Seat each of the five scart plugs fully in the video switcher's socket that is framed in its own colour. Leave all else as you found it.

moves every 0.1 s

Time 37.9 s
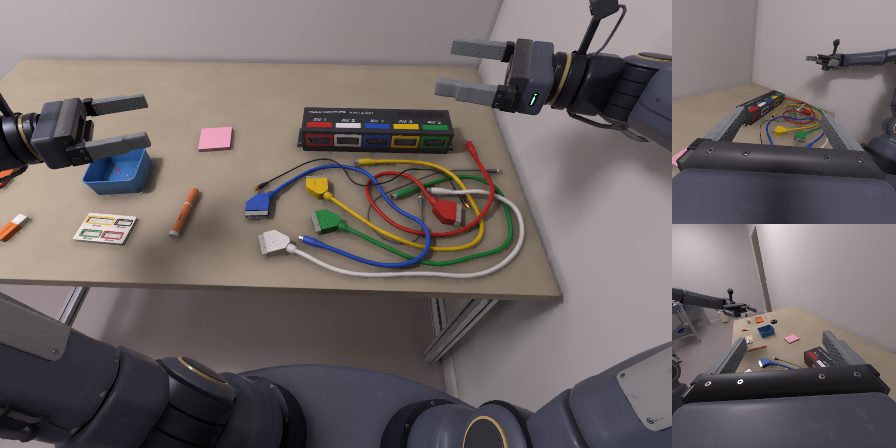C554 R538562366408507538538504592110e585535269 L429579359593507537537487408110e407539275

R500499499500500500460 L500499499
R498503498500499499460
R495508497500497497460
R489517495500493493461
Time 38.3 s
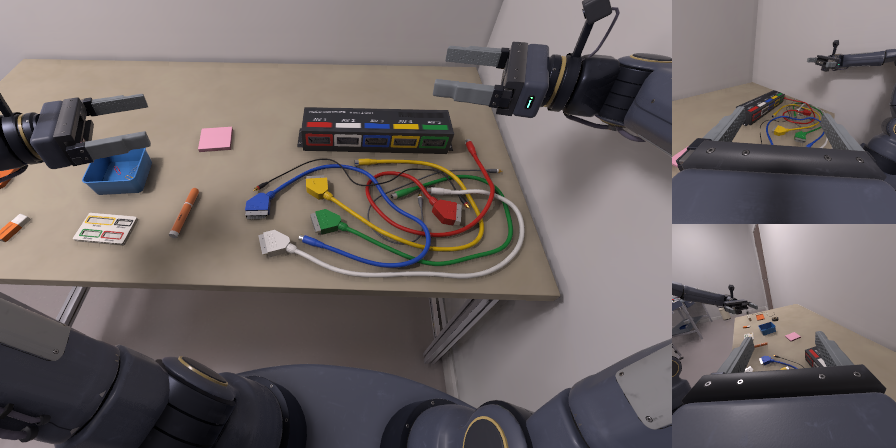C554 R537565366407510535536503593082e585535270 L429579359593507537537487408110e407539275

R483526493500490490500
R477535491500487487500
R473542489501485484500
R470546488501483482500
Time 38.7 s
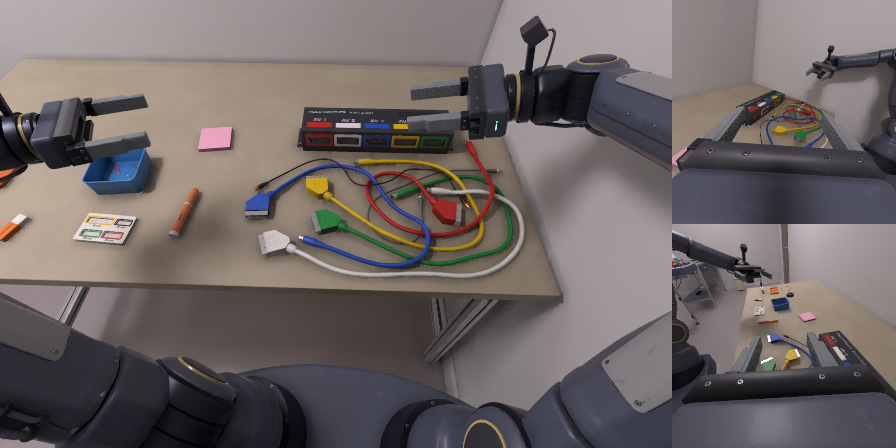C554 R527580362406529517517498598064e584537277 L429579359593507537537487408110e407539275

R471546488500483482500
R471547488500483482500
R473546489500483482500
R474545489500484482500
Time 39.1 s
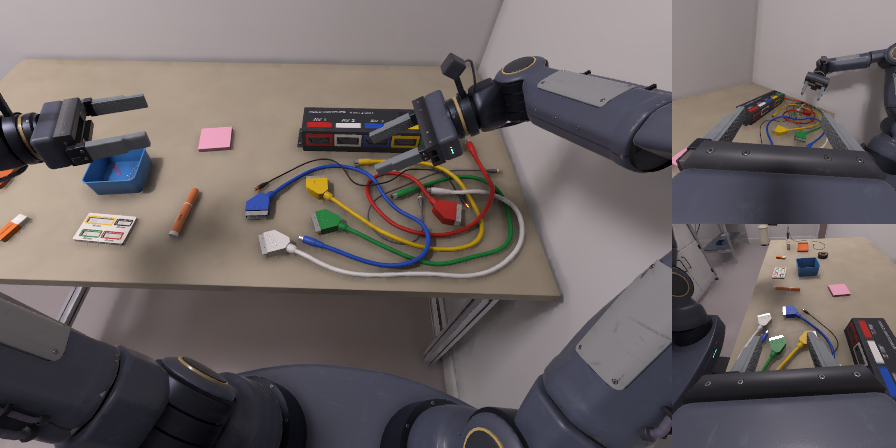C554 R515600358415552494491497600064e579540288 L429579359593507537537487408110e407539275

R474545489500484483500
R475543490501487486500
R476541491501490489500
R479535493500494493500
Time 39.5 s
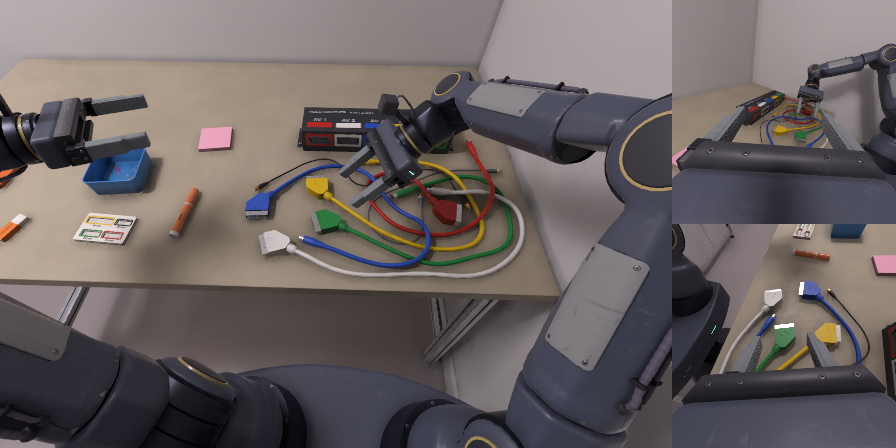C554 R504618354428567481474500596064e570543298 L429579359593507537537487408110e407539275

R483528495500497497500
R487521496500499499500
R492513497
R496506498
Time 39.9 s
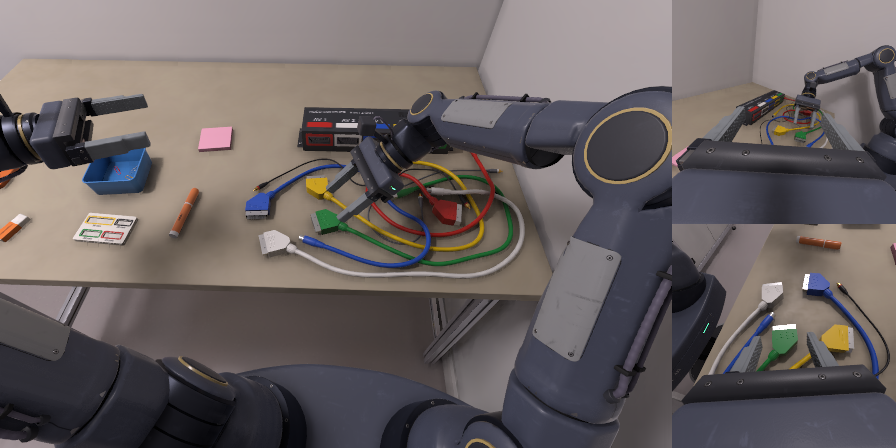C554 R499626353430568479472501596064e567546303 L429579359593507537537487408110e407539275

R499502498
R500500499
hold
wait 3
R502498498
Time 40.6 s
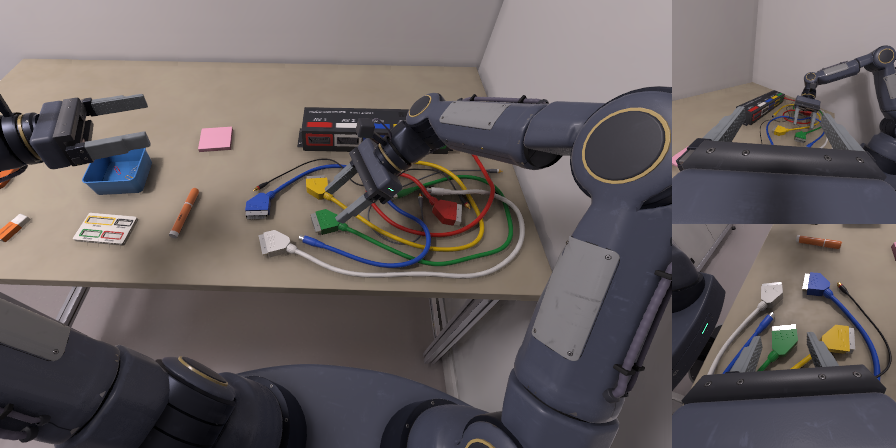C554 R499626353430568479472500596064e566546303 L429579359593507537537487408110e407539275

hold
hold
hold
R499503499
R498507498
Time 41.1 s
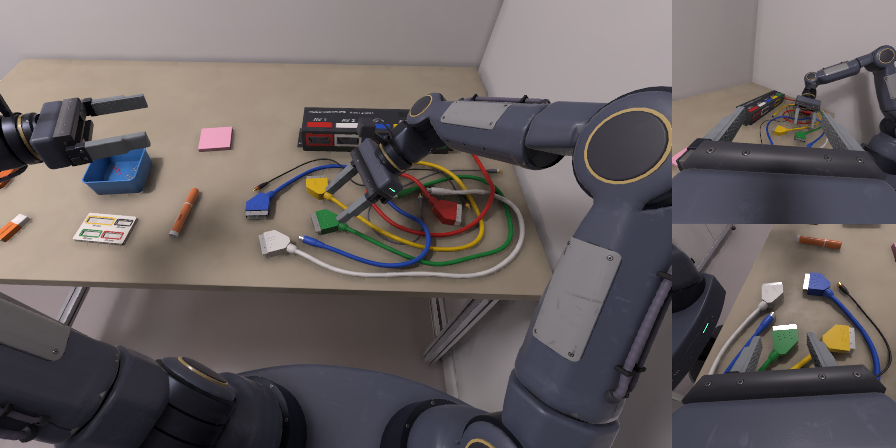C554 R499627353430568479472500596064e566546303 L429579359593507537537487408110e407539275

R495512497
R493516497
R492519498501500500500
R493519497
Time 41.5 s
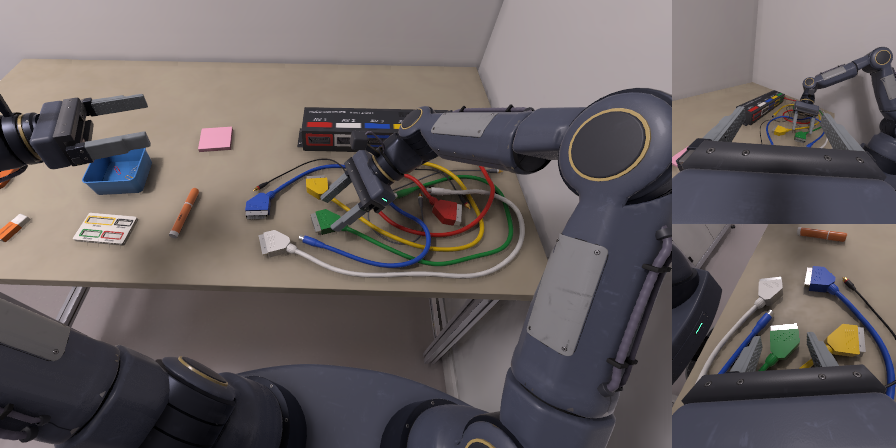C554 R496633353430568480472500596064e565549306 L429579359593507537537487408110e407539275

R495515497
R496509498
R498504499
hold
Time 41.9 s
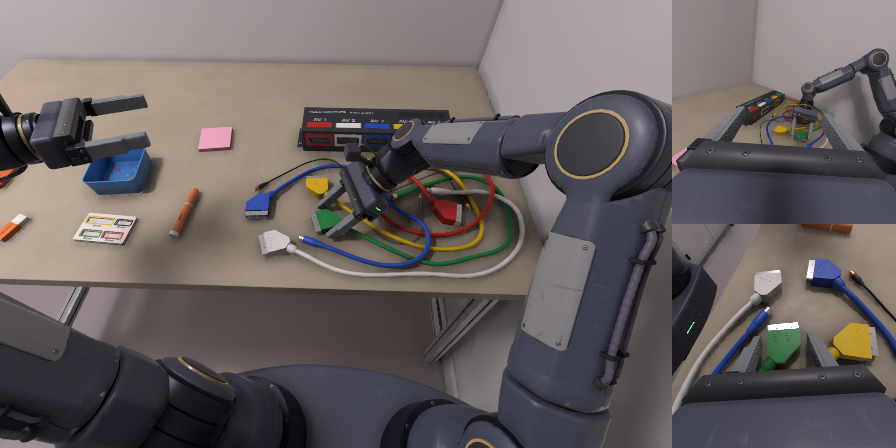C554 R494638352430568480472500596064e564550308 L429579359593507537537487408110e407539275

hold
R501499499500500500460
R501499499500500500460
R501499499500500500460
hold
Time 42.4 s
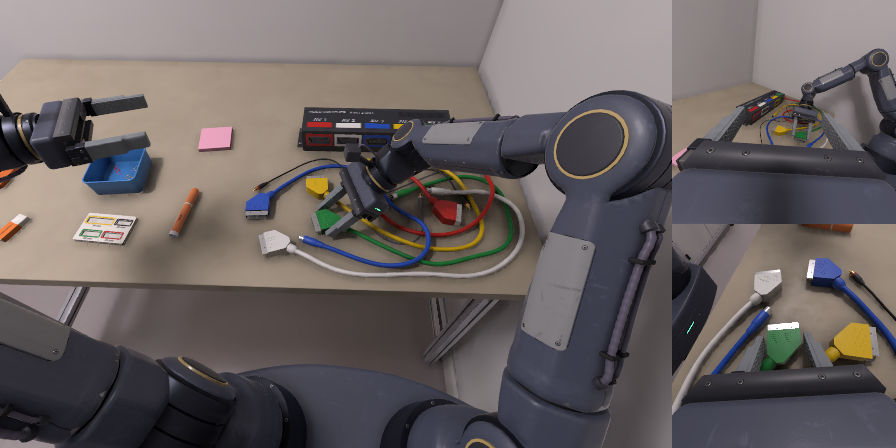C554 R494638352430568480472500596048e564550308 L429579359593507537537487408110e407539275

R501499499500500500460
R501499499501500500490
R501499500501500500490
R501499499500500500490
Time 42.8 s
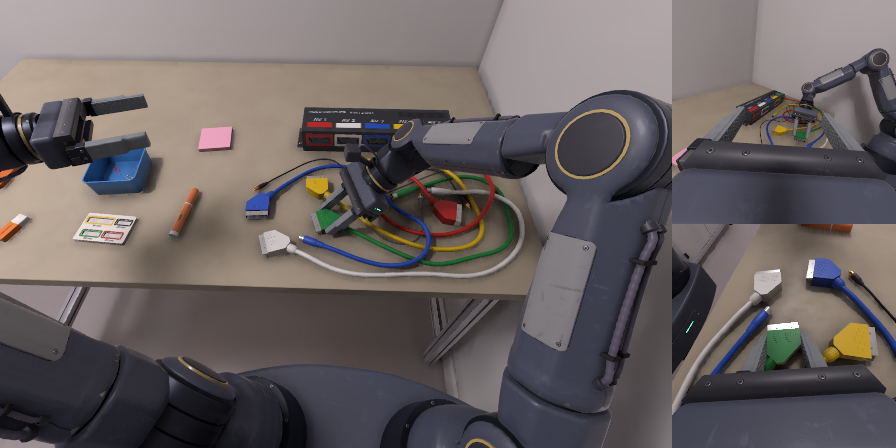C554 R494638352430569480472499596046e564550308 L429579359593507537537487408110e407539275

hold
hold
hold
hold
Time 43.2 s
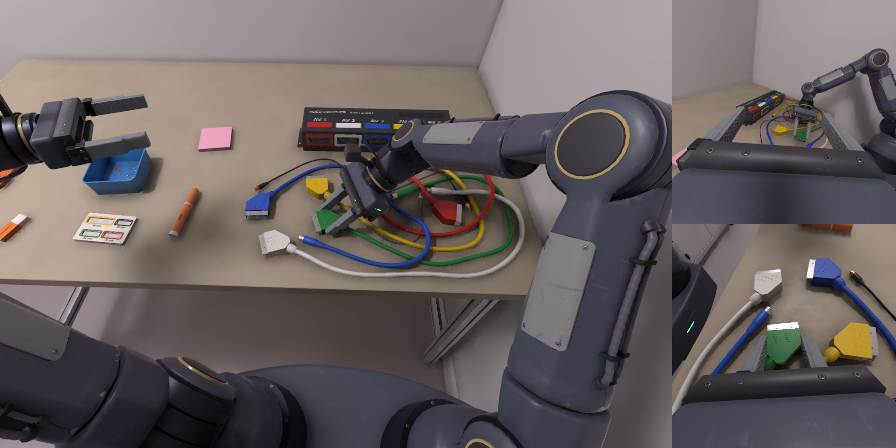C554 R494638352430569480472500596046e564550308 L429579359593507537537487408110e407539275

hold
R500496500
R501491500
R503484502500501500500
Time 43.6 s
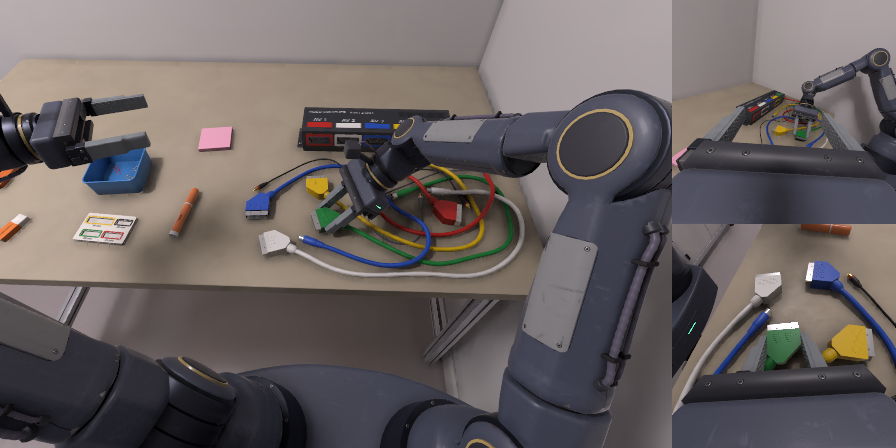C554 R494636352430569480472500596046e564550307 L429579359593507537537487408110e407539275

R506478505500503500500
R512473511499506500500
R518470519498510500500
R525469527497514500500
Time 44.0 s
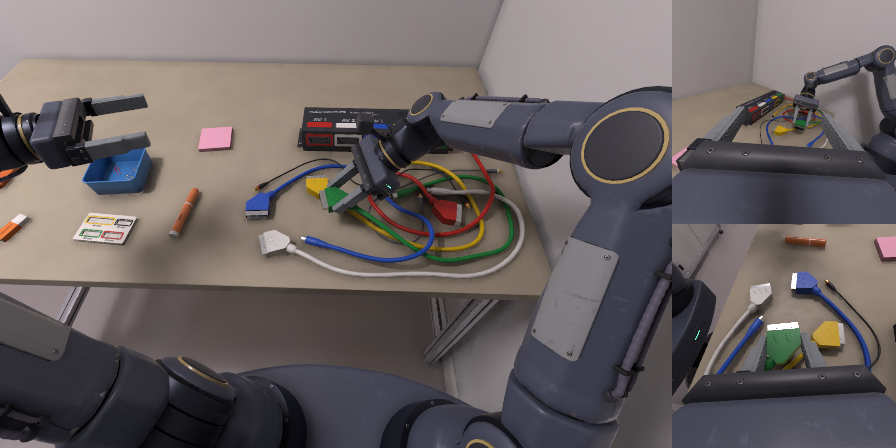C554 R500625358428568487483501599046e566546303 L429579359593507537537487408110e407539275

R531468533496517499500
R534469536497519499500
R535469536498520499500
R536468536498521499500
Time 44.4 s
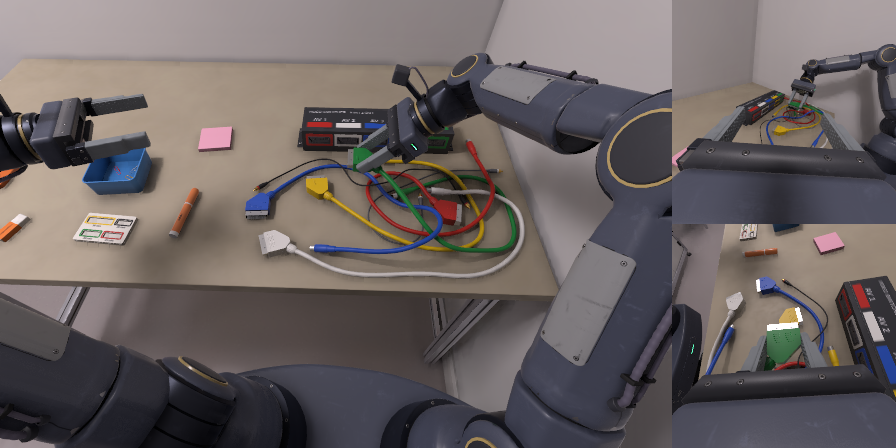C554 R514612373427569504511506599046e569544299 L429579359593507537537487408110e407539275

R537468535499522499500
R537469534500524499500
R539467534500525498500
R538468532500524498500
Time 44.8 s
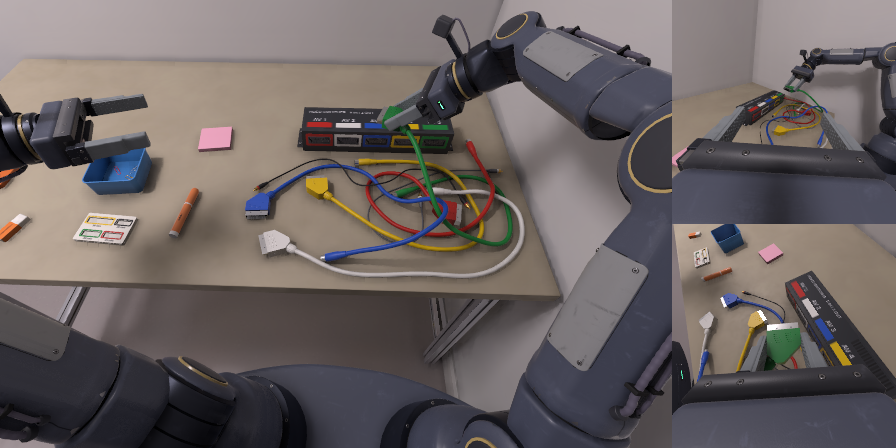C554 R529599388434570527543506590046e570541295 L429579359593507537537487408110e407539275

R539468533501524498500
R538471531501524499500
R536476529500525499500
R532489521500526499500
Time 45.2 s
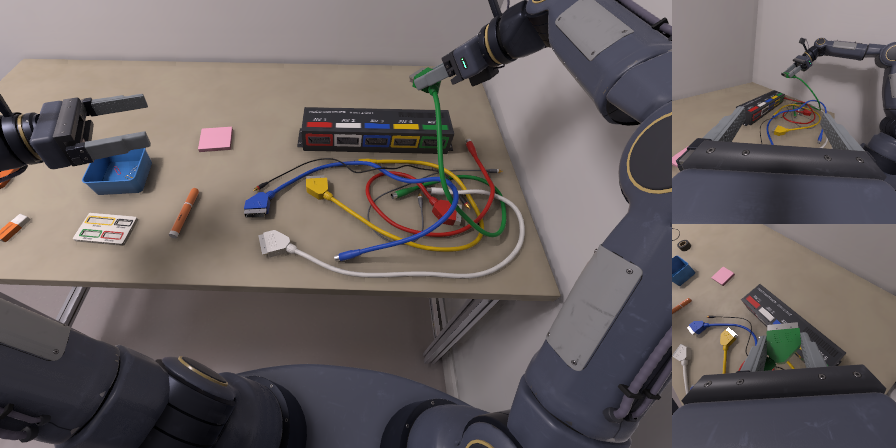C554 R544588401449571549572505569046e569540294 L429579359593507537537487408110e407539275

R526505512501526499500
R520522501501526499500
R516537492501527499500
R513546487501528499500
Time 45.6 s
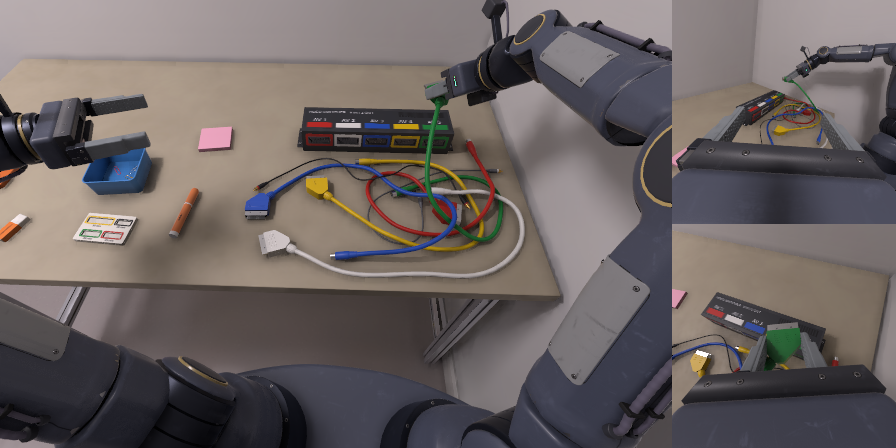C554 R552599401472570566593503537046e566536288 L429579359593507537537487408110e407539275

R511548485501527499500
R510548485501525499500
R509545487501522499500
R507540491501517499500
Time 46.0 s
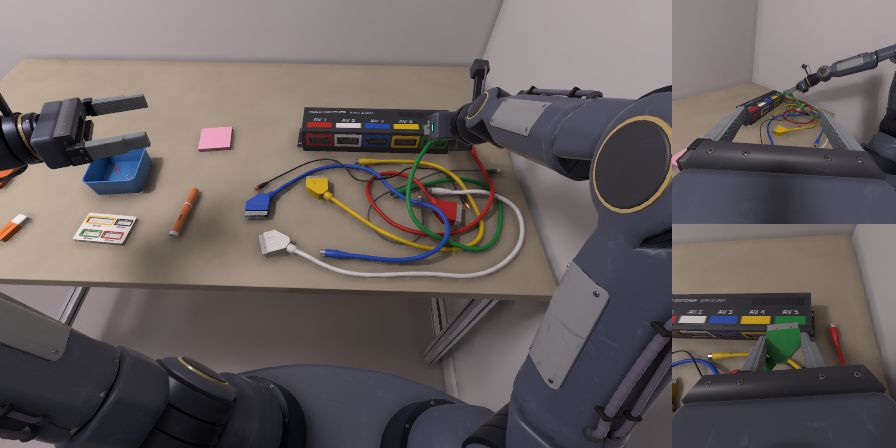C554 R556619396496568573600501504046e556534287 L429579359593507537537487408110e407539275

R506535494501512499500
R504527498500506499500
R502521500
R500514500
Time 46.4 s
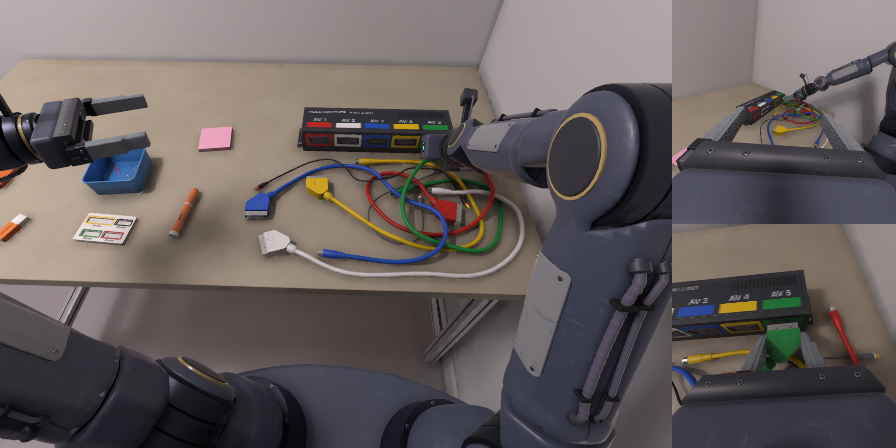C554 R557629396503568573600500496046e552538293 L429579359593507537537487408110e407539275

R501508500
R500504499
hold
hold
hold
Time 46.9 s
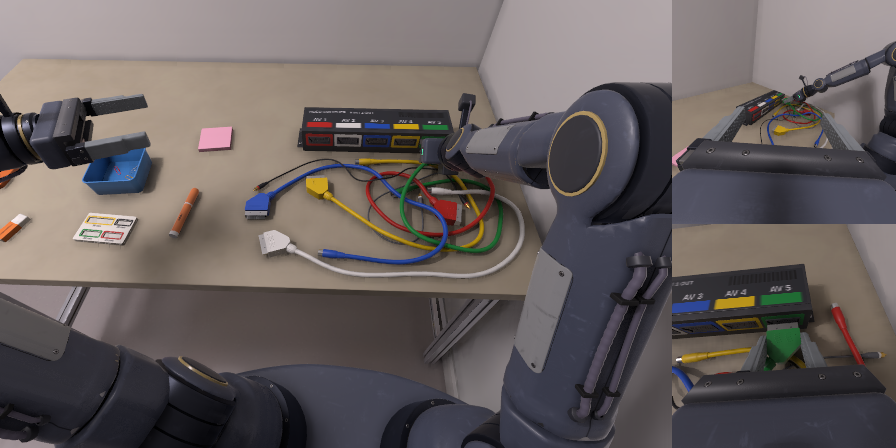C554 R557631396503568573600500496046e553539295 L429579359593507537537487408110e407539275

R501498500500501501500
hold
R501499500
R501500500501501500500
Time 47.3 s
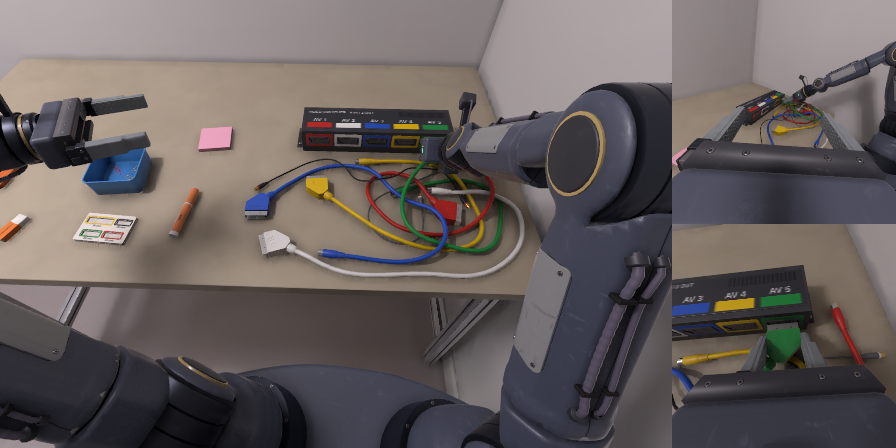C554 R557631396503568573600501495046e553539295 L429579359593507537537487408110e407539275

R501500501
R501499502
R501498503
R501499503
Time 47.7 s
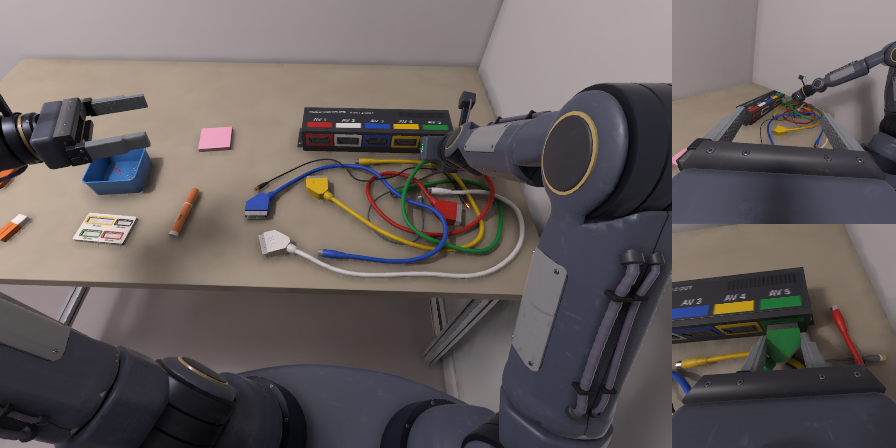C554 R557631397503568573600501495046e552539296 L429579359593507537537487408110e407539275

R501499504
R501498506
R501498508
R501498509
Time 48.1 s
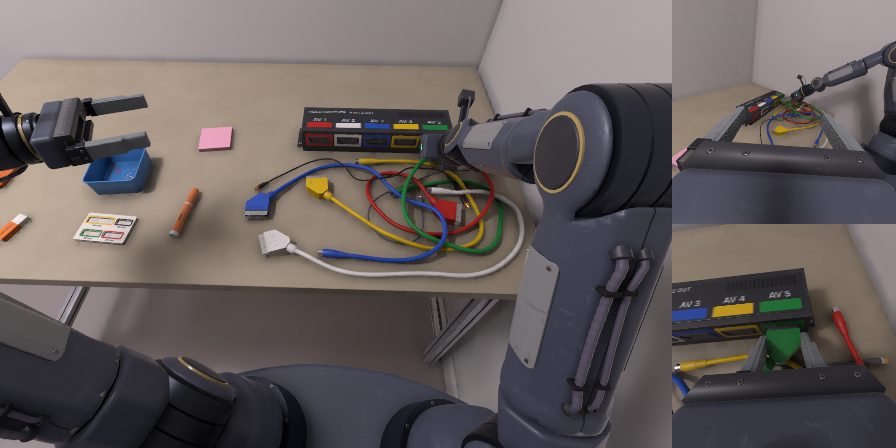C554 R557631399503569573600501495046e552540297 L429578359593507537537487408110e407539276

R501498511
R502498512
R502498511 L501500500
R501498508502501500500
R501498506
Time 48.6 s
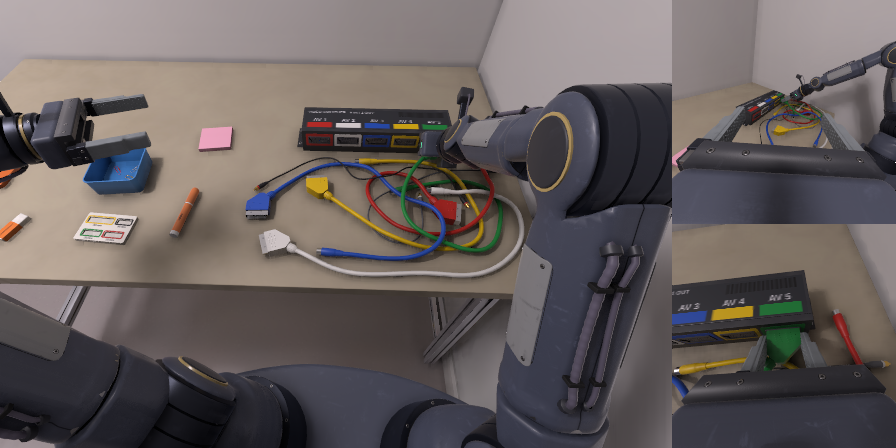C554 R558631401503569572600501495046e551541299 L429579359593507537537487408110e407539276

R501498504
hold
R501498504
L501499499
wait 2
R501498501
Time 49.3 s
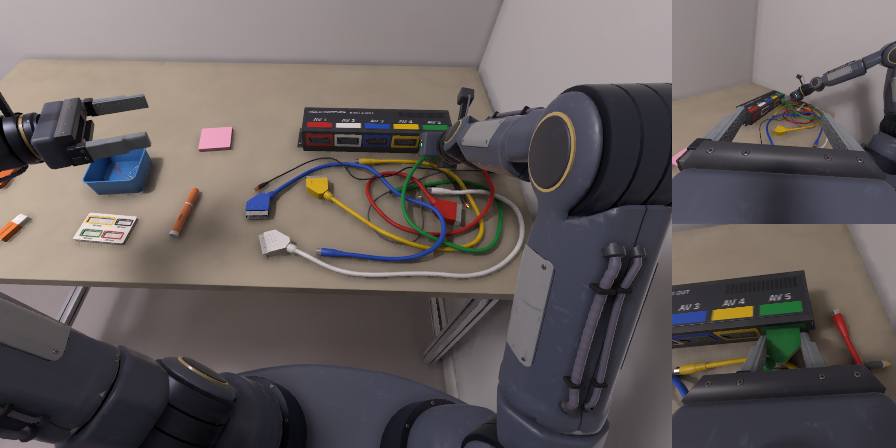C554 R558631400503569572600501495046e551540298 L429579359593507537537487408110e407539276

R501498498
R501498497
hold
R501498498
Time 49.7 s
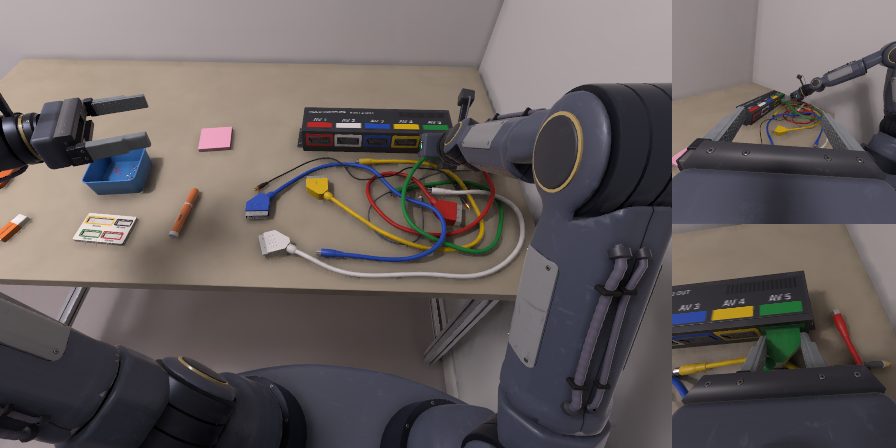C554 R558631400503568573600501495046e552540297 L429579358593507537537487408110e407539275

R501498499500500500510
R501498499500500500509
hold
hold
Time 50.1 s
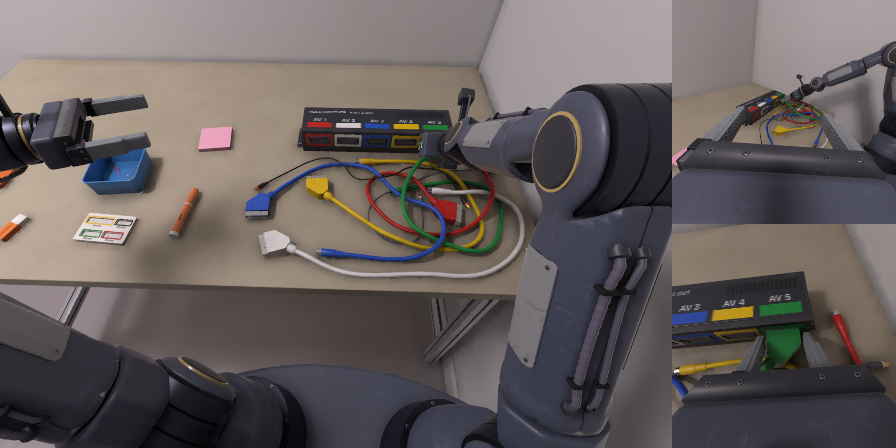C554 R558631400503568573600501495056e552540297 L429579358593507537537487408110e408539275

hold
hold
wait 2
R500495498
R500489496
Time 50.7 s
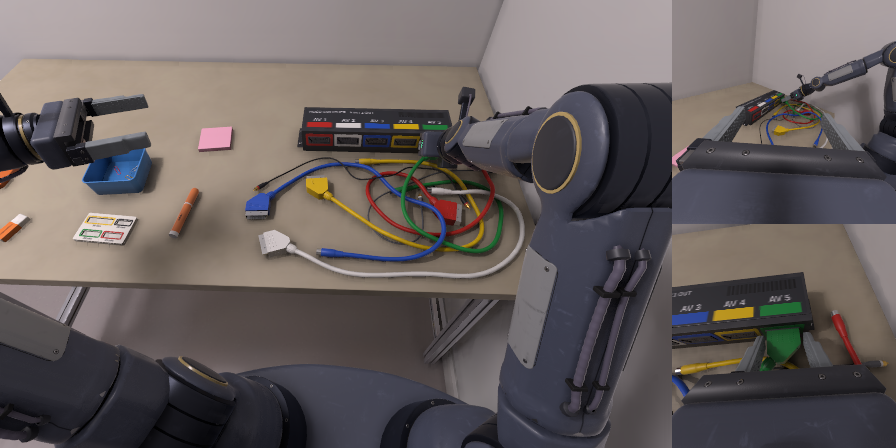C554 R558630399503568573600501495055e551540297 L429579359593507537537487408110e407539275

R500480493
R501474491500500500509
R500469491
R500469491
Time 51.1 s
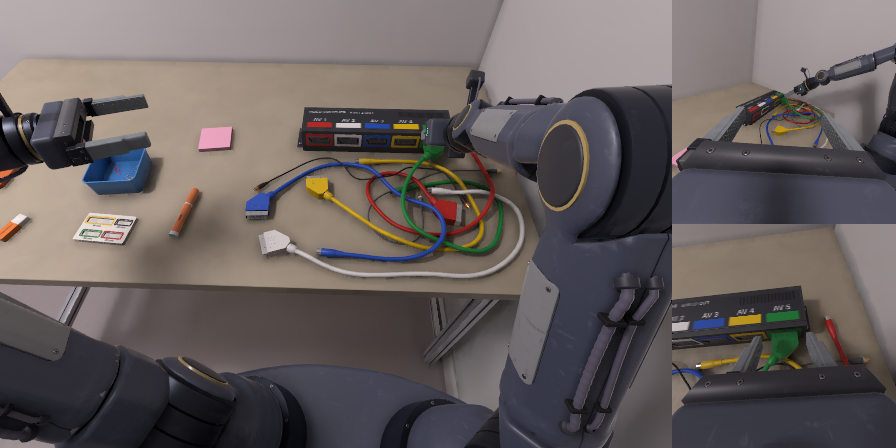C554 R557619396503568573600501495064e548536290 L429579359593507537537487408110e407539275

R500476493
R501483494
R501492497
hold
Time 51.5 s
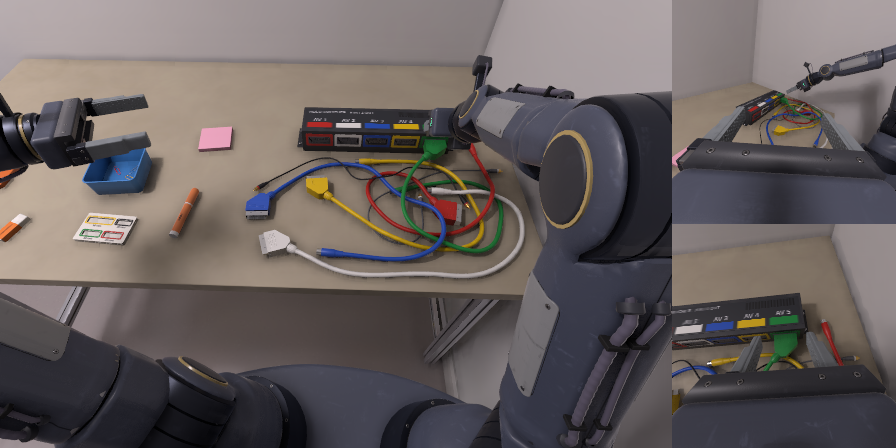C554 R557613395503568573600501495064e545533285 L429579359593507537537487408110e407539275

hold
R501499499
hold
R498499500501500501500
R493498502502499501500e496501501
R485496504503498501500e494501501
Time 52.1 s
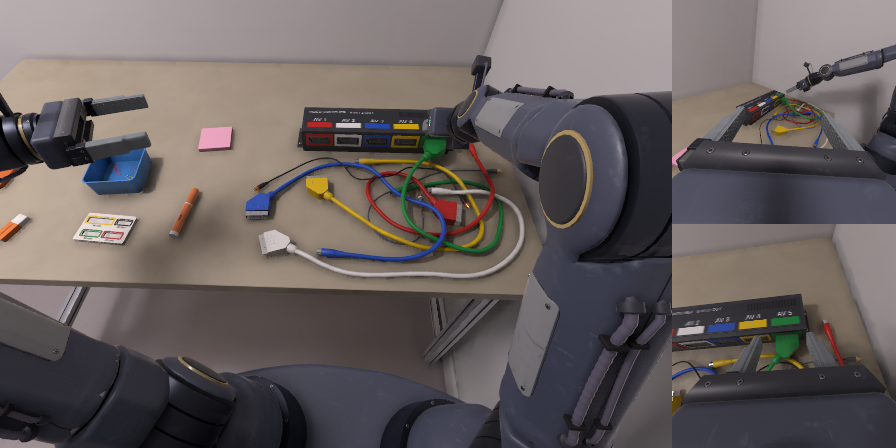C554 R556613395503567574600502495064e544534285 L429579359593507537537487408110e407539275

R476495505504496502500e494501501
R468494506506496502500e494501501
R463493507507496502500e492501500
R458492506507496502500e491502500
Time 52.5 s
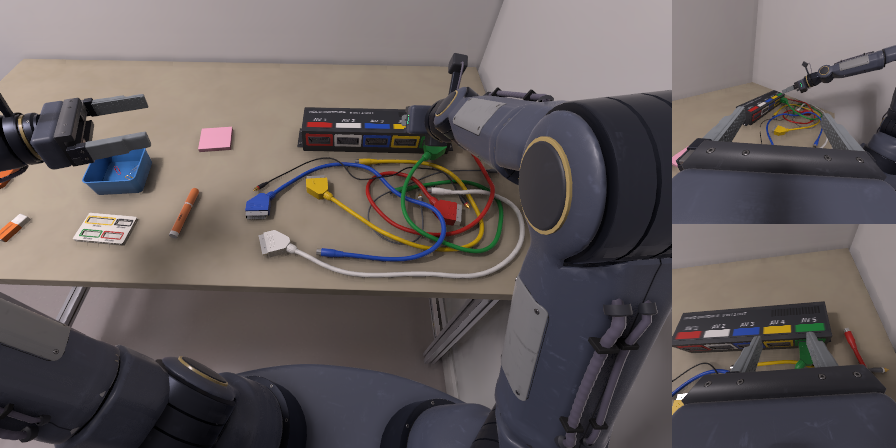C554 R543611398497561579600504501064e541534285 L429579359593507537537487408110e407539275

R456493504507496503500e490502500
R454495501507497502500
R455497497505498501500
R456501493503499501500e488502499
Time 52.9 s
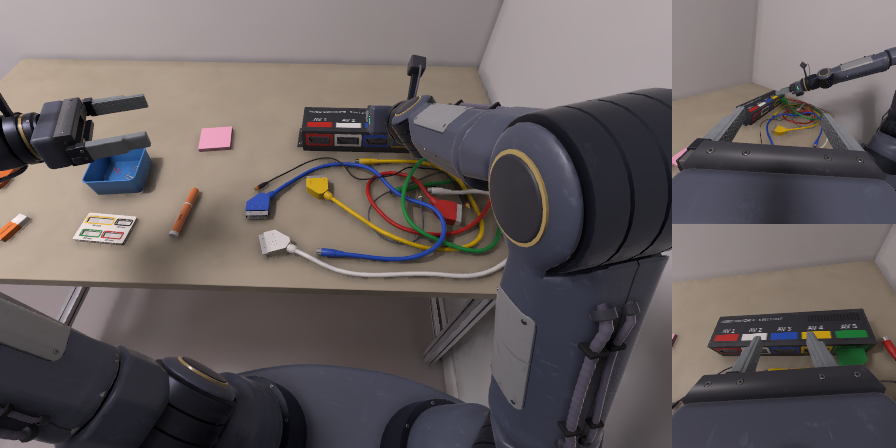C554 R524609399492554584600506505064e536535285 L429579359593507537537487408110e408539275

R458505489501500500500e491502500
R462510485498501499500e491502500
R463514481496500498500e488502499
R465517477494500498500e487503498
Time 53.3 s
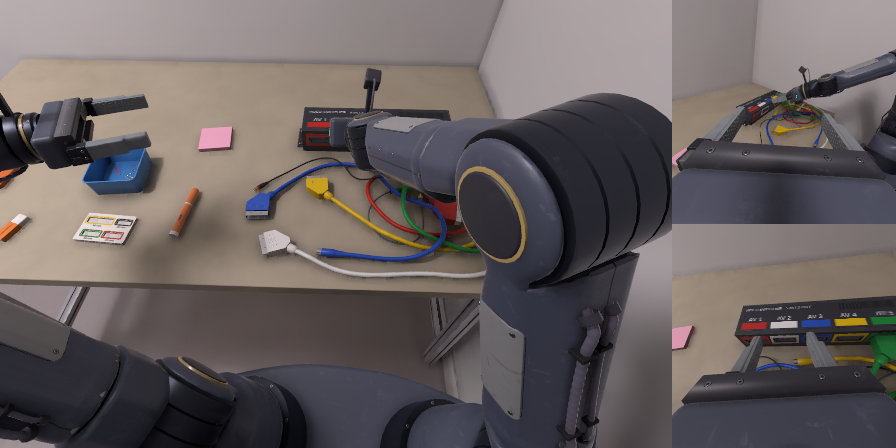C554 R507613394493556583600505505064e532536284 L429579359593507537537487408110e408539275

R469519474492500498500e488503498
R474520473491500497500e490502498
R477520473491499497500e492502499
R480517476492499498500e493502499
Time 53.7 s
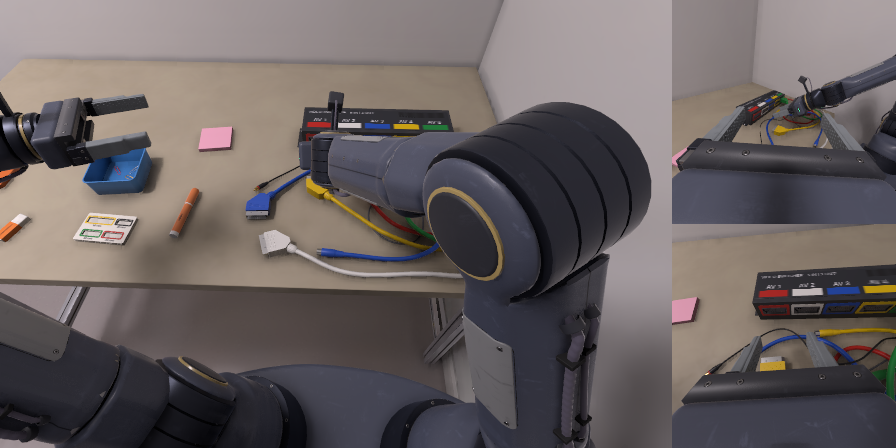C554 R495621384495565576600502505064e527536283 L429579359593507537537487408110e408539275

R485513480493499498500e495502500
R490510484495499498500e497501500
R494506489497499499500e498501500
Re499500501
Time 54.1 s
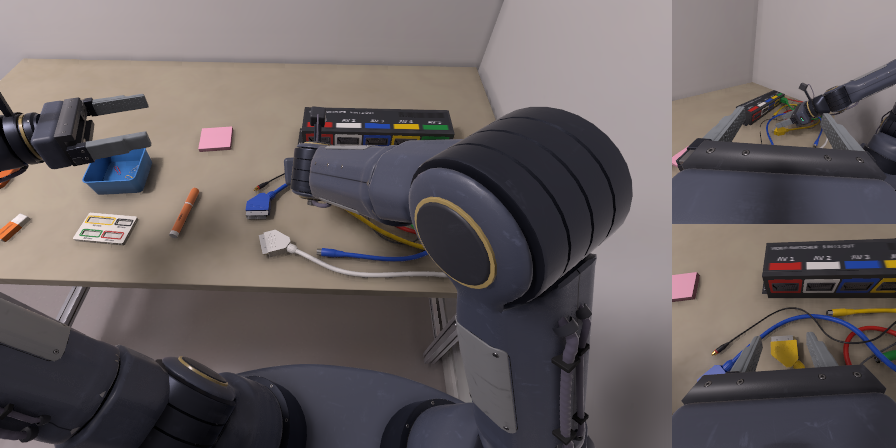C554 R490626377496571570600500506064e525537283 L429579359593507537537487408110e408539275

hold
hold
hold
R500502500
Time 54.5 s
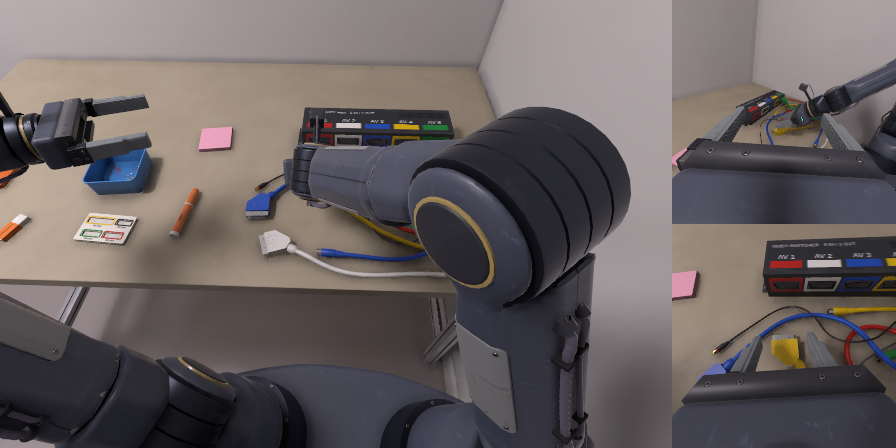C554 R490627377496571570600500506064e525537283 L429579359593507537537487408110e408539275

R500506502
R500512505
R500516506499500501500
R500519507
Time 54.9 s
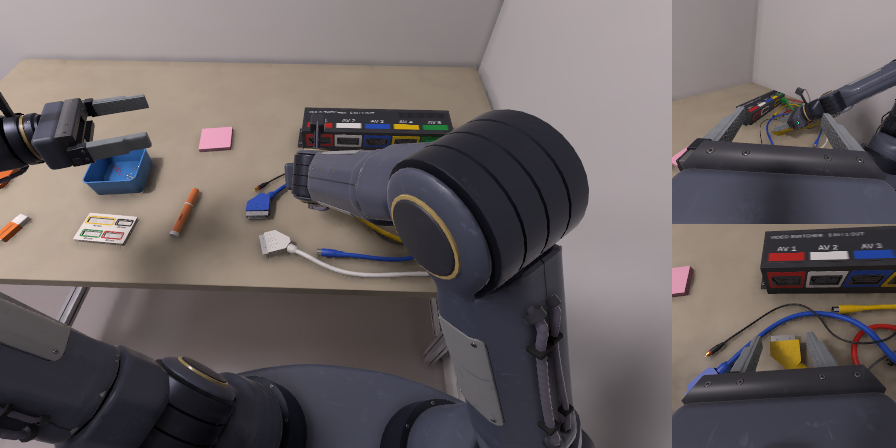C554 R490632379495572569600500506064e522539285 L429579359593507537537487408110e408539275

R500519507
R500514505
R500508503
R500504501
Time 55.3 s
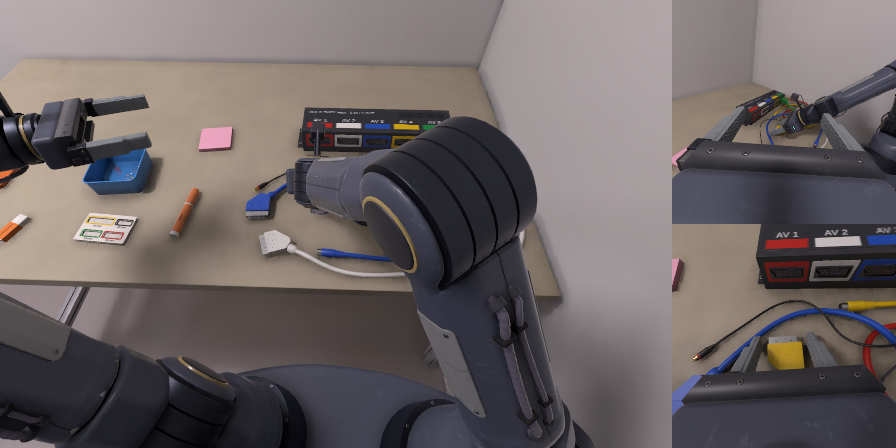C554 R490638382495572569600500506064e518543288 L429579359593507537537487408110e408539275

R501501500
hold
R501499499500501500460
R501499499500501500460
R500499499500500500460
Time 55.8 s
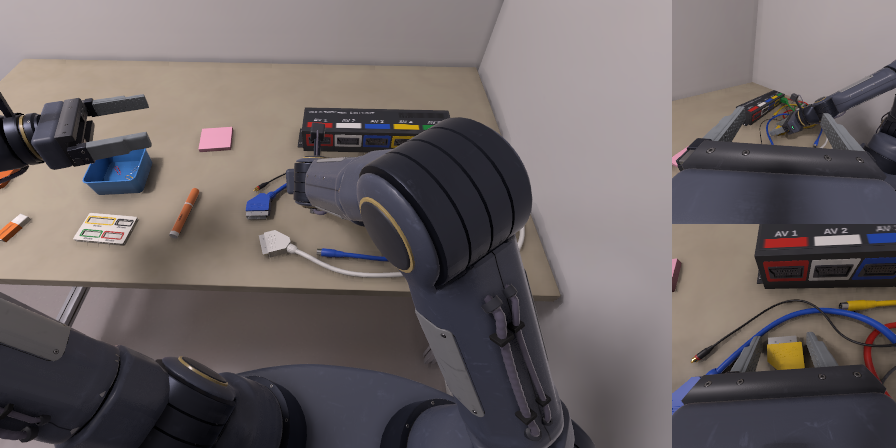C554 R490638382496572569600500506063e518543289 L429579359593507537537487408110e408539275

hold
R501499499500500500460
R501499499500500500490
R501499499500500500490
R501499499500500500490
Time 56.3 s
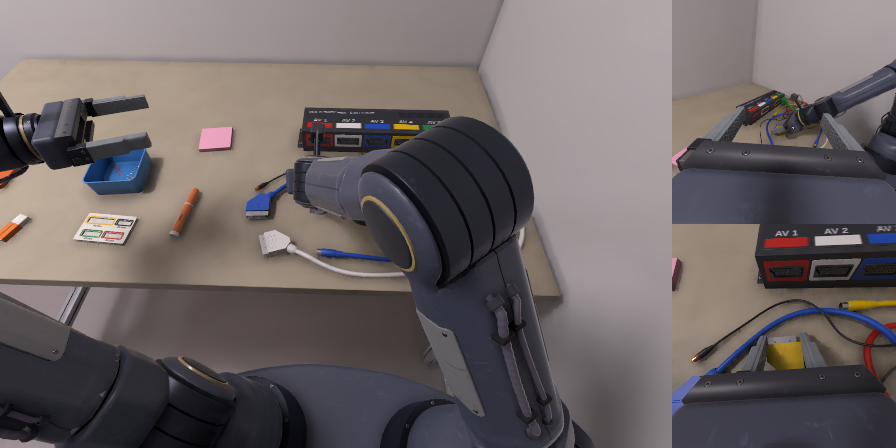C554 R490638382496572569600500506046e518543289 L429579359593507537537487408110e408539275

hold
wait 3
R501496499 L507500500497500498460
R501492499501500502500 L514501501494499495460
R503487500501499505500 L525503503489499491460
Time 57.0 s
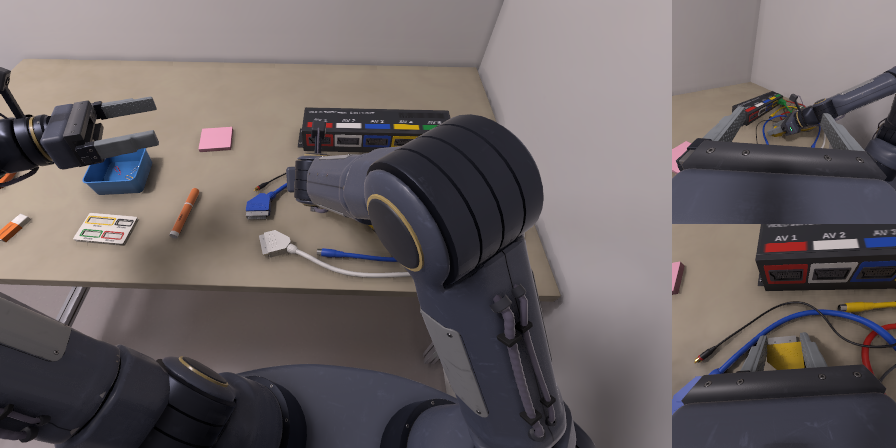C554 R490636382494572570600502506046e519543288 L433579359593505537537480409110e408539275

R504484500501499509500 L534505505484498488500
R506483500501498515500 L543507507480497484461
R506482500502497521500 L550509508477497481500
R507483500503497524500e500495488 L551509508475497481500
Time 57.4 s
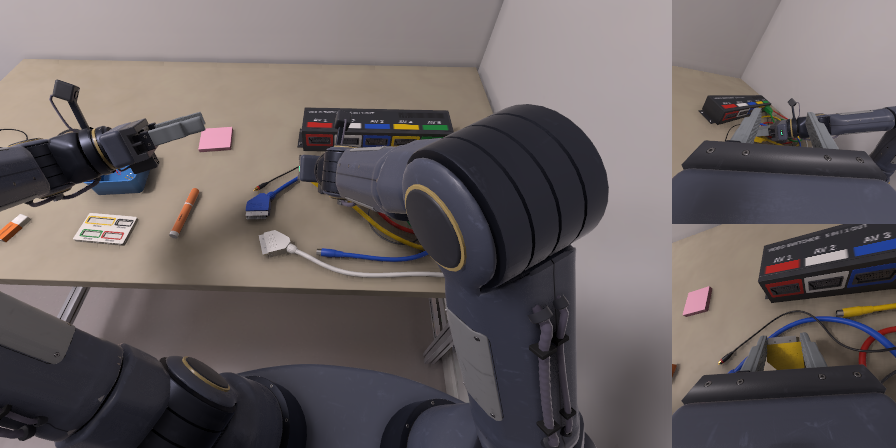C554 R492629382476566571596526509046e525539286 L451583363591494540531446422064e409539277

R507483500503497526500 L552510509474497481500
R508483500503497527500 L551509509475497481500
R510482500504496528500 L552510509475497480500
R510482500504496528500 L551510510475496480500
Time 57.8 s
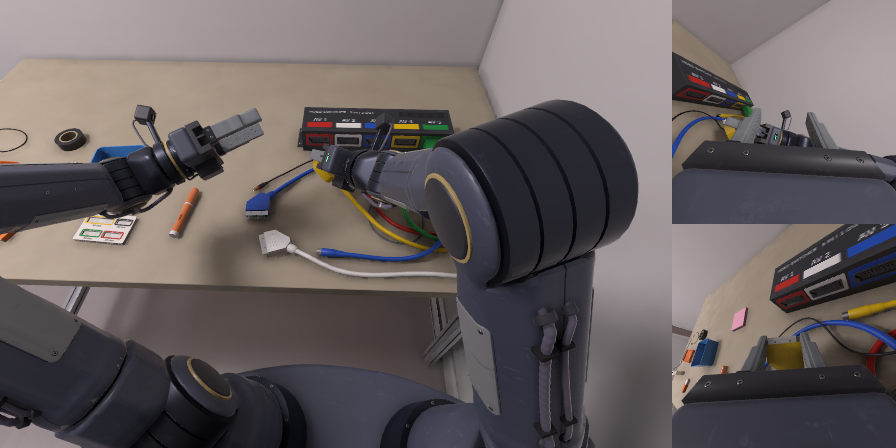C554 R495622383450548572579559515046e528537285 L472587367587485547513415449064e408541283

R510481501504497527500 L551510510475496480500
R512479502502497526500e524503518 L551510510475497481500
R515475503501498525500 L550510510476497482500
R521471506499499523500 L547509511478497484500e500520537
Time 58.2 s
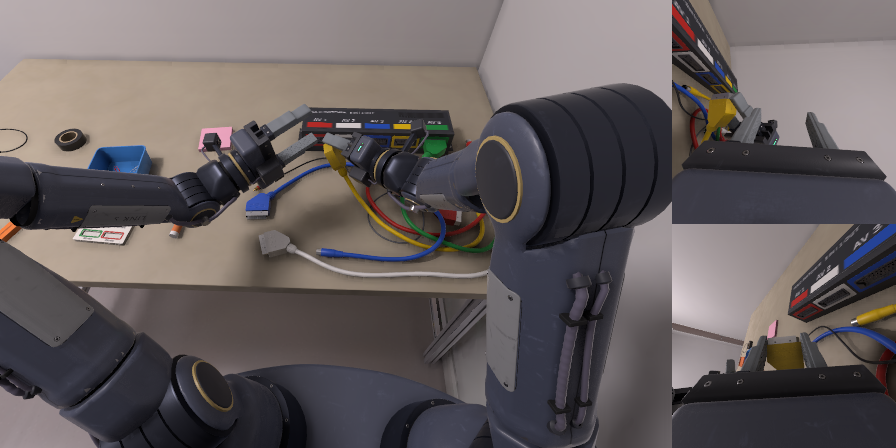C554 R500613384435525571553583519046e538538291 L492592371580481557490402482064e406547295

R526467510496499520500 L542506511482497487500
R530461513493500517500 L535503513488498491500
R532460514492501515500 L529499514494499495500
R531462514492501513500e521496494 L523496514497499497500
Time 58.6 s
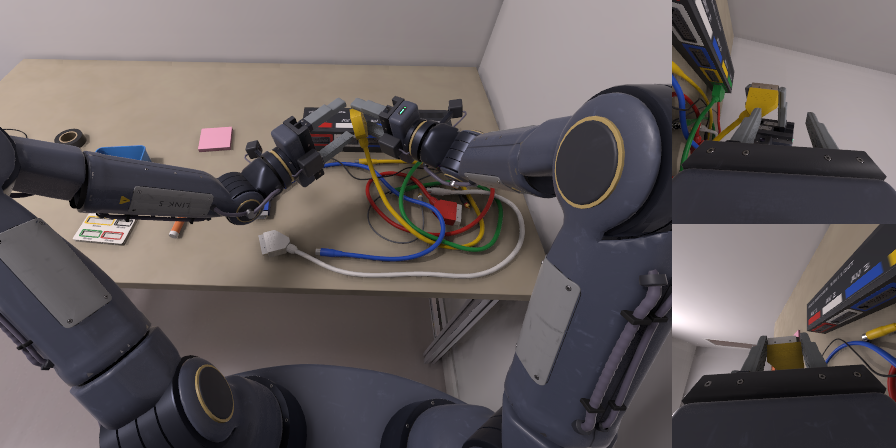C554 R512598389430516570531594510046e551536290 L506593377577481561479402497064e409553308

R527468512493501511500e514498496 L517496512
R519475509495501508500 L511496508500500500500
R513484506497501506500 L507497505
R506491502
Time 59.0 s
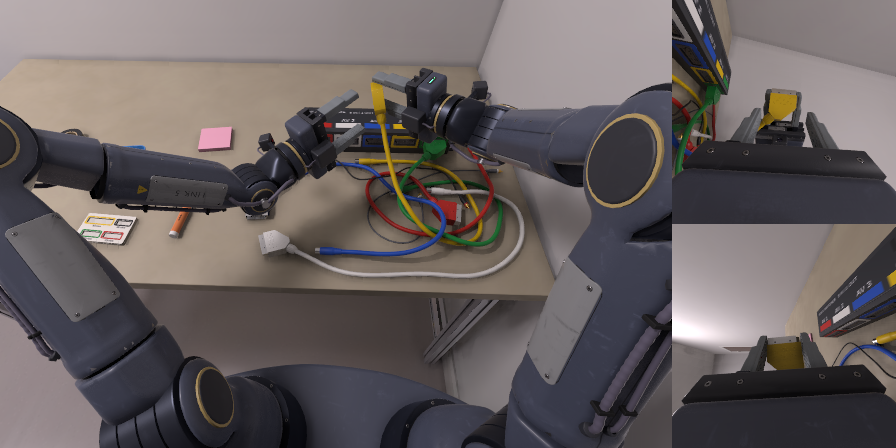C554 R520589393429513570521598503046e556535289 L511591380576481562478402497064e412555312

hold
hold
L500499499
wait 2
R500499500
R499499500 L500498498
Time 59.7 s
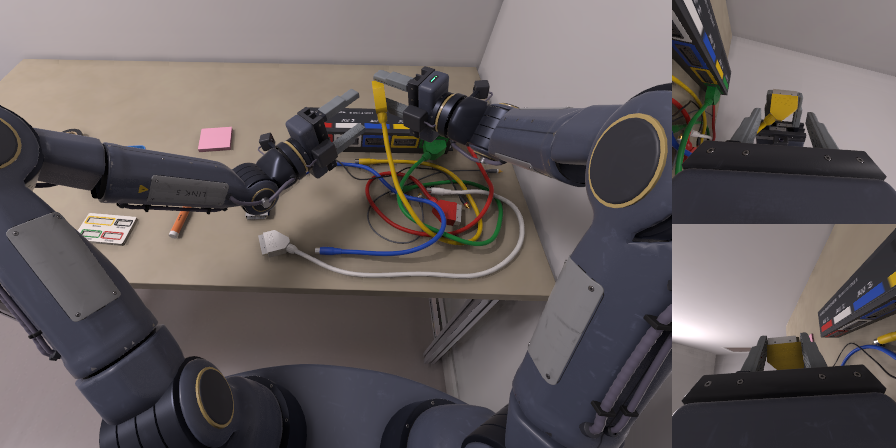C554 R520589393430513570521598503046e556535289 L511591380576481562478402497064e412555312

hold
hold
hold
L502499501
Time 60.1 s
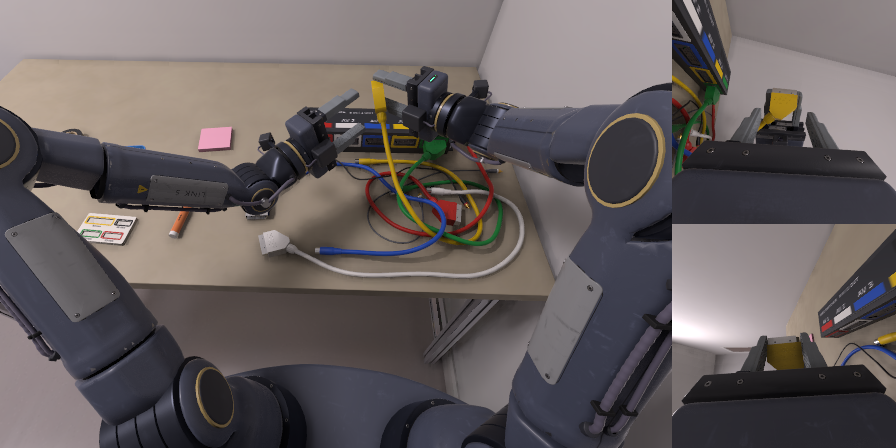C554 R520589393429513570521598503046e556535289 L511591380576481562478402497064e412555312

L505499502
L508498505
L510497507501500500500
L512496510
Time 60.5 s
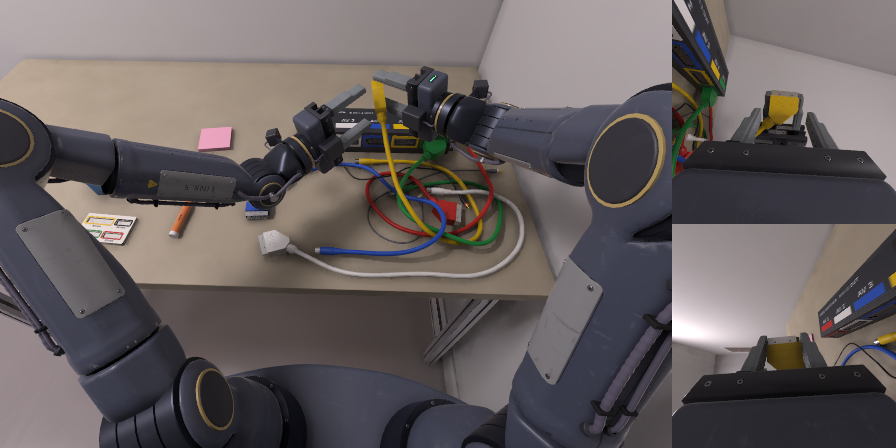C554 R520589393430513570521598503046e556535289 L514590383576481562478402497064e414556314

L514496511501500499500
L514497510
L512497508
L508497505501500500500
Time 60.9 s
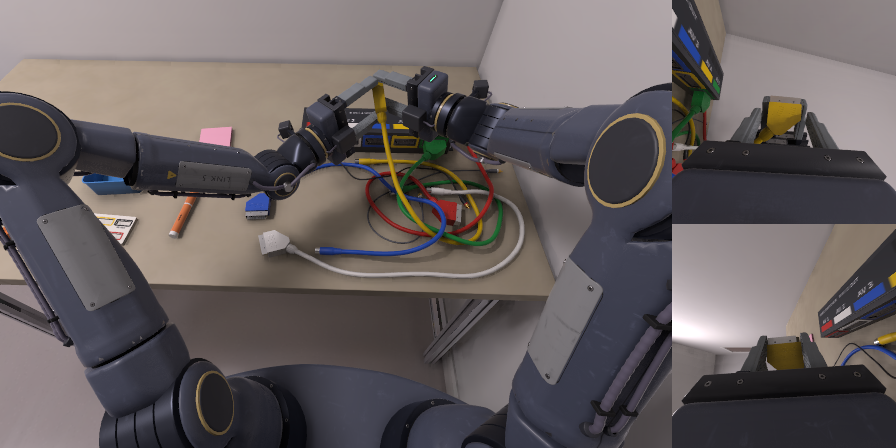C554 R520589393430513570521598503046e556535289 L519589387576480561477403496064e417558319

L505498503
L502499501
L501499500
hold
L500499499500500500460
L500499499500500500460
L500499499500500500460
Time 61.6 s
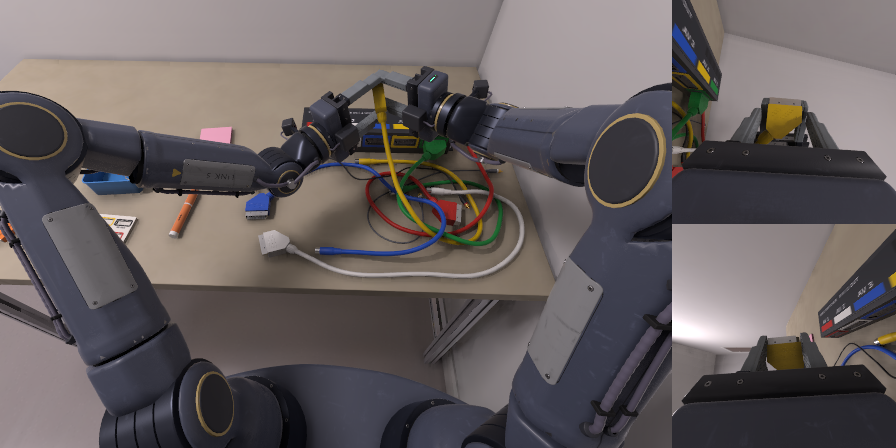C554 R520589393430513570521598503046e556535289 L520589388576479561477403495064e418559320

hold
hold
L500500499500500500460
L500500499500500500490
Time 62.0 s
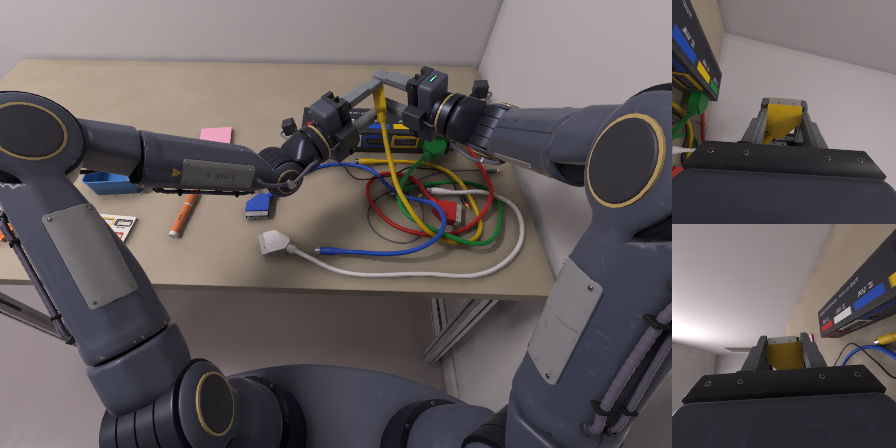C554 R520589393430513570521598503046e556535289 L520589388576479561477403496046e418559320

L500500499500500500490
L500499499500500500490
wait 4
R500499499500500500518
hold
hold
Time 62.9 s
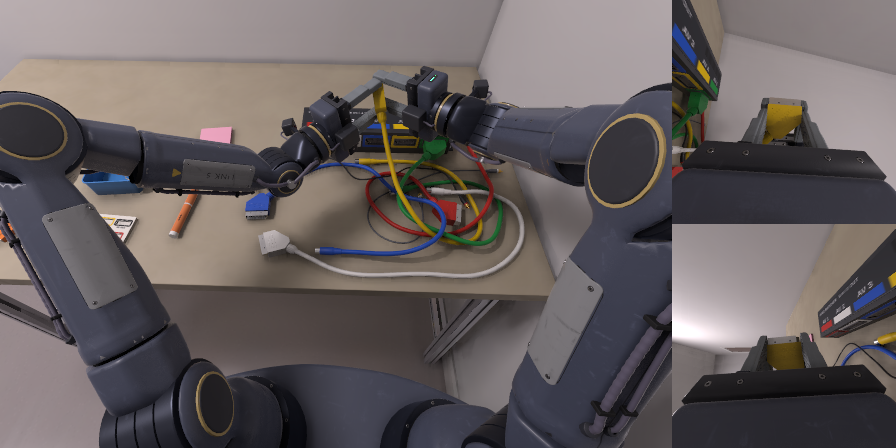C554 R520589393430514570521598503046e556535289 L520589388576479561477403496046e418559320

hold
hold
hold
L500499499
hold
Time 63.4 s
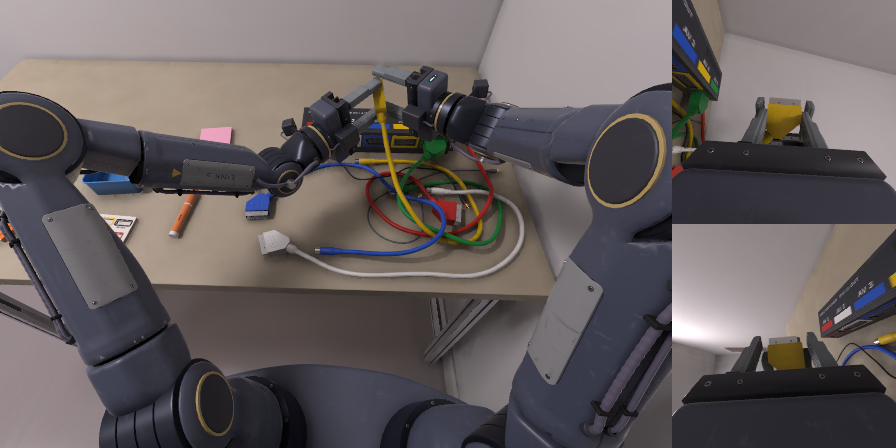C554 R520589393430513570521598503064e556535289 L520589388576479561477403496046e418559320

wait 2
R504498495
R508498491
R515496486
R520494483501499498500
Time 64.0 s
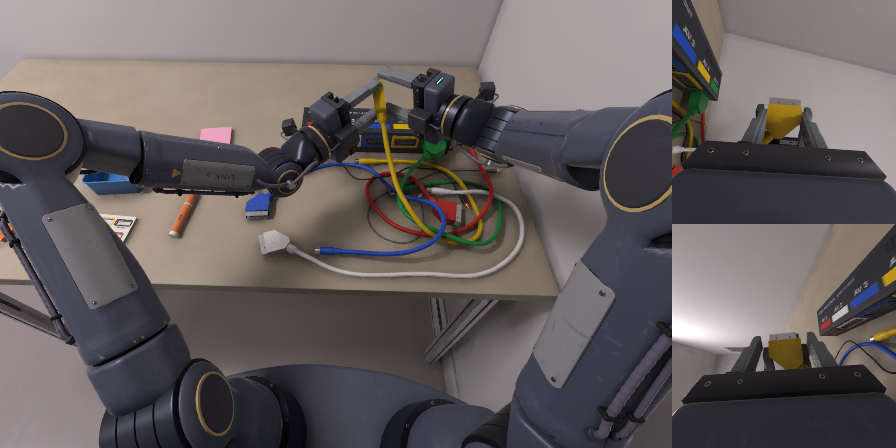C554 R523589390430513570521598503064e558534286 L520589388576479561477403496046e418559320

R525489483502499493500 L502500499501500503500
R527486487502498487500 L505501500501501507500
R525481495503498480500 L509502501501502513500
R524477503505497475500e498495485 L513504502501502518500
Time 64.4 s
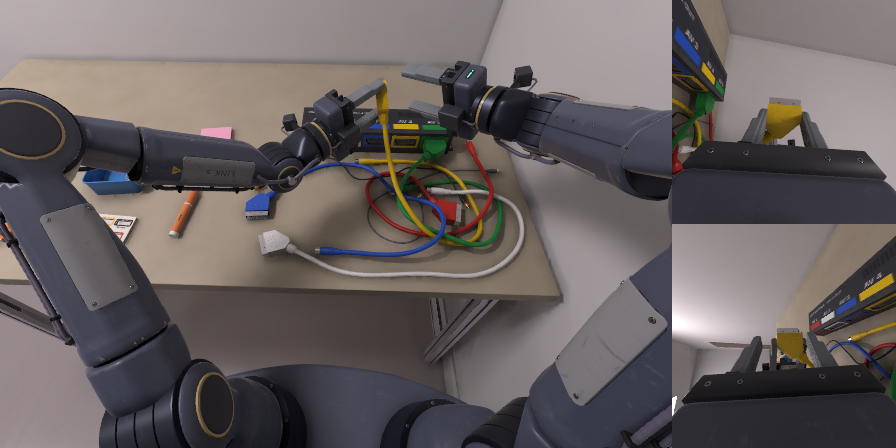C554 R533583385431524569538592506064e563531277 L522590388579486560487401495046e419557319

R522474509506497472500e492496491 L516505502501503522500
R523473512506497470500e489497496 L518507502501504526500
R523473512506497469500e487499500 L517507503502504527500
R523473512506497469500 L516507503502503528500
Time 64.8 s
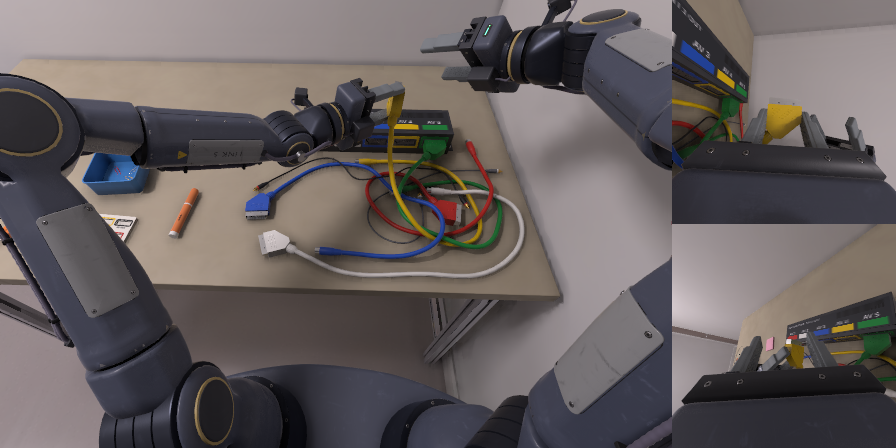C554 R543572390443545569572568516064e559530275 L530593390582513555520402493046e424551316

R523472513507497468500 L516507503502503528500
R523472513506497470500 L515507503502503528500
R521475511505498472500 L513510503502503528500
R518479509505498477500 L512513503501502527500
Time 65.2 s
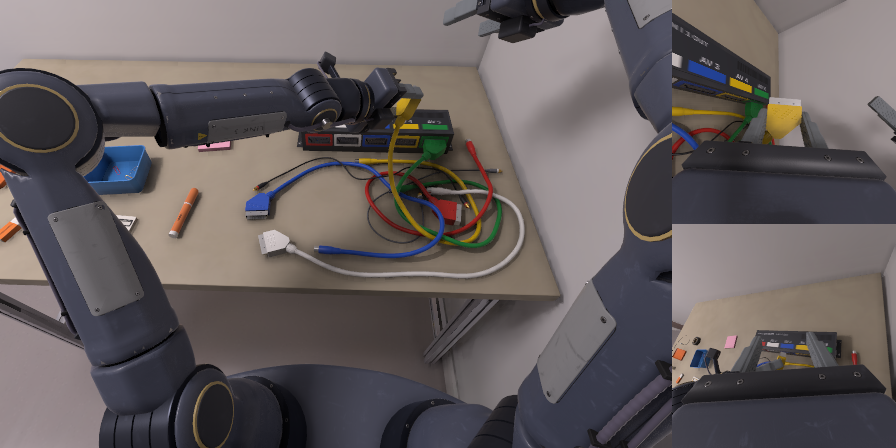C554 R553561395463560571593530523064e553530278 L536596391573543553556418488046e429552319

R513483506504498483500 L509518502501500527500
R509489504502499489500 L507522502502498528500
R504494502 L504525503503497528500
R501498500501500498500 L503527503502496528500
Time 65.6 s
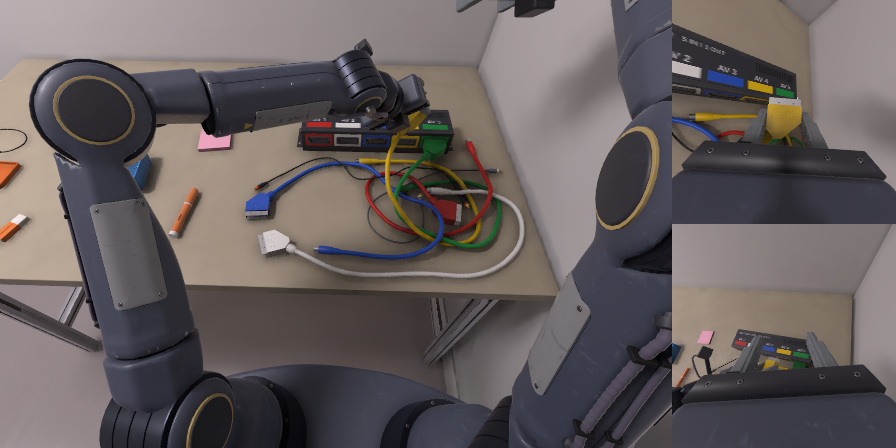C554 R557556398473564572596512526064e551531281 L539605393551566555583446488046e443551321

L501527503502495528500
L501527502502495528500
L501526502503496526500
L500526502502497522500
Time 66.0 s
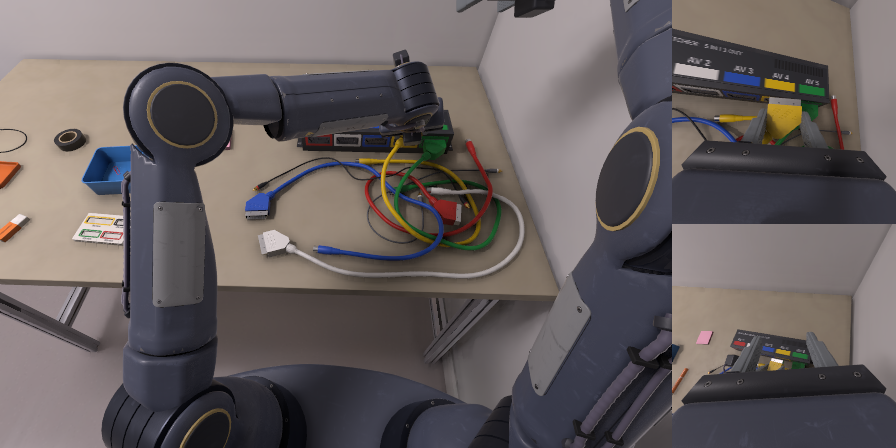C554 R557556398473563573596511526064e551531280 L540617394519578560598481493046e461553323

L500526502502498517500
L500525503501498512500
L500522502501499507500
L499519502
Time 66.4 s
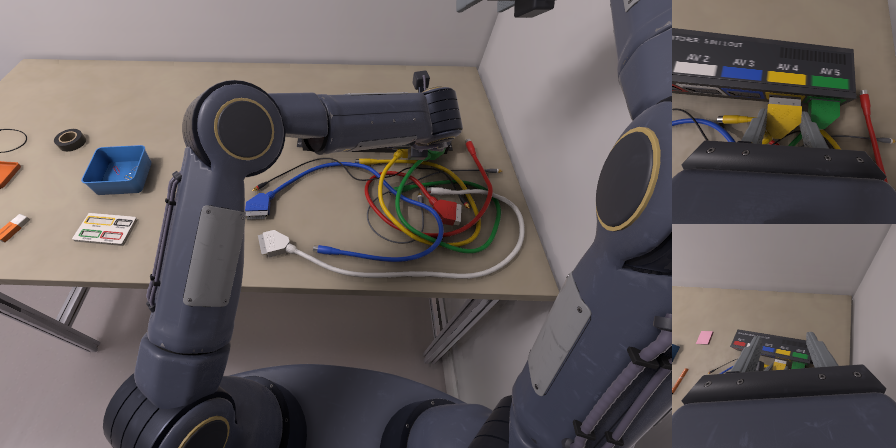C554 R557556398473563573596511526064e551531280 L540627396502579561600500496046e472558325

L499513501
L499509501
hold
hold
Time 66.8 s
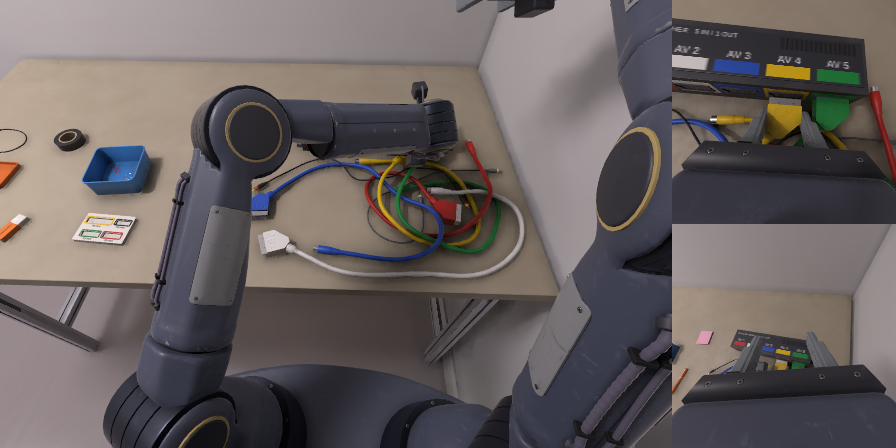C554 R557556398473563573596511526064e551531280 L540632396502579561600500496046e473560326

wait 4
L499499499
hold
hold
L499500500
L499500501
L499499501500501501500
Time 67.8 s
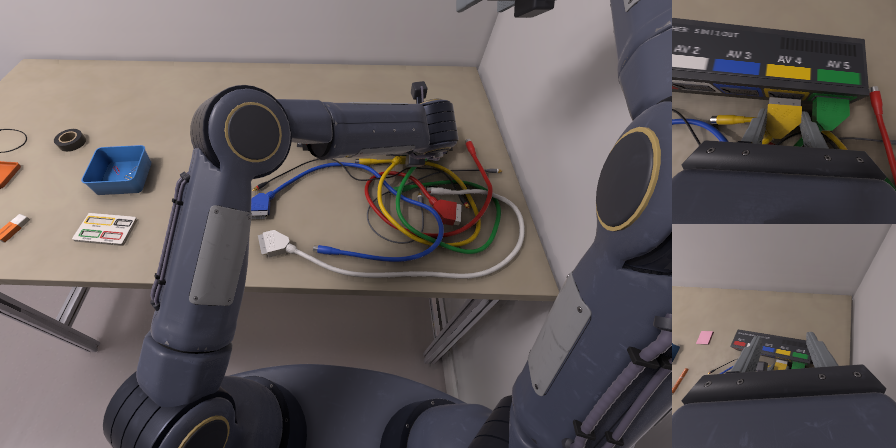C554 R557556398473563573596511526064e551531280 L540632396502579561600500496046e473560327

L499499501
L500499501
L500499502
L500499503
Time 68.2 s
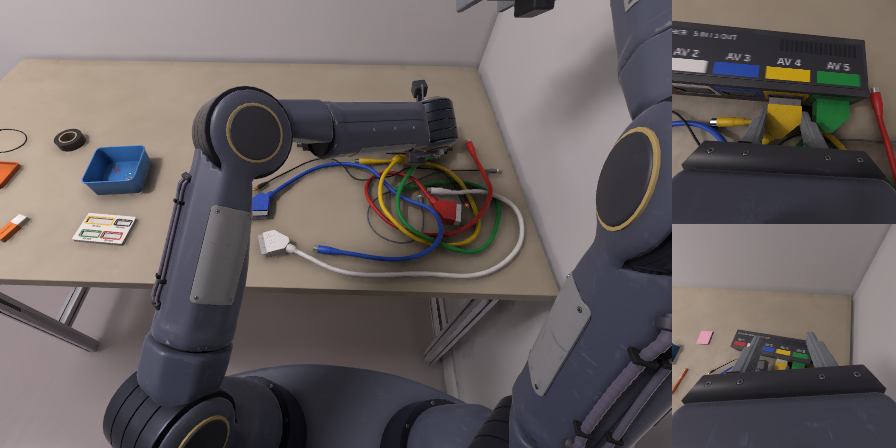C554 R557556398473563573596511526064e551531280 L540632397502579561600501496046e473561327

L499500504
L499500505
L499499506
L499500508
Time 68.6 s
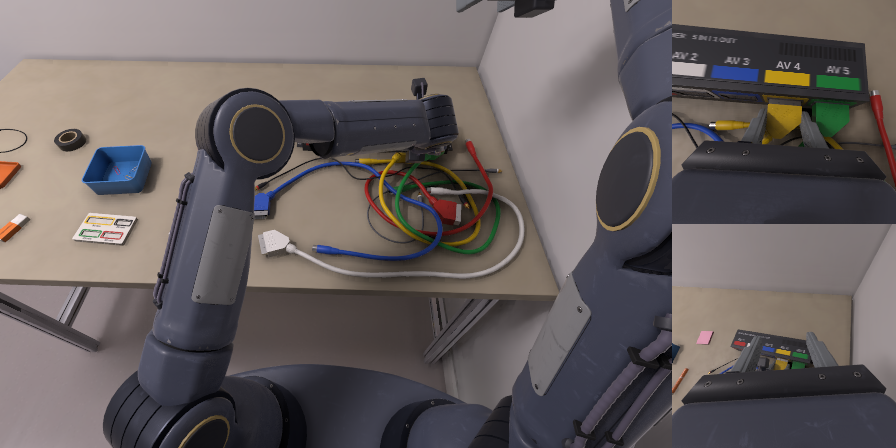C554 R557556398473563573596511526064e551531280 L541632399502580560600501496046e473562328

L499500510
L499500511
L499500512
L499500512
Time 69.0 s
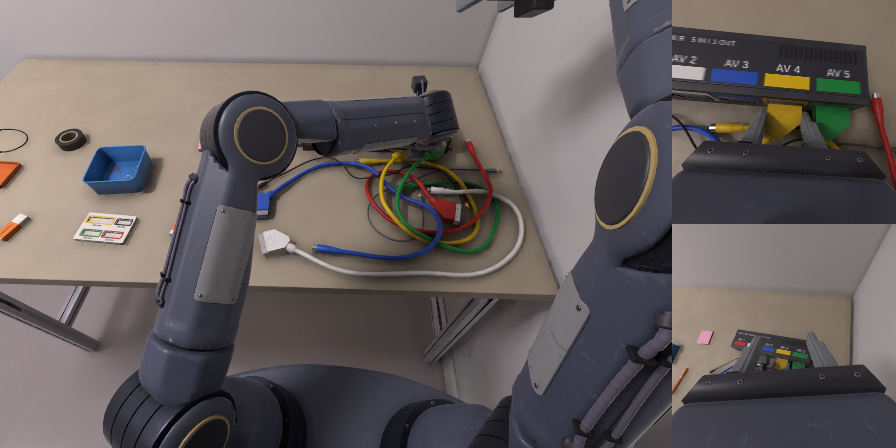C554 R557556398473563573596511526064e551531281 L541632401502580559600501496046e474563329

hold
L499500506
L499500504
hold
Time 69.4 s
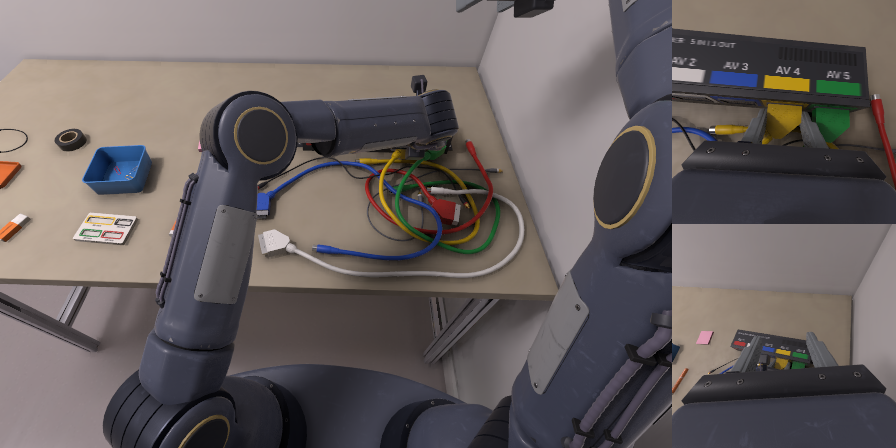C554 R557556398473563573596511526064e551531281 L541632401502580560600501496046e474563329

hold
hold
L499500501
L499500498
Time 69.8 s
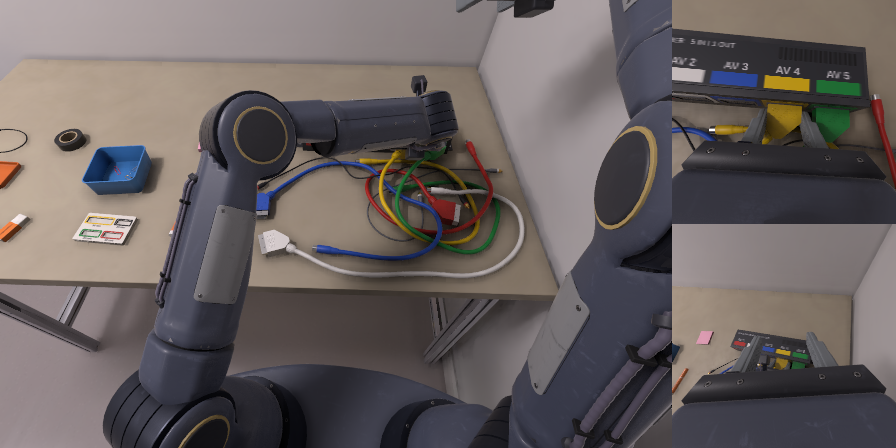C554 R557556398473563573596511526064e551531281 L541632401502580560600501496046e474563328

L499500497
hold
hold
L499499498500500501510
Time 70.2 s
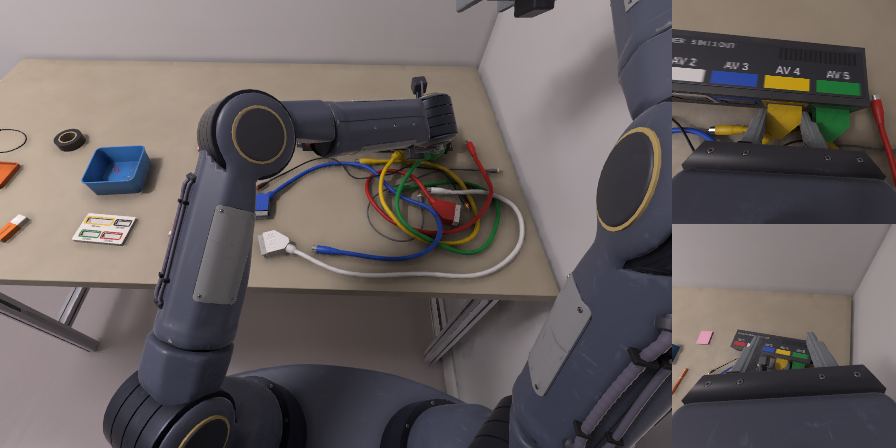C554 R557556398473563573596511526064e551531280 L540632400502579561600501496046e474562328

L499499498500500501509
hold
L499499498500501500500
hold
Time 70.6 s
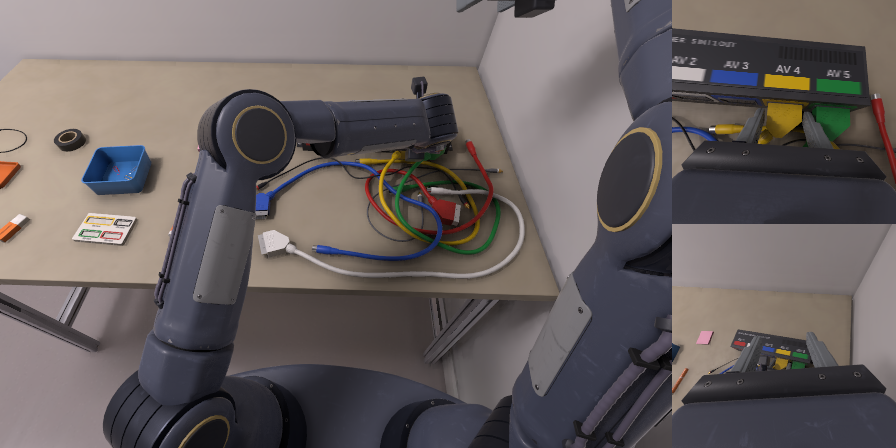C554 R557556398473563573596511526064e551531280 L540632400502579561600501495055e474562328

hold
hold
hold
L499495498
L499489497
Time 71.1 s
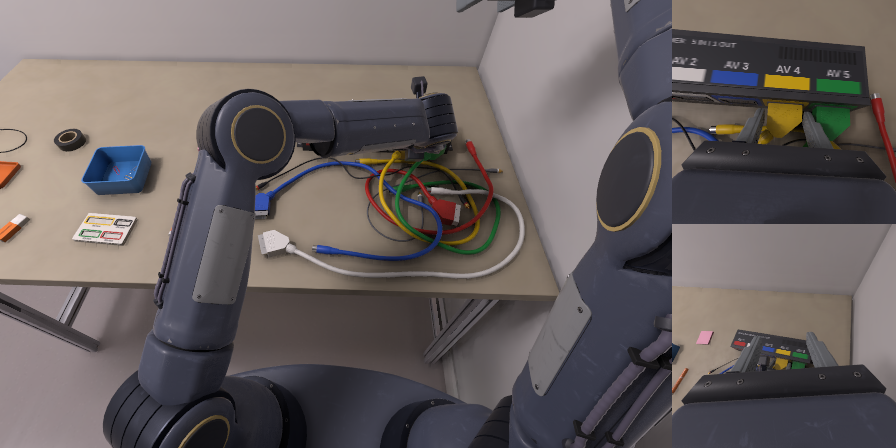C554 R557556398473563573596511526064e551531280 L540631400502579561600501495055e473562328

L499481495
L499474494500499500500
L496471491500497500500
L491471487500493501509
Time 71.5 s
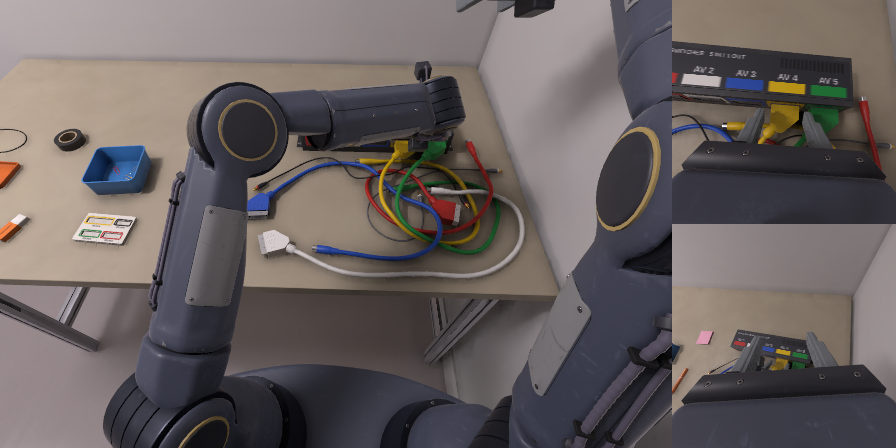C554 R557556398473563573596511526064e551531280 L540622398501579561600501497055e472558325

L483476483501486501500
L477484480501480501500
L469492476501474502500
L464497473502471502500
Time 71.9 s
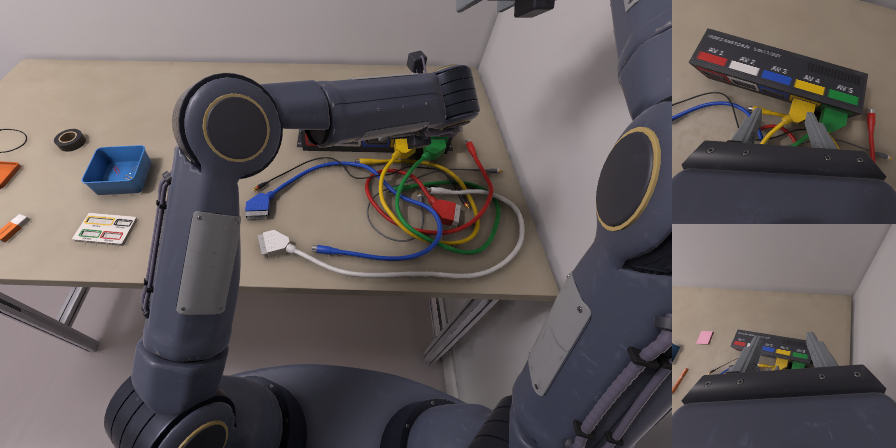C554 R557556398473563573596511526064e551531280 L531615390484578560597503523064e472552320

L462499471502469502500
L462499471502468502500
L463499471502468503500
L462500469502467503500
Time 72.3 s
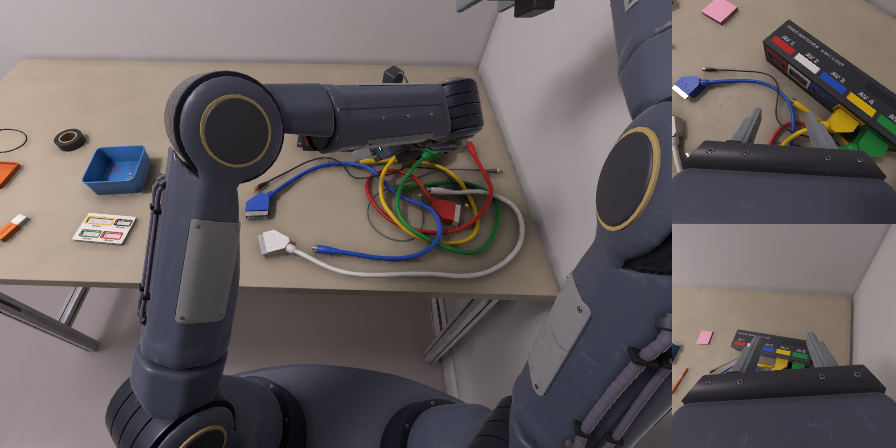C554 R557556398473563573596511526064e551531280 L515615379457576549578503562064e473549316

L463500468501467503500
L463500468501467502500
L463500468501467502500
L464500468502468503500
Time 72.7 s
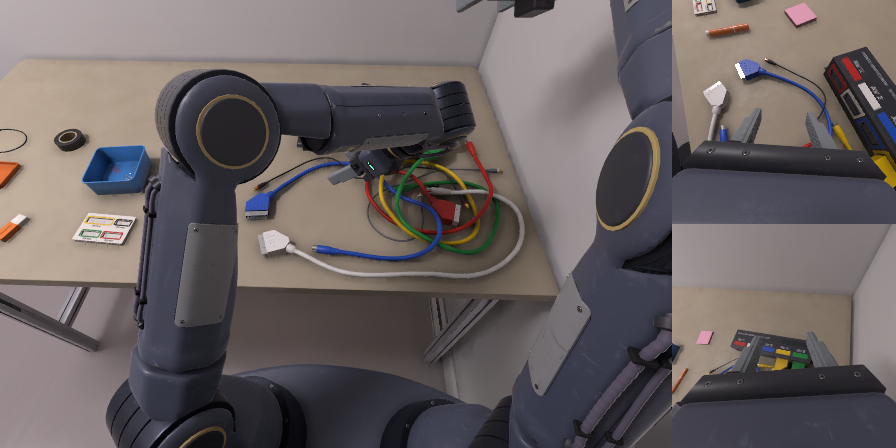C554 R557556398473563573596511526064e551531280 L500615366437573526542504591064e472547314

L466499468502468503500
L466500467501468502500e493493495
L467501469501469502500e493491491
L469503469501471502500
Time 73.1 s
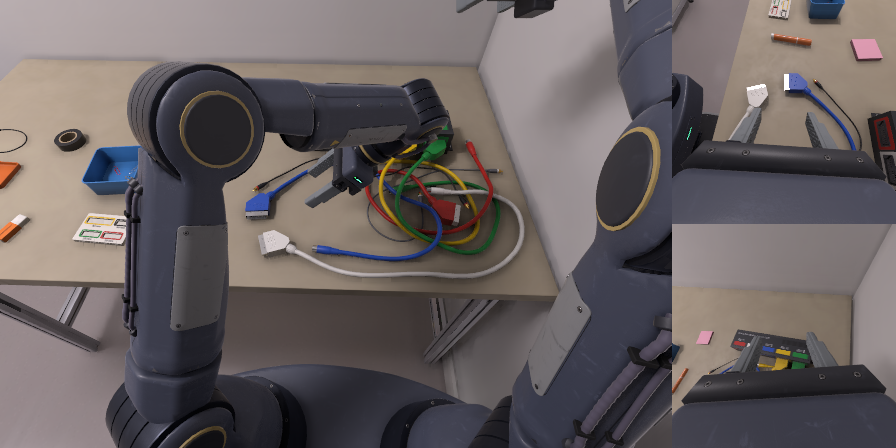C554 R557557398473563573596511526064e551531280 L486615353430571498499502600064e469544312

L472509472501477502500
L474516475501483501500
L480519481501490500500
L485520486500495500500
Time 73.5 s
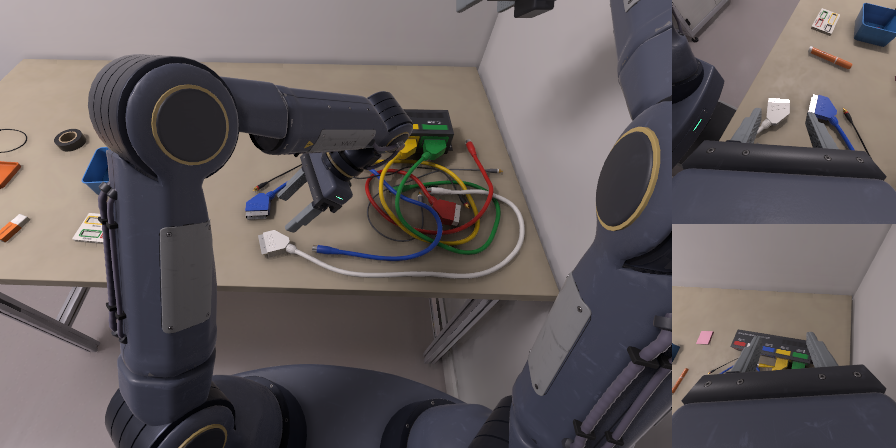C554 R557556398473563573596511526064e551531280 L476621343431570481473500596064e464542310

L490517490
L494512493
L497505497
hold
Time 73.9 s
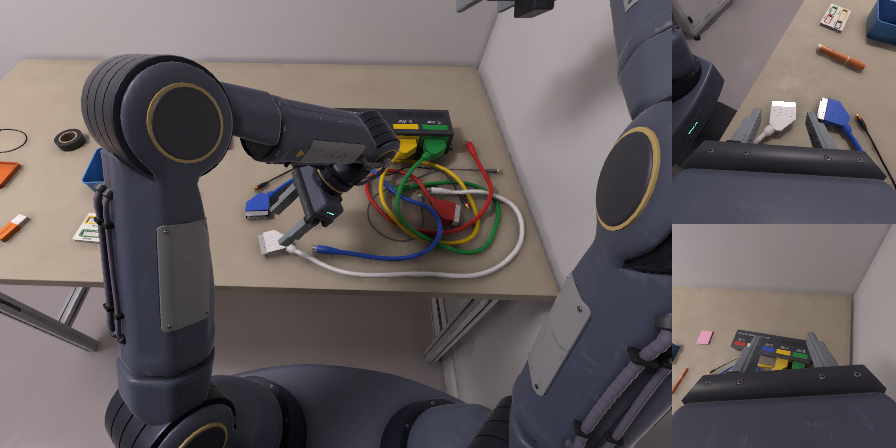C554 R557556398473563573596511526064e551531280 L473626341431570480472500596064e463542311

hold
hold
L499503498
L497507498
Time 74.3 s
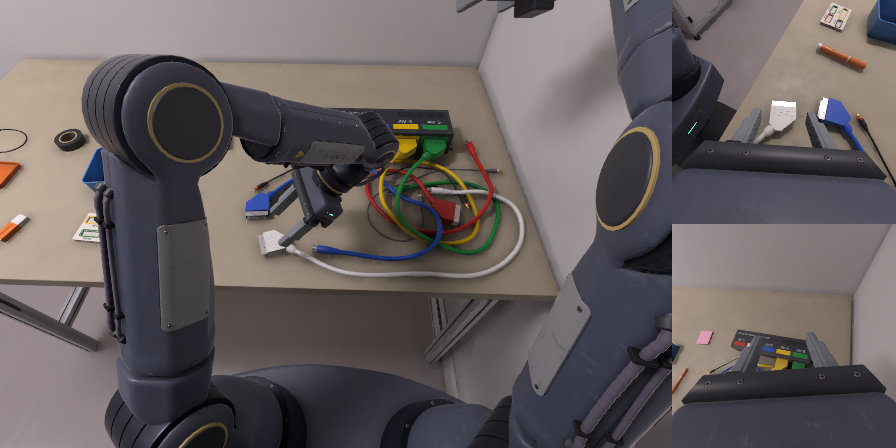C554 R557556398473563573596511526064e551531280 L473627340431570480472500596064e463542311

L495512498
L493517497
L492520496
L492519497501499500500
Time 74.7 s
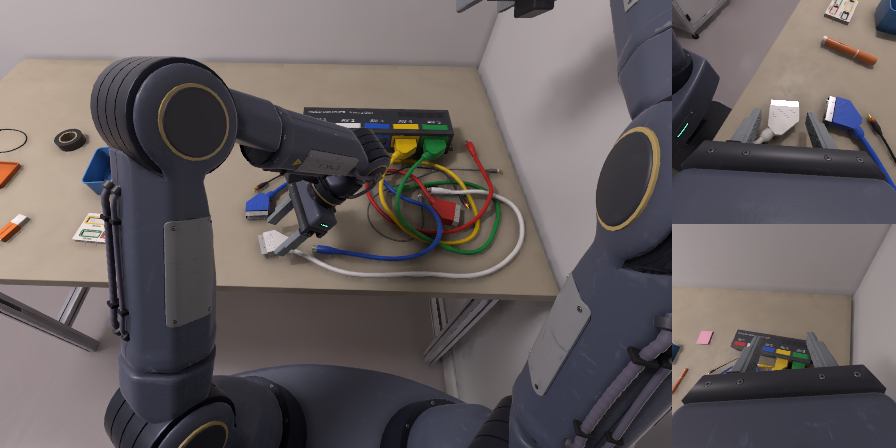C554 R557556398473563573596511526064e551531280 L470634340431570480472500596064e463544313

L494515498
L496510498
hold
hold
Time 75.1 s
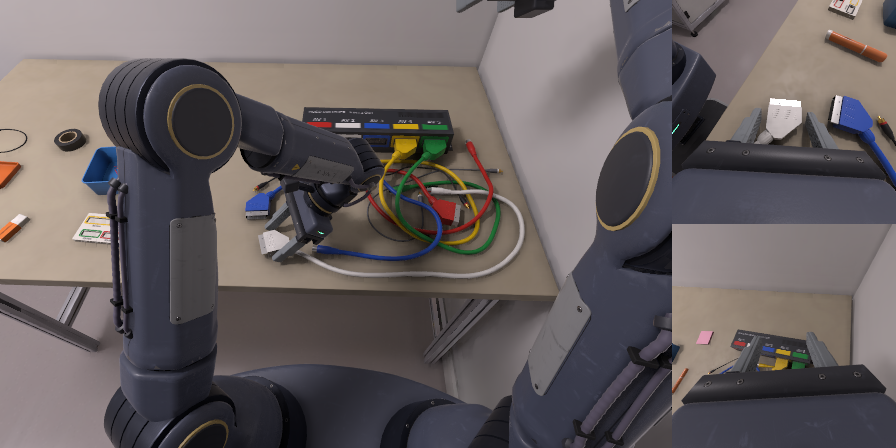C554 R557556398473563573596511526064e551531280 L469638339431570480471500596064e463545314

hold
L500500499500501499460
L500500499500500499460
L500499500500500500460
L500499500
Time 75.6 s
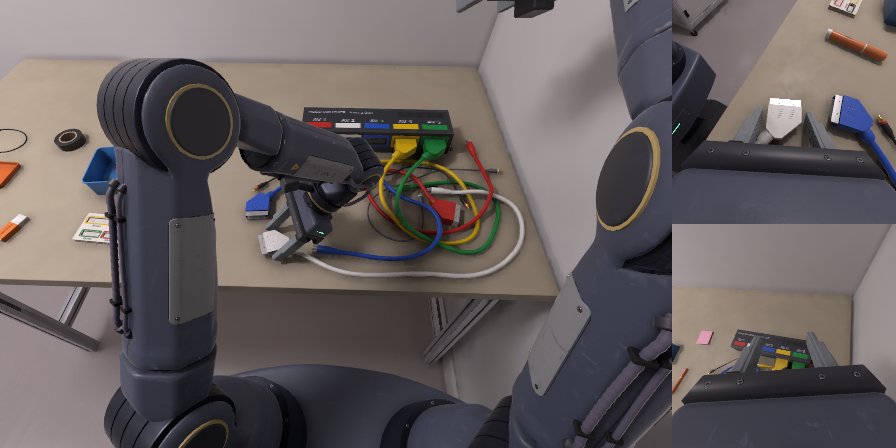C554 R557556398473563573596511526064e551531280 L469638339432570480471500596053e463545314

L500499499500500500460
L499500499500500500460
L499500499500500500490
L500500499500500500490
L500500499500500500490
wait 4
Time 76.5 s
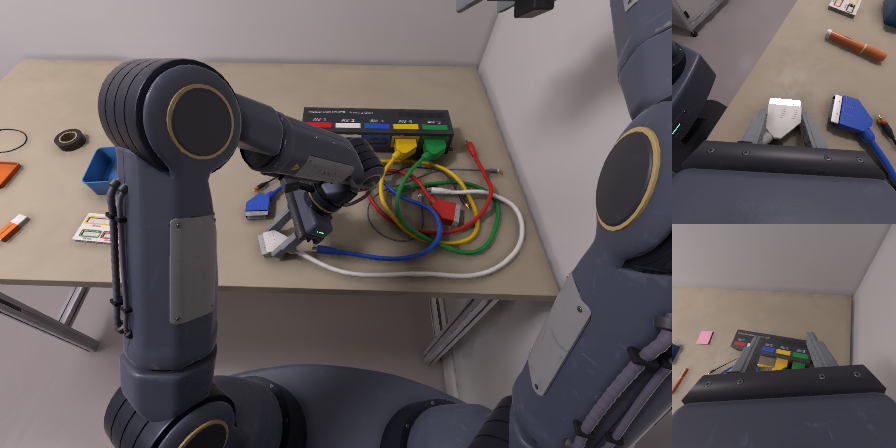C554 R557557398473563573596511526064e551531280 L469638339432570480471500596046e463545314

L501497501
L503494503
L505488505500502500500
L507483506500505500500
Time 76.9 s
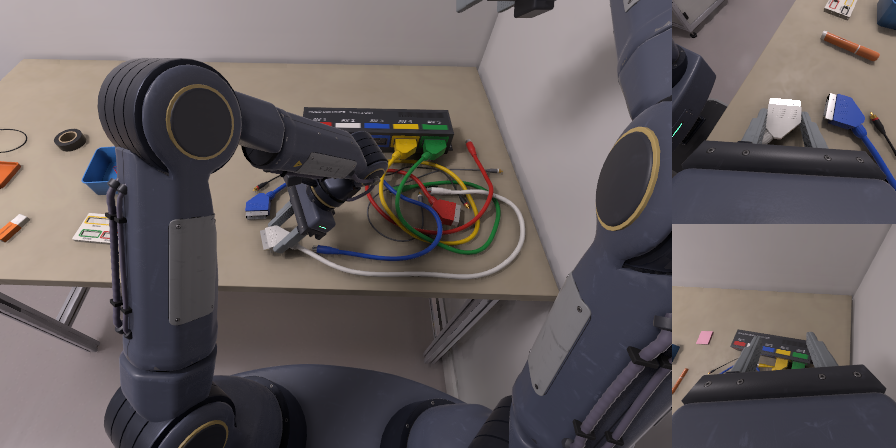C554 R557557398473563573596511526064e551531280 L470635341431570481473500596046e464544314

L507476505500510499500
L505472502499514499500
L503468498499519500500
L502467494498523500500
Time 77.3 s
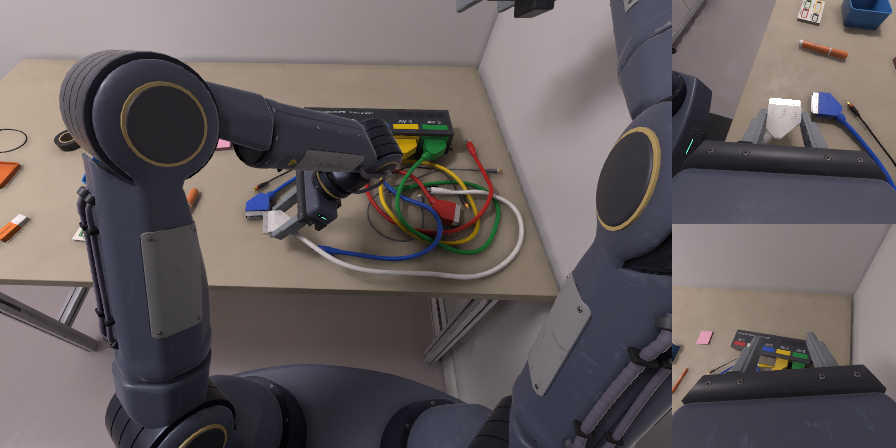C554 R557557398473563573596511526064e551531280 L473623342429570496496501600046e461540308

L502465492498526499500
L502465492498526499500
L503465493498526499500
L504467495498526499500
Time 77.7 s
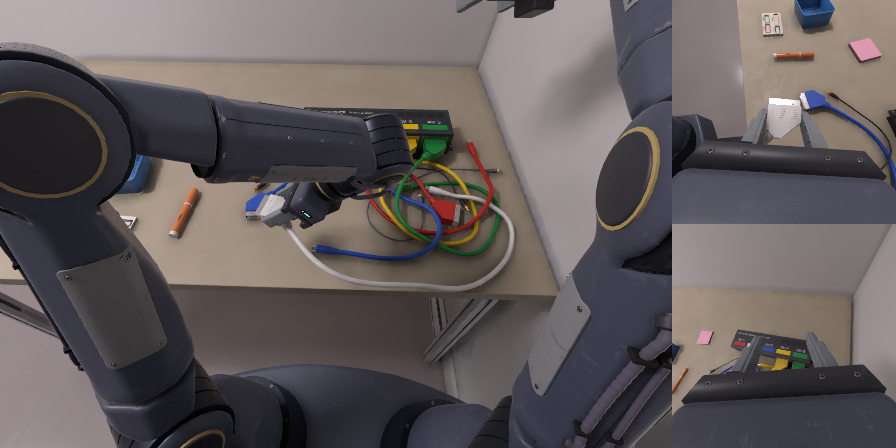C554 R557556398473563573596511526064e551531280 L474609339433572520533504594046e452532295

L505473503499526500500
L506480512500526500500
L509490526502526499500
L511497538503526499500
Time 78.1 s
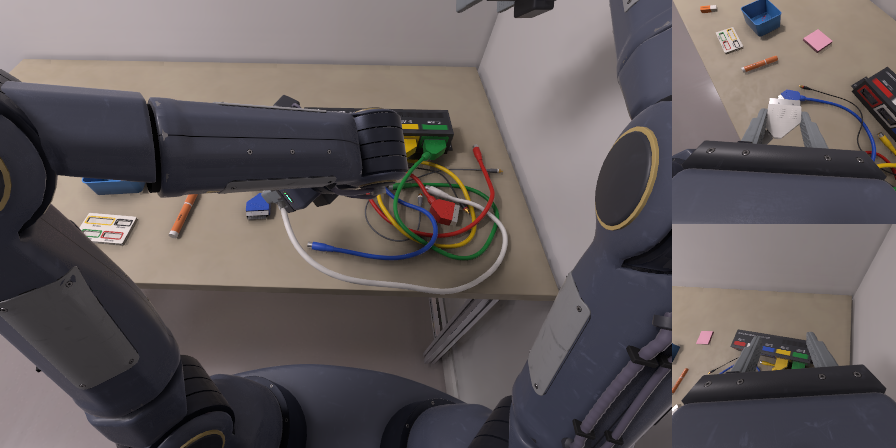C554 R557556398473563573596511526064e551531281 L477602346446572544565503576046e445530288

L514503548504526499500
L516507553504526498500
L517510553505526498500
L519511551504526498500
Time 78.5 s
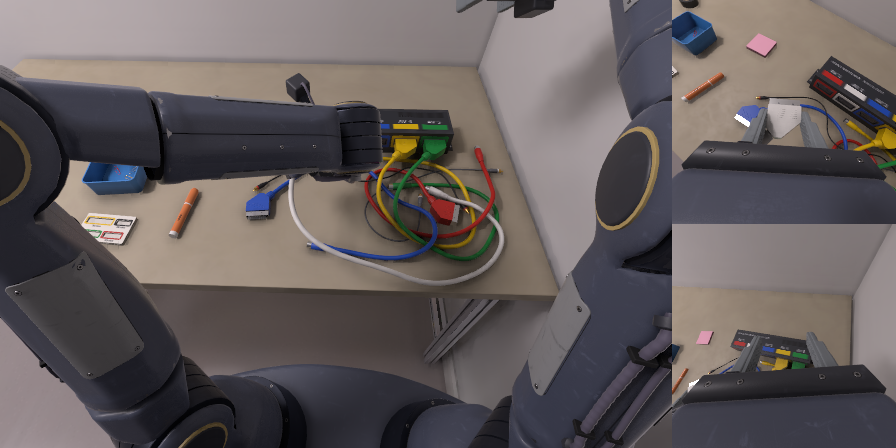C554 R557557398473563573596511526064e551531280 L484605368466569564587498548046e443531291

L522514548503525499500
L526517545502524500500
L530521539500522500500
L533524536499521501500
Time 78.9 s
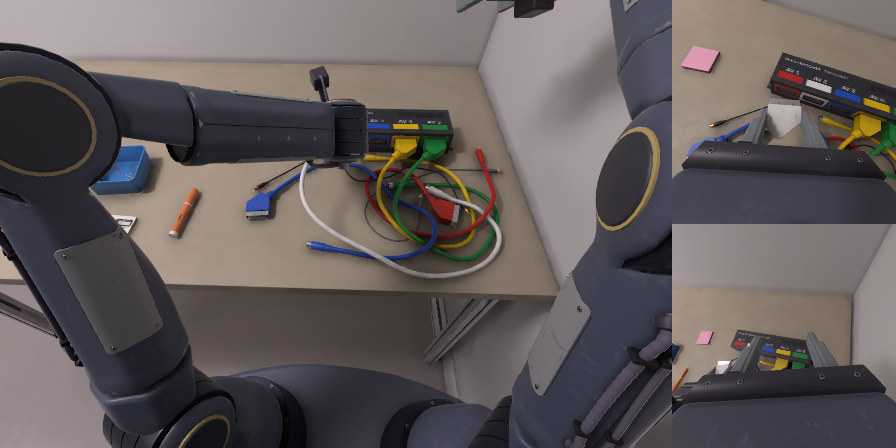C554 R557557398473563573596511526064e551531280 L495613385488568572598498518046e446535300

L531525531499518501500
L527526526499515501500
L520526520499511501500
L513525514499508500500
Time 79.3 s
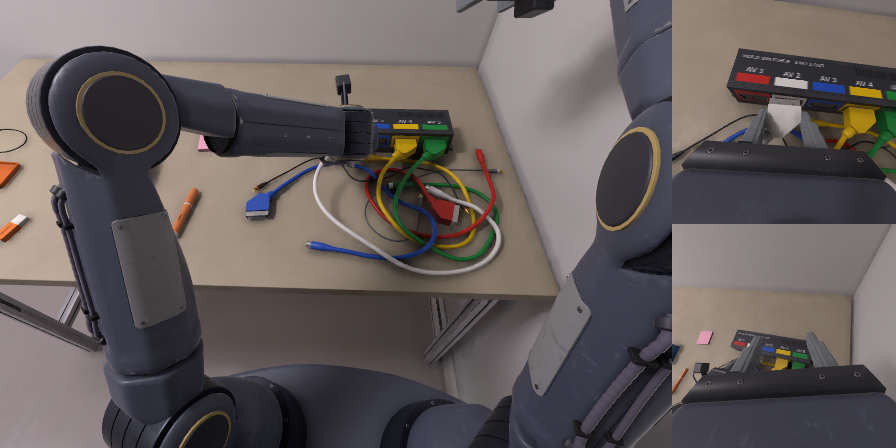C554 R557557398473563573596511526064e551531280 L506623396501569572600500498046e451542311

L506521508
L501518504
L500513501
L499509500
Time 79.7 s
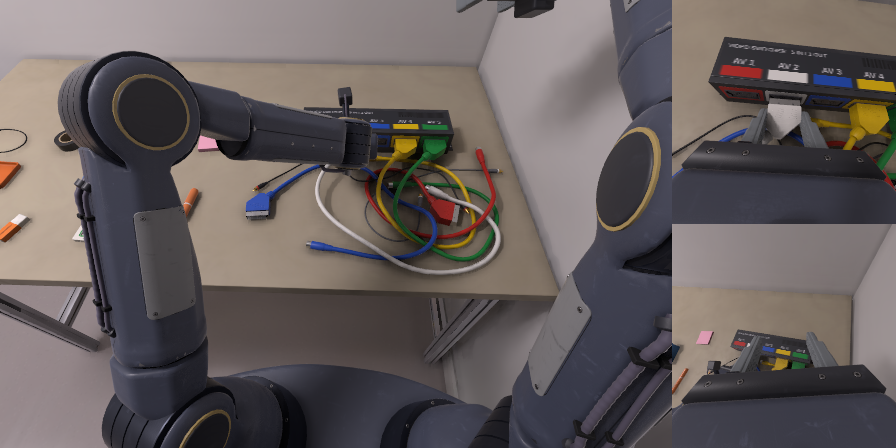C554 R557557398473563573596511526064e551531280 L507630398503569572600499496046e454545316

hold
L499501499500501500500
hold
hold
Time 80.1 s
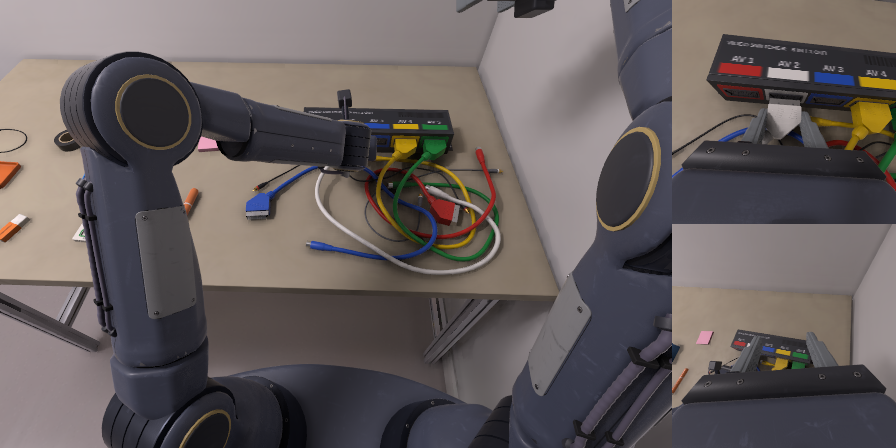C554 R557556398473563573596511526064e551531280 L507631398503569572600499496046e454545316

hold
hold
L500499500500501501500
L500500501
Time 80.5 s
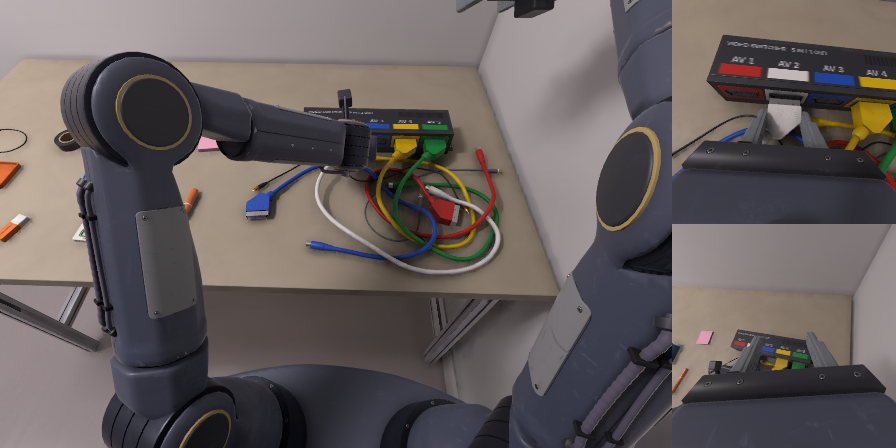C554 R557556398473563573596511526064e551531280 L507631398503569572600500496046e454545316

L501500501
L500500501500501500500
L500499502
L500499502
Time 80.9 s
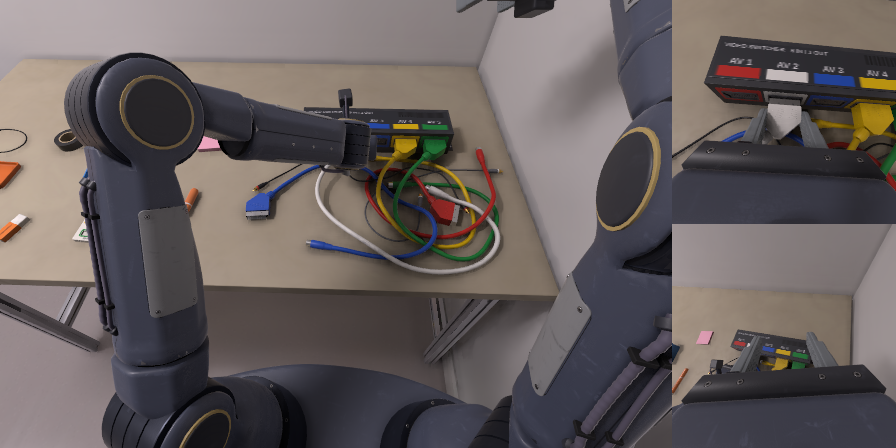C554 R557556398473563573596511526064e551531280 L507631399503570572600500495046e454546317

L500499502
L500499503
L500499505
L500499506
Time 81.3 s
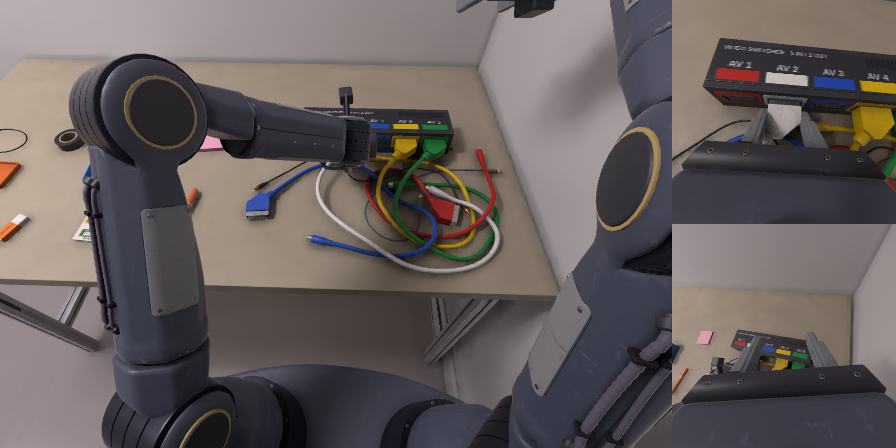C554 R557556398473563573596511526064e551531280 L507631400503570572600500495046e454546318

L500499508
L500499509
L500499511
L500499512
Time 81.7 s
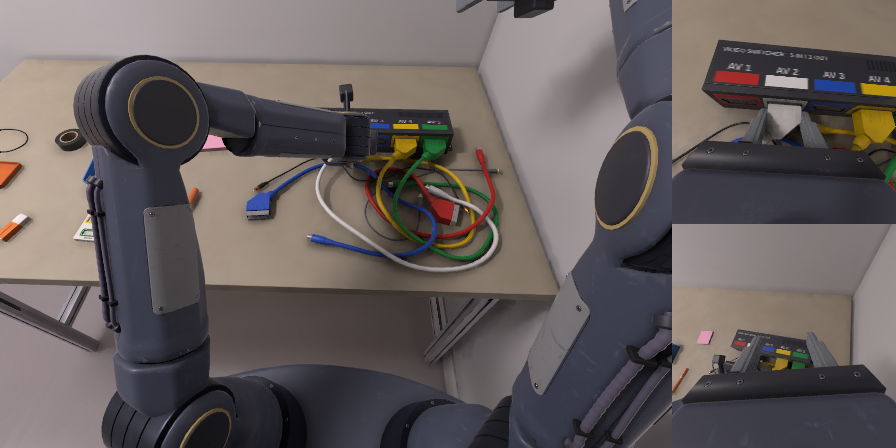C554 R557556398473563573596511526064e551531281 L507631402503571571600500495046e455547319

L500499511
hold
L500499506
L500499505
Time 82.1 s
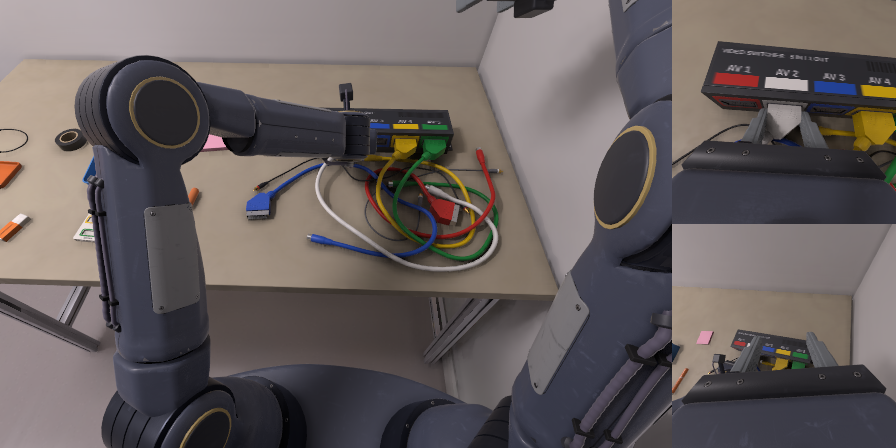C554 R557556398473563573596511526064e551531281 L507631402503570571600500495046e454548319

L500499504
hold
hold
L500499501
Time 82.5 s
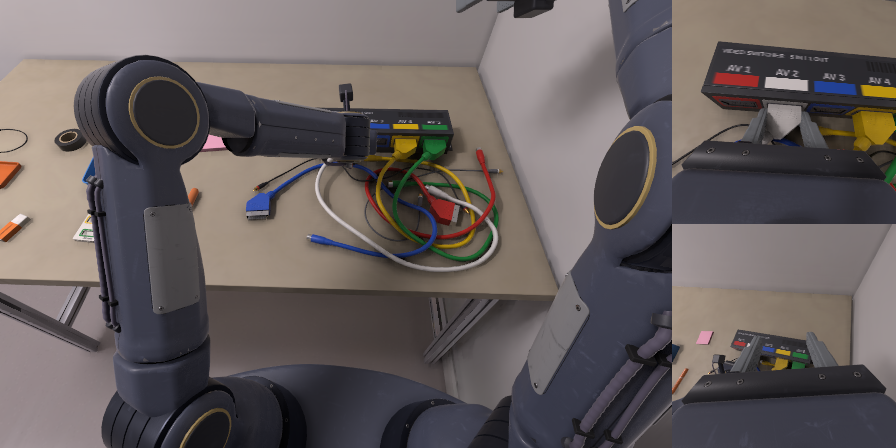C554 R557557398473563573596511526064e551531281 L507631402503570571600500495046e454547319

L500499498
L500499497
hold
L500499498
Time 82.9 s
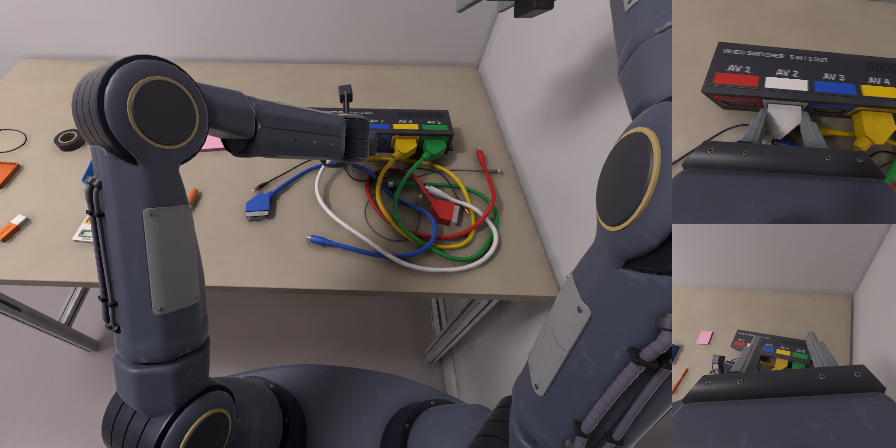C554 R557557398473563573596511526064e551531280 L507631402503569572600500495046e454547318

L500499499500500500510
L500499499500500500509
hold
hold
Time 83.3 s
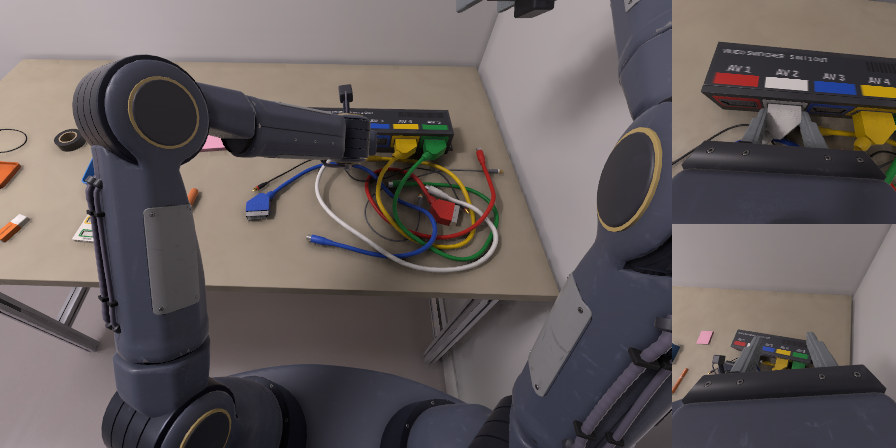C554 R557556398473563573596511526064e551531280 L507631402503570572600500495049e454547318

R500499499
hold
hold
hold
hold
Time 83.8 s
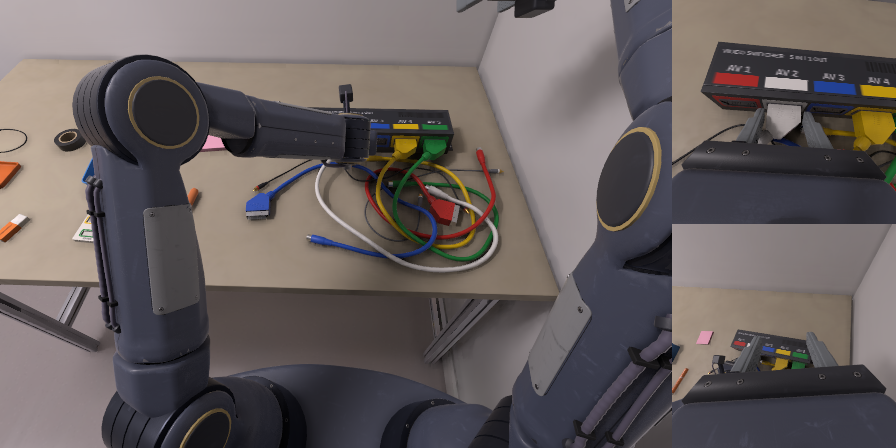C554 R557556398473563573596511526064e551531280 L507631402503570572600500495055e454547318

L500495497
L500489496
L500480494
L498474492499500500500
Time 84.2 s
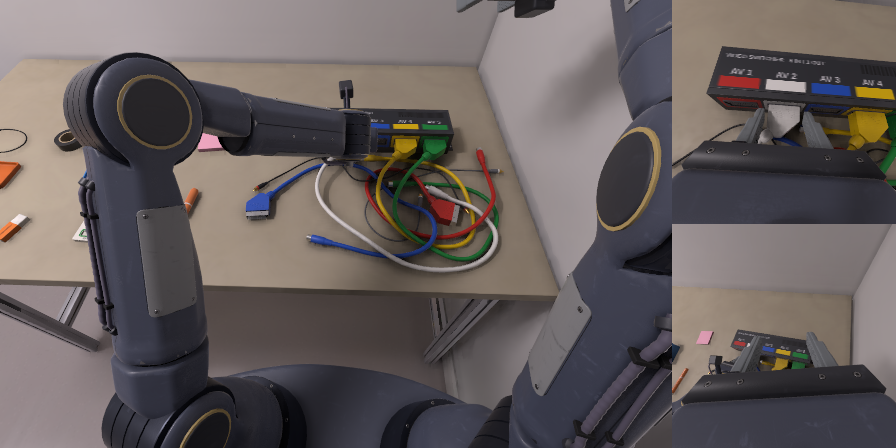C554 R557556398473563573596511526064e551531280 L507627401503570572600500495055e453545316

L495471488496500500500
L489473486492499500509
L483480483486499500500
L476488480480499500500
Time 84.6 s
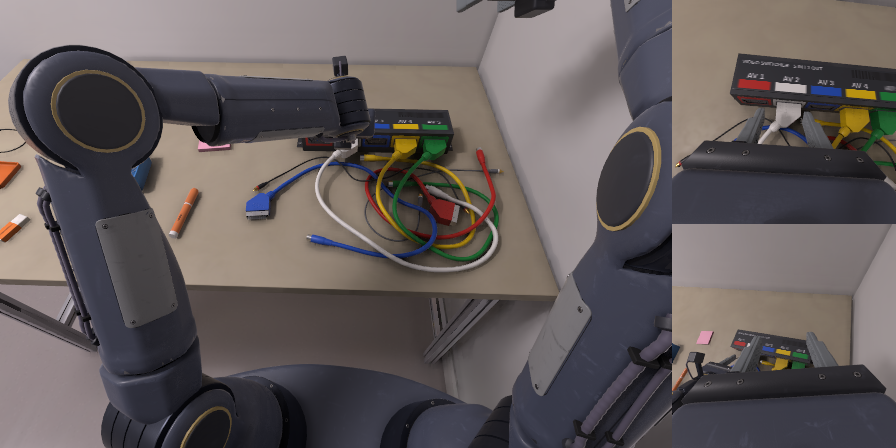C554 R557556398473563573596511526064e551531280 L503617395503577564600500496055e446542311

L469496476473499500500
L465500474469499500500
L463501473467498500500
L462501472467498500500
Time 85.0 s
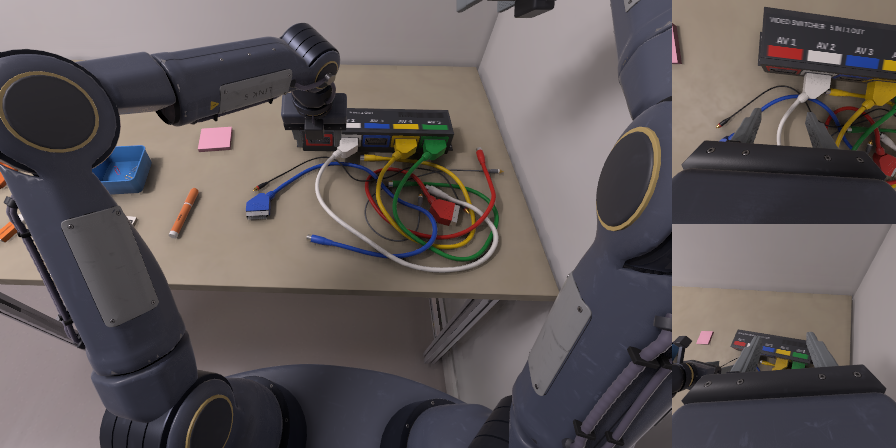C554 R557556398473563573596511526064e551531280 L490616385501596528600499498064e437544312

L463501471467499500500
L463500472467499500500
L463500472468498501500
L465502474471498501500
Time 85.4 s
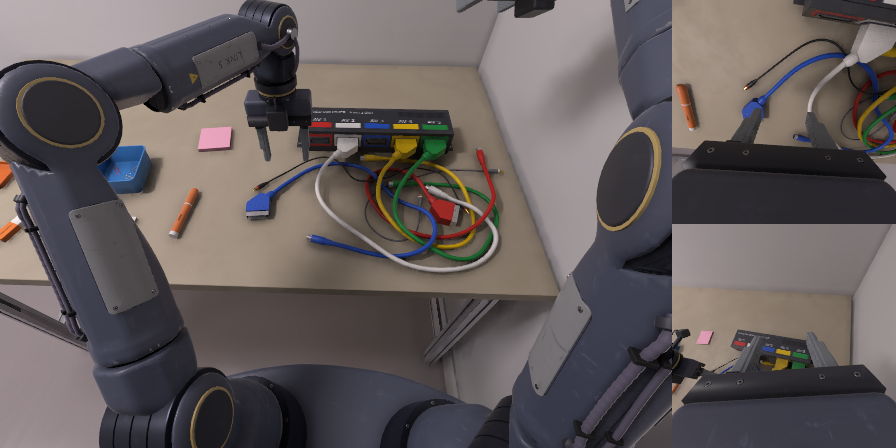C554 R557556398473563573596511526064e551531280 L474616374501598482600499500064e433550318

L467507476476498501500
L471513480482499501500
L477518484489499501500
L482520488495500501500
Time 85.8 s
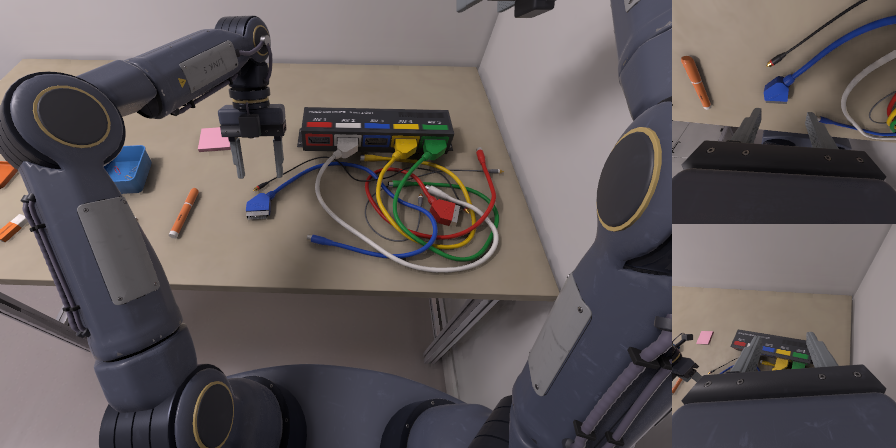C554 R557556398473563573596511526064e551531280 L462621366501590457600500502064e429554321

L487517491498500500500
L493511494
L497505497
L499501499
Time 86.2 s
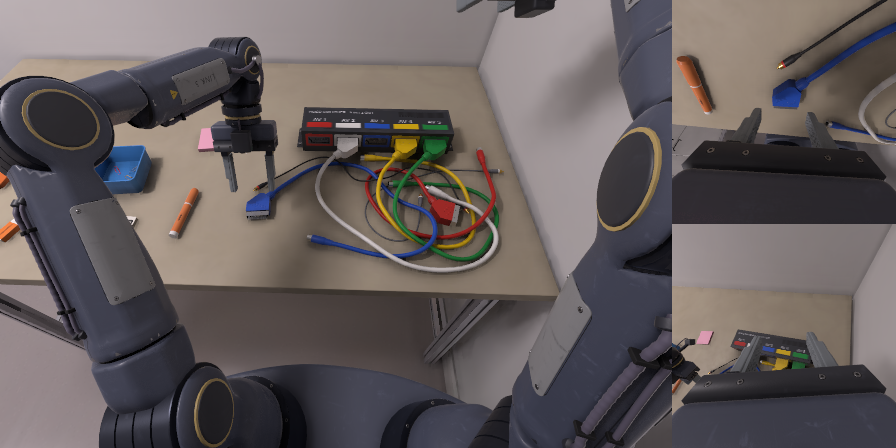C554 R557556398473563573596511526064e551531280 L459626364501589455600500502064e426555321

hold
hold
L501503498
L501507497500499501500
L501513496
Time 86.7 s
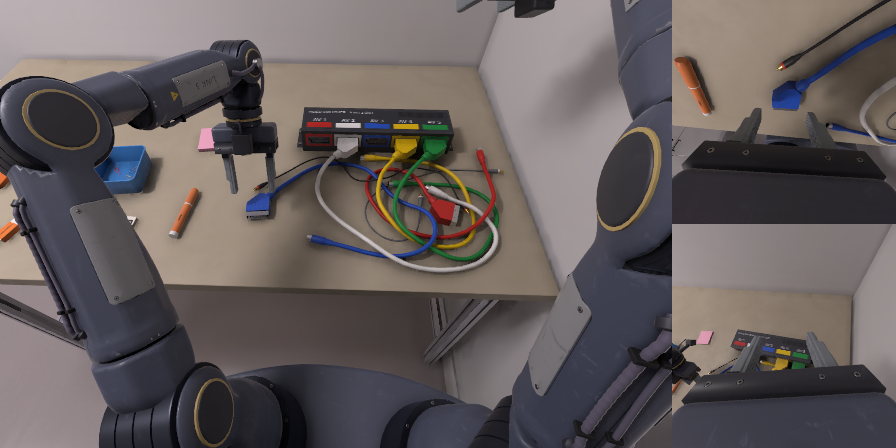C554 R557556398473563573596511526064e551531280 L459628363501589455600500502064e426555321

L501518495500498500500
L501520494500498500500
L501520494500498500500
L502515496
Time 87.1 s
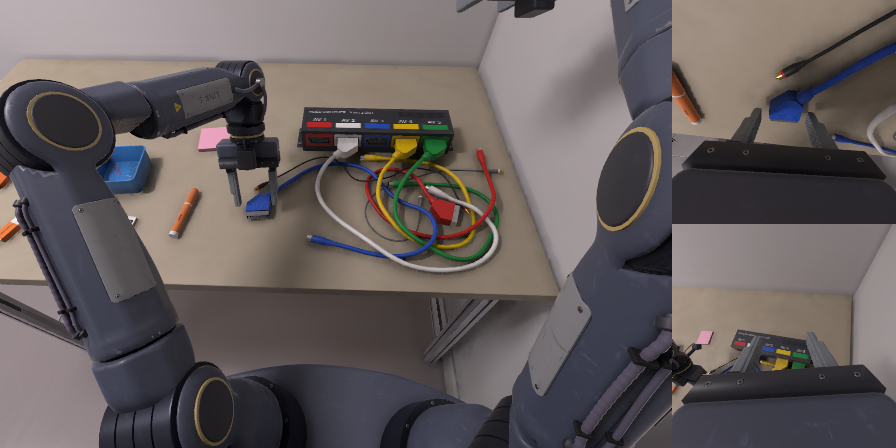C554 R557556398473563573596511526064e551531280 L459636361502589455600500505064e425557322

L501509497500499500500
L501504498
hold
hold
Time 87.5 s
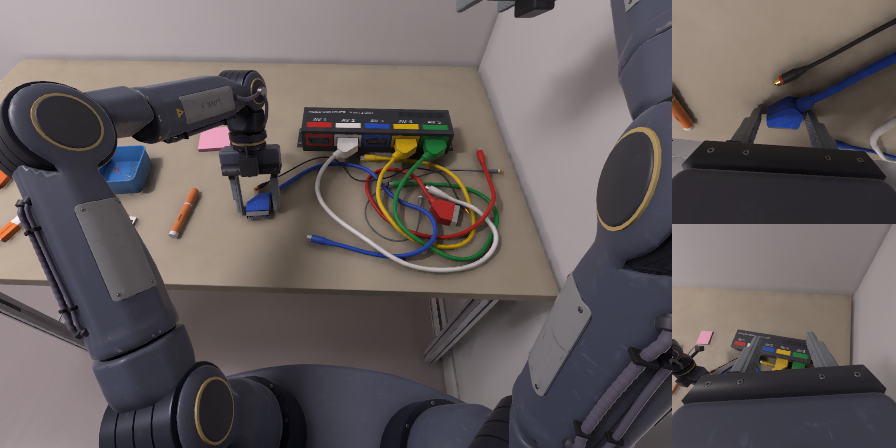C554 R557556398473563573596511526064e551531280 L460639361502589455600500506064e425557322

L500499499500500500460
L500499499500500500460
L500499499500500500460
hold
L500499499501500500460
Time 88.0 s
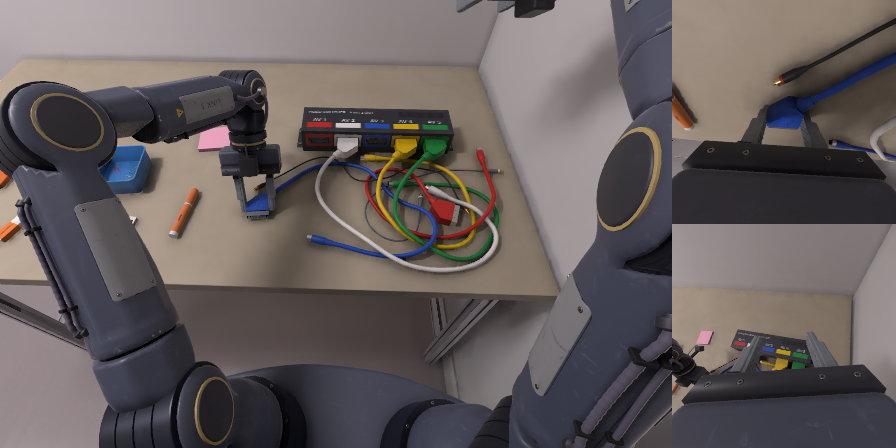C554 R557556398473563573596511526064e551531280 L459639361502589455600500506046e425557322

L500499499501500500490
L500499499500500500490
L500499500500500500490
hold
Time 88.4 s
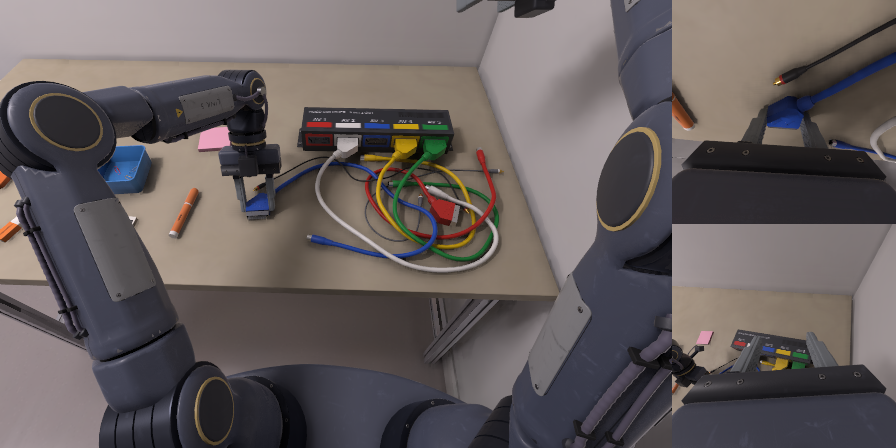C554 R557556398473563573596511526064e551531280 L459638361502589455600500506046e425557322

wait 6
L501500499
hold
hold
hold
L499496500
L497492502
L495486505
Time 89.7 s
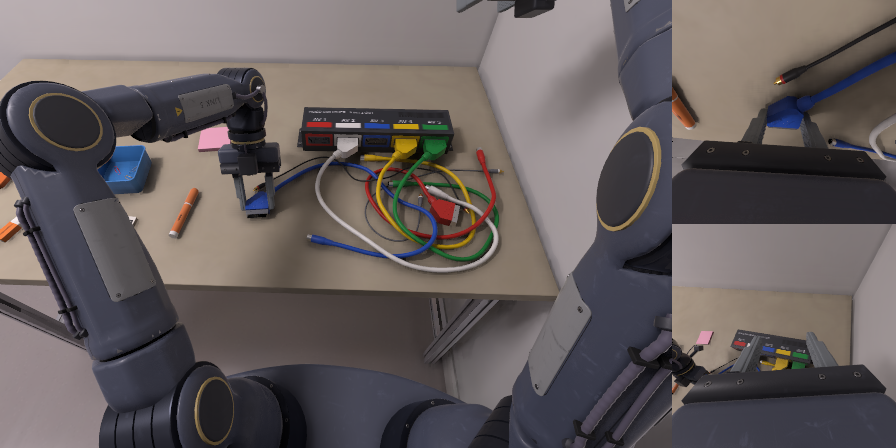C554 R557556398473563573596511526064e551531280 L459637361502589455600500506046e425557322

L493481507500501500500
L490477507500505500500
L489475504501509501500
L487474499501515501500
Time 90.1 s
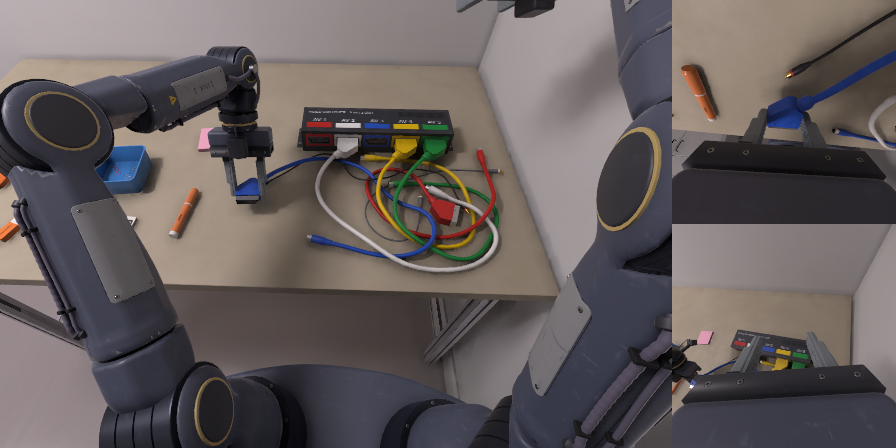C554 R557556398473563573596511526064e551531280 L455629364499589455600501499046e425556321

L487475493501520500500
L487476490501524500500
L487476488501527501500
L486476488502528501500
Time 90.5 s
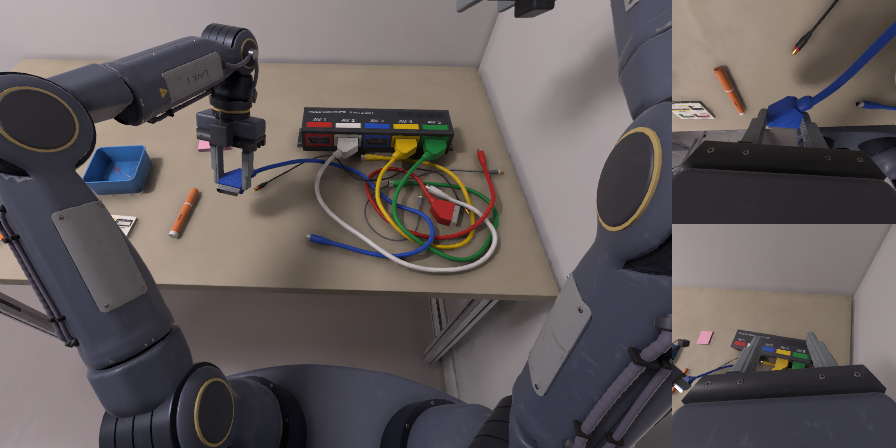C554 R557556398473563573596511526064e551531280 L450619361484590459594502467046e425551316

L486476488502528500500
L486476488501528500500
L487476488501528500500
L487476488501529500500
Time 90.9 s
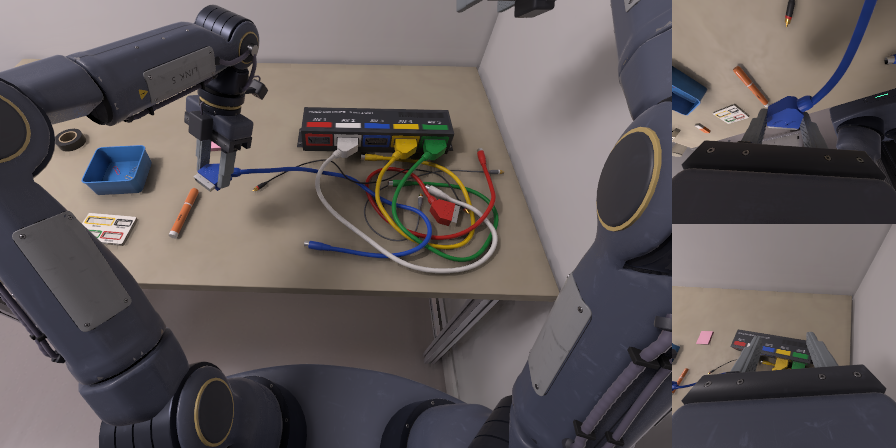C554 R557556398473563573596511526064e551531280 L444609357469591471574504433046e423544306

L488477488501529500500
L488477489501529500500
L489477491501528499500
L489476495501529499500
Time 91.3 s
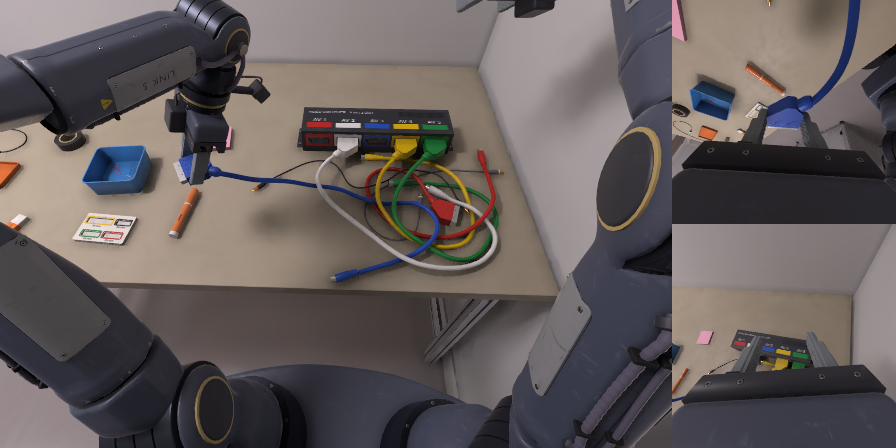C554 R557556398473563573596511526064e551531280 L438600353460591488542506409046e421538293

L491477500500528499500
L492477505499528499500
L494477510499529498500
L499481513499529498500
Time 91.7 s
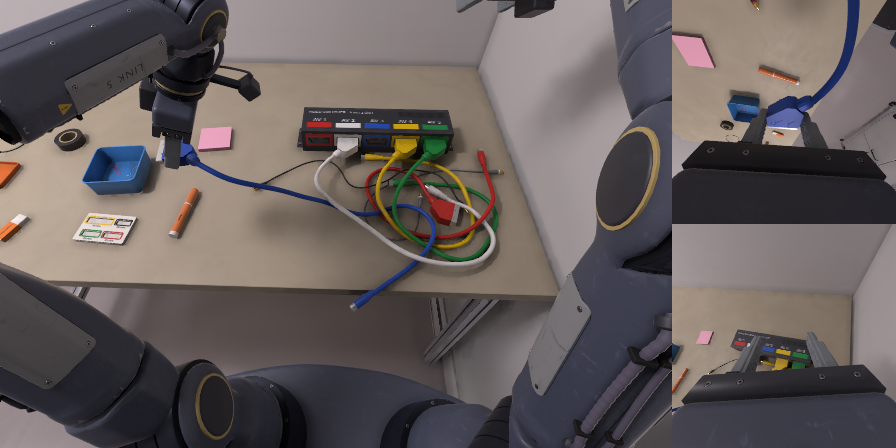C554 R557556398473563573596511526064e551531280 L435591355460591504503506400046e420535284

L506487515498528498500
L517494516496528498500
L527501518494528498500
L536508518493528498500
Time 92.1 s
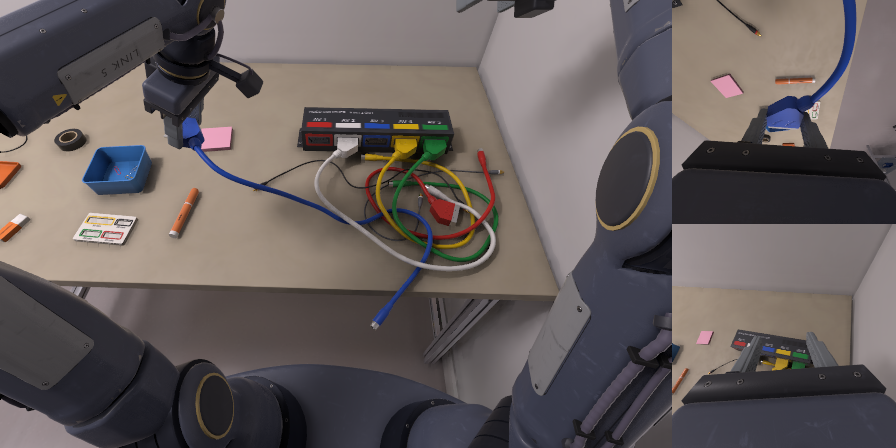C554 R557556398473563573596511526064e551531281 L441588362465593515464501407046e420536287

L542512519493528498500e502514536
L544514518493527498500
L545515519492526498500
L545515519493526498500
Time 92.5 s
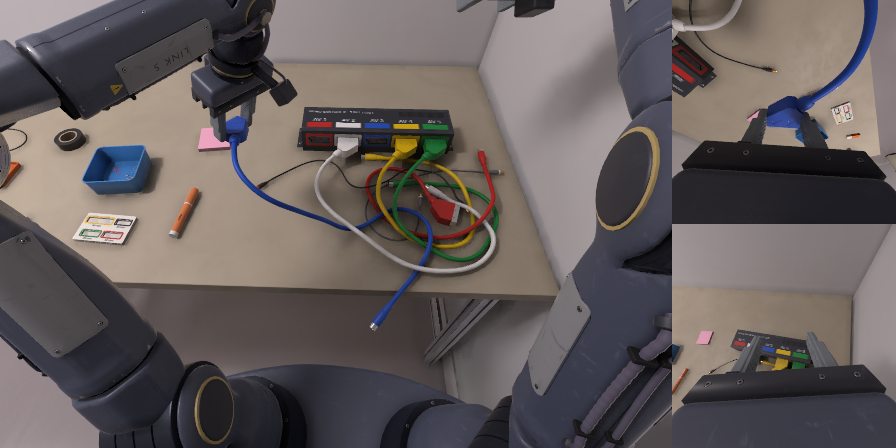C554 R557556398473563573596511526064e551531280 L458593370474595516431494428046e422541302

L546516519494526498500
L547517518497524498500
L547518518500521499500
L550520519504519499500
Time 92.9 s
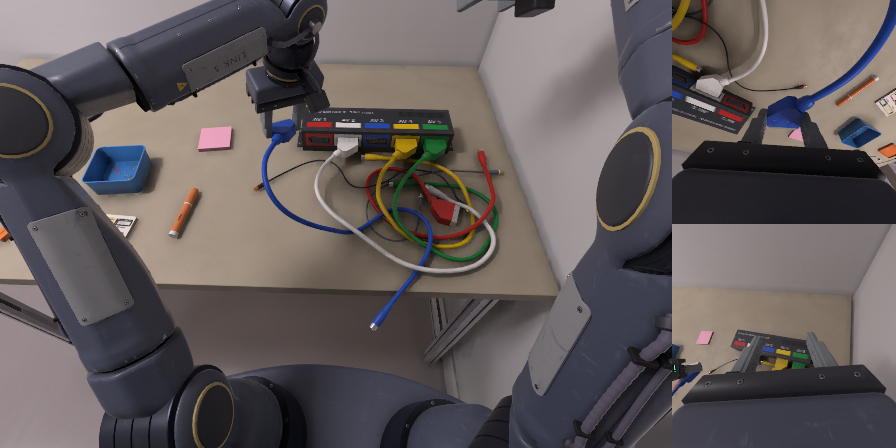C554 R557556398473563573596511526064e551531280 L478601378482597519410491456046e430549316

L549521518506517498500
L550523518508516498500
L551523519509516498500
L552523519509515498500
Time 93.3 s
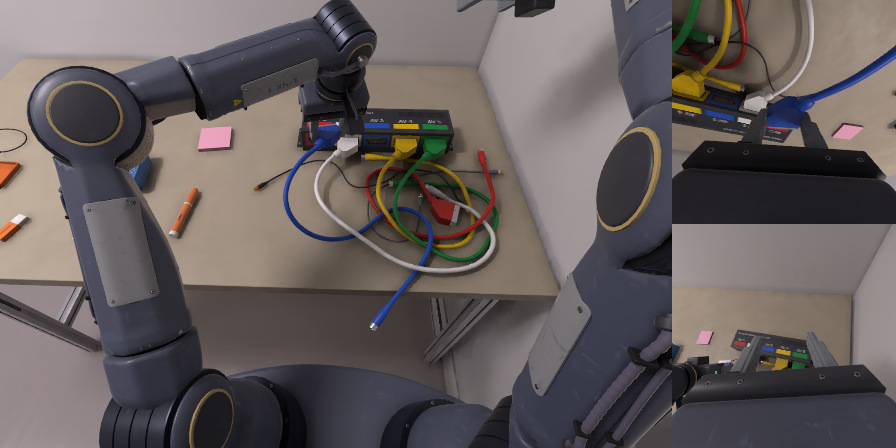C554 R557556398473563573596511526064e551531280 L499610386490594531402496479046e439555325

L549522518508514498500
L546522517508513498500
L541523516507512498500
L531523513506509498500
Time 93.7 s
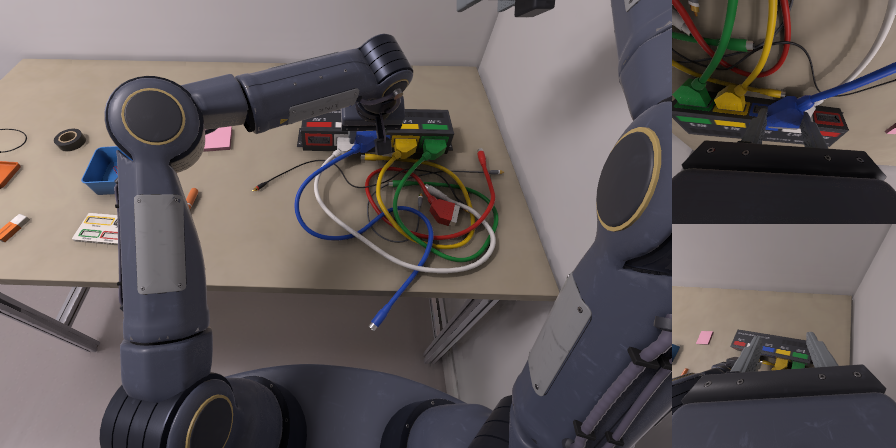C554 R557556398473563573596511526064e551531280 L518620393499591541400499499046e450562331

L522523510504506498500
L510520506503502499500
L503518503
L500513501
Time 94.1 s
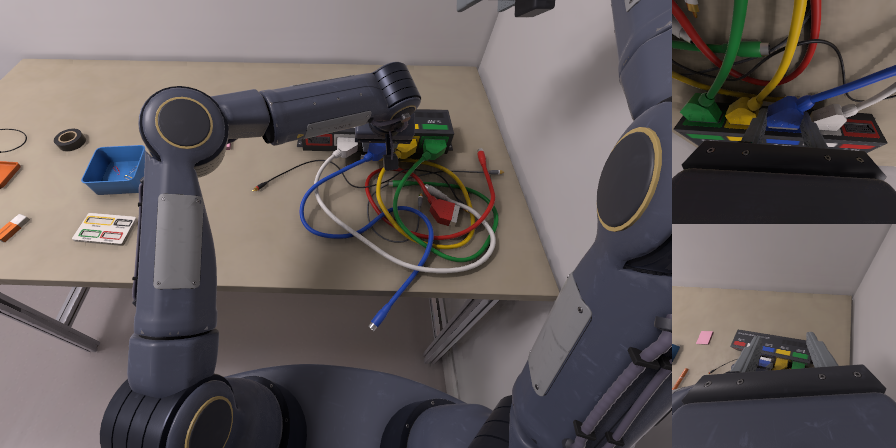C554 R557556398473563573596511526064e551531280 L524630396503589545400500506046e453567334

L498508501
hold
L499501499
hold
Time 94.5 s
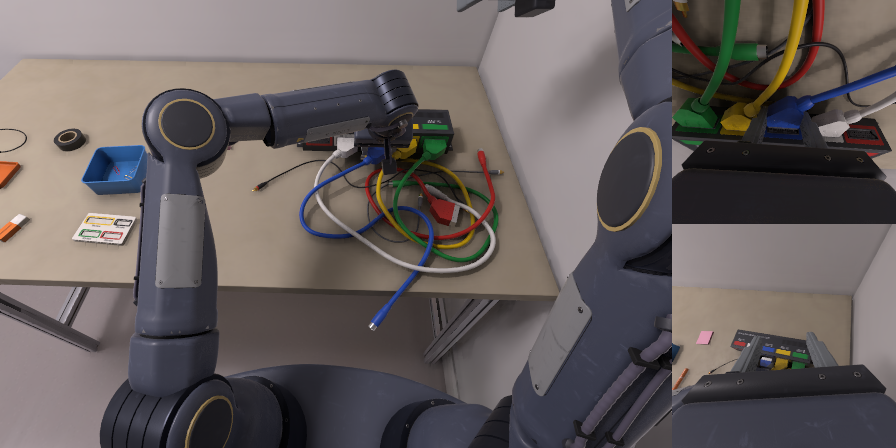C554 R557556398473563573596511526064e551531280 L524632397503589545400500505046e453568335

hold
hold
hold
hold
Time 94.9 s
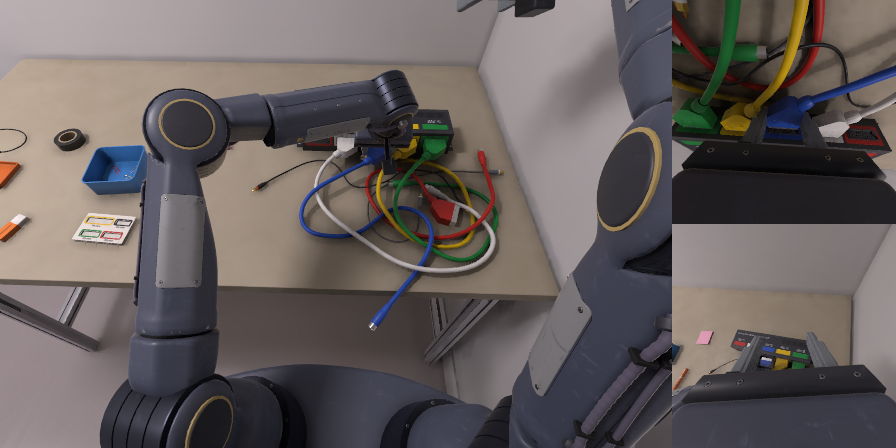C554 R557556398473563573596511526064e551531280 L524632397503589545400500505046e453568335

L499499500500500500500
L499499502
L499498503501500499500
L499498502
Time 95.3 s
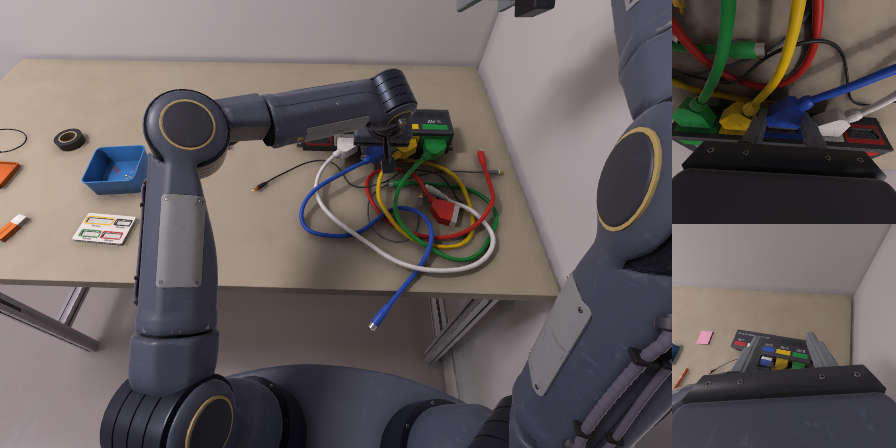C554 R557556398473563573596511526064e551531280 L524632398503589545400501506046e453568335

L499498502501500500500
L500499502
L500500502
L500499503
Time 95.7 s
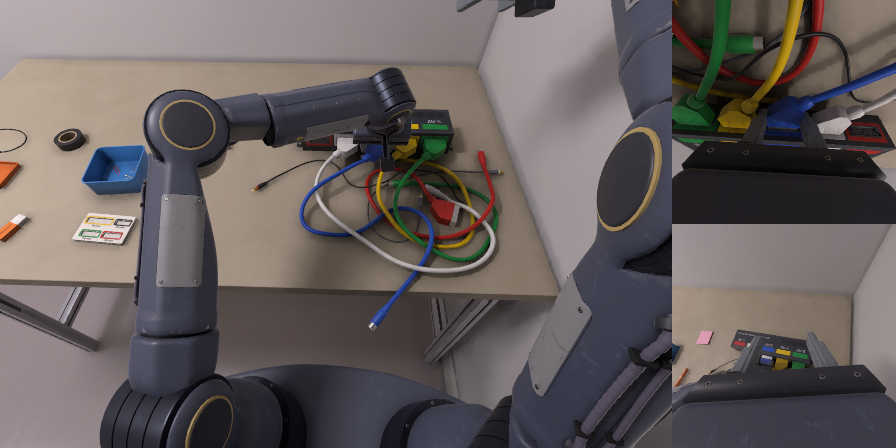C554 R557556398473563573596511526064e551531280 L524632399503589546400501506046e453569335

L500499504
L500499506
L500499508
L500499509
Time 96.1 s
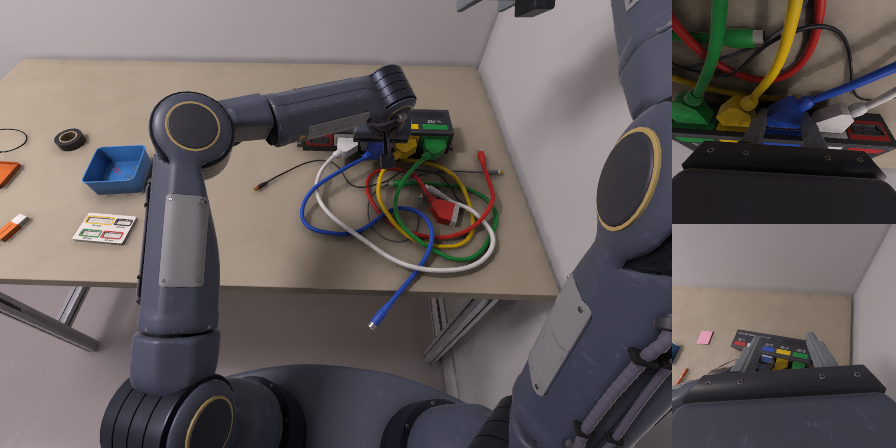C554 R557556398473563573596511526064e551531280 L524632401503589545400500506046e455570336

L500499510
L500499512
hold
hold
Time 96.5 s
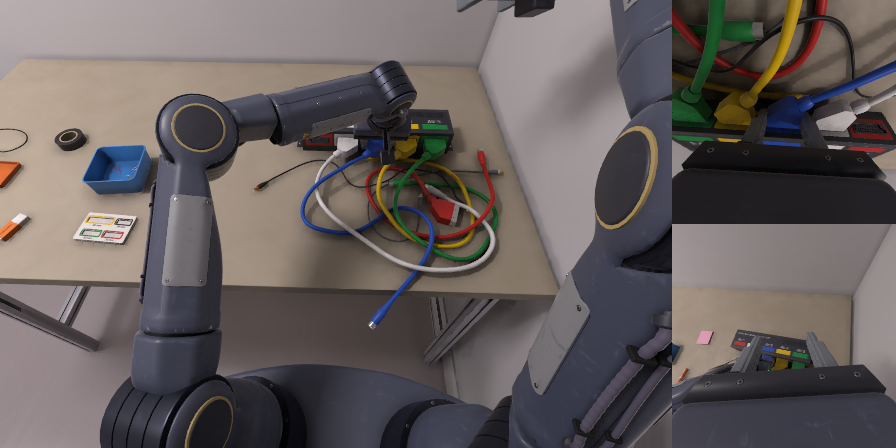C554 R557556398473563573596511526064e551531281 L524632402503590544400500506046e456571337

L500499506
L500499504
hold
hold
hold
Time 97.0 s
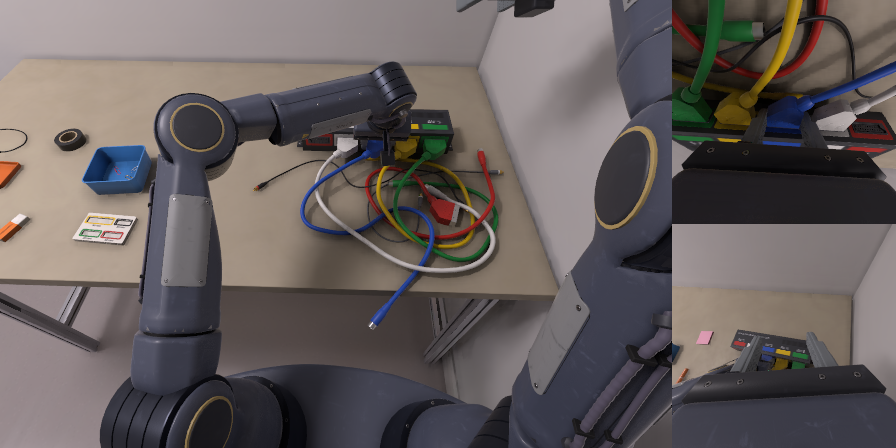C554 R557556398473563573596511526064e551531281 L524632402503590544400500506046e455570337

L500499500
L499499497
L500499496
hold
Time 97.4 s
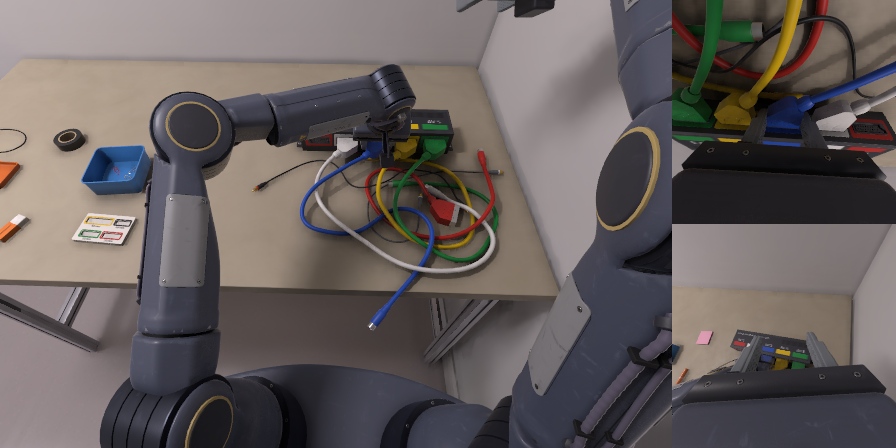C554 R557556398473563573596511526064e551531280 L524632401503589546400500506046e454570336

L500499497
L500499498500499500510
L500499498500499500509
hold
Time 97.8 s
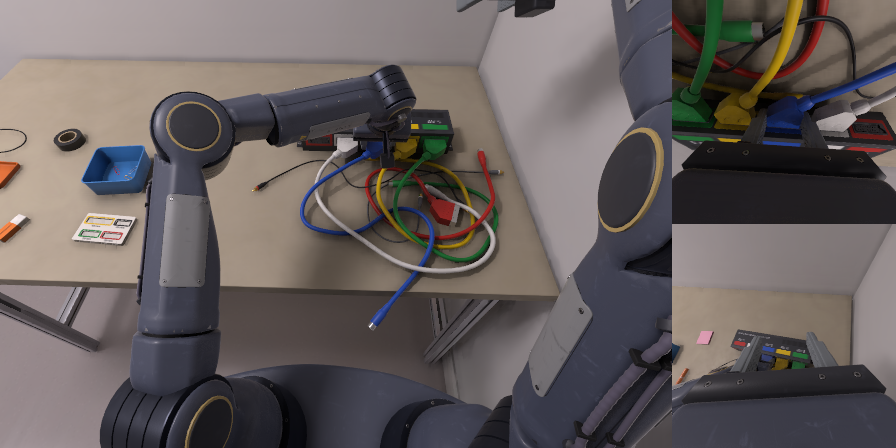C554 R557556397473563573596511526064e551531280 L524632401503589546400500506053e454570336

hold
hold
L499499499
hold
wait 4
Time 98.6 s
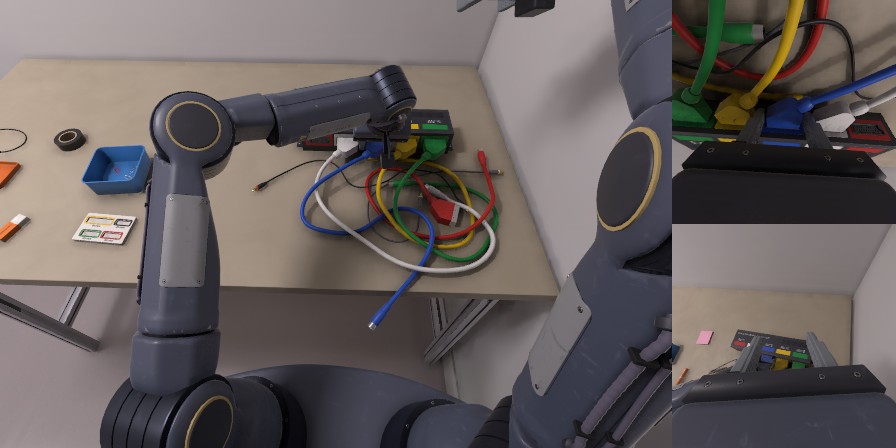C554 R557556398473563573596511526064e551531280 L524632401503589546400500505055e454569336

R501495498 L500494498
R502489496501501500500 L500488497
R504480494502503500500 L500479496
R505473493502503500500 L500473495
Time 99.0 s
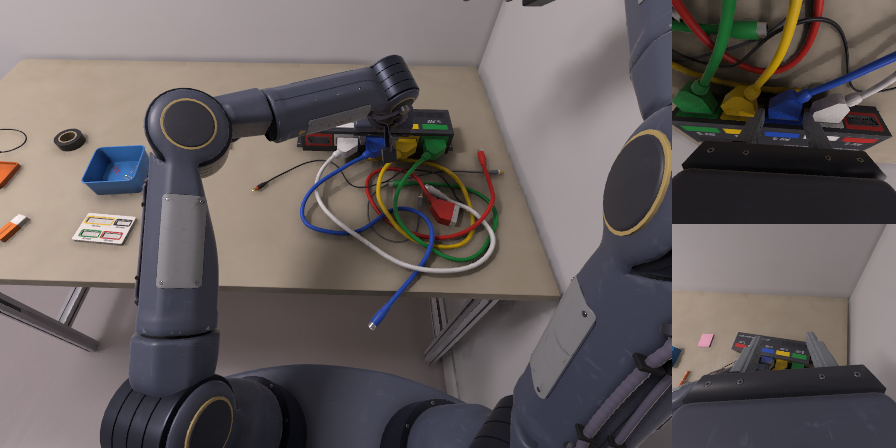C554 R558551396475562574597511523064e551531279 L524626400503589546400501505055e454568335

R507466492502504499500 L502470492498497499500
R509462492503504499500 L504472488495494497497
R508463492503504499500 L508479483491489494500
R508468492503504500500 L511486479487484491500
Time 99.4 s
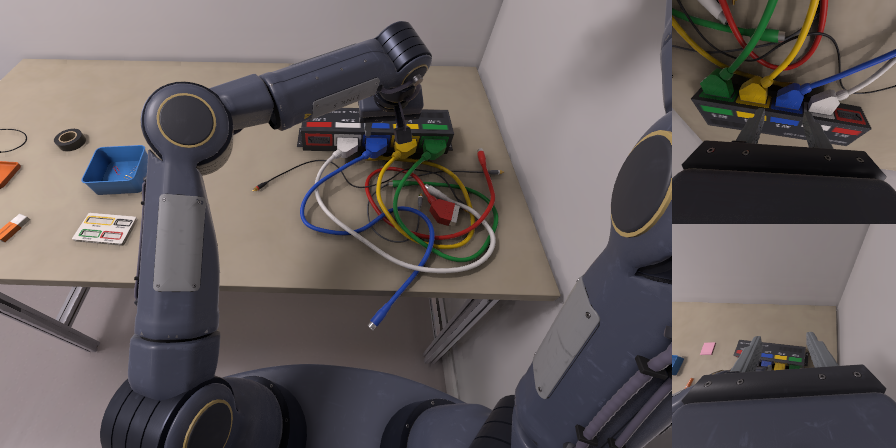C554 R561536393480560578598509518064e552530278 L526616395503592538400506493055e456564333

R504477494 L515495476484479489500
R502484496501501500500 L517499474481477487500
R501493498501501500500 L518501474481477487500
L518500473481476487500
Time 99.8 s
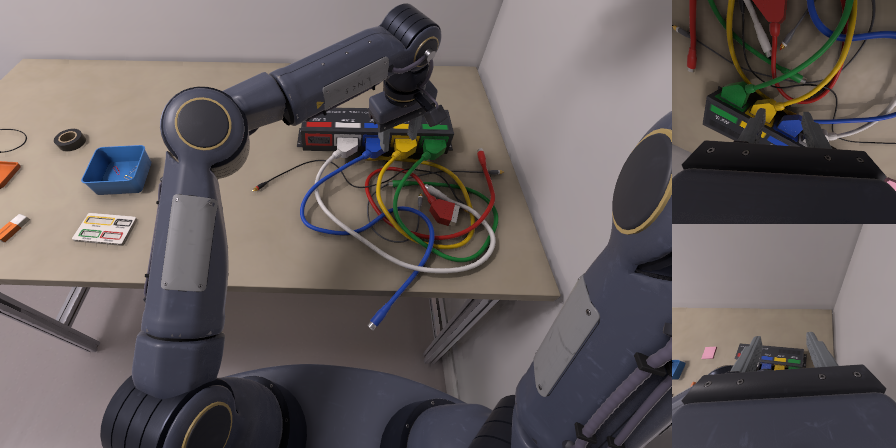C554 R563531392482558579598509516064e552530278 L533616384512598515411517459052e461566333

L519500473481476487500
L519500474480476487500
R499499499 L519500475480476487500
L519499474481476487500
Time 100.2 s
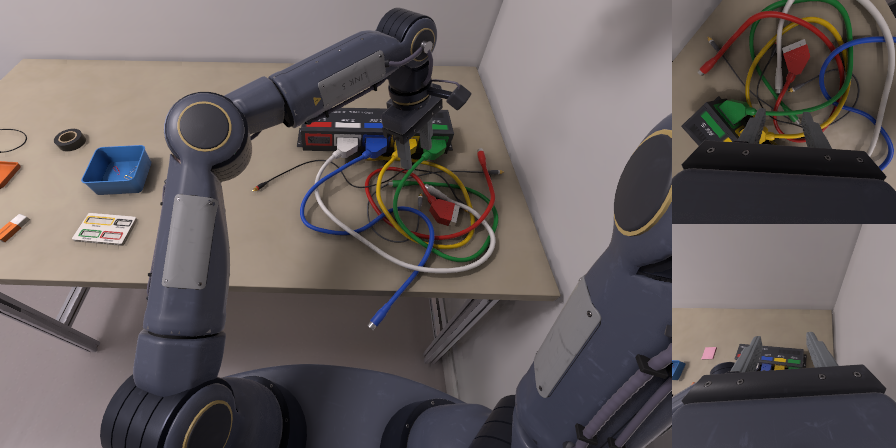C554 R563531392482558579598509516064e552530278 L541616374528596494434514426052e460569335

L519499474482477487500
L519501476483479488500
L518507477485482490500
L517513478489486492500
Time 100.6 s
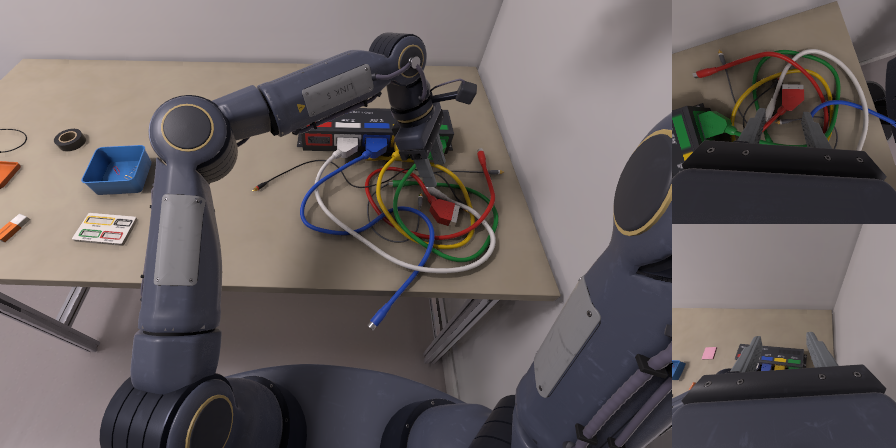C554 R563531392482558579598509516064e552530278 L549618364546587483460503409052e454572337

L514518481494492495500
L511520484497496497500
L507517488
L504512492
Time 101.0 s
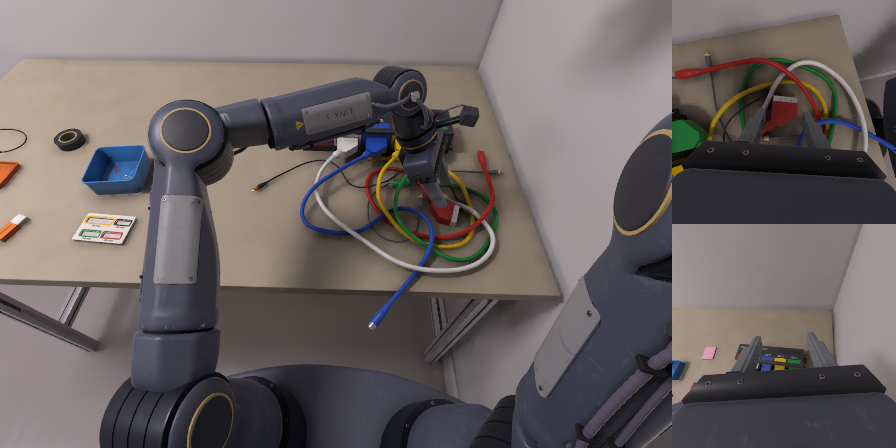C554 R563531392482558579598509516064e552530278 L554625358550585482465501406052e452574338

L502505496
hold
hold
L499499499
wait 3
R499499498
hold
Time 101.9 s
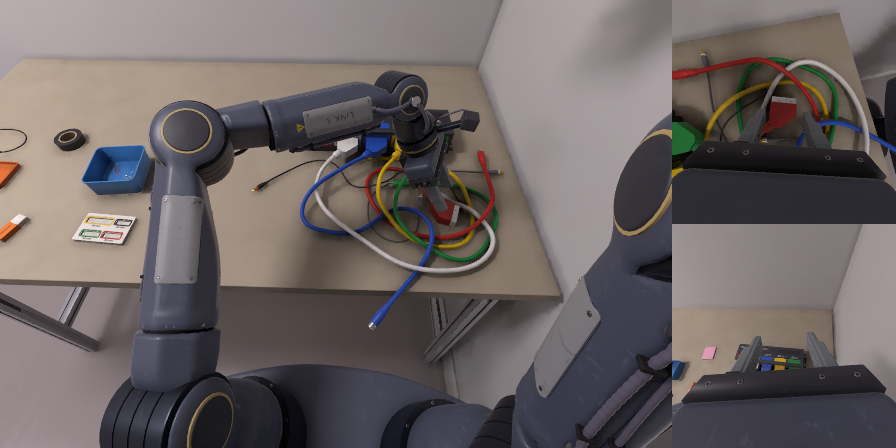C554 R563531392482558579598509516064e552530278 L554626358550585482465501406052e452575338

hold
hold
L501503499
L502507498
L503513498499501500500
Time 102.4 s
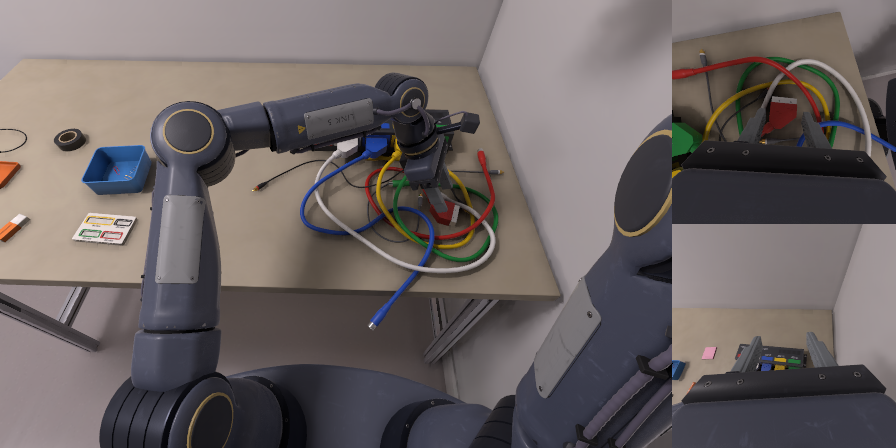C554 R563531392482558579598509516064e552530278 L554628358550585482465501406052e453575339

L504517498
L505519498
L505518497500501500500
L504515497
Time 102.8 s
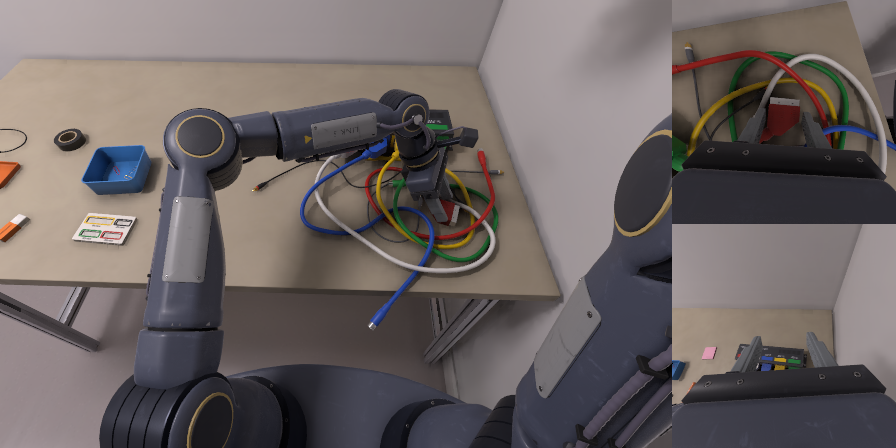C554 R563531392482558579598509516064e552530278 L556635357549585480464500407052e454580340

L502509499
L501504499
hold
hold
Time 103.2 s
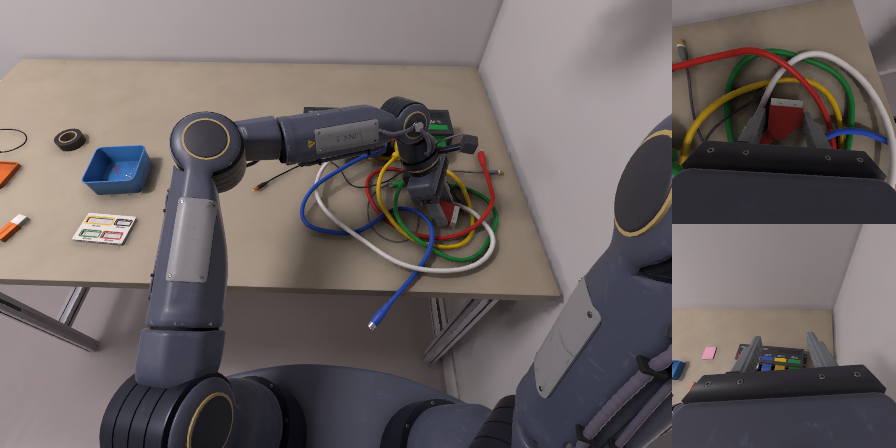C554 R563531392482558579598509516064e552530278 L557638357549585481464500407052e455581341

L499501499500500501460
L499501499500500501460
L500501499500500500460
hold
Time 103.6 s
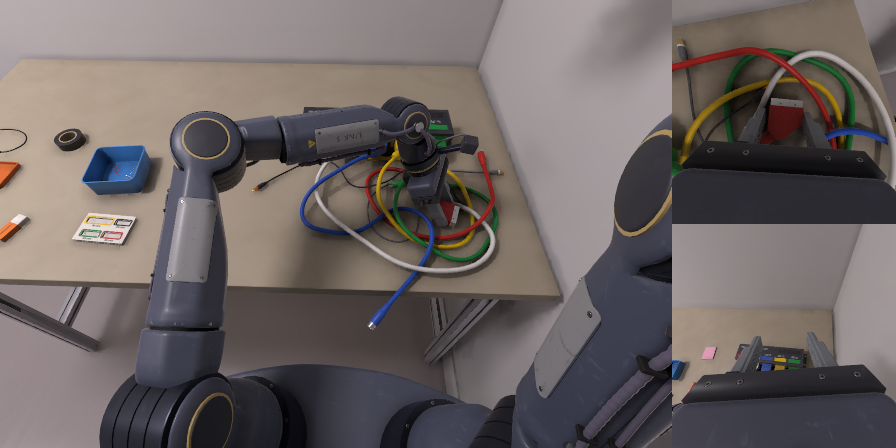C554 R563531392482558579598509516064e552530278 L557638357549585481464500407050e455581341

L499501498500500500460
L499500498500500501490
L499500499500500501490
L500500499500500500490
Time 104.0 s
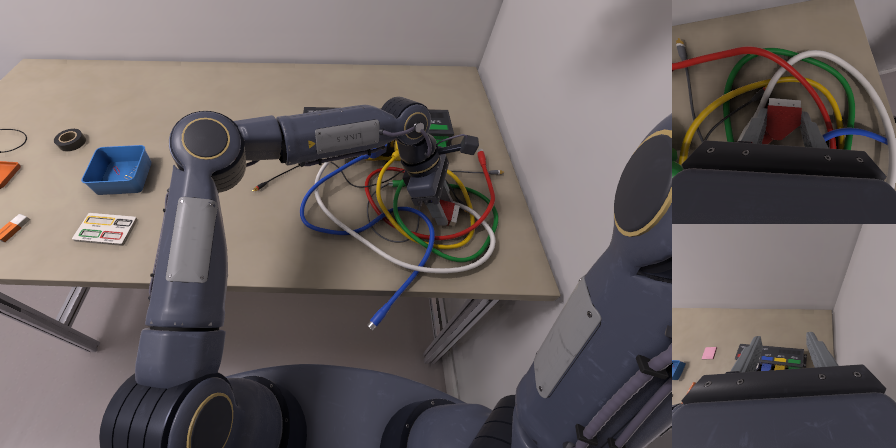C554 R563531392482558579598509516064e552530278 L557638357549585481464500407046e455580341

hold
hold
hold
hold
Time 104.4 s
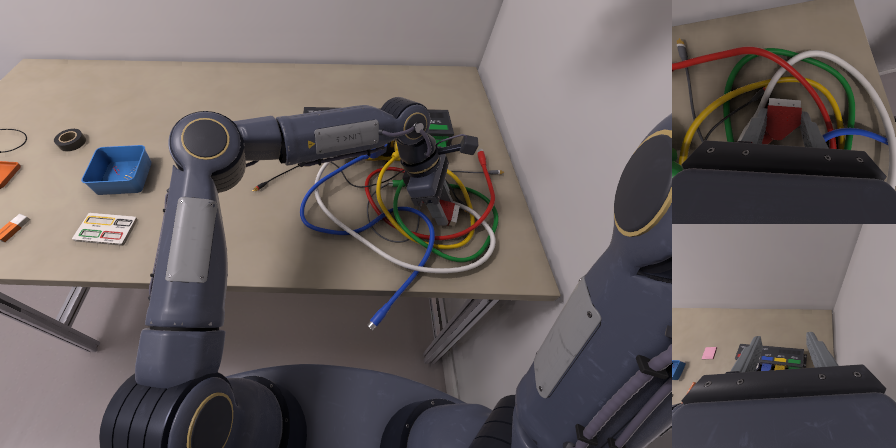C554 R563531392482558579598509516064e552530278 L557638357549585481464500407046e455581341

L500497498
L501493496
L504484493499499499500
L506475491499498497500
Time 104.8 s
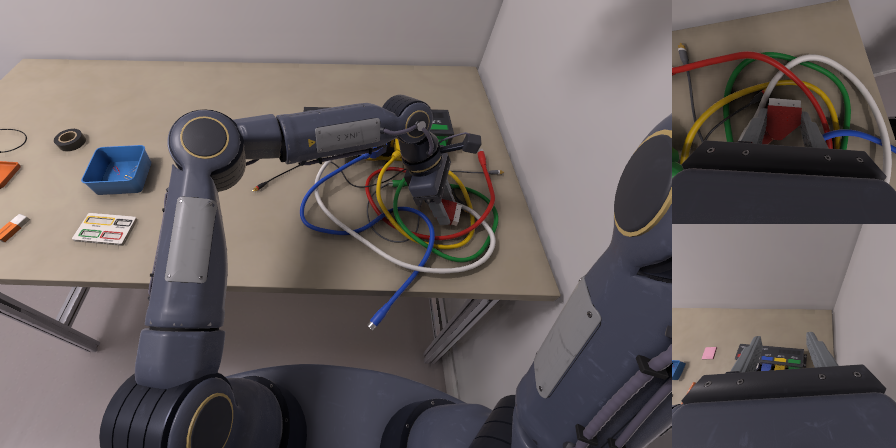C554 R563531392482558579598509516064e552530278 L558635356550585481464500407046e455579340

L508464490498496494500
L510456490497494491500
L511450491497491488500
L513444491496489485500
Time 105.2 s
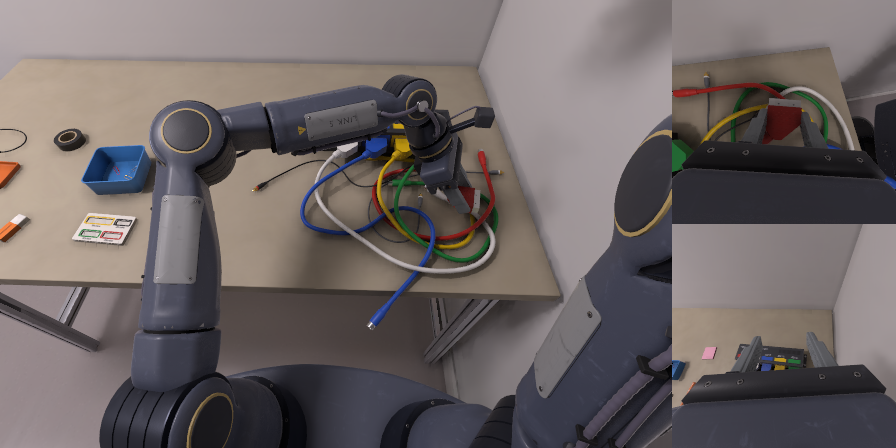C554 R563531392482558579598509516064e552530278 L562618352561577482472499404046e452574338

L513443491496488484500
L513443491496488485500e487489494
L513442491496488485500
L512442492496488484500
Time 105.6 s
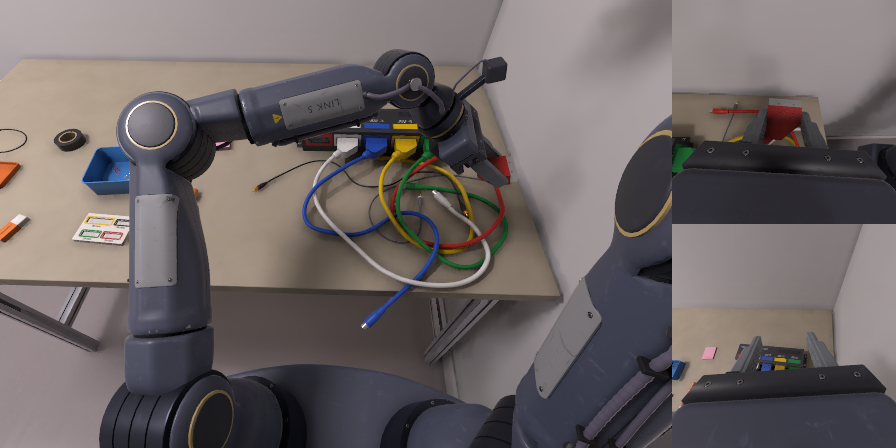C554 R563531392482558579598509516064e552530278 L568595348579560489489497401046e446569335

L505448496496488486500
L496454501496486487500e483488490
L484466508496485490500
L472474514496484492500
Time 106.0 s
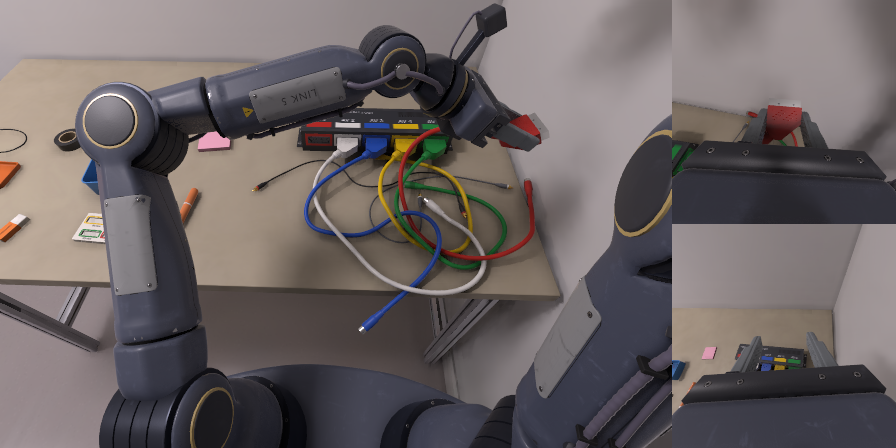C554 R563531392482558579598509516064e552530278 L567576349590544502507491401046e439563331

L460482520496483494500
L453489523496483496500
L449492526496482496500
L451492526496483497500
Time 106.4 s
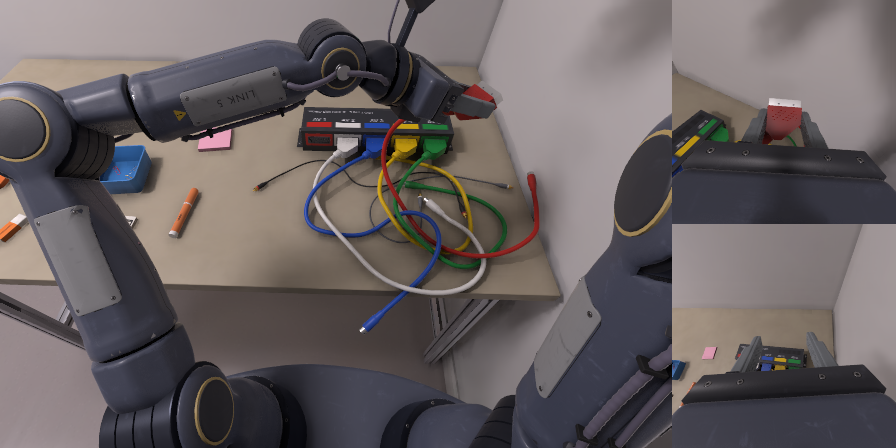C554 R563531392482558579598509516064e552530278 L549571359590538522530484406046e423556320

L451494526496482498500e471488471
L453498525496482499500
L455508525495481502500
L459518524493481506500
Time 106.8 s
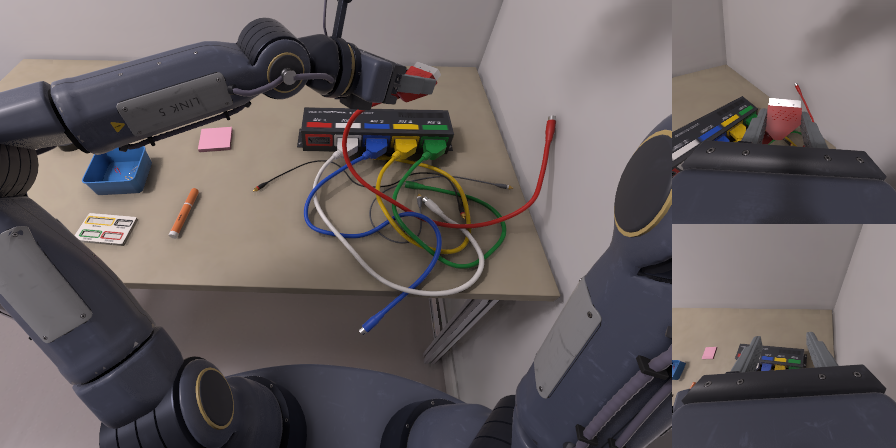C554 R563531392482558579598509516064e552530278 L529571370582538542553477418046e413550307

L464529524491481509500
L466538523490480511500
L468544523489479513500
L469543521489479513500
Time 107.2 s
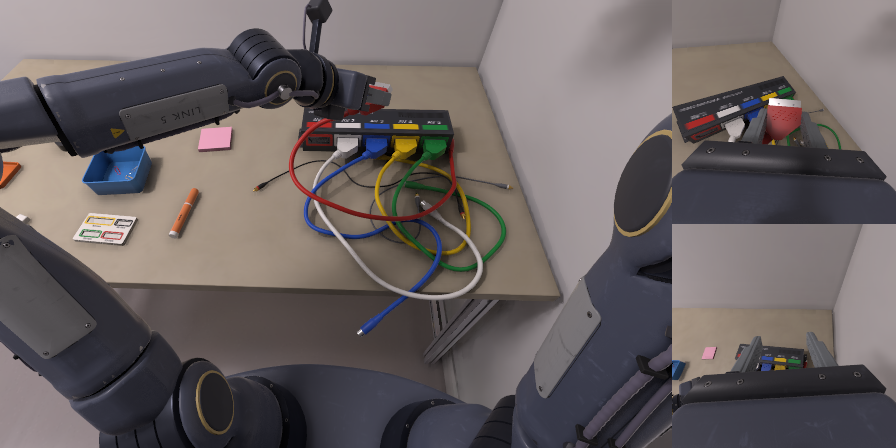C554 R563531392482558579598509516064e552530278 L515586380561556556576477440046e418542300

L468544521489479514500
L468545521489479514500
L469545520489479514500
L470543519490480513500
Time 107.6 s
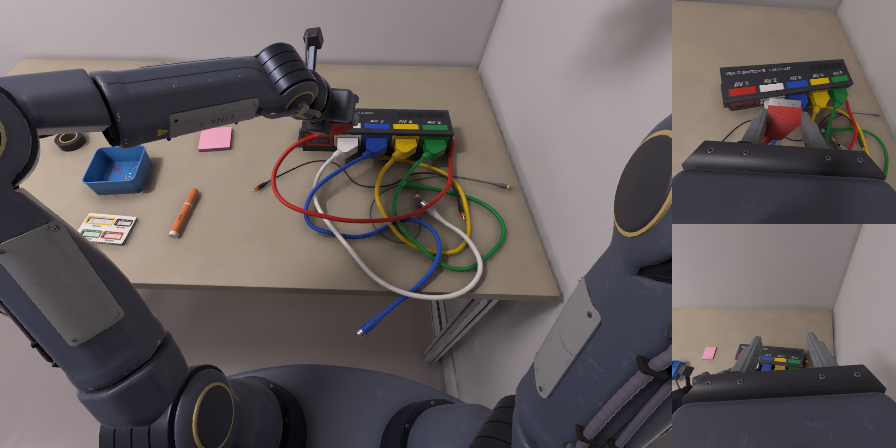C554 R563531392482558579598509516064e552530278 L502605390531574560594486469046e427541305

L472542517490482512500
L475540515491484510500
L482535511494488508500
L488531508496492506500
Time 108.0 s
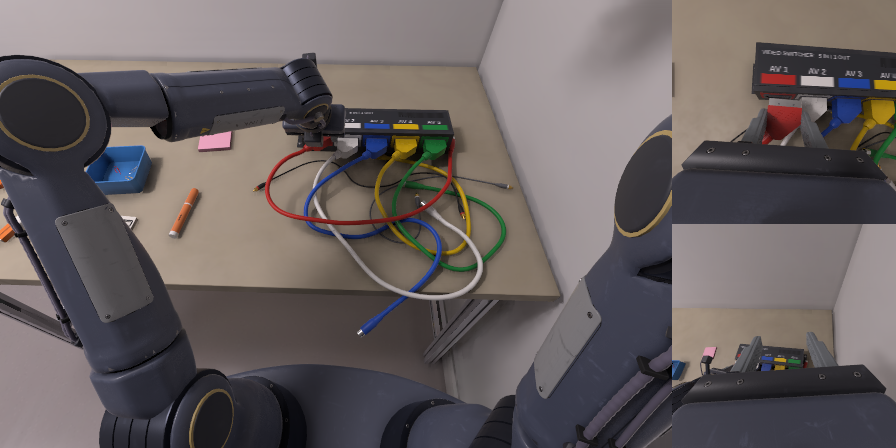C554 R563531392482558579598509516064e552530278 L492622396506584554600498492046e434546314

L494524505
L497519503
L499513501500500500500
L500508500
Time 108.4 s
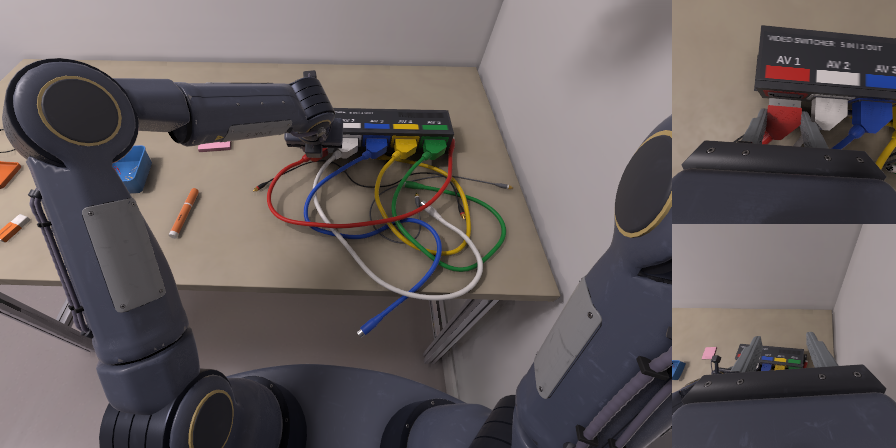C554 R563531392482558579598509516064e552530278 L490631398502585553600501495046e437549319

hold
hold
L500499499
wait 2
L500499500
L500499501500499501500
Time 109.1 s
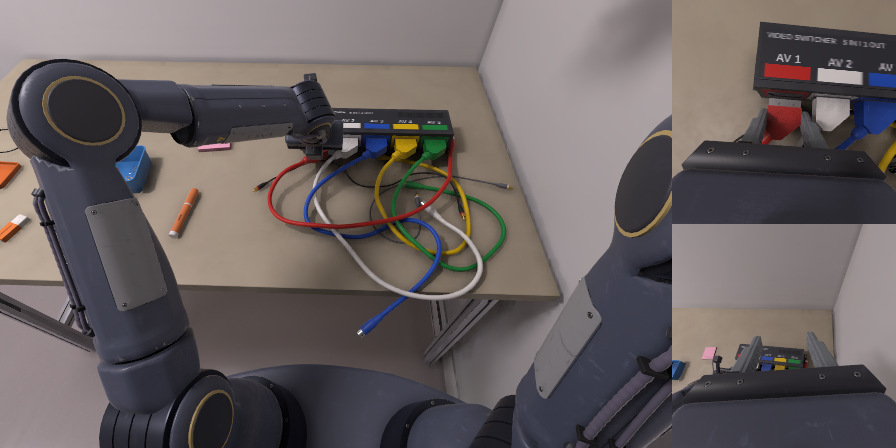C554 R563531392482558579598509516064e552530278 L490632399502585553600501495046e437550319

L500498501
L500498501
L499498501501500500500
L499499502
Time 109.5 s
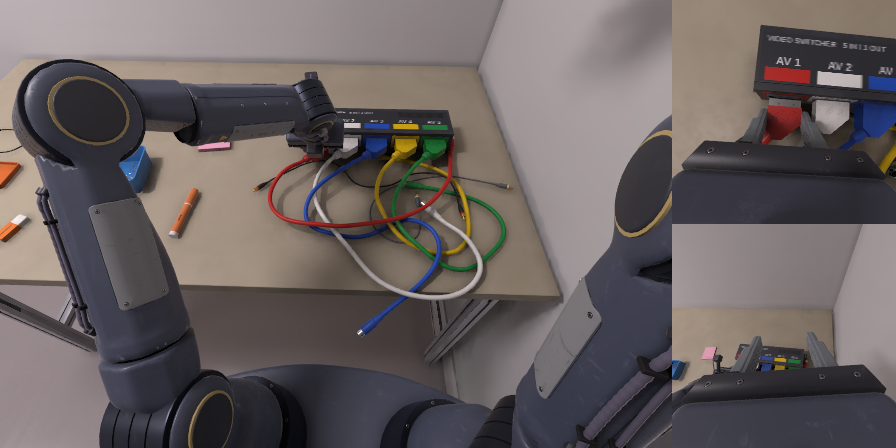C554 R563531392482558579598509516064e552530278 L490632400501585553600501496046e437550319

L500499502
L500499503
L500499504
L500499506
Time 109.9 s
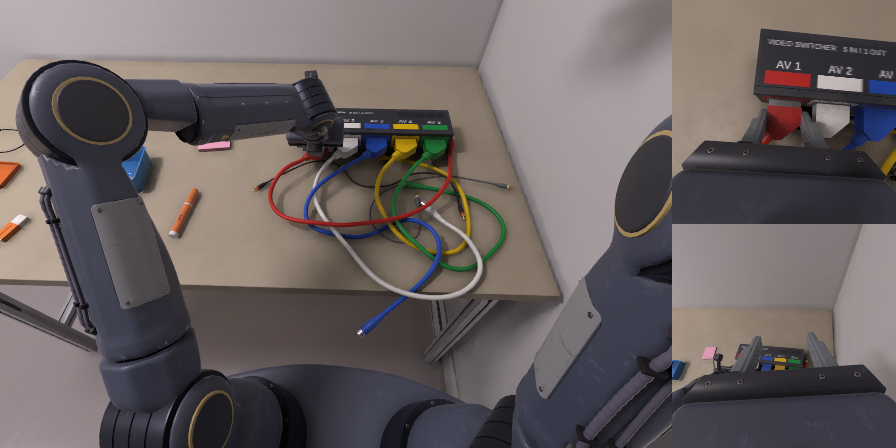C554 R563531392482558579598509516064e552530278 L490632401501585553600501496046e438550320

L500499508
L500499509
L500499511501500500500
L500499512
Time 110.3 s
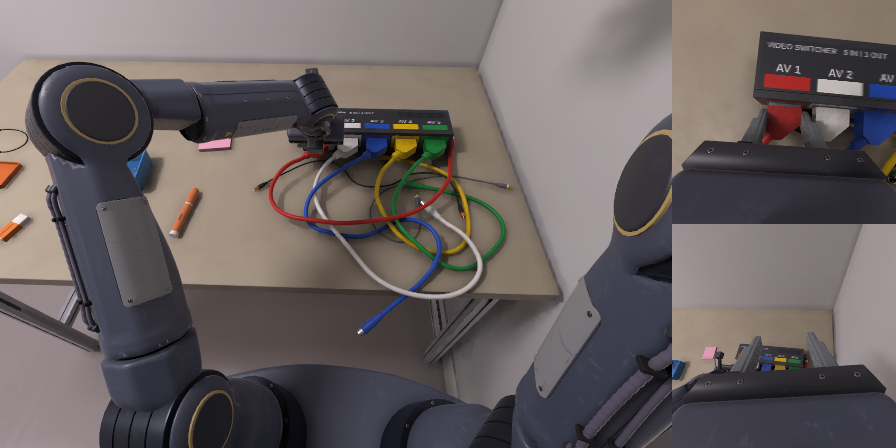C554 R563531392482558579598509516064e552530279 L491632403500586551600502497046e438552322

hold
hold
L500499506
L500499504
hold
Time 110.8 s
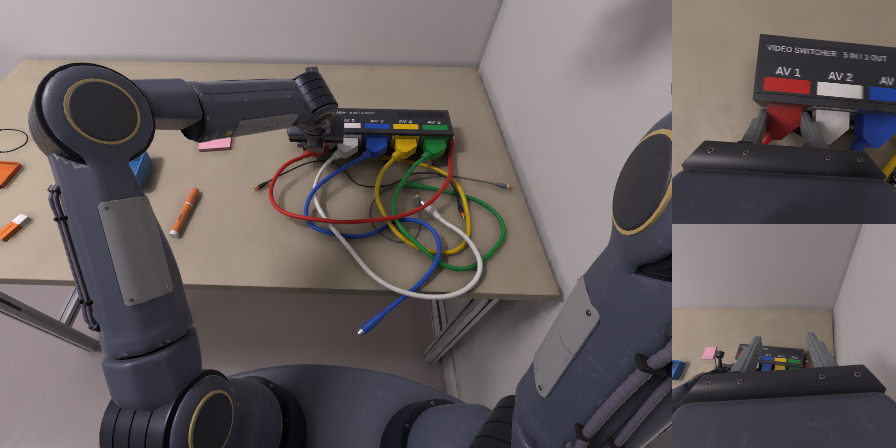C554 R563531393482558579598509516064e552530279 L491632403501586552600501496046e438552322

hold
hold
L500499501
L500499497
hold
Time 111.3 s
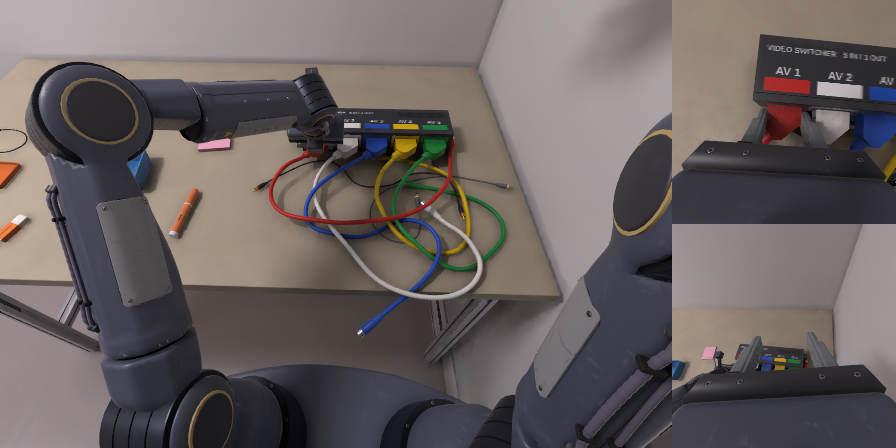C554 R563531392482558579598509516064e552530278 L491632403501585553600501497046e438551321

L500499497
hold
L500499498500500500510
L500499498500500500509
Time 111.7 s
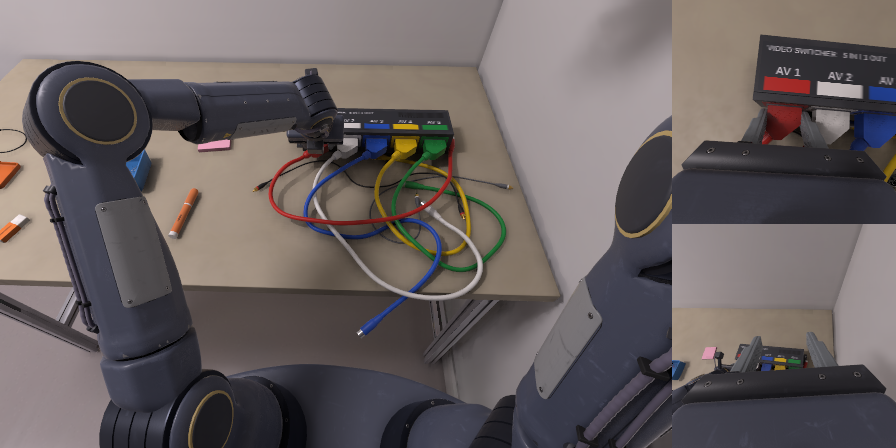C554 R562531392482558579598509516064e552530277 L490632403501585553600501497046e438551321

R500499499
hold
hold
hold
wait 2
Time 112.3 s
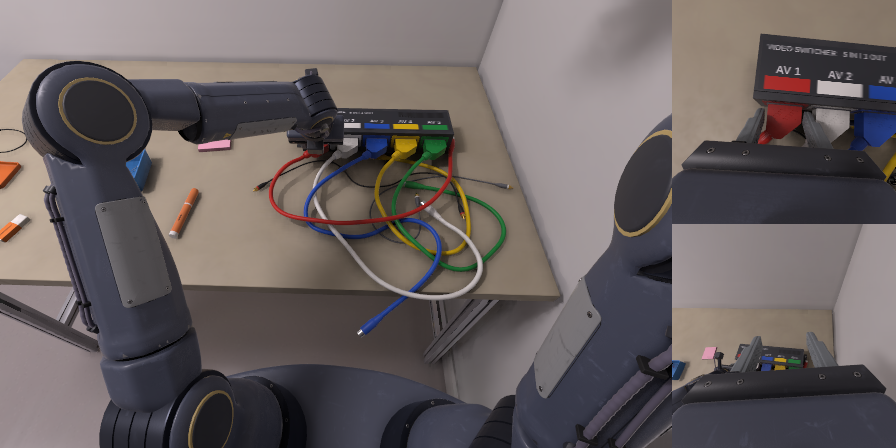C554 R563531392482558579598509516064e552530278 L491632402501585553600501497055e438551321

L500495499
L500490498
R500499498 L500482496
L500476494
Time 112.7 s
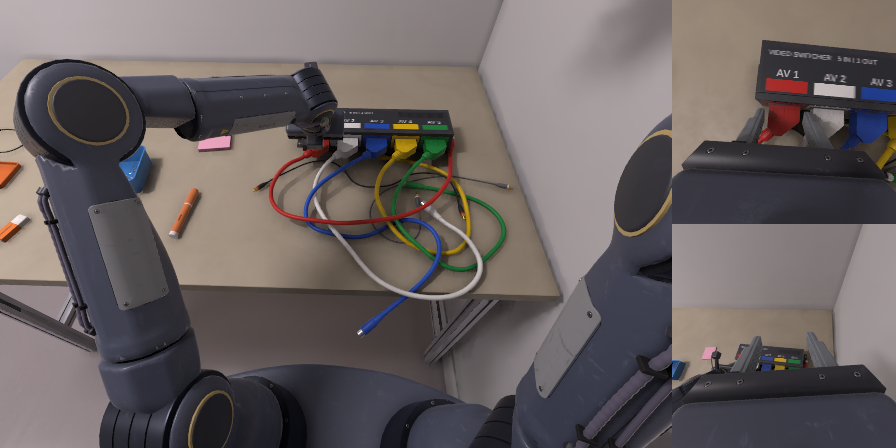C554 R563531392482558579598509516064e552530278 L491627401501585553600501496055e438550319

L497469492501500500500
L493467491501500500540
L486466489503500500540
L479468487505500500540
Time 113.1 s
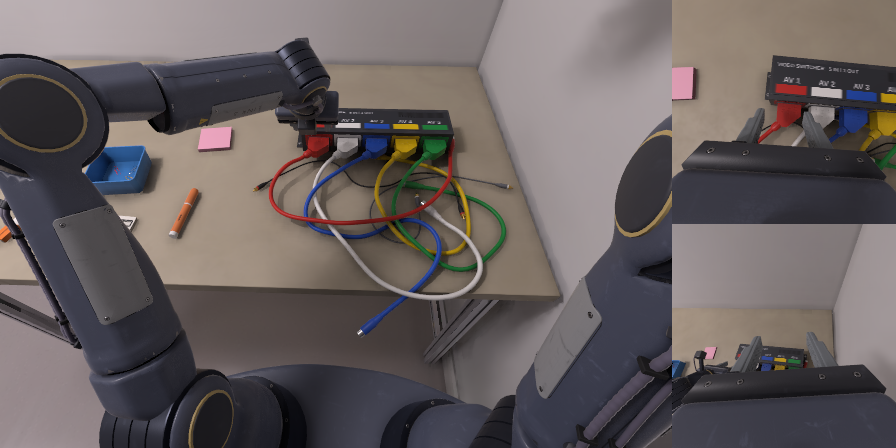C554 R563531392482558579598509516064e552530278 L487613398501583556600501497055e434545312

L471470484508500500540
L466471482509500500538
L462473481509500500500
L463474482509500500500
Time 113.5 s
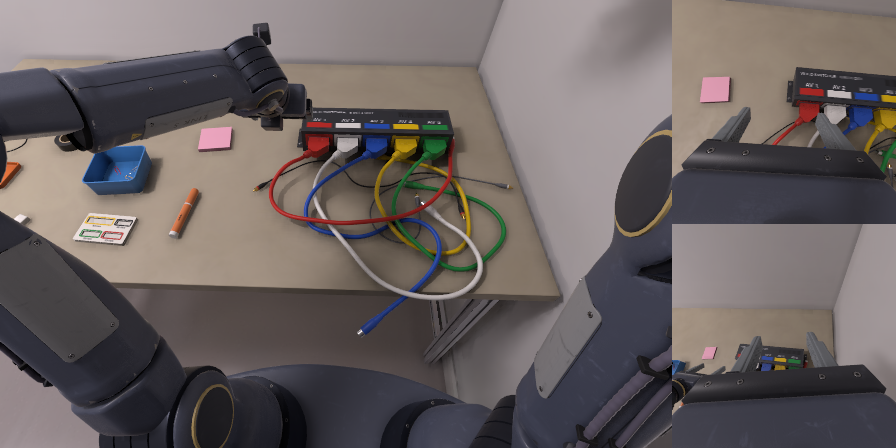C554 R563531392482558579598509516064e552530278 L472602391501575566600502497098e426537295

L467477484508500499500
L471480486507500500500
L479485489505500500500
L486489492503500500500
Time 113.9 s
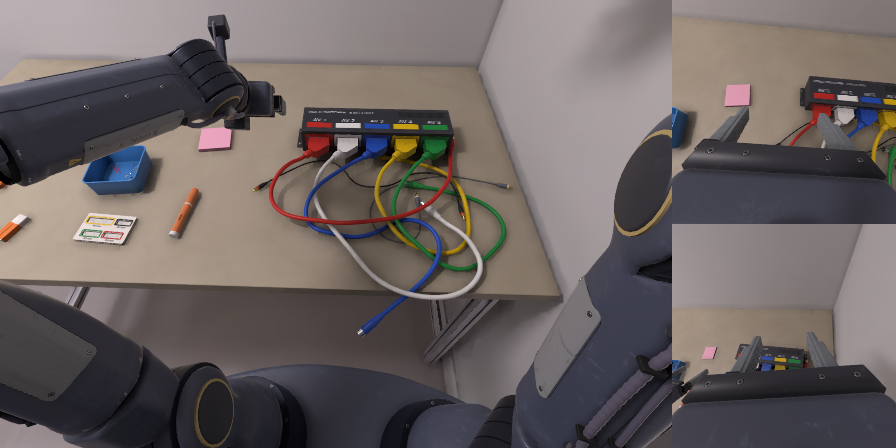C554 R563531392482558579598509516064e552530278 L462594386502569573600501496100e422533280

L494495496
hold
hold
L500499499
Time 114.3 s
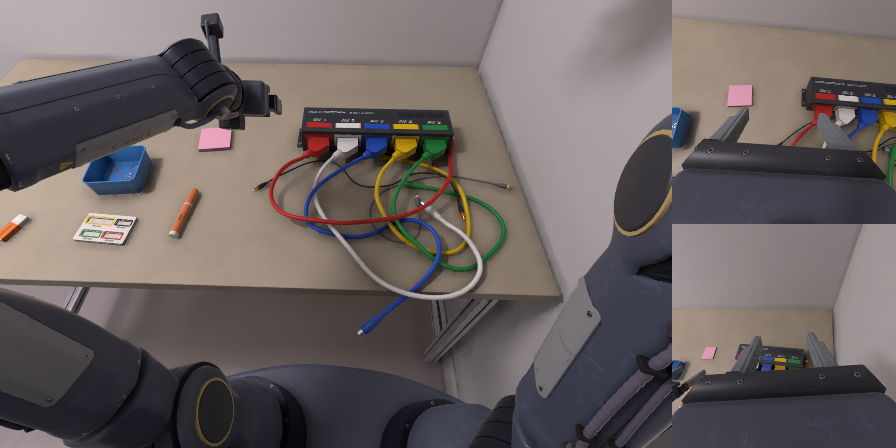C554 R563531392482558579598509516064e552530278 L460594386502568573600501497100e422532277

hold
hold
hold
hold
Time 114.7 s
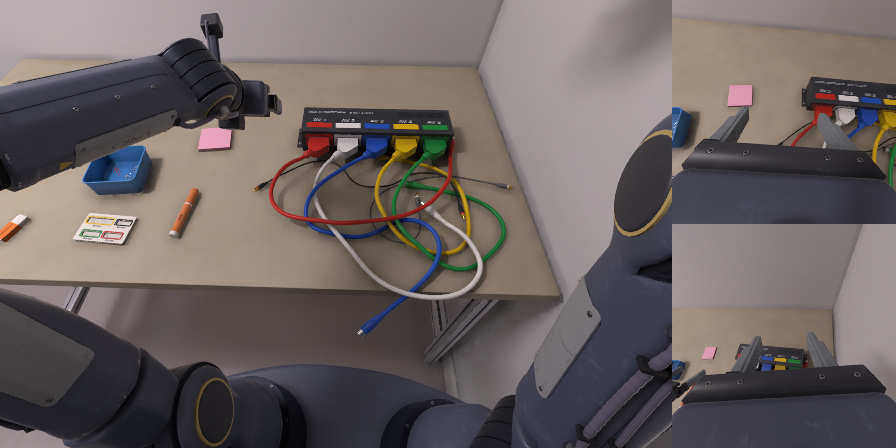C554 R563531392482558579598509516064e552530278 L460594386502568573600501497100e422532277

hold
hold
hold
hold
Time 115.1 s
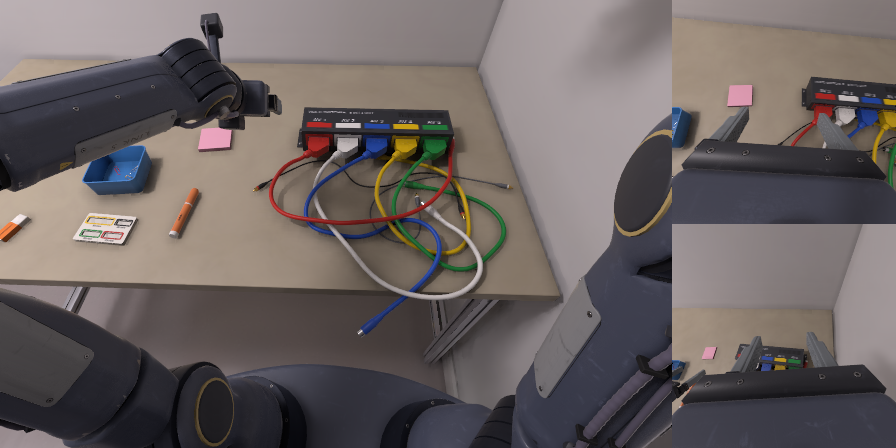C554 R563531392482558579598509516064e552530278 L460594386502568573600501497100e422532277

done
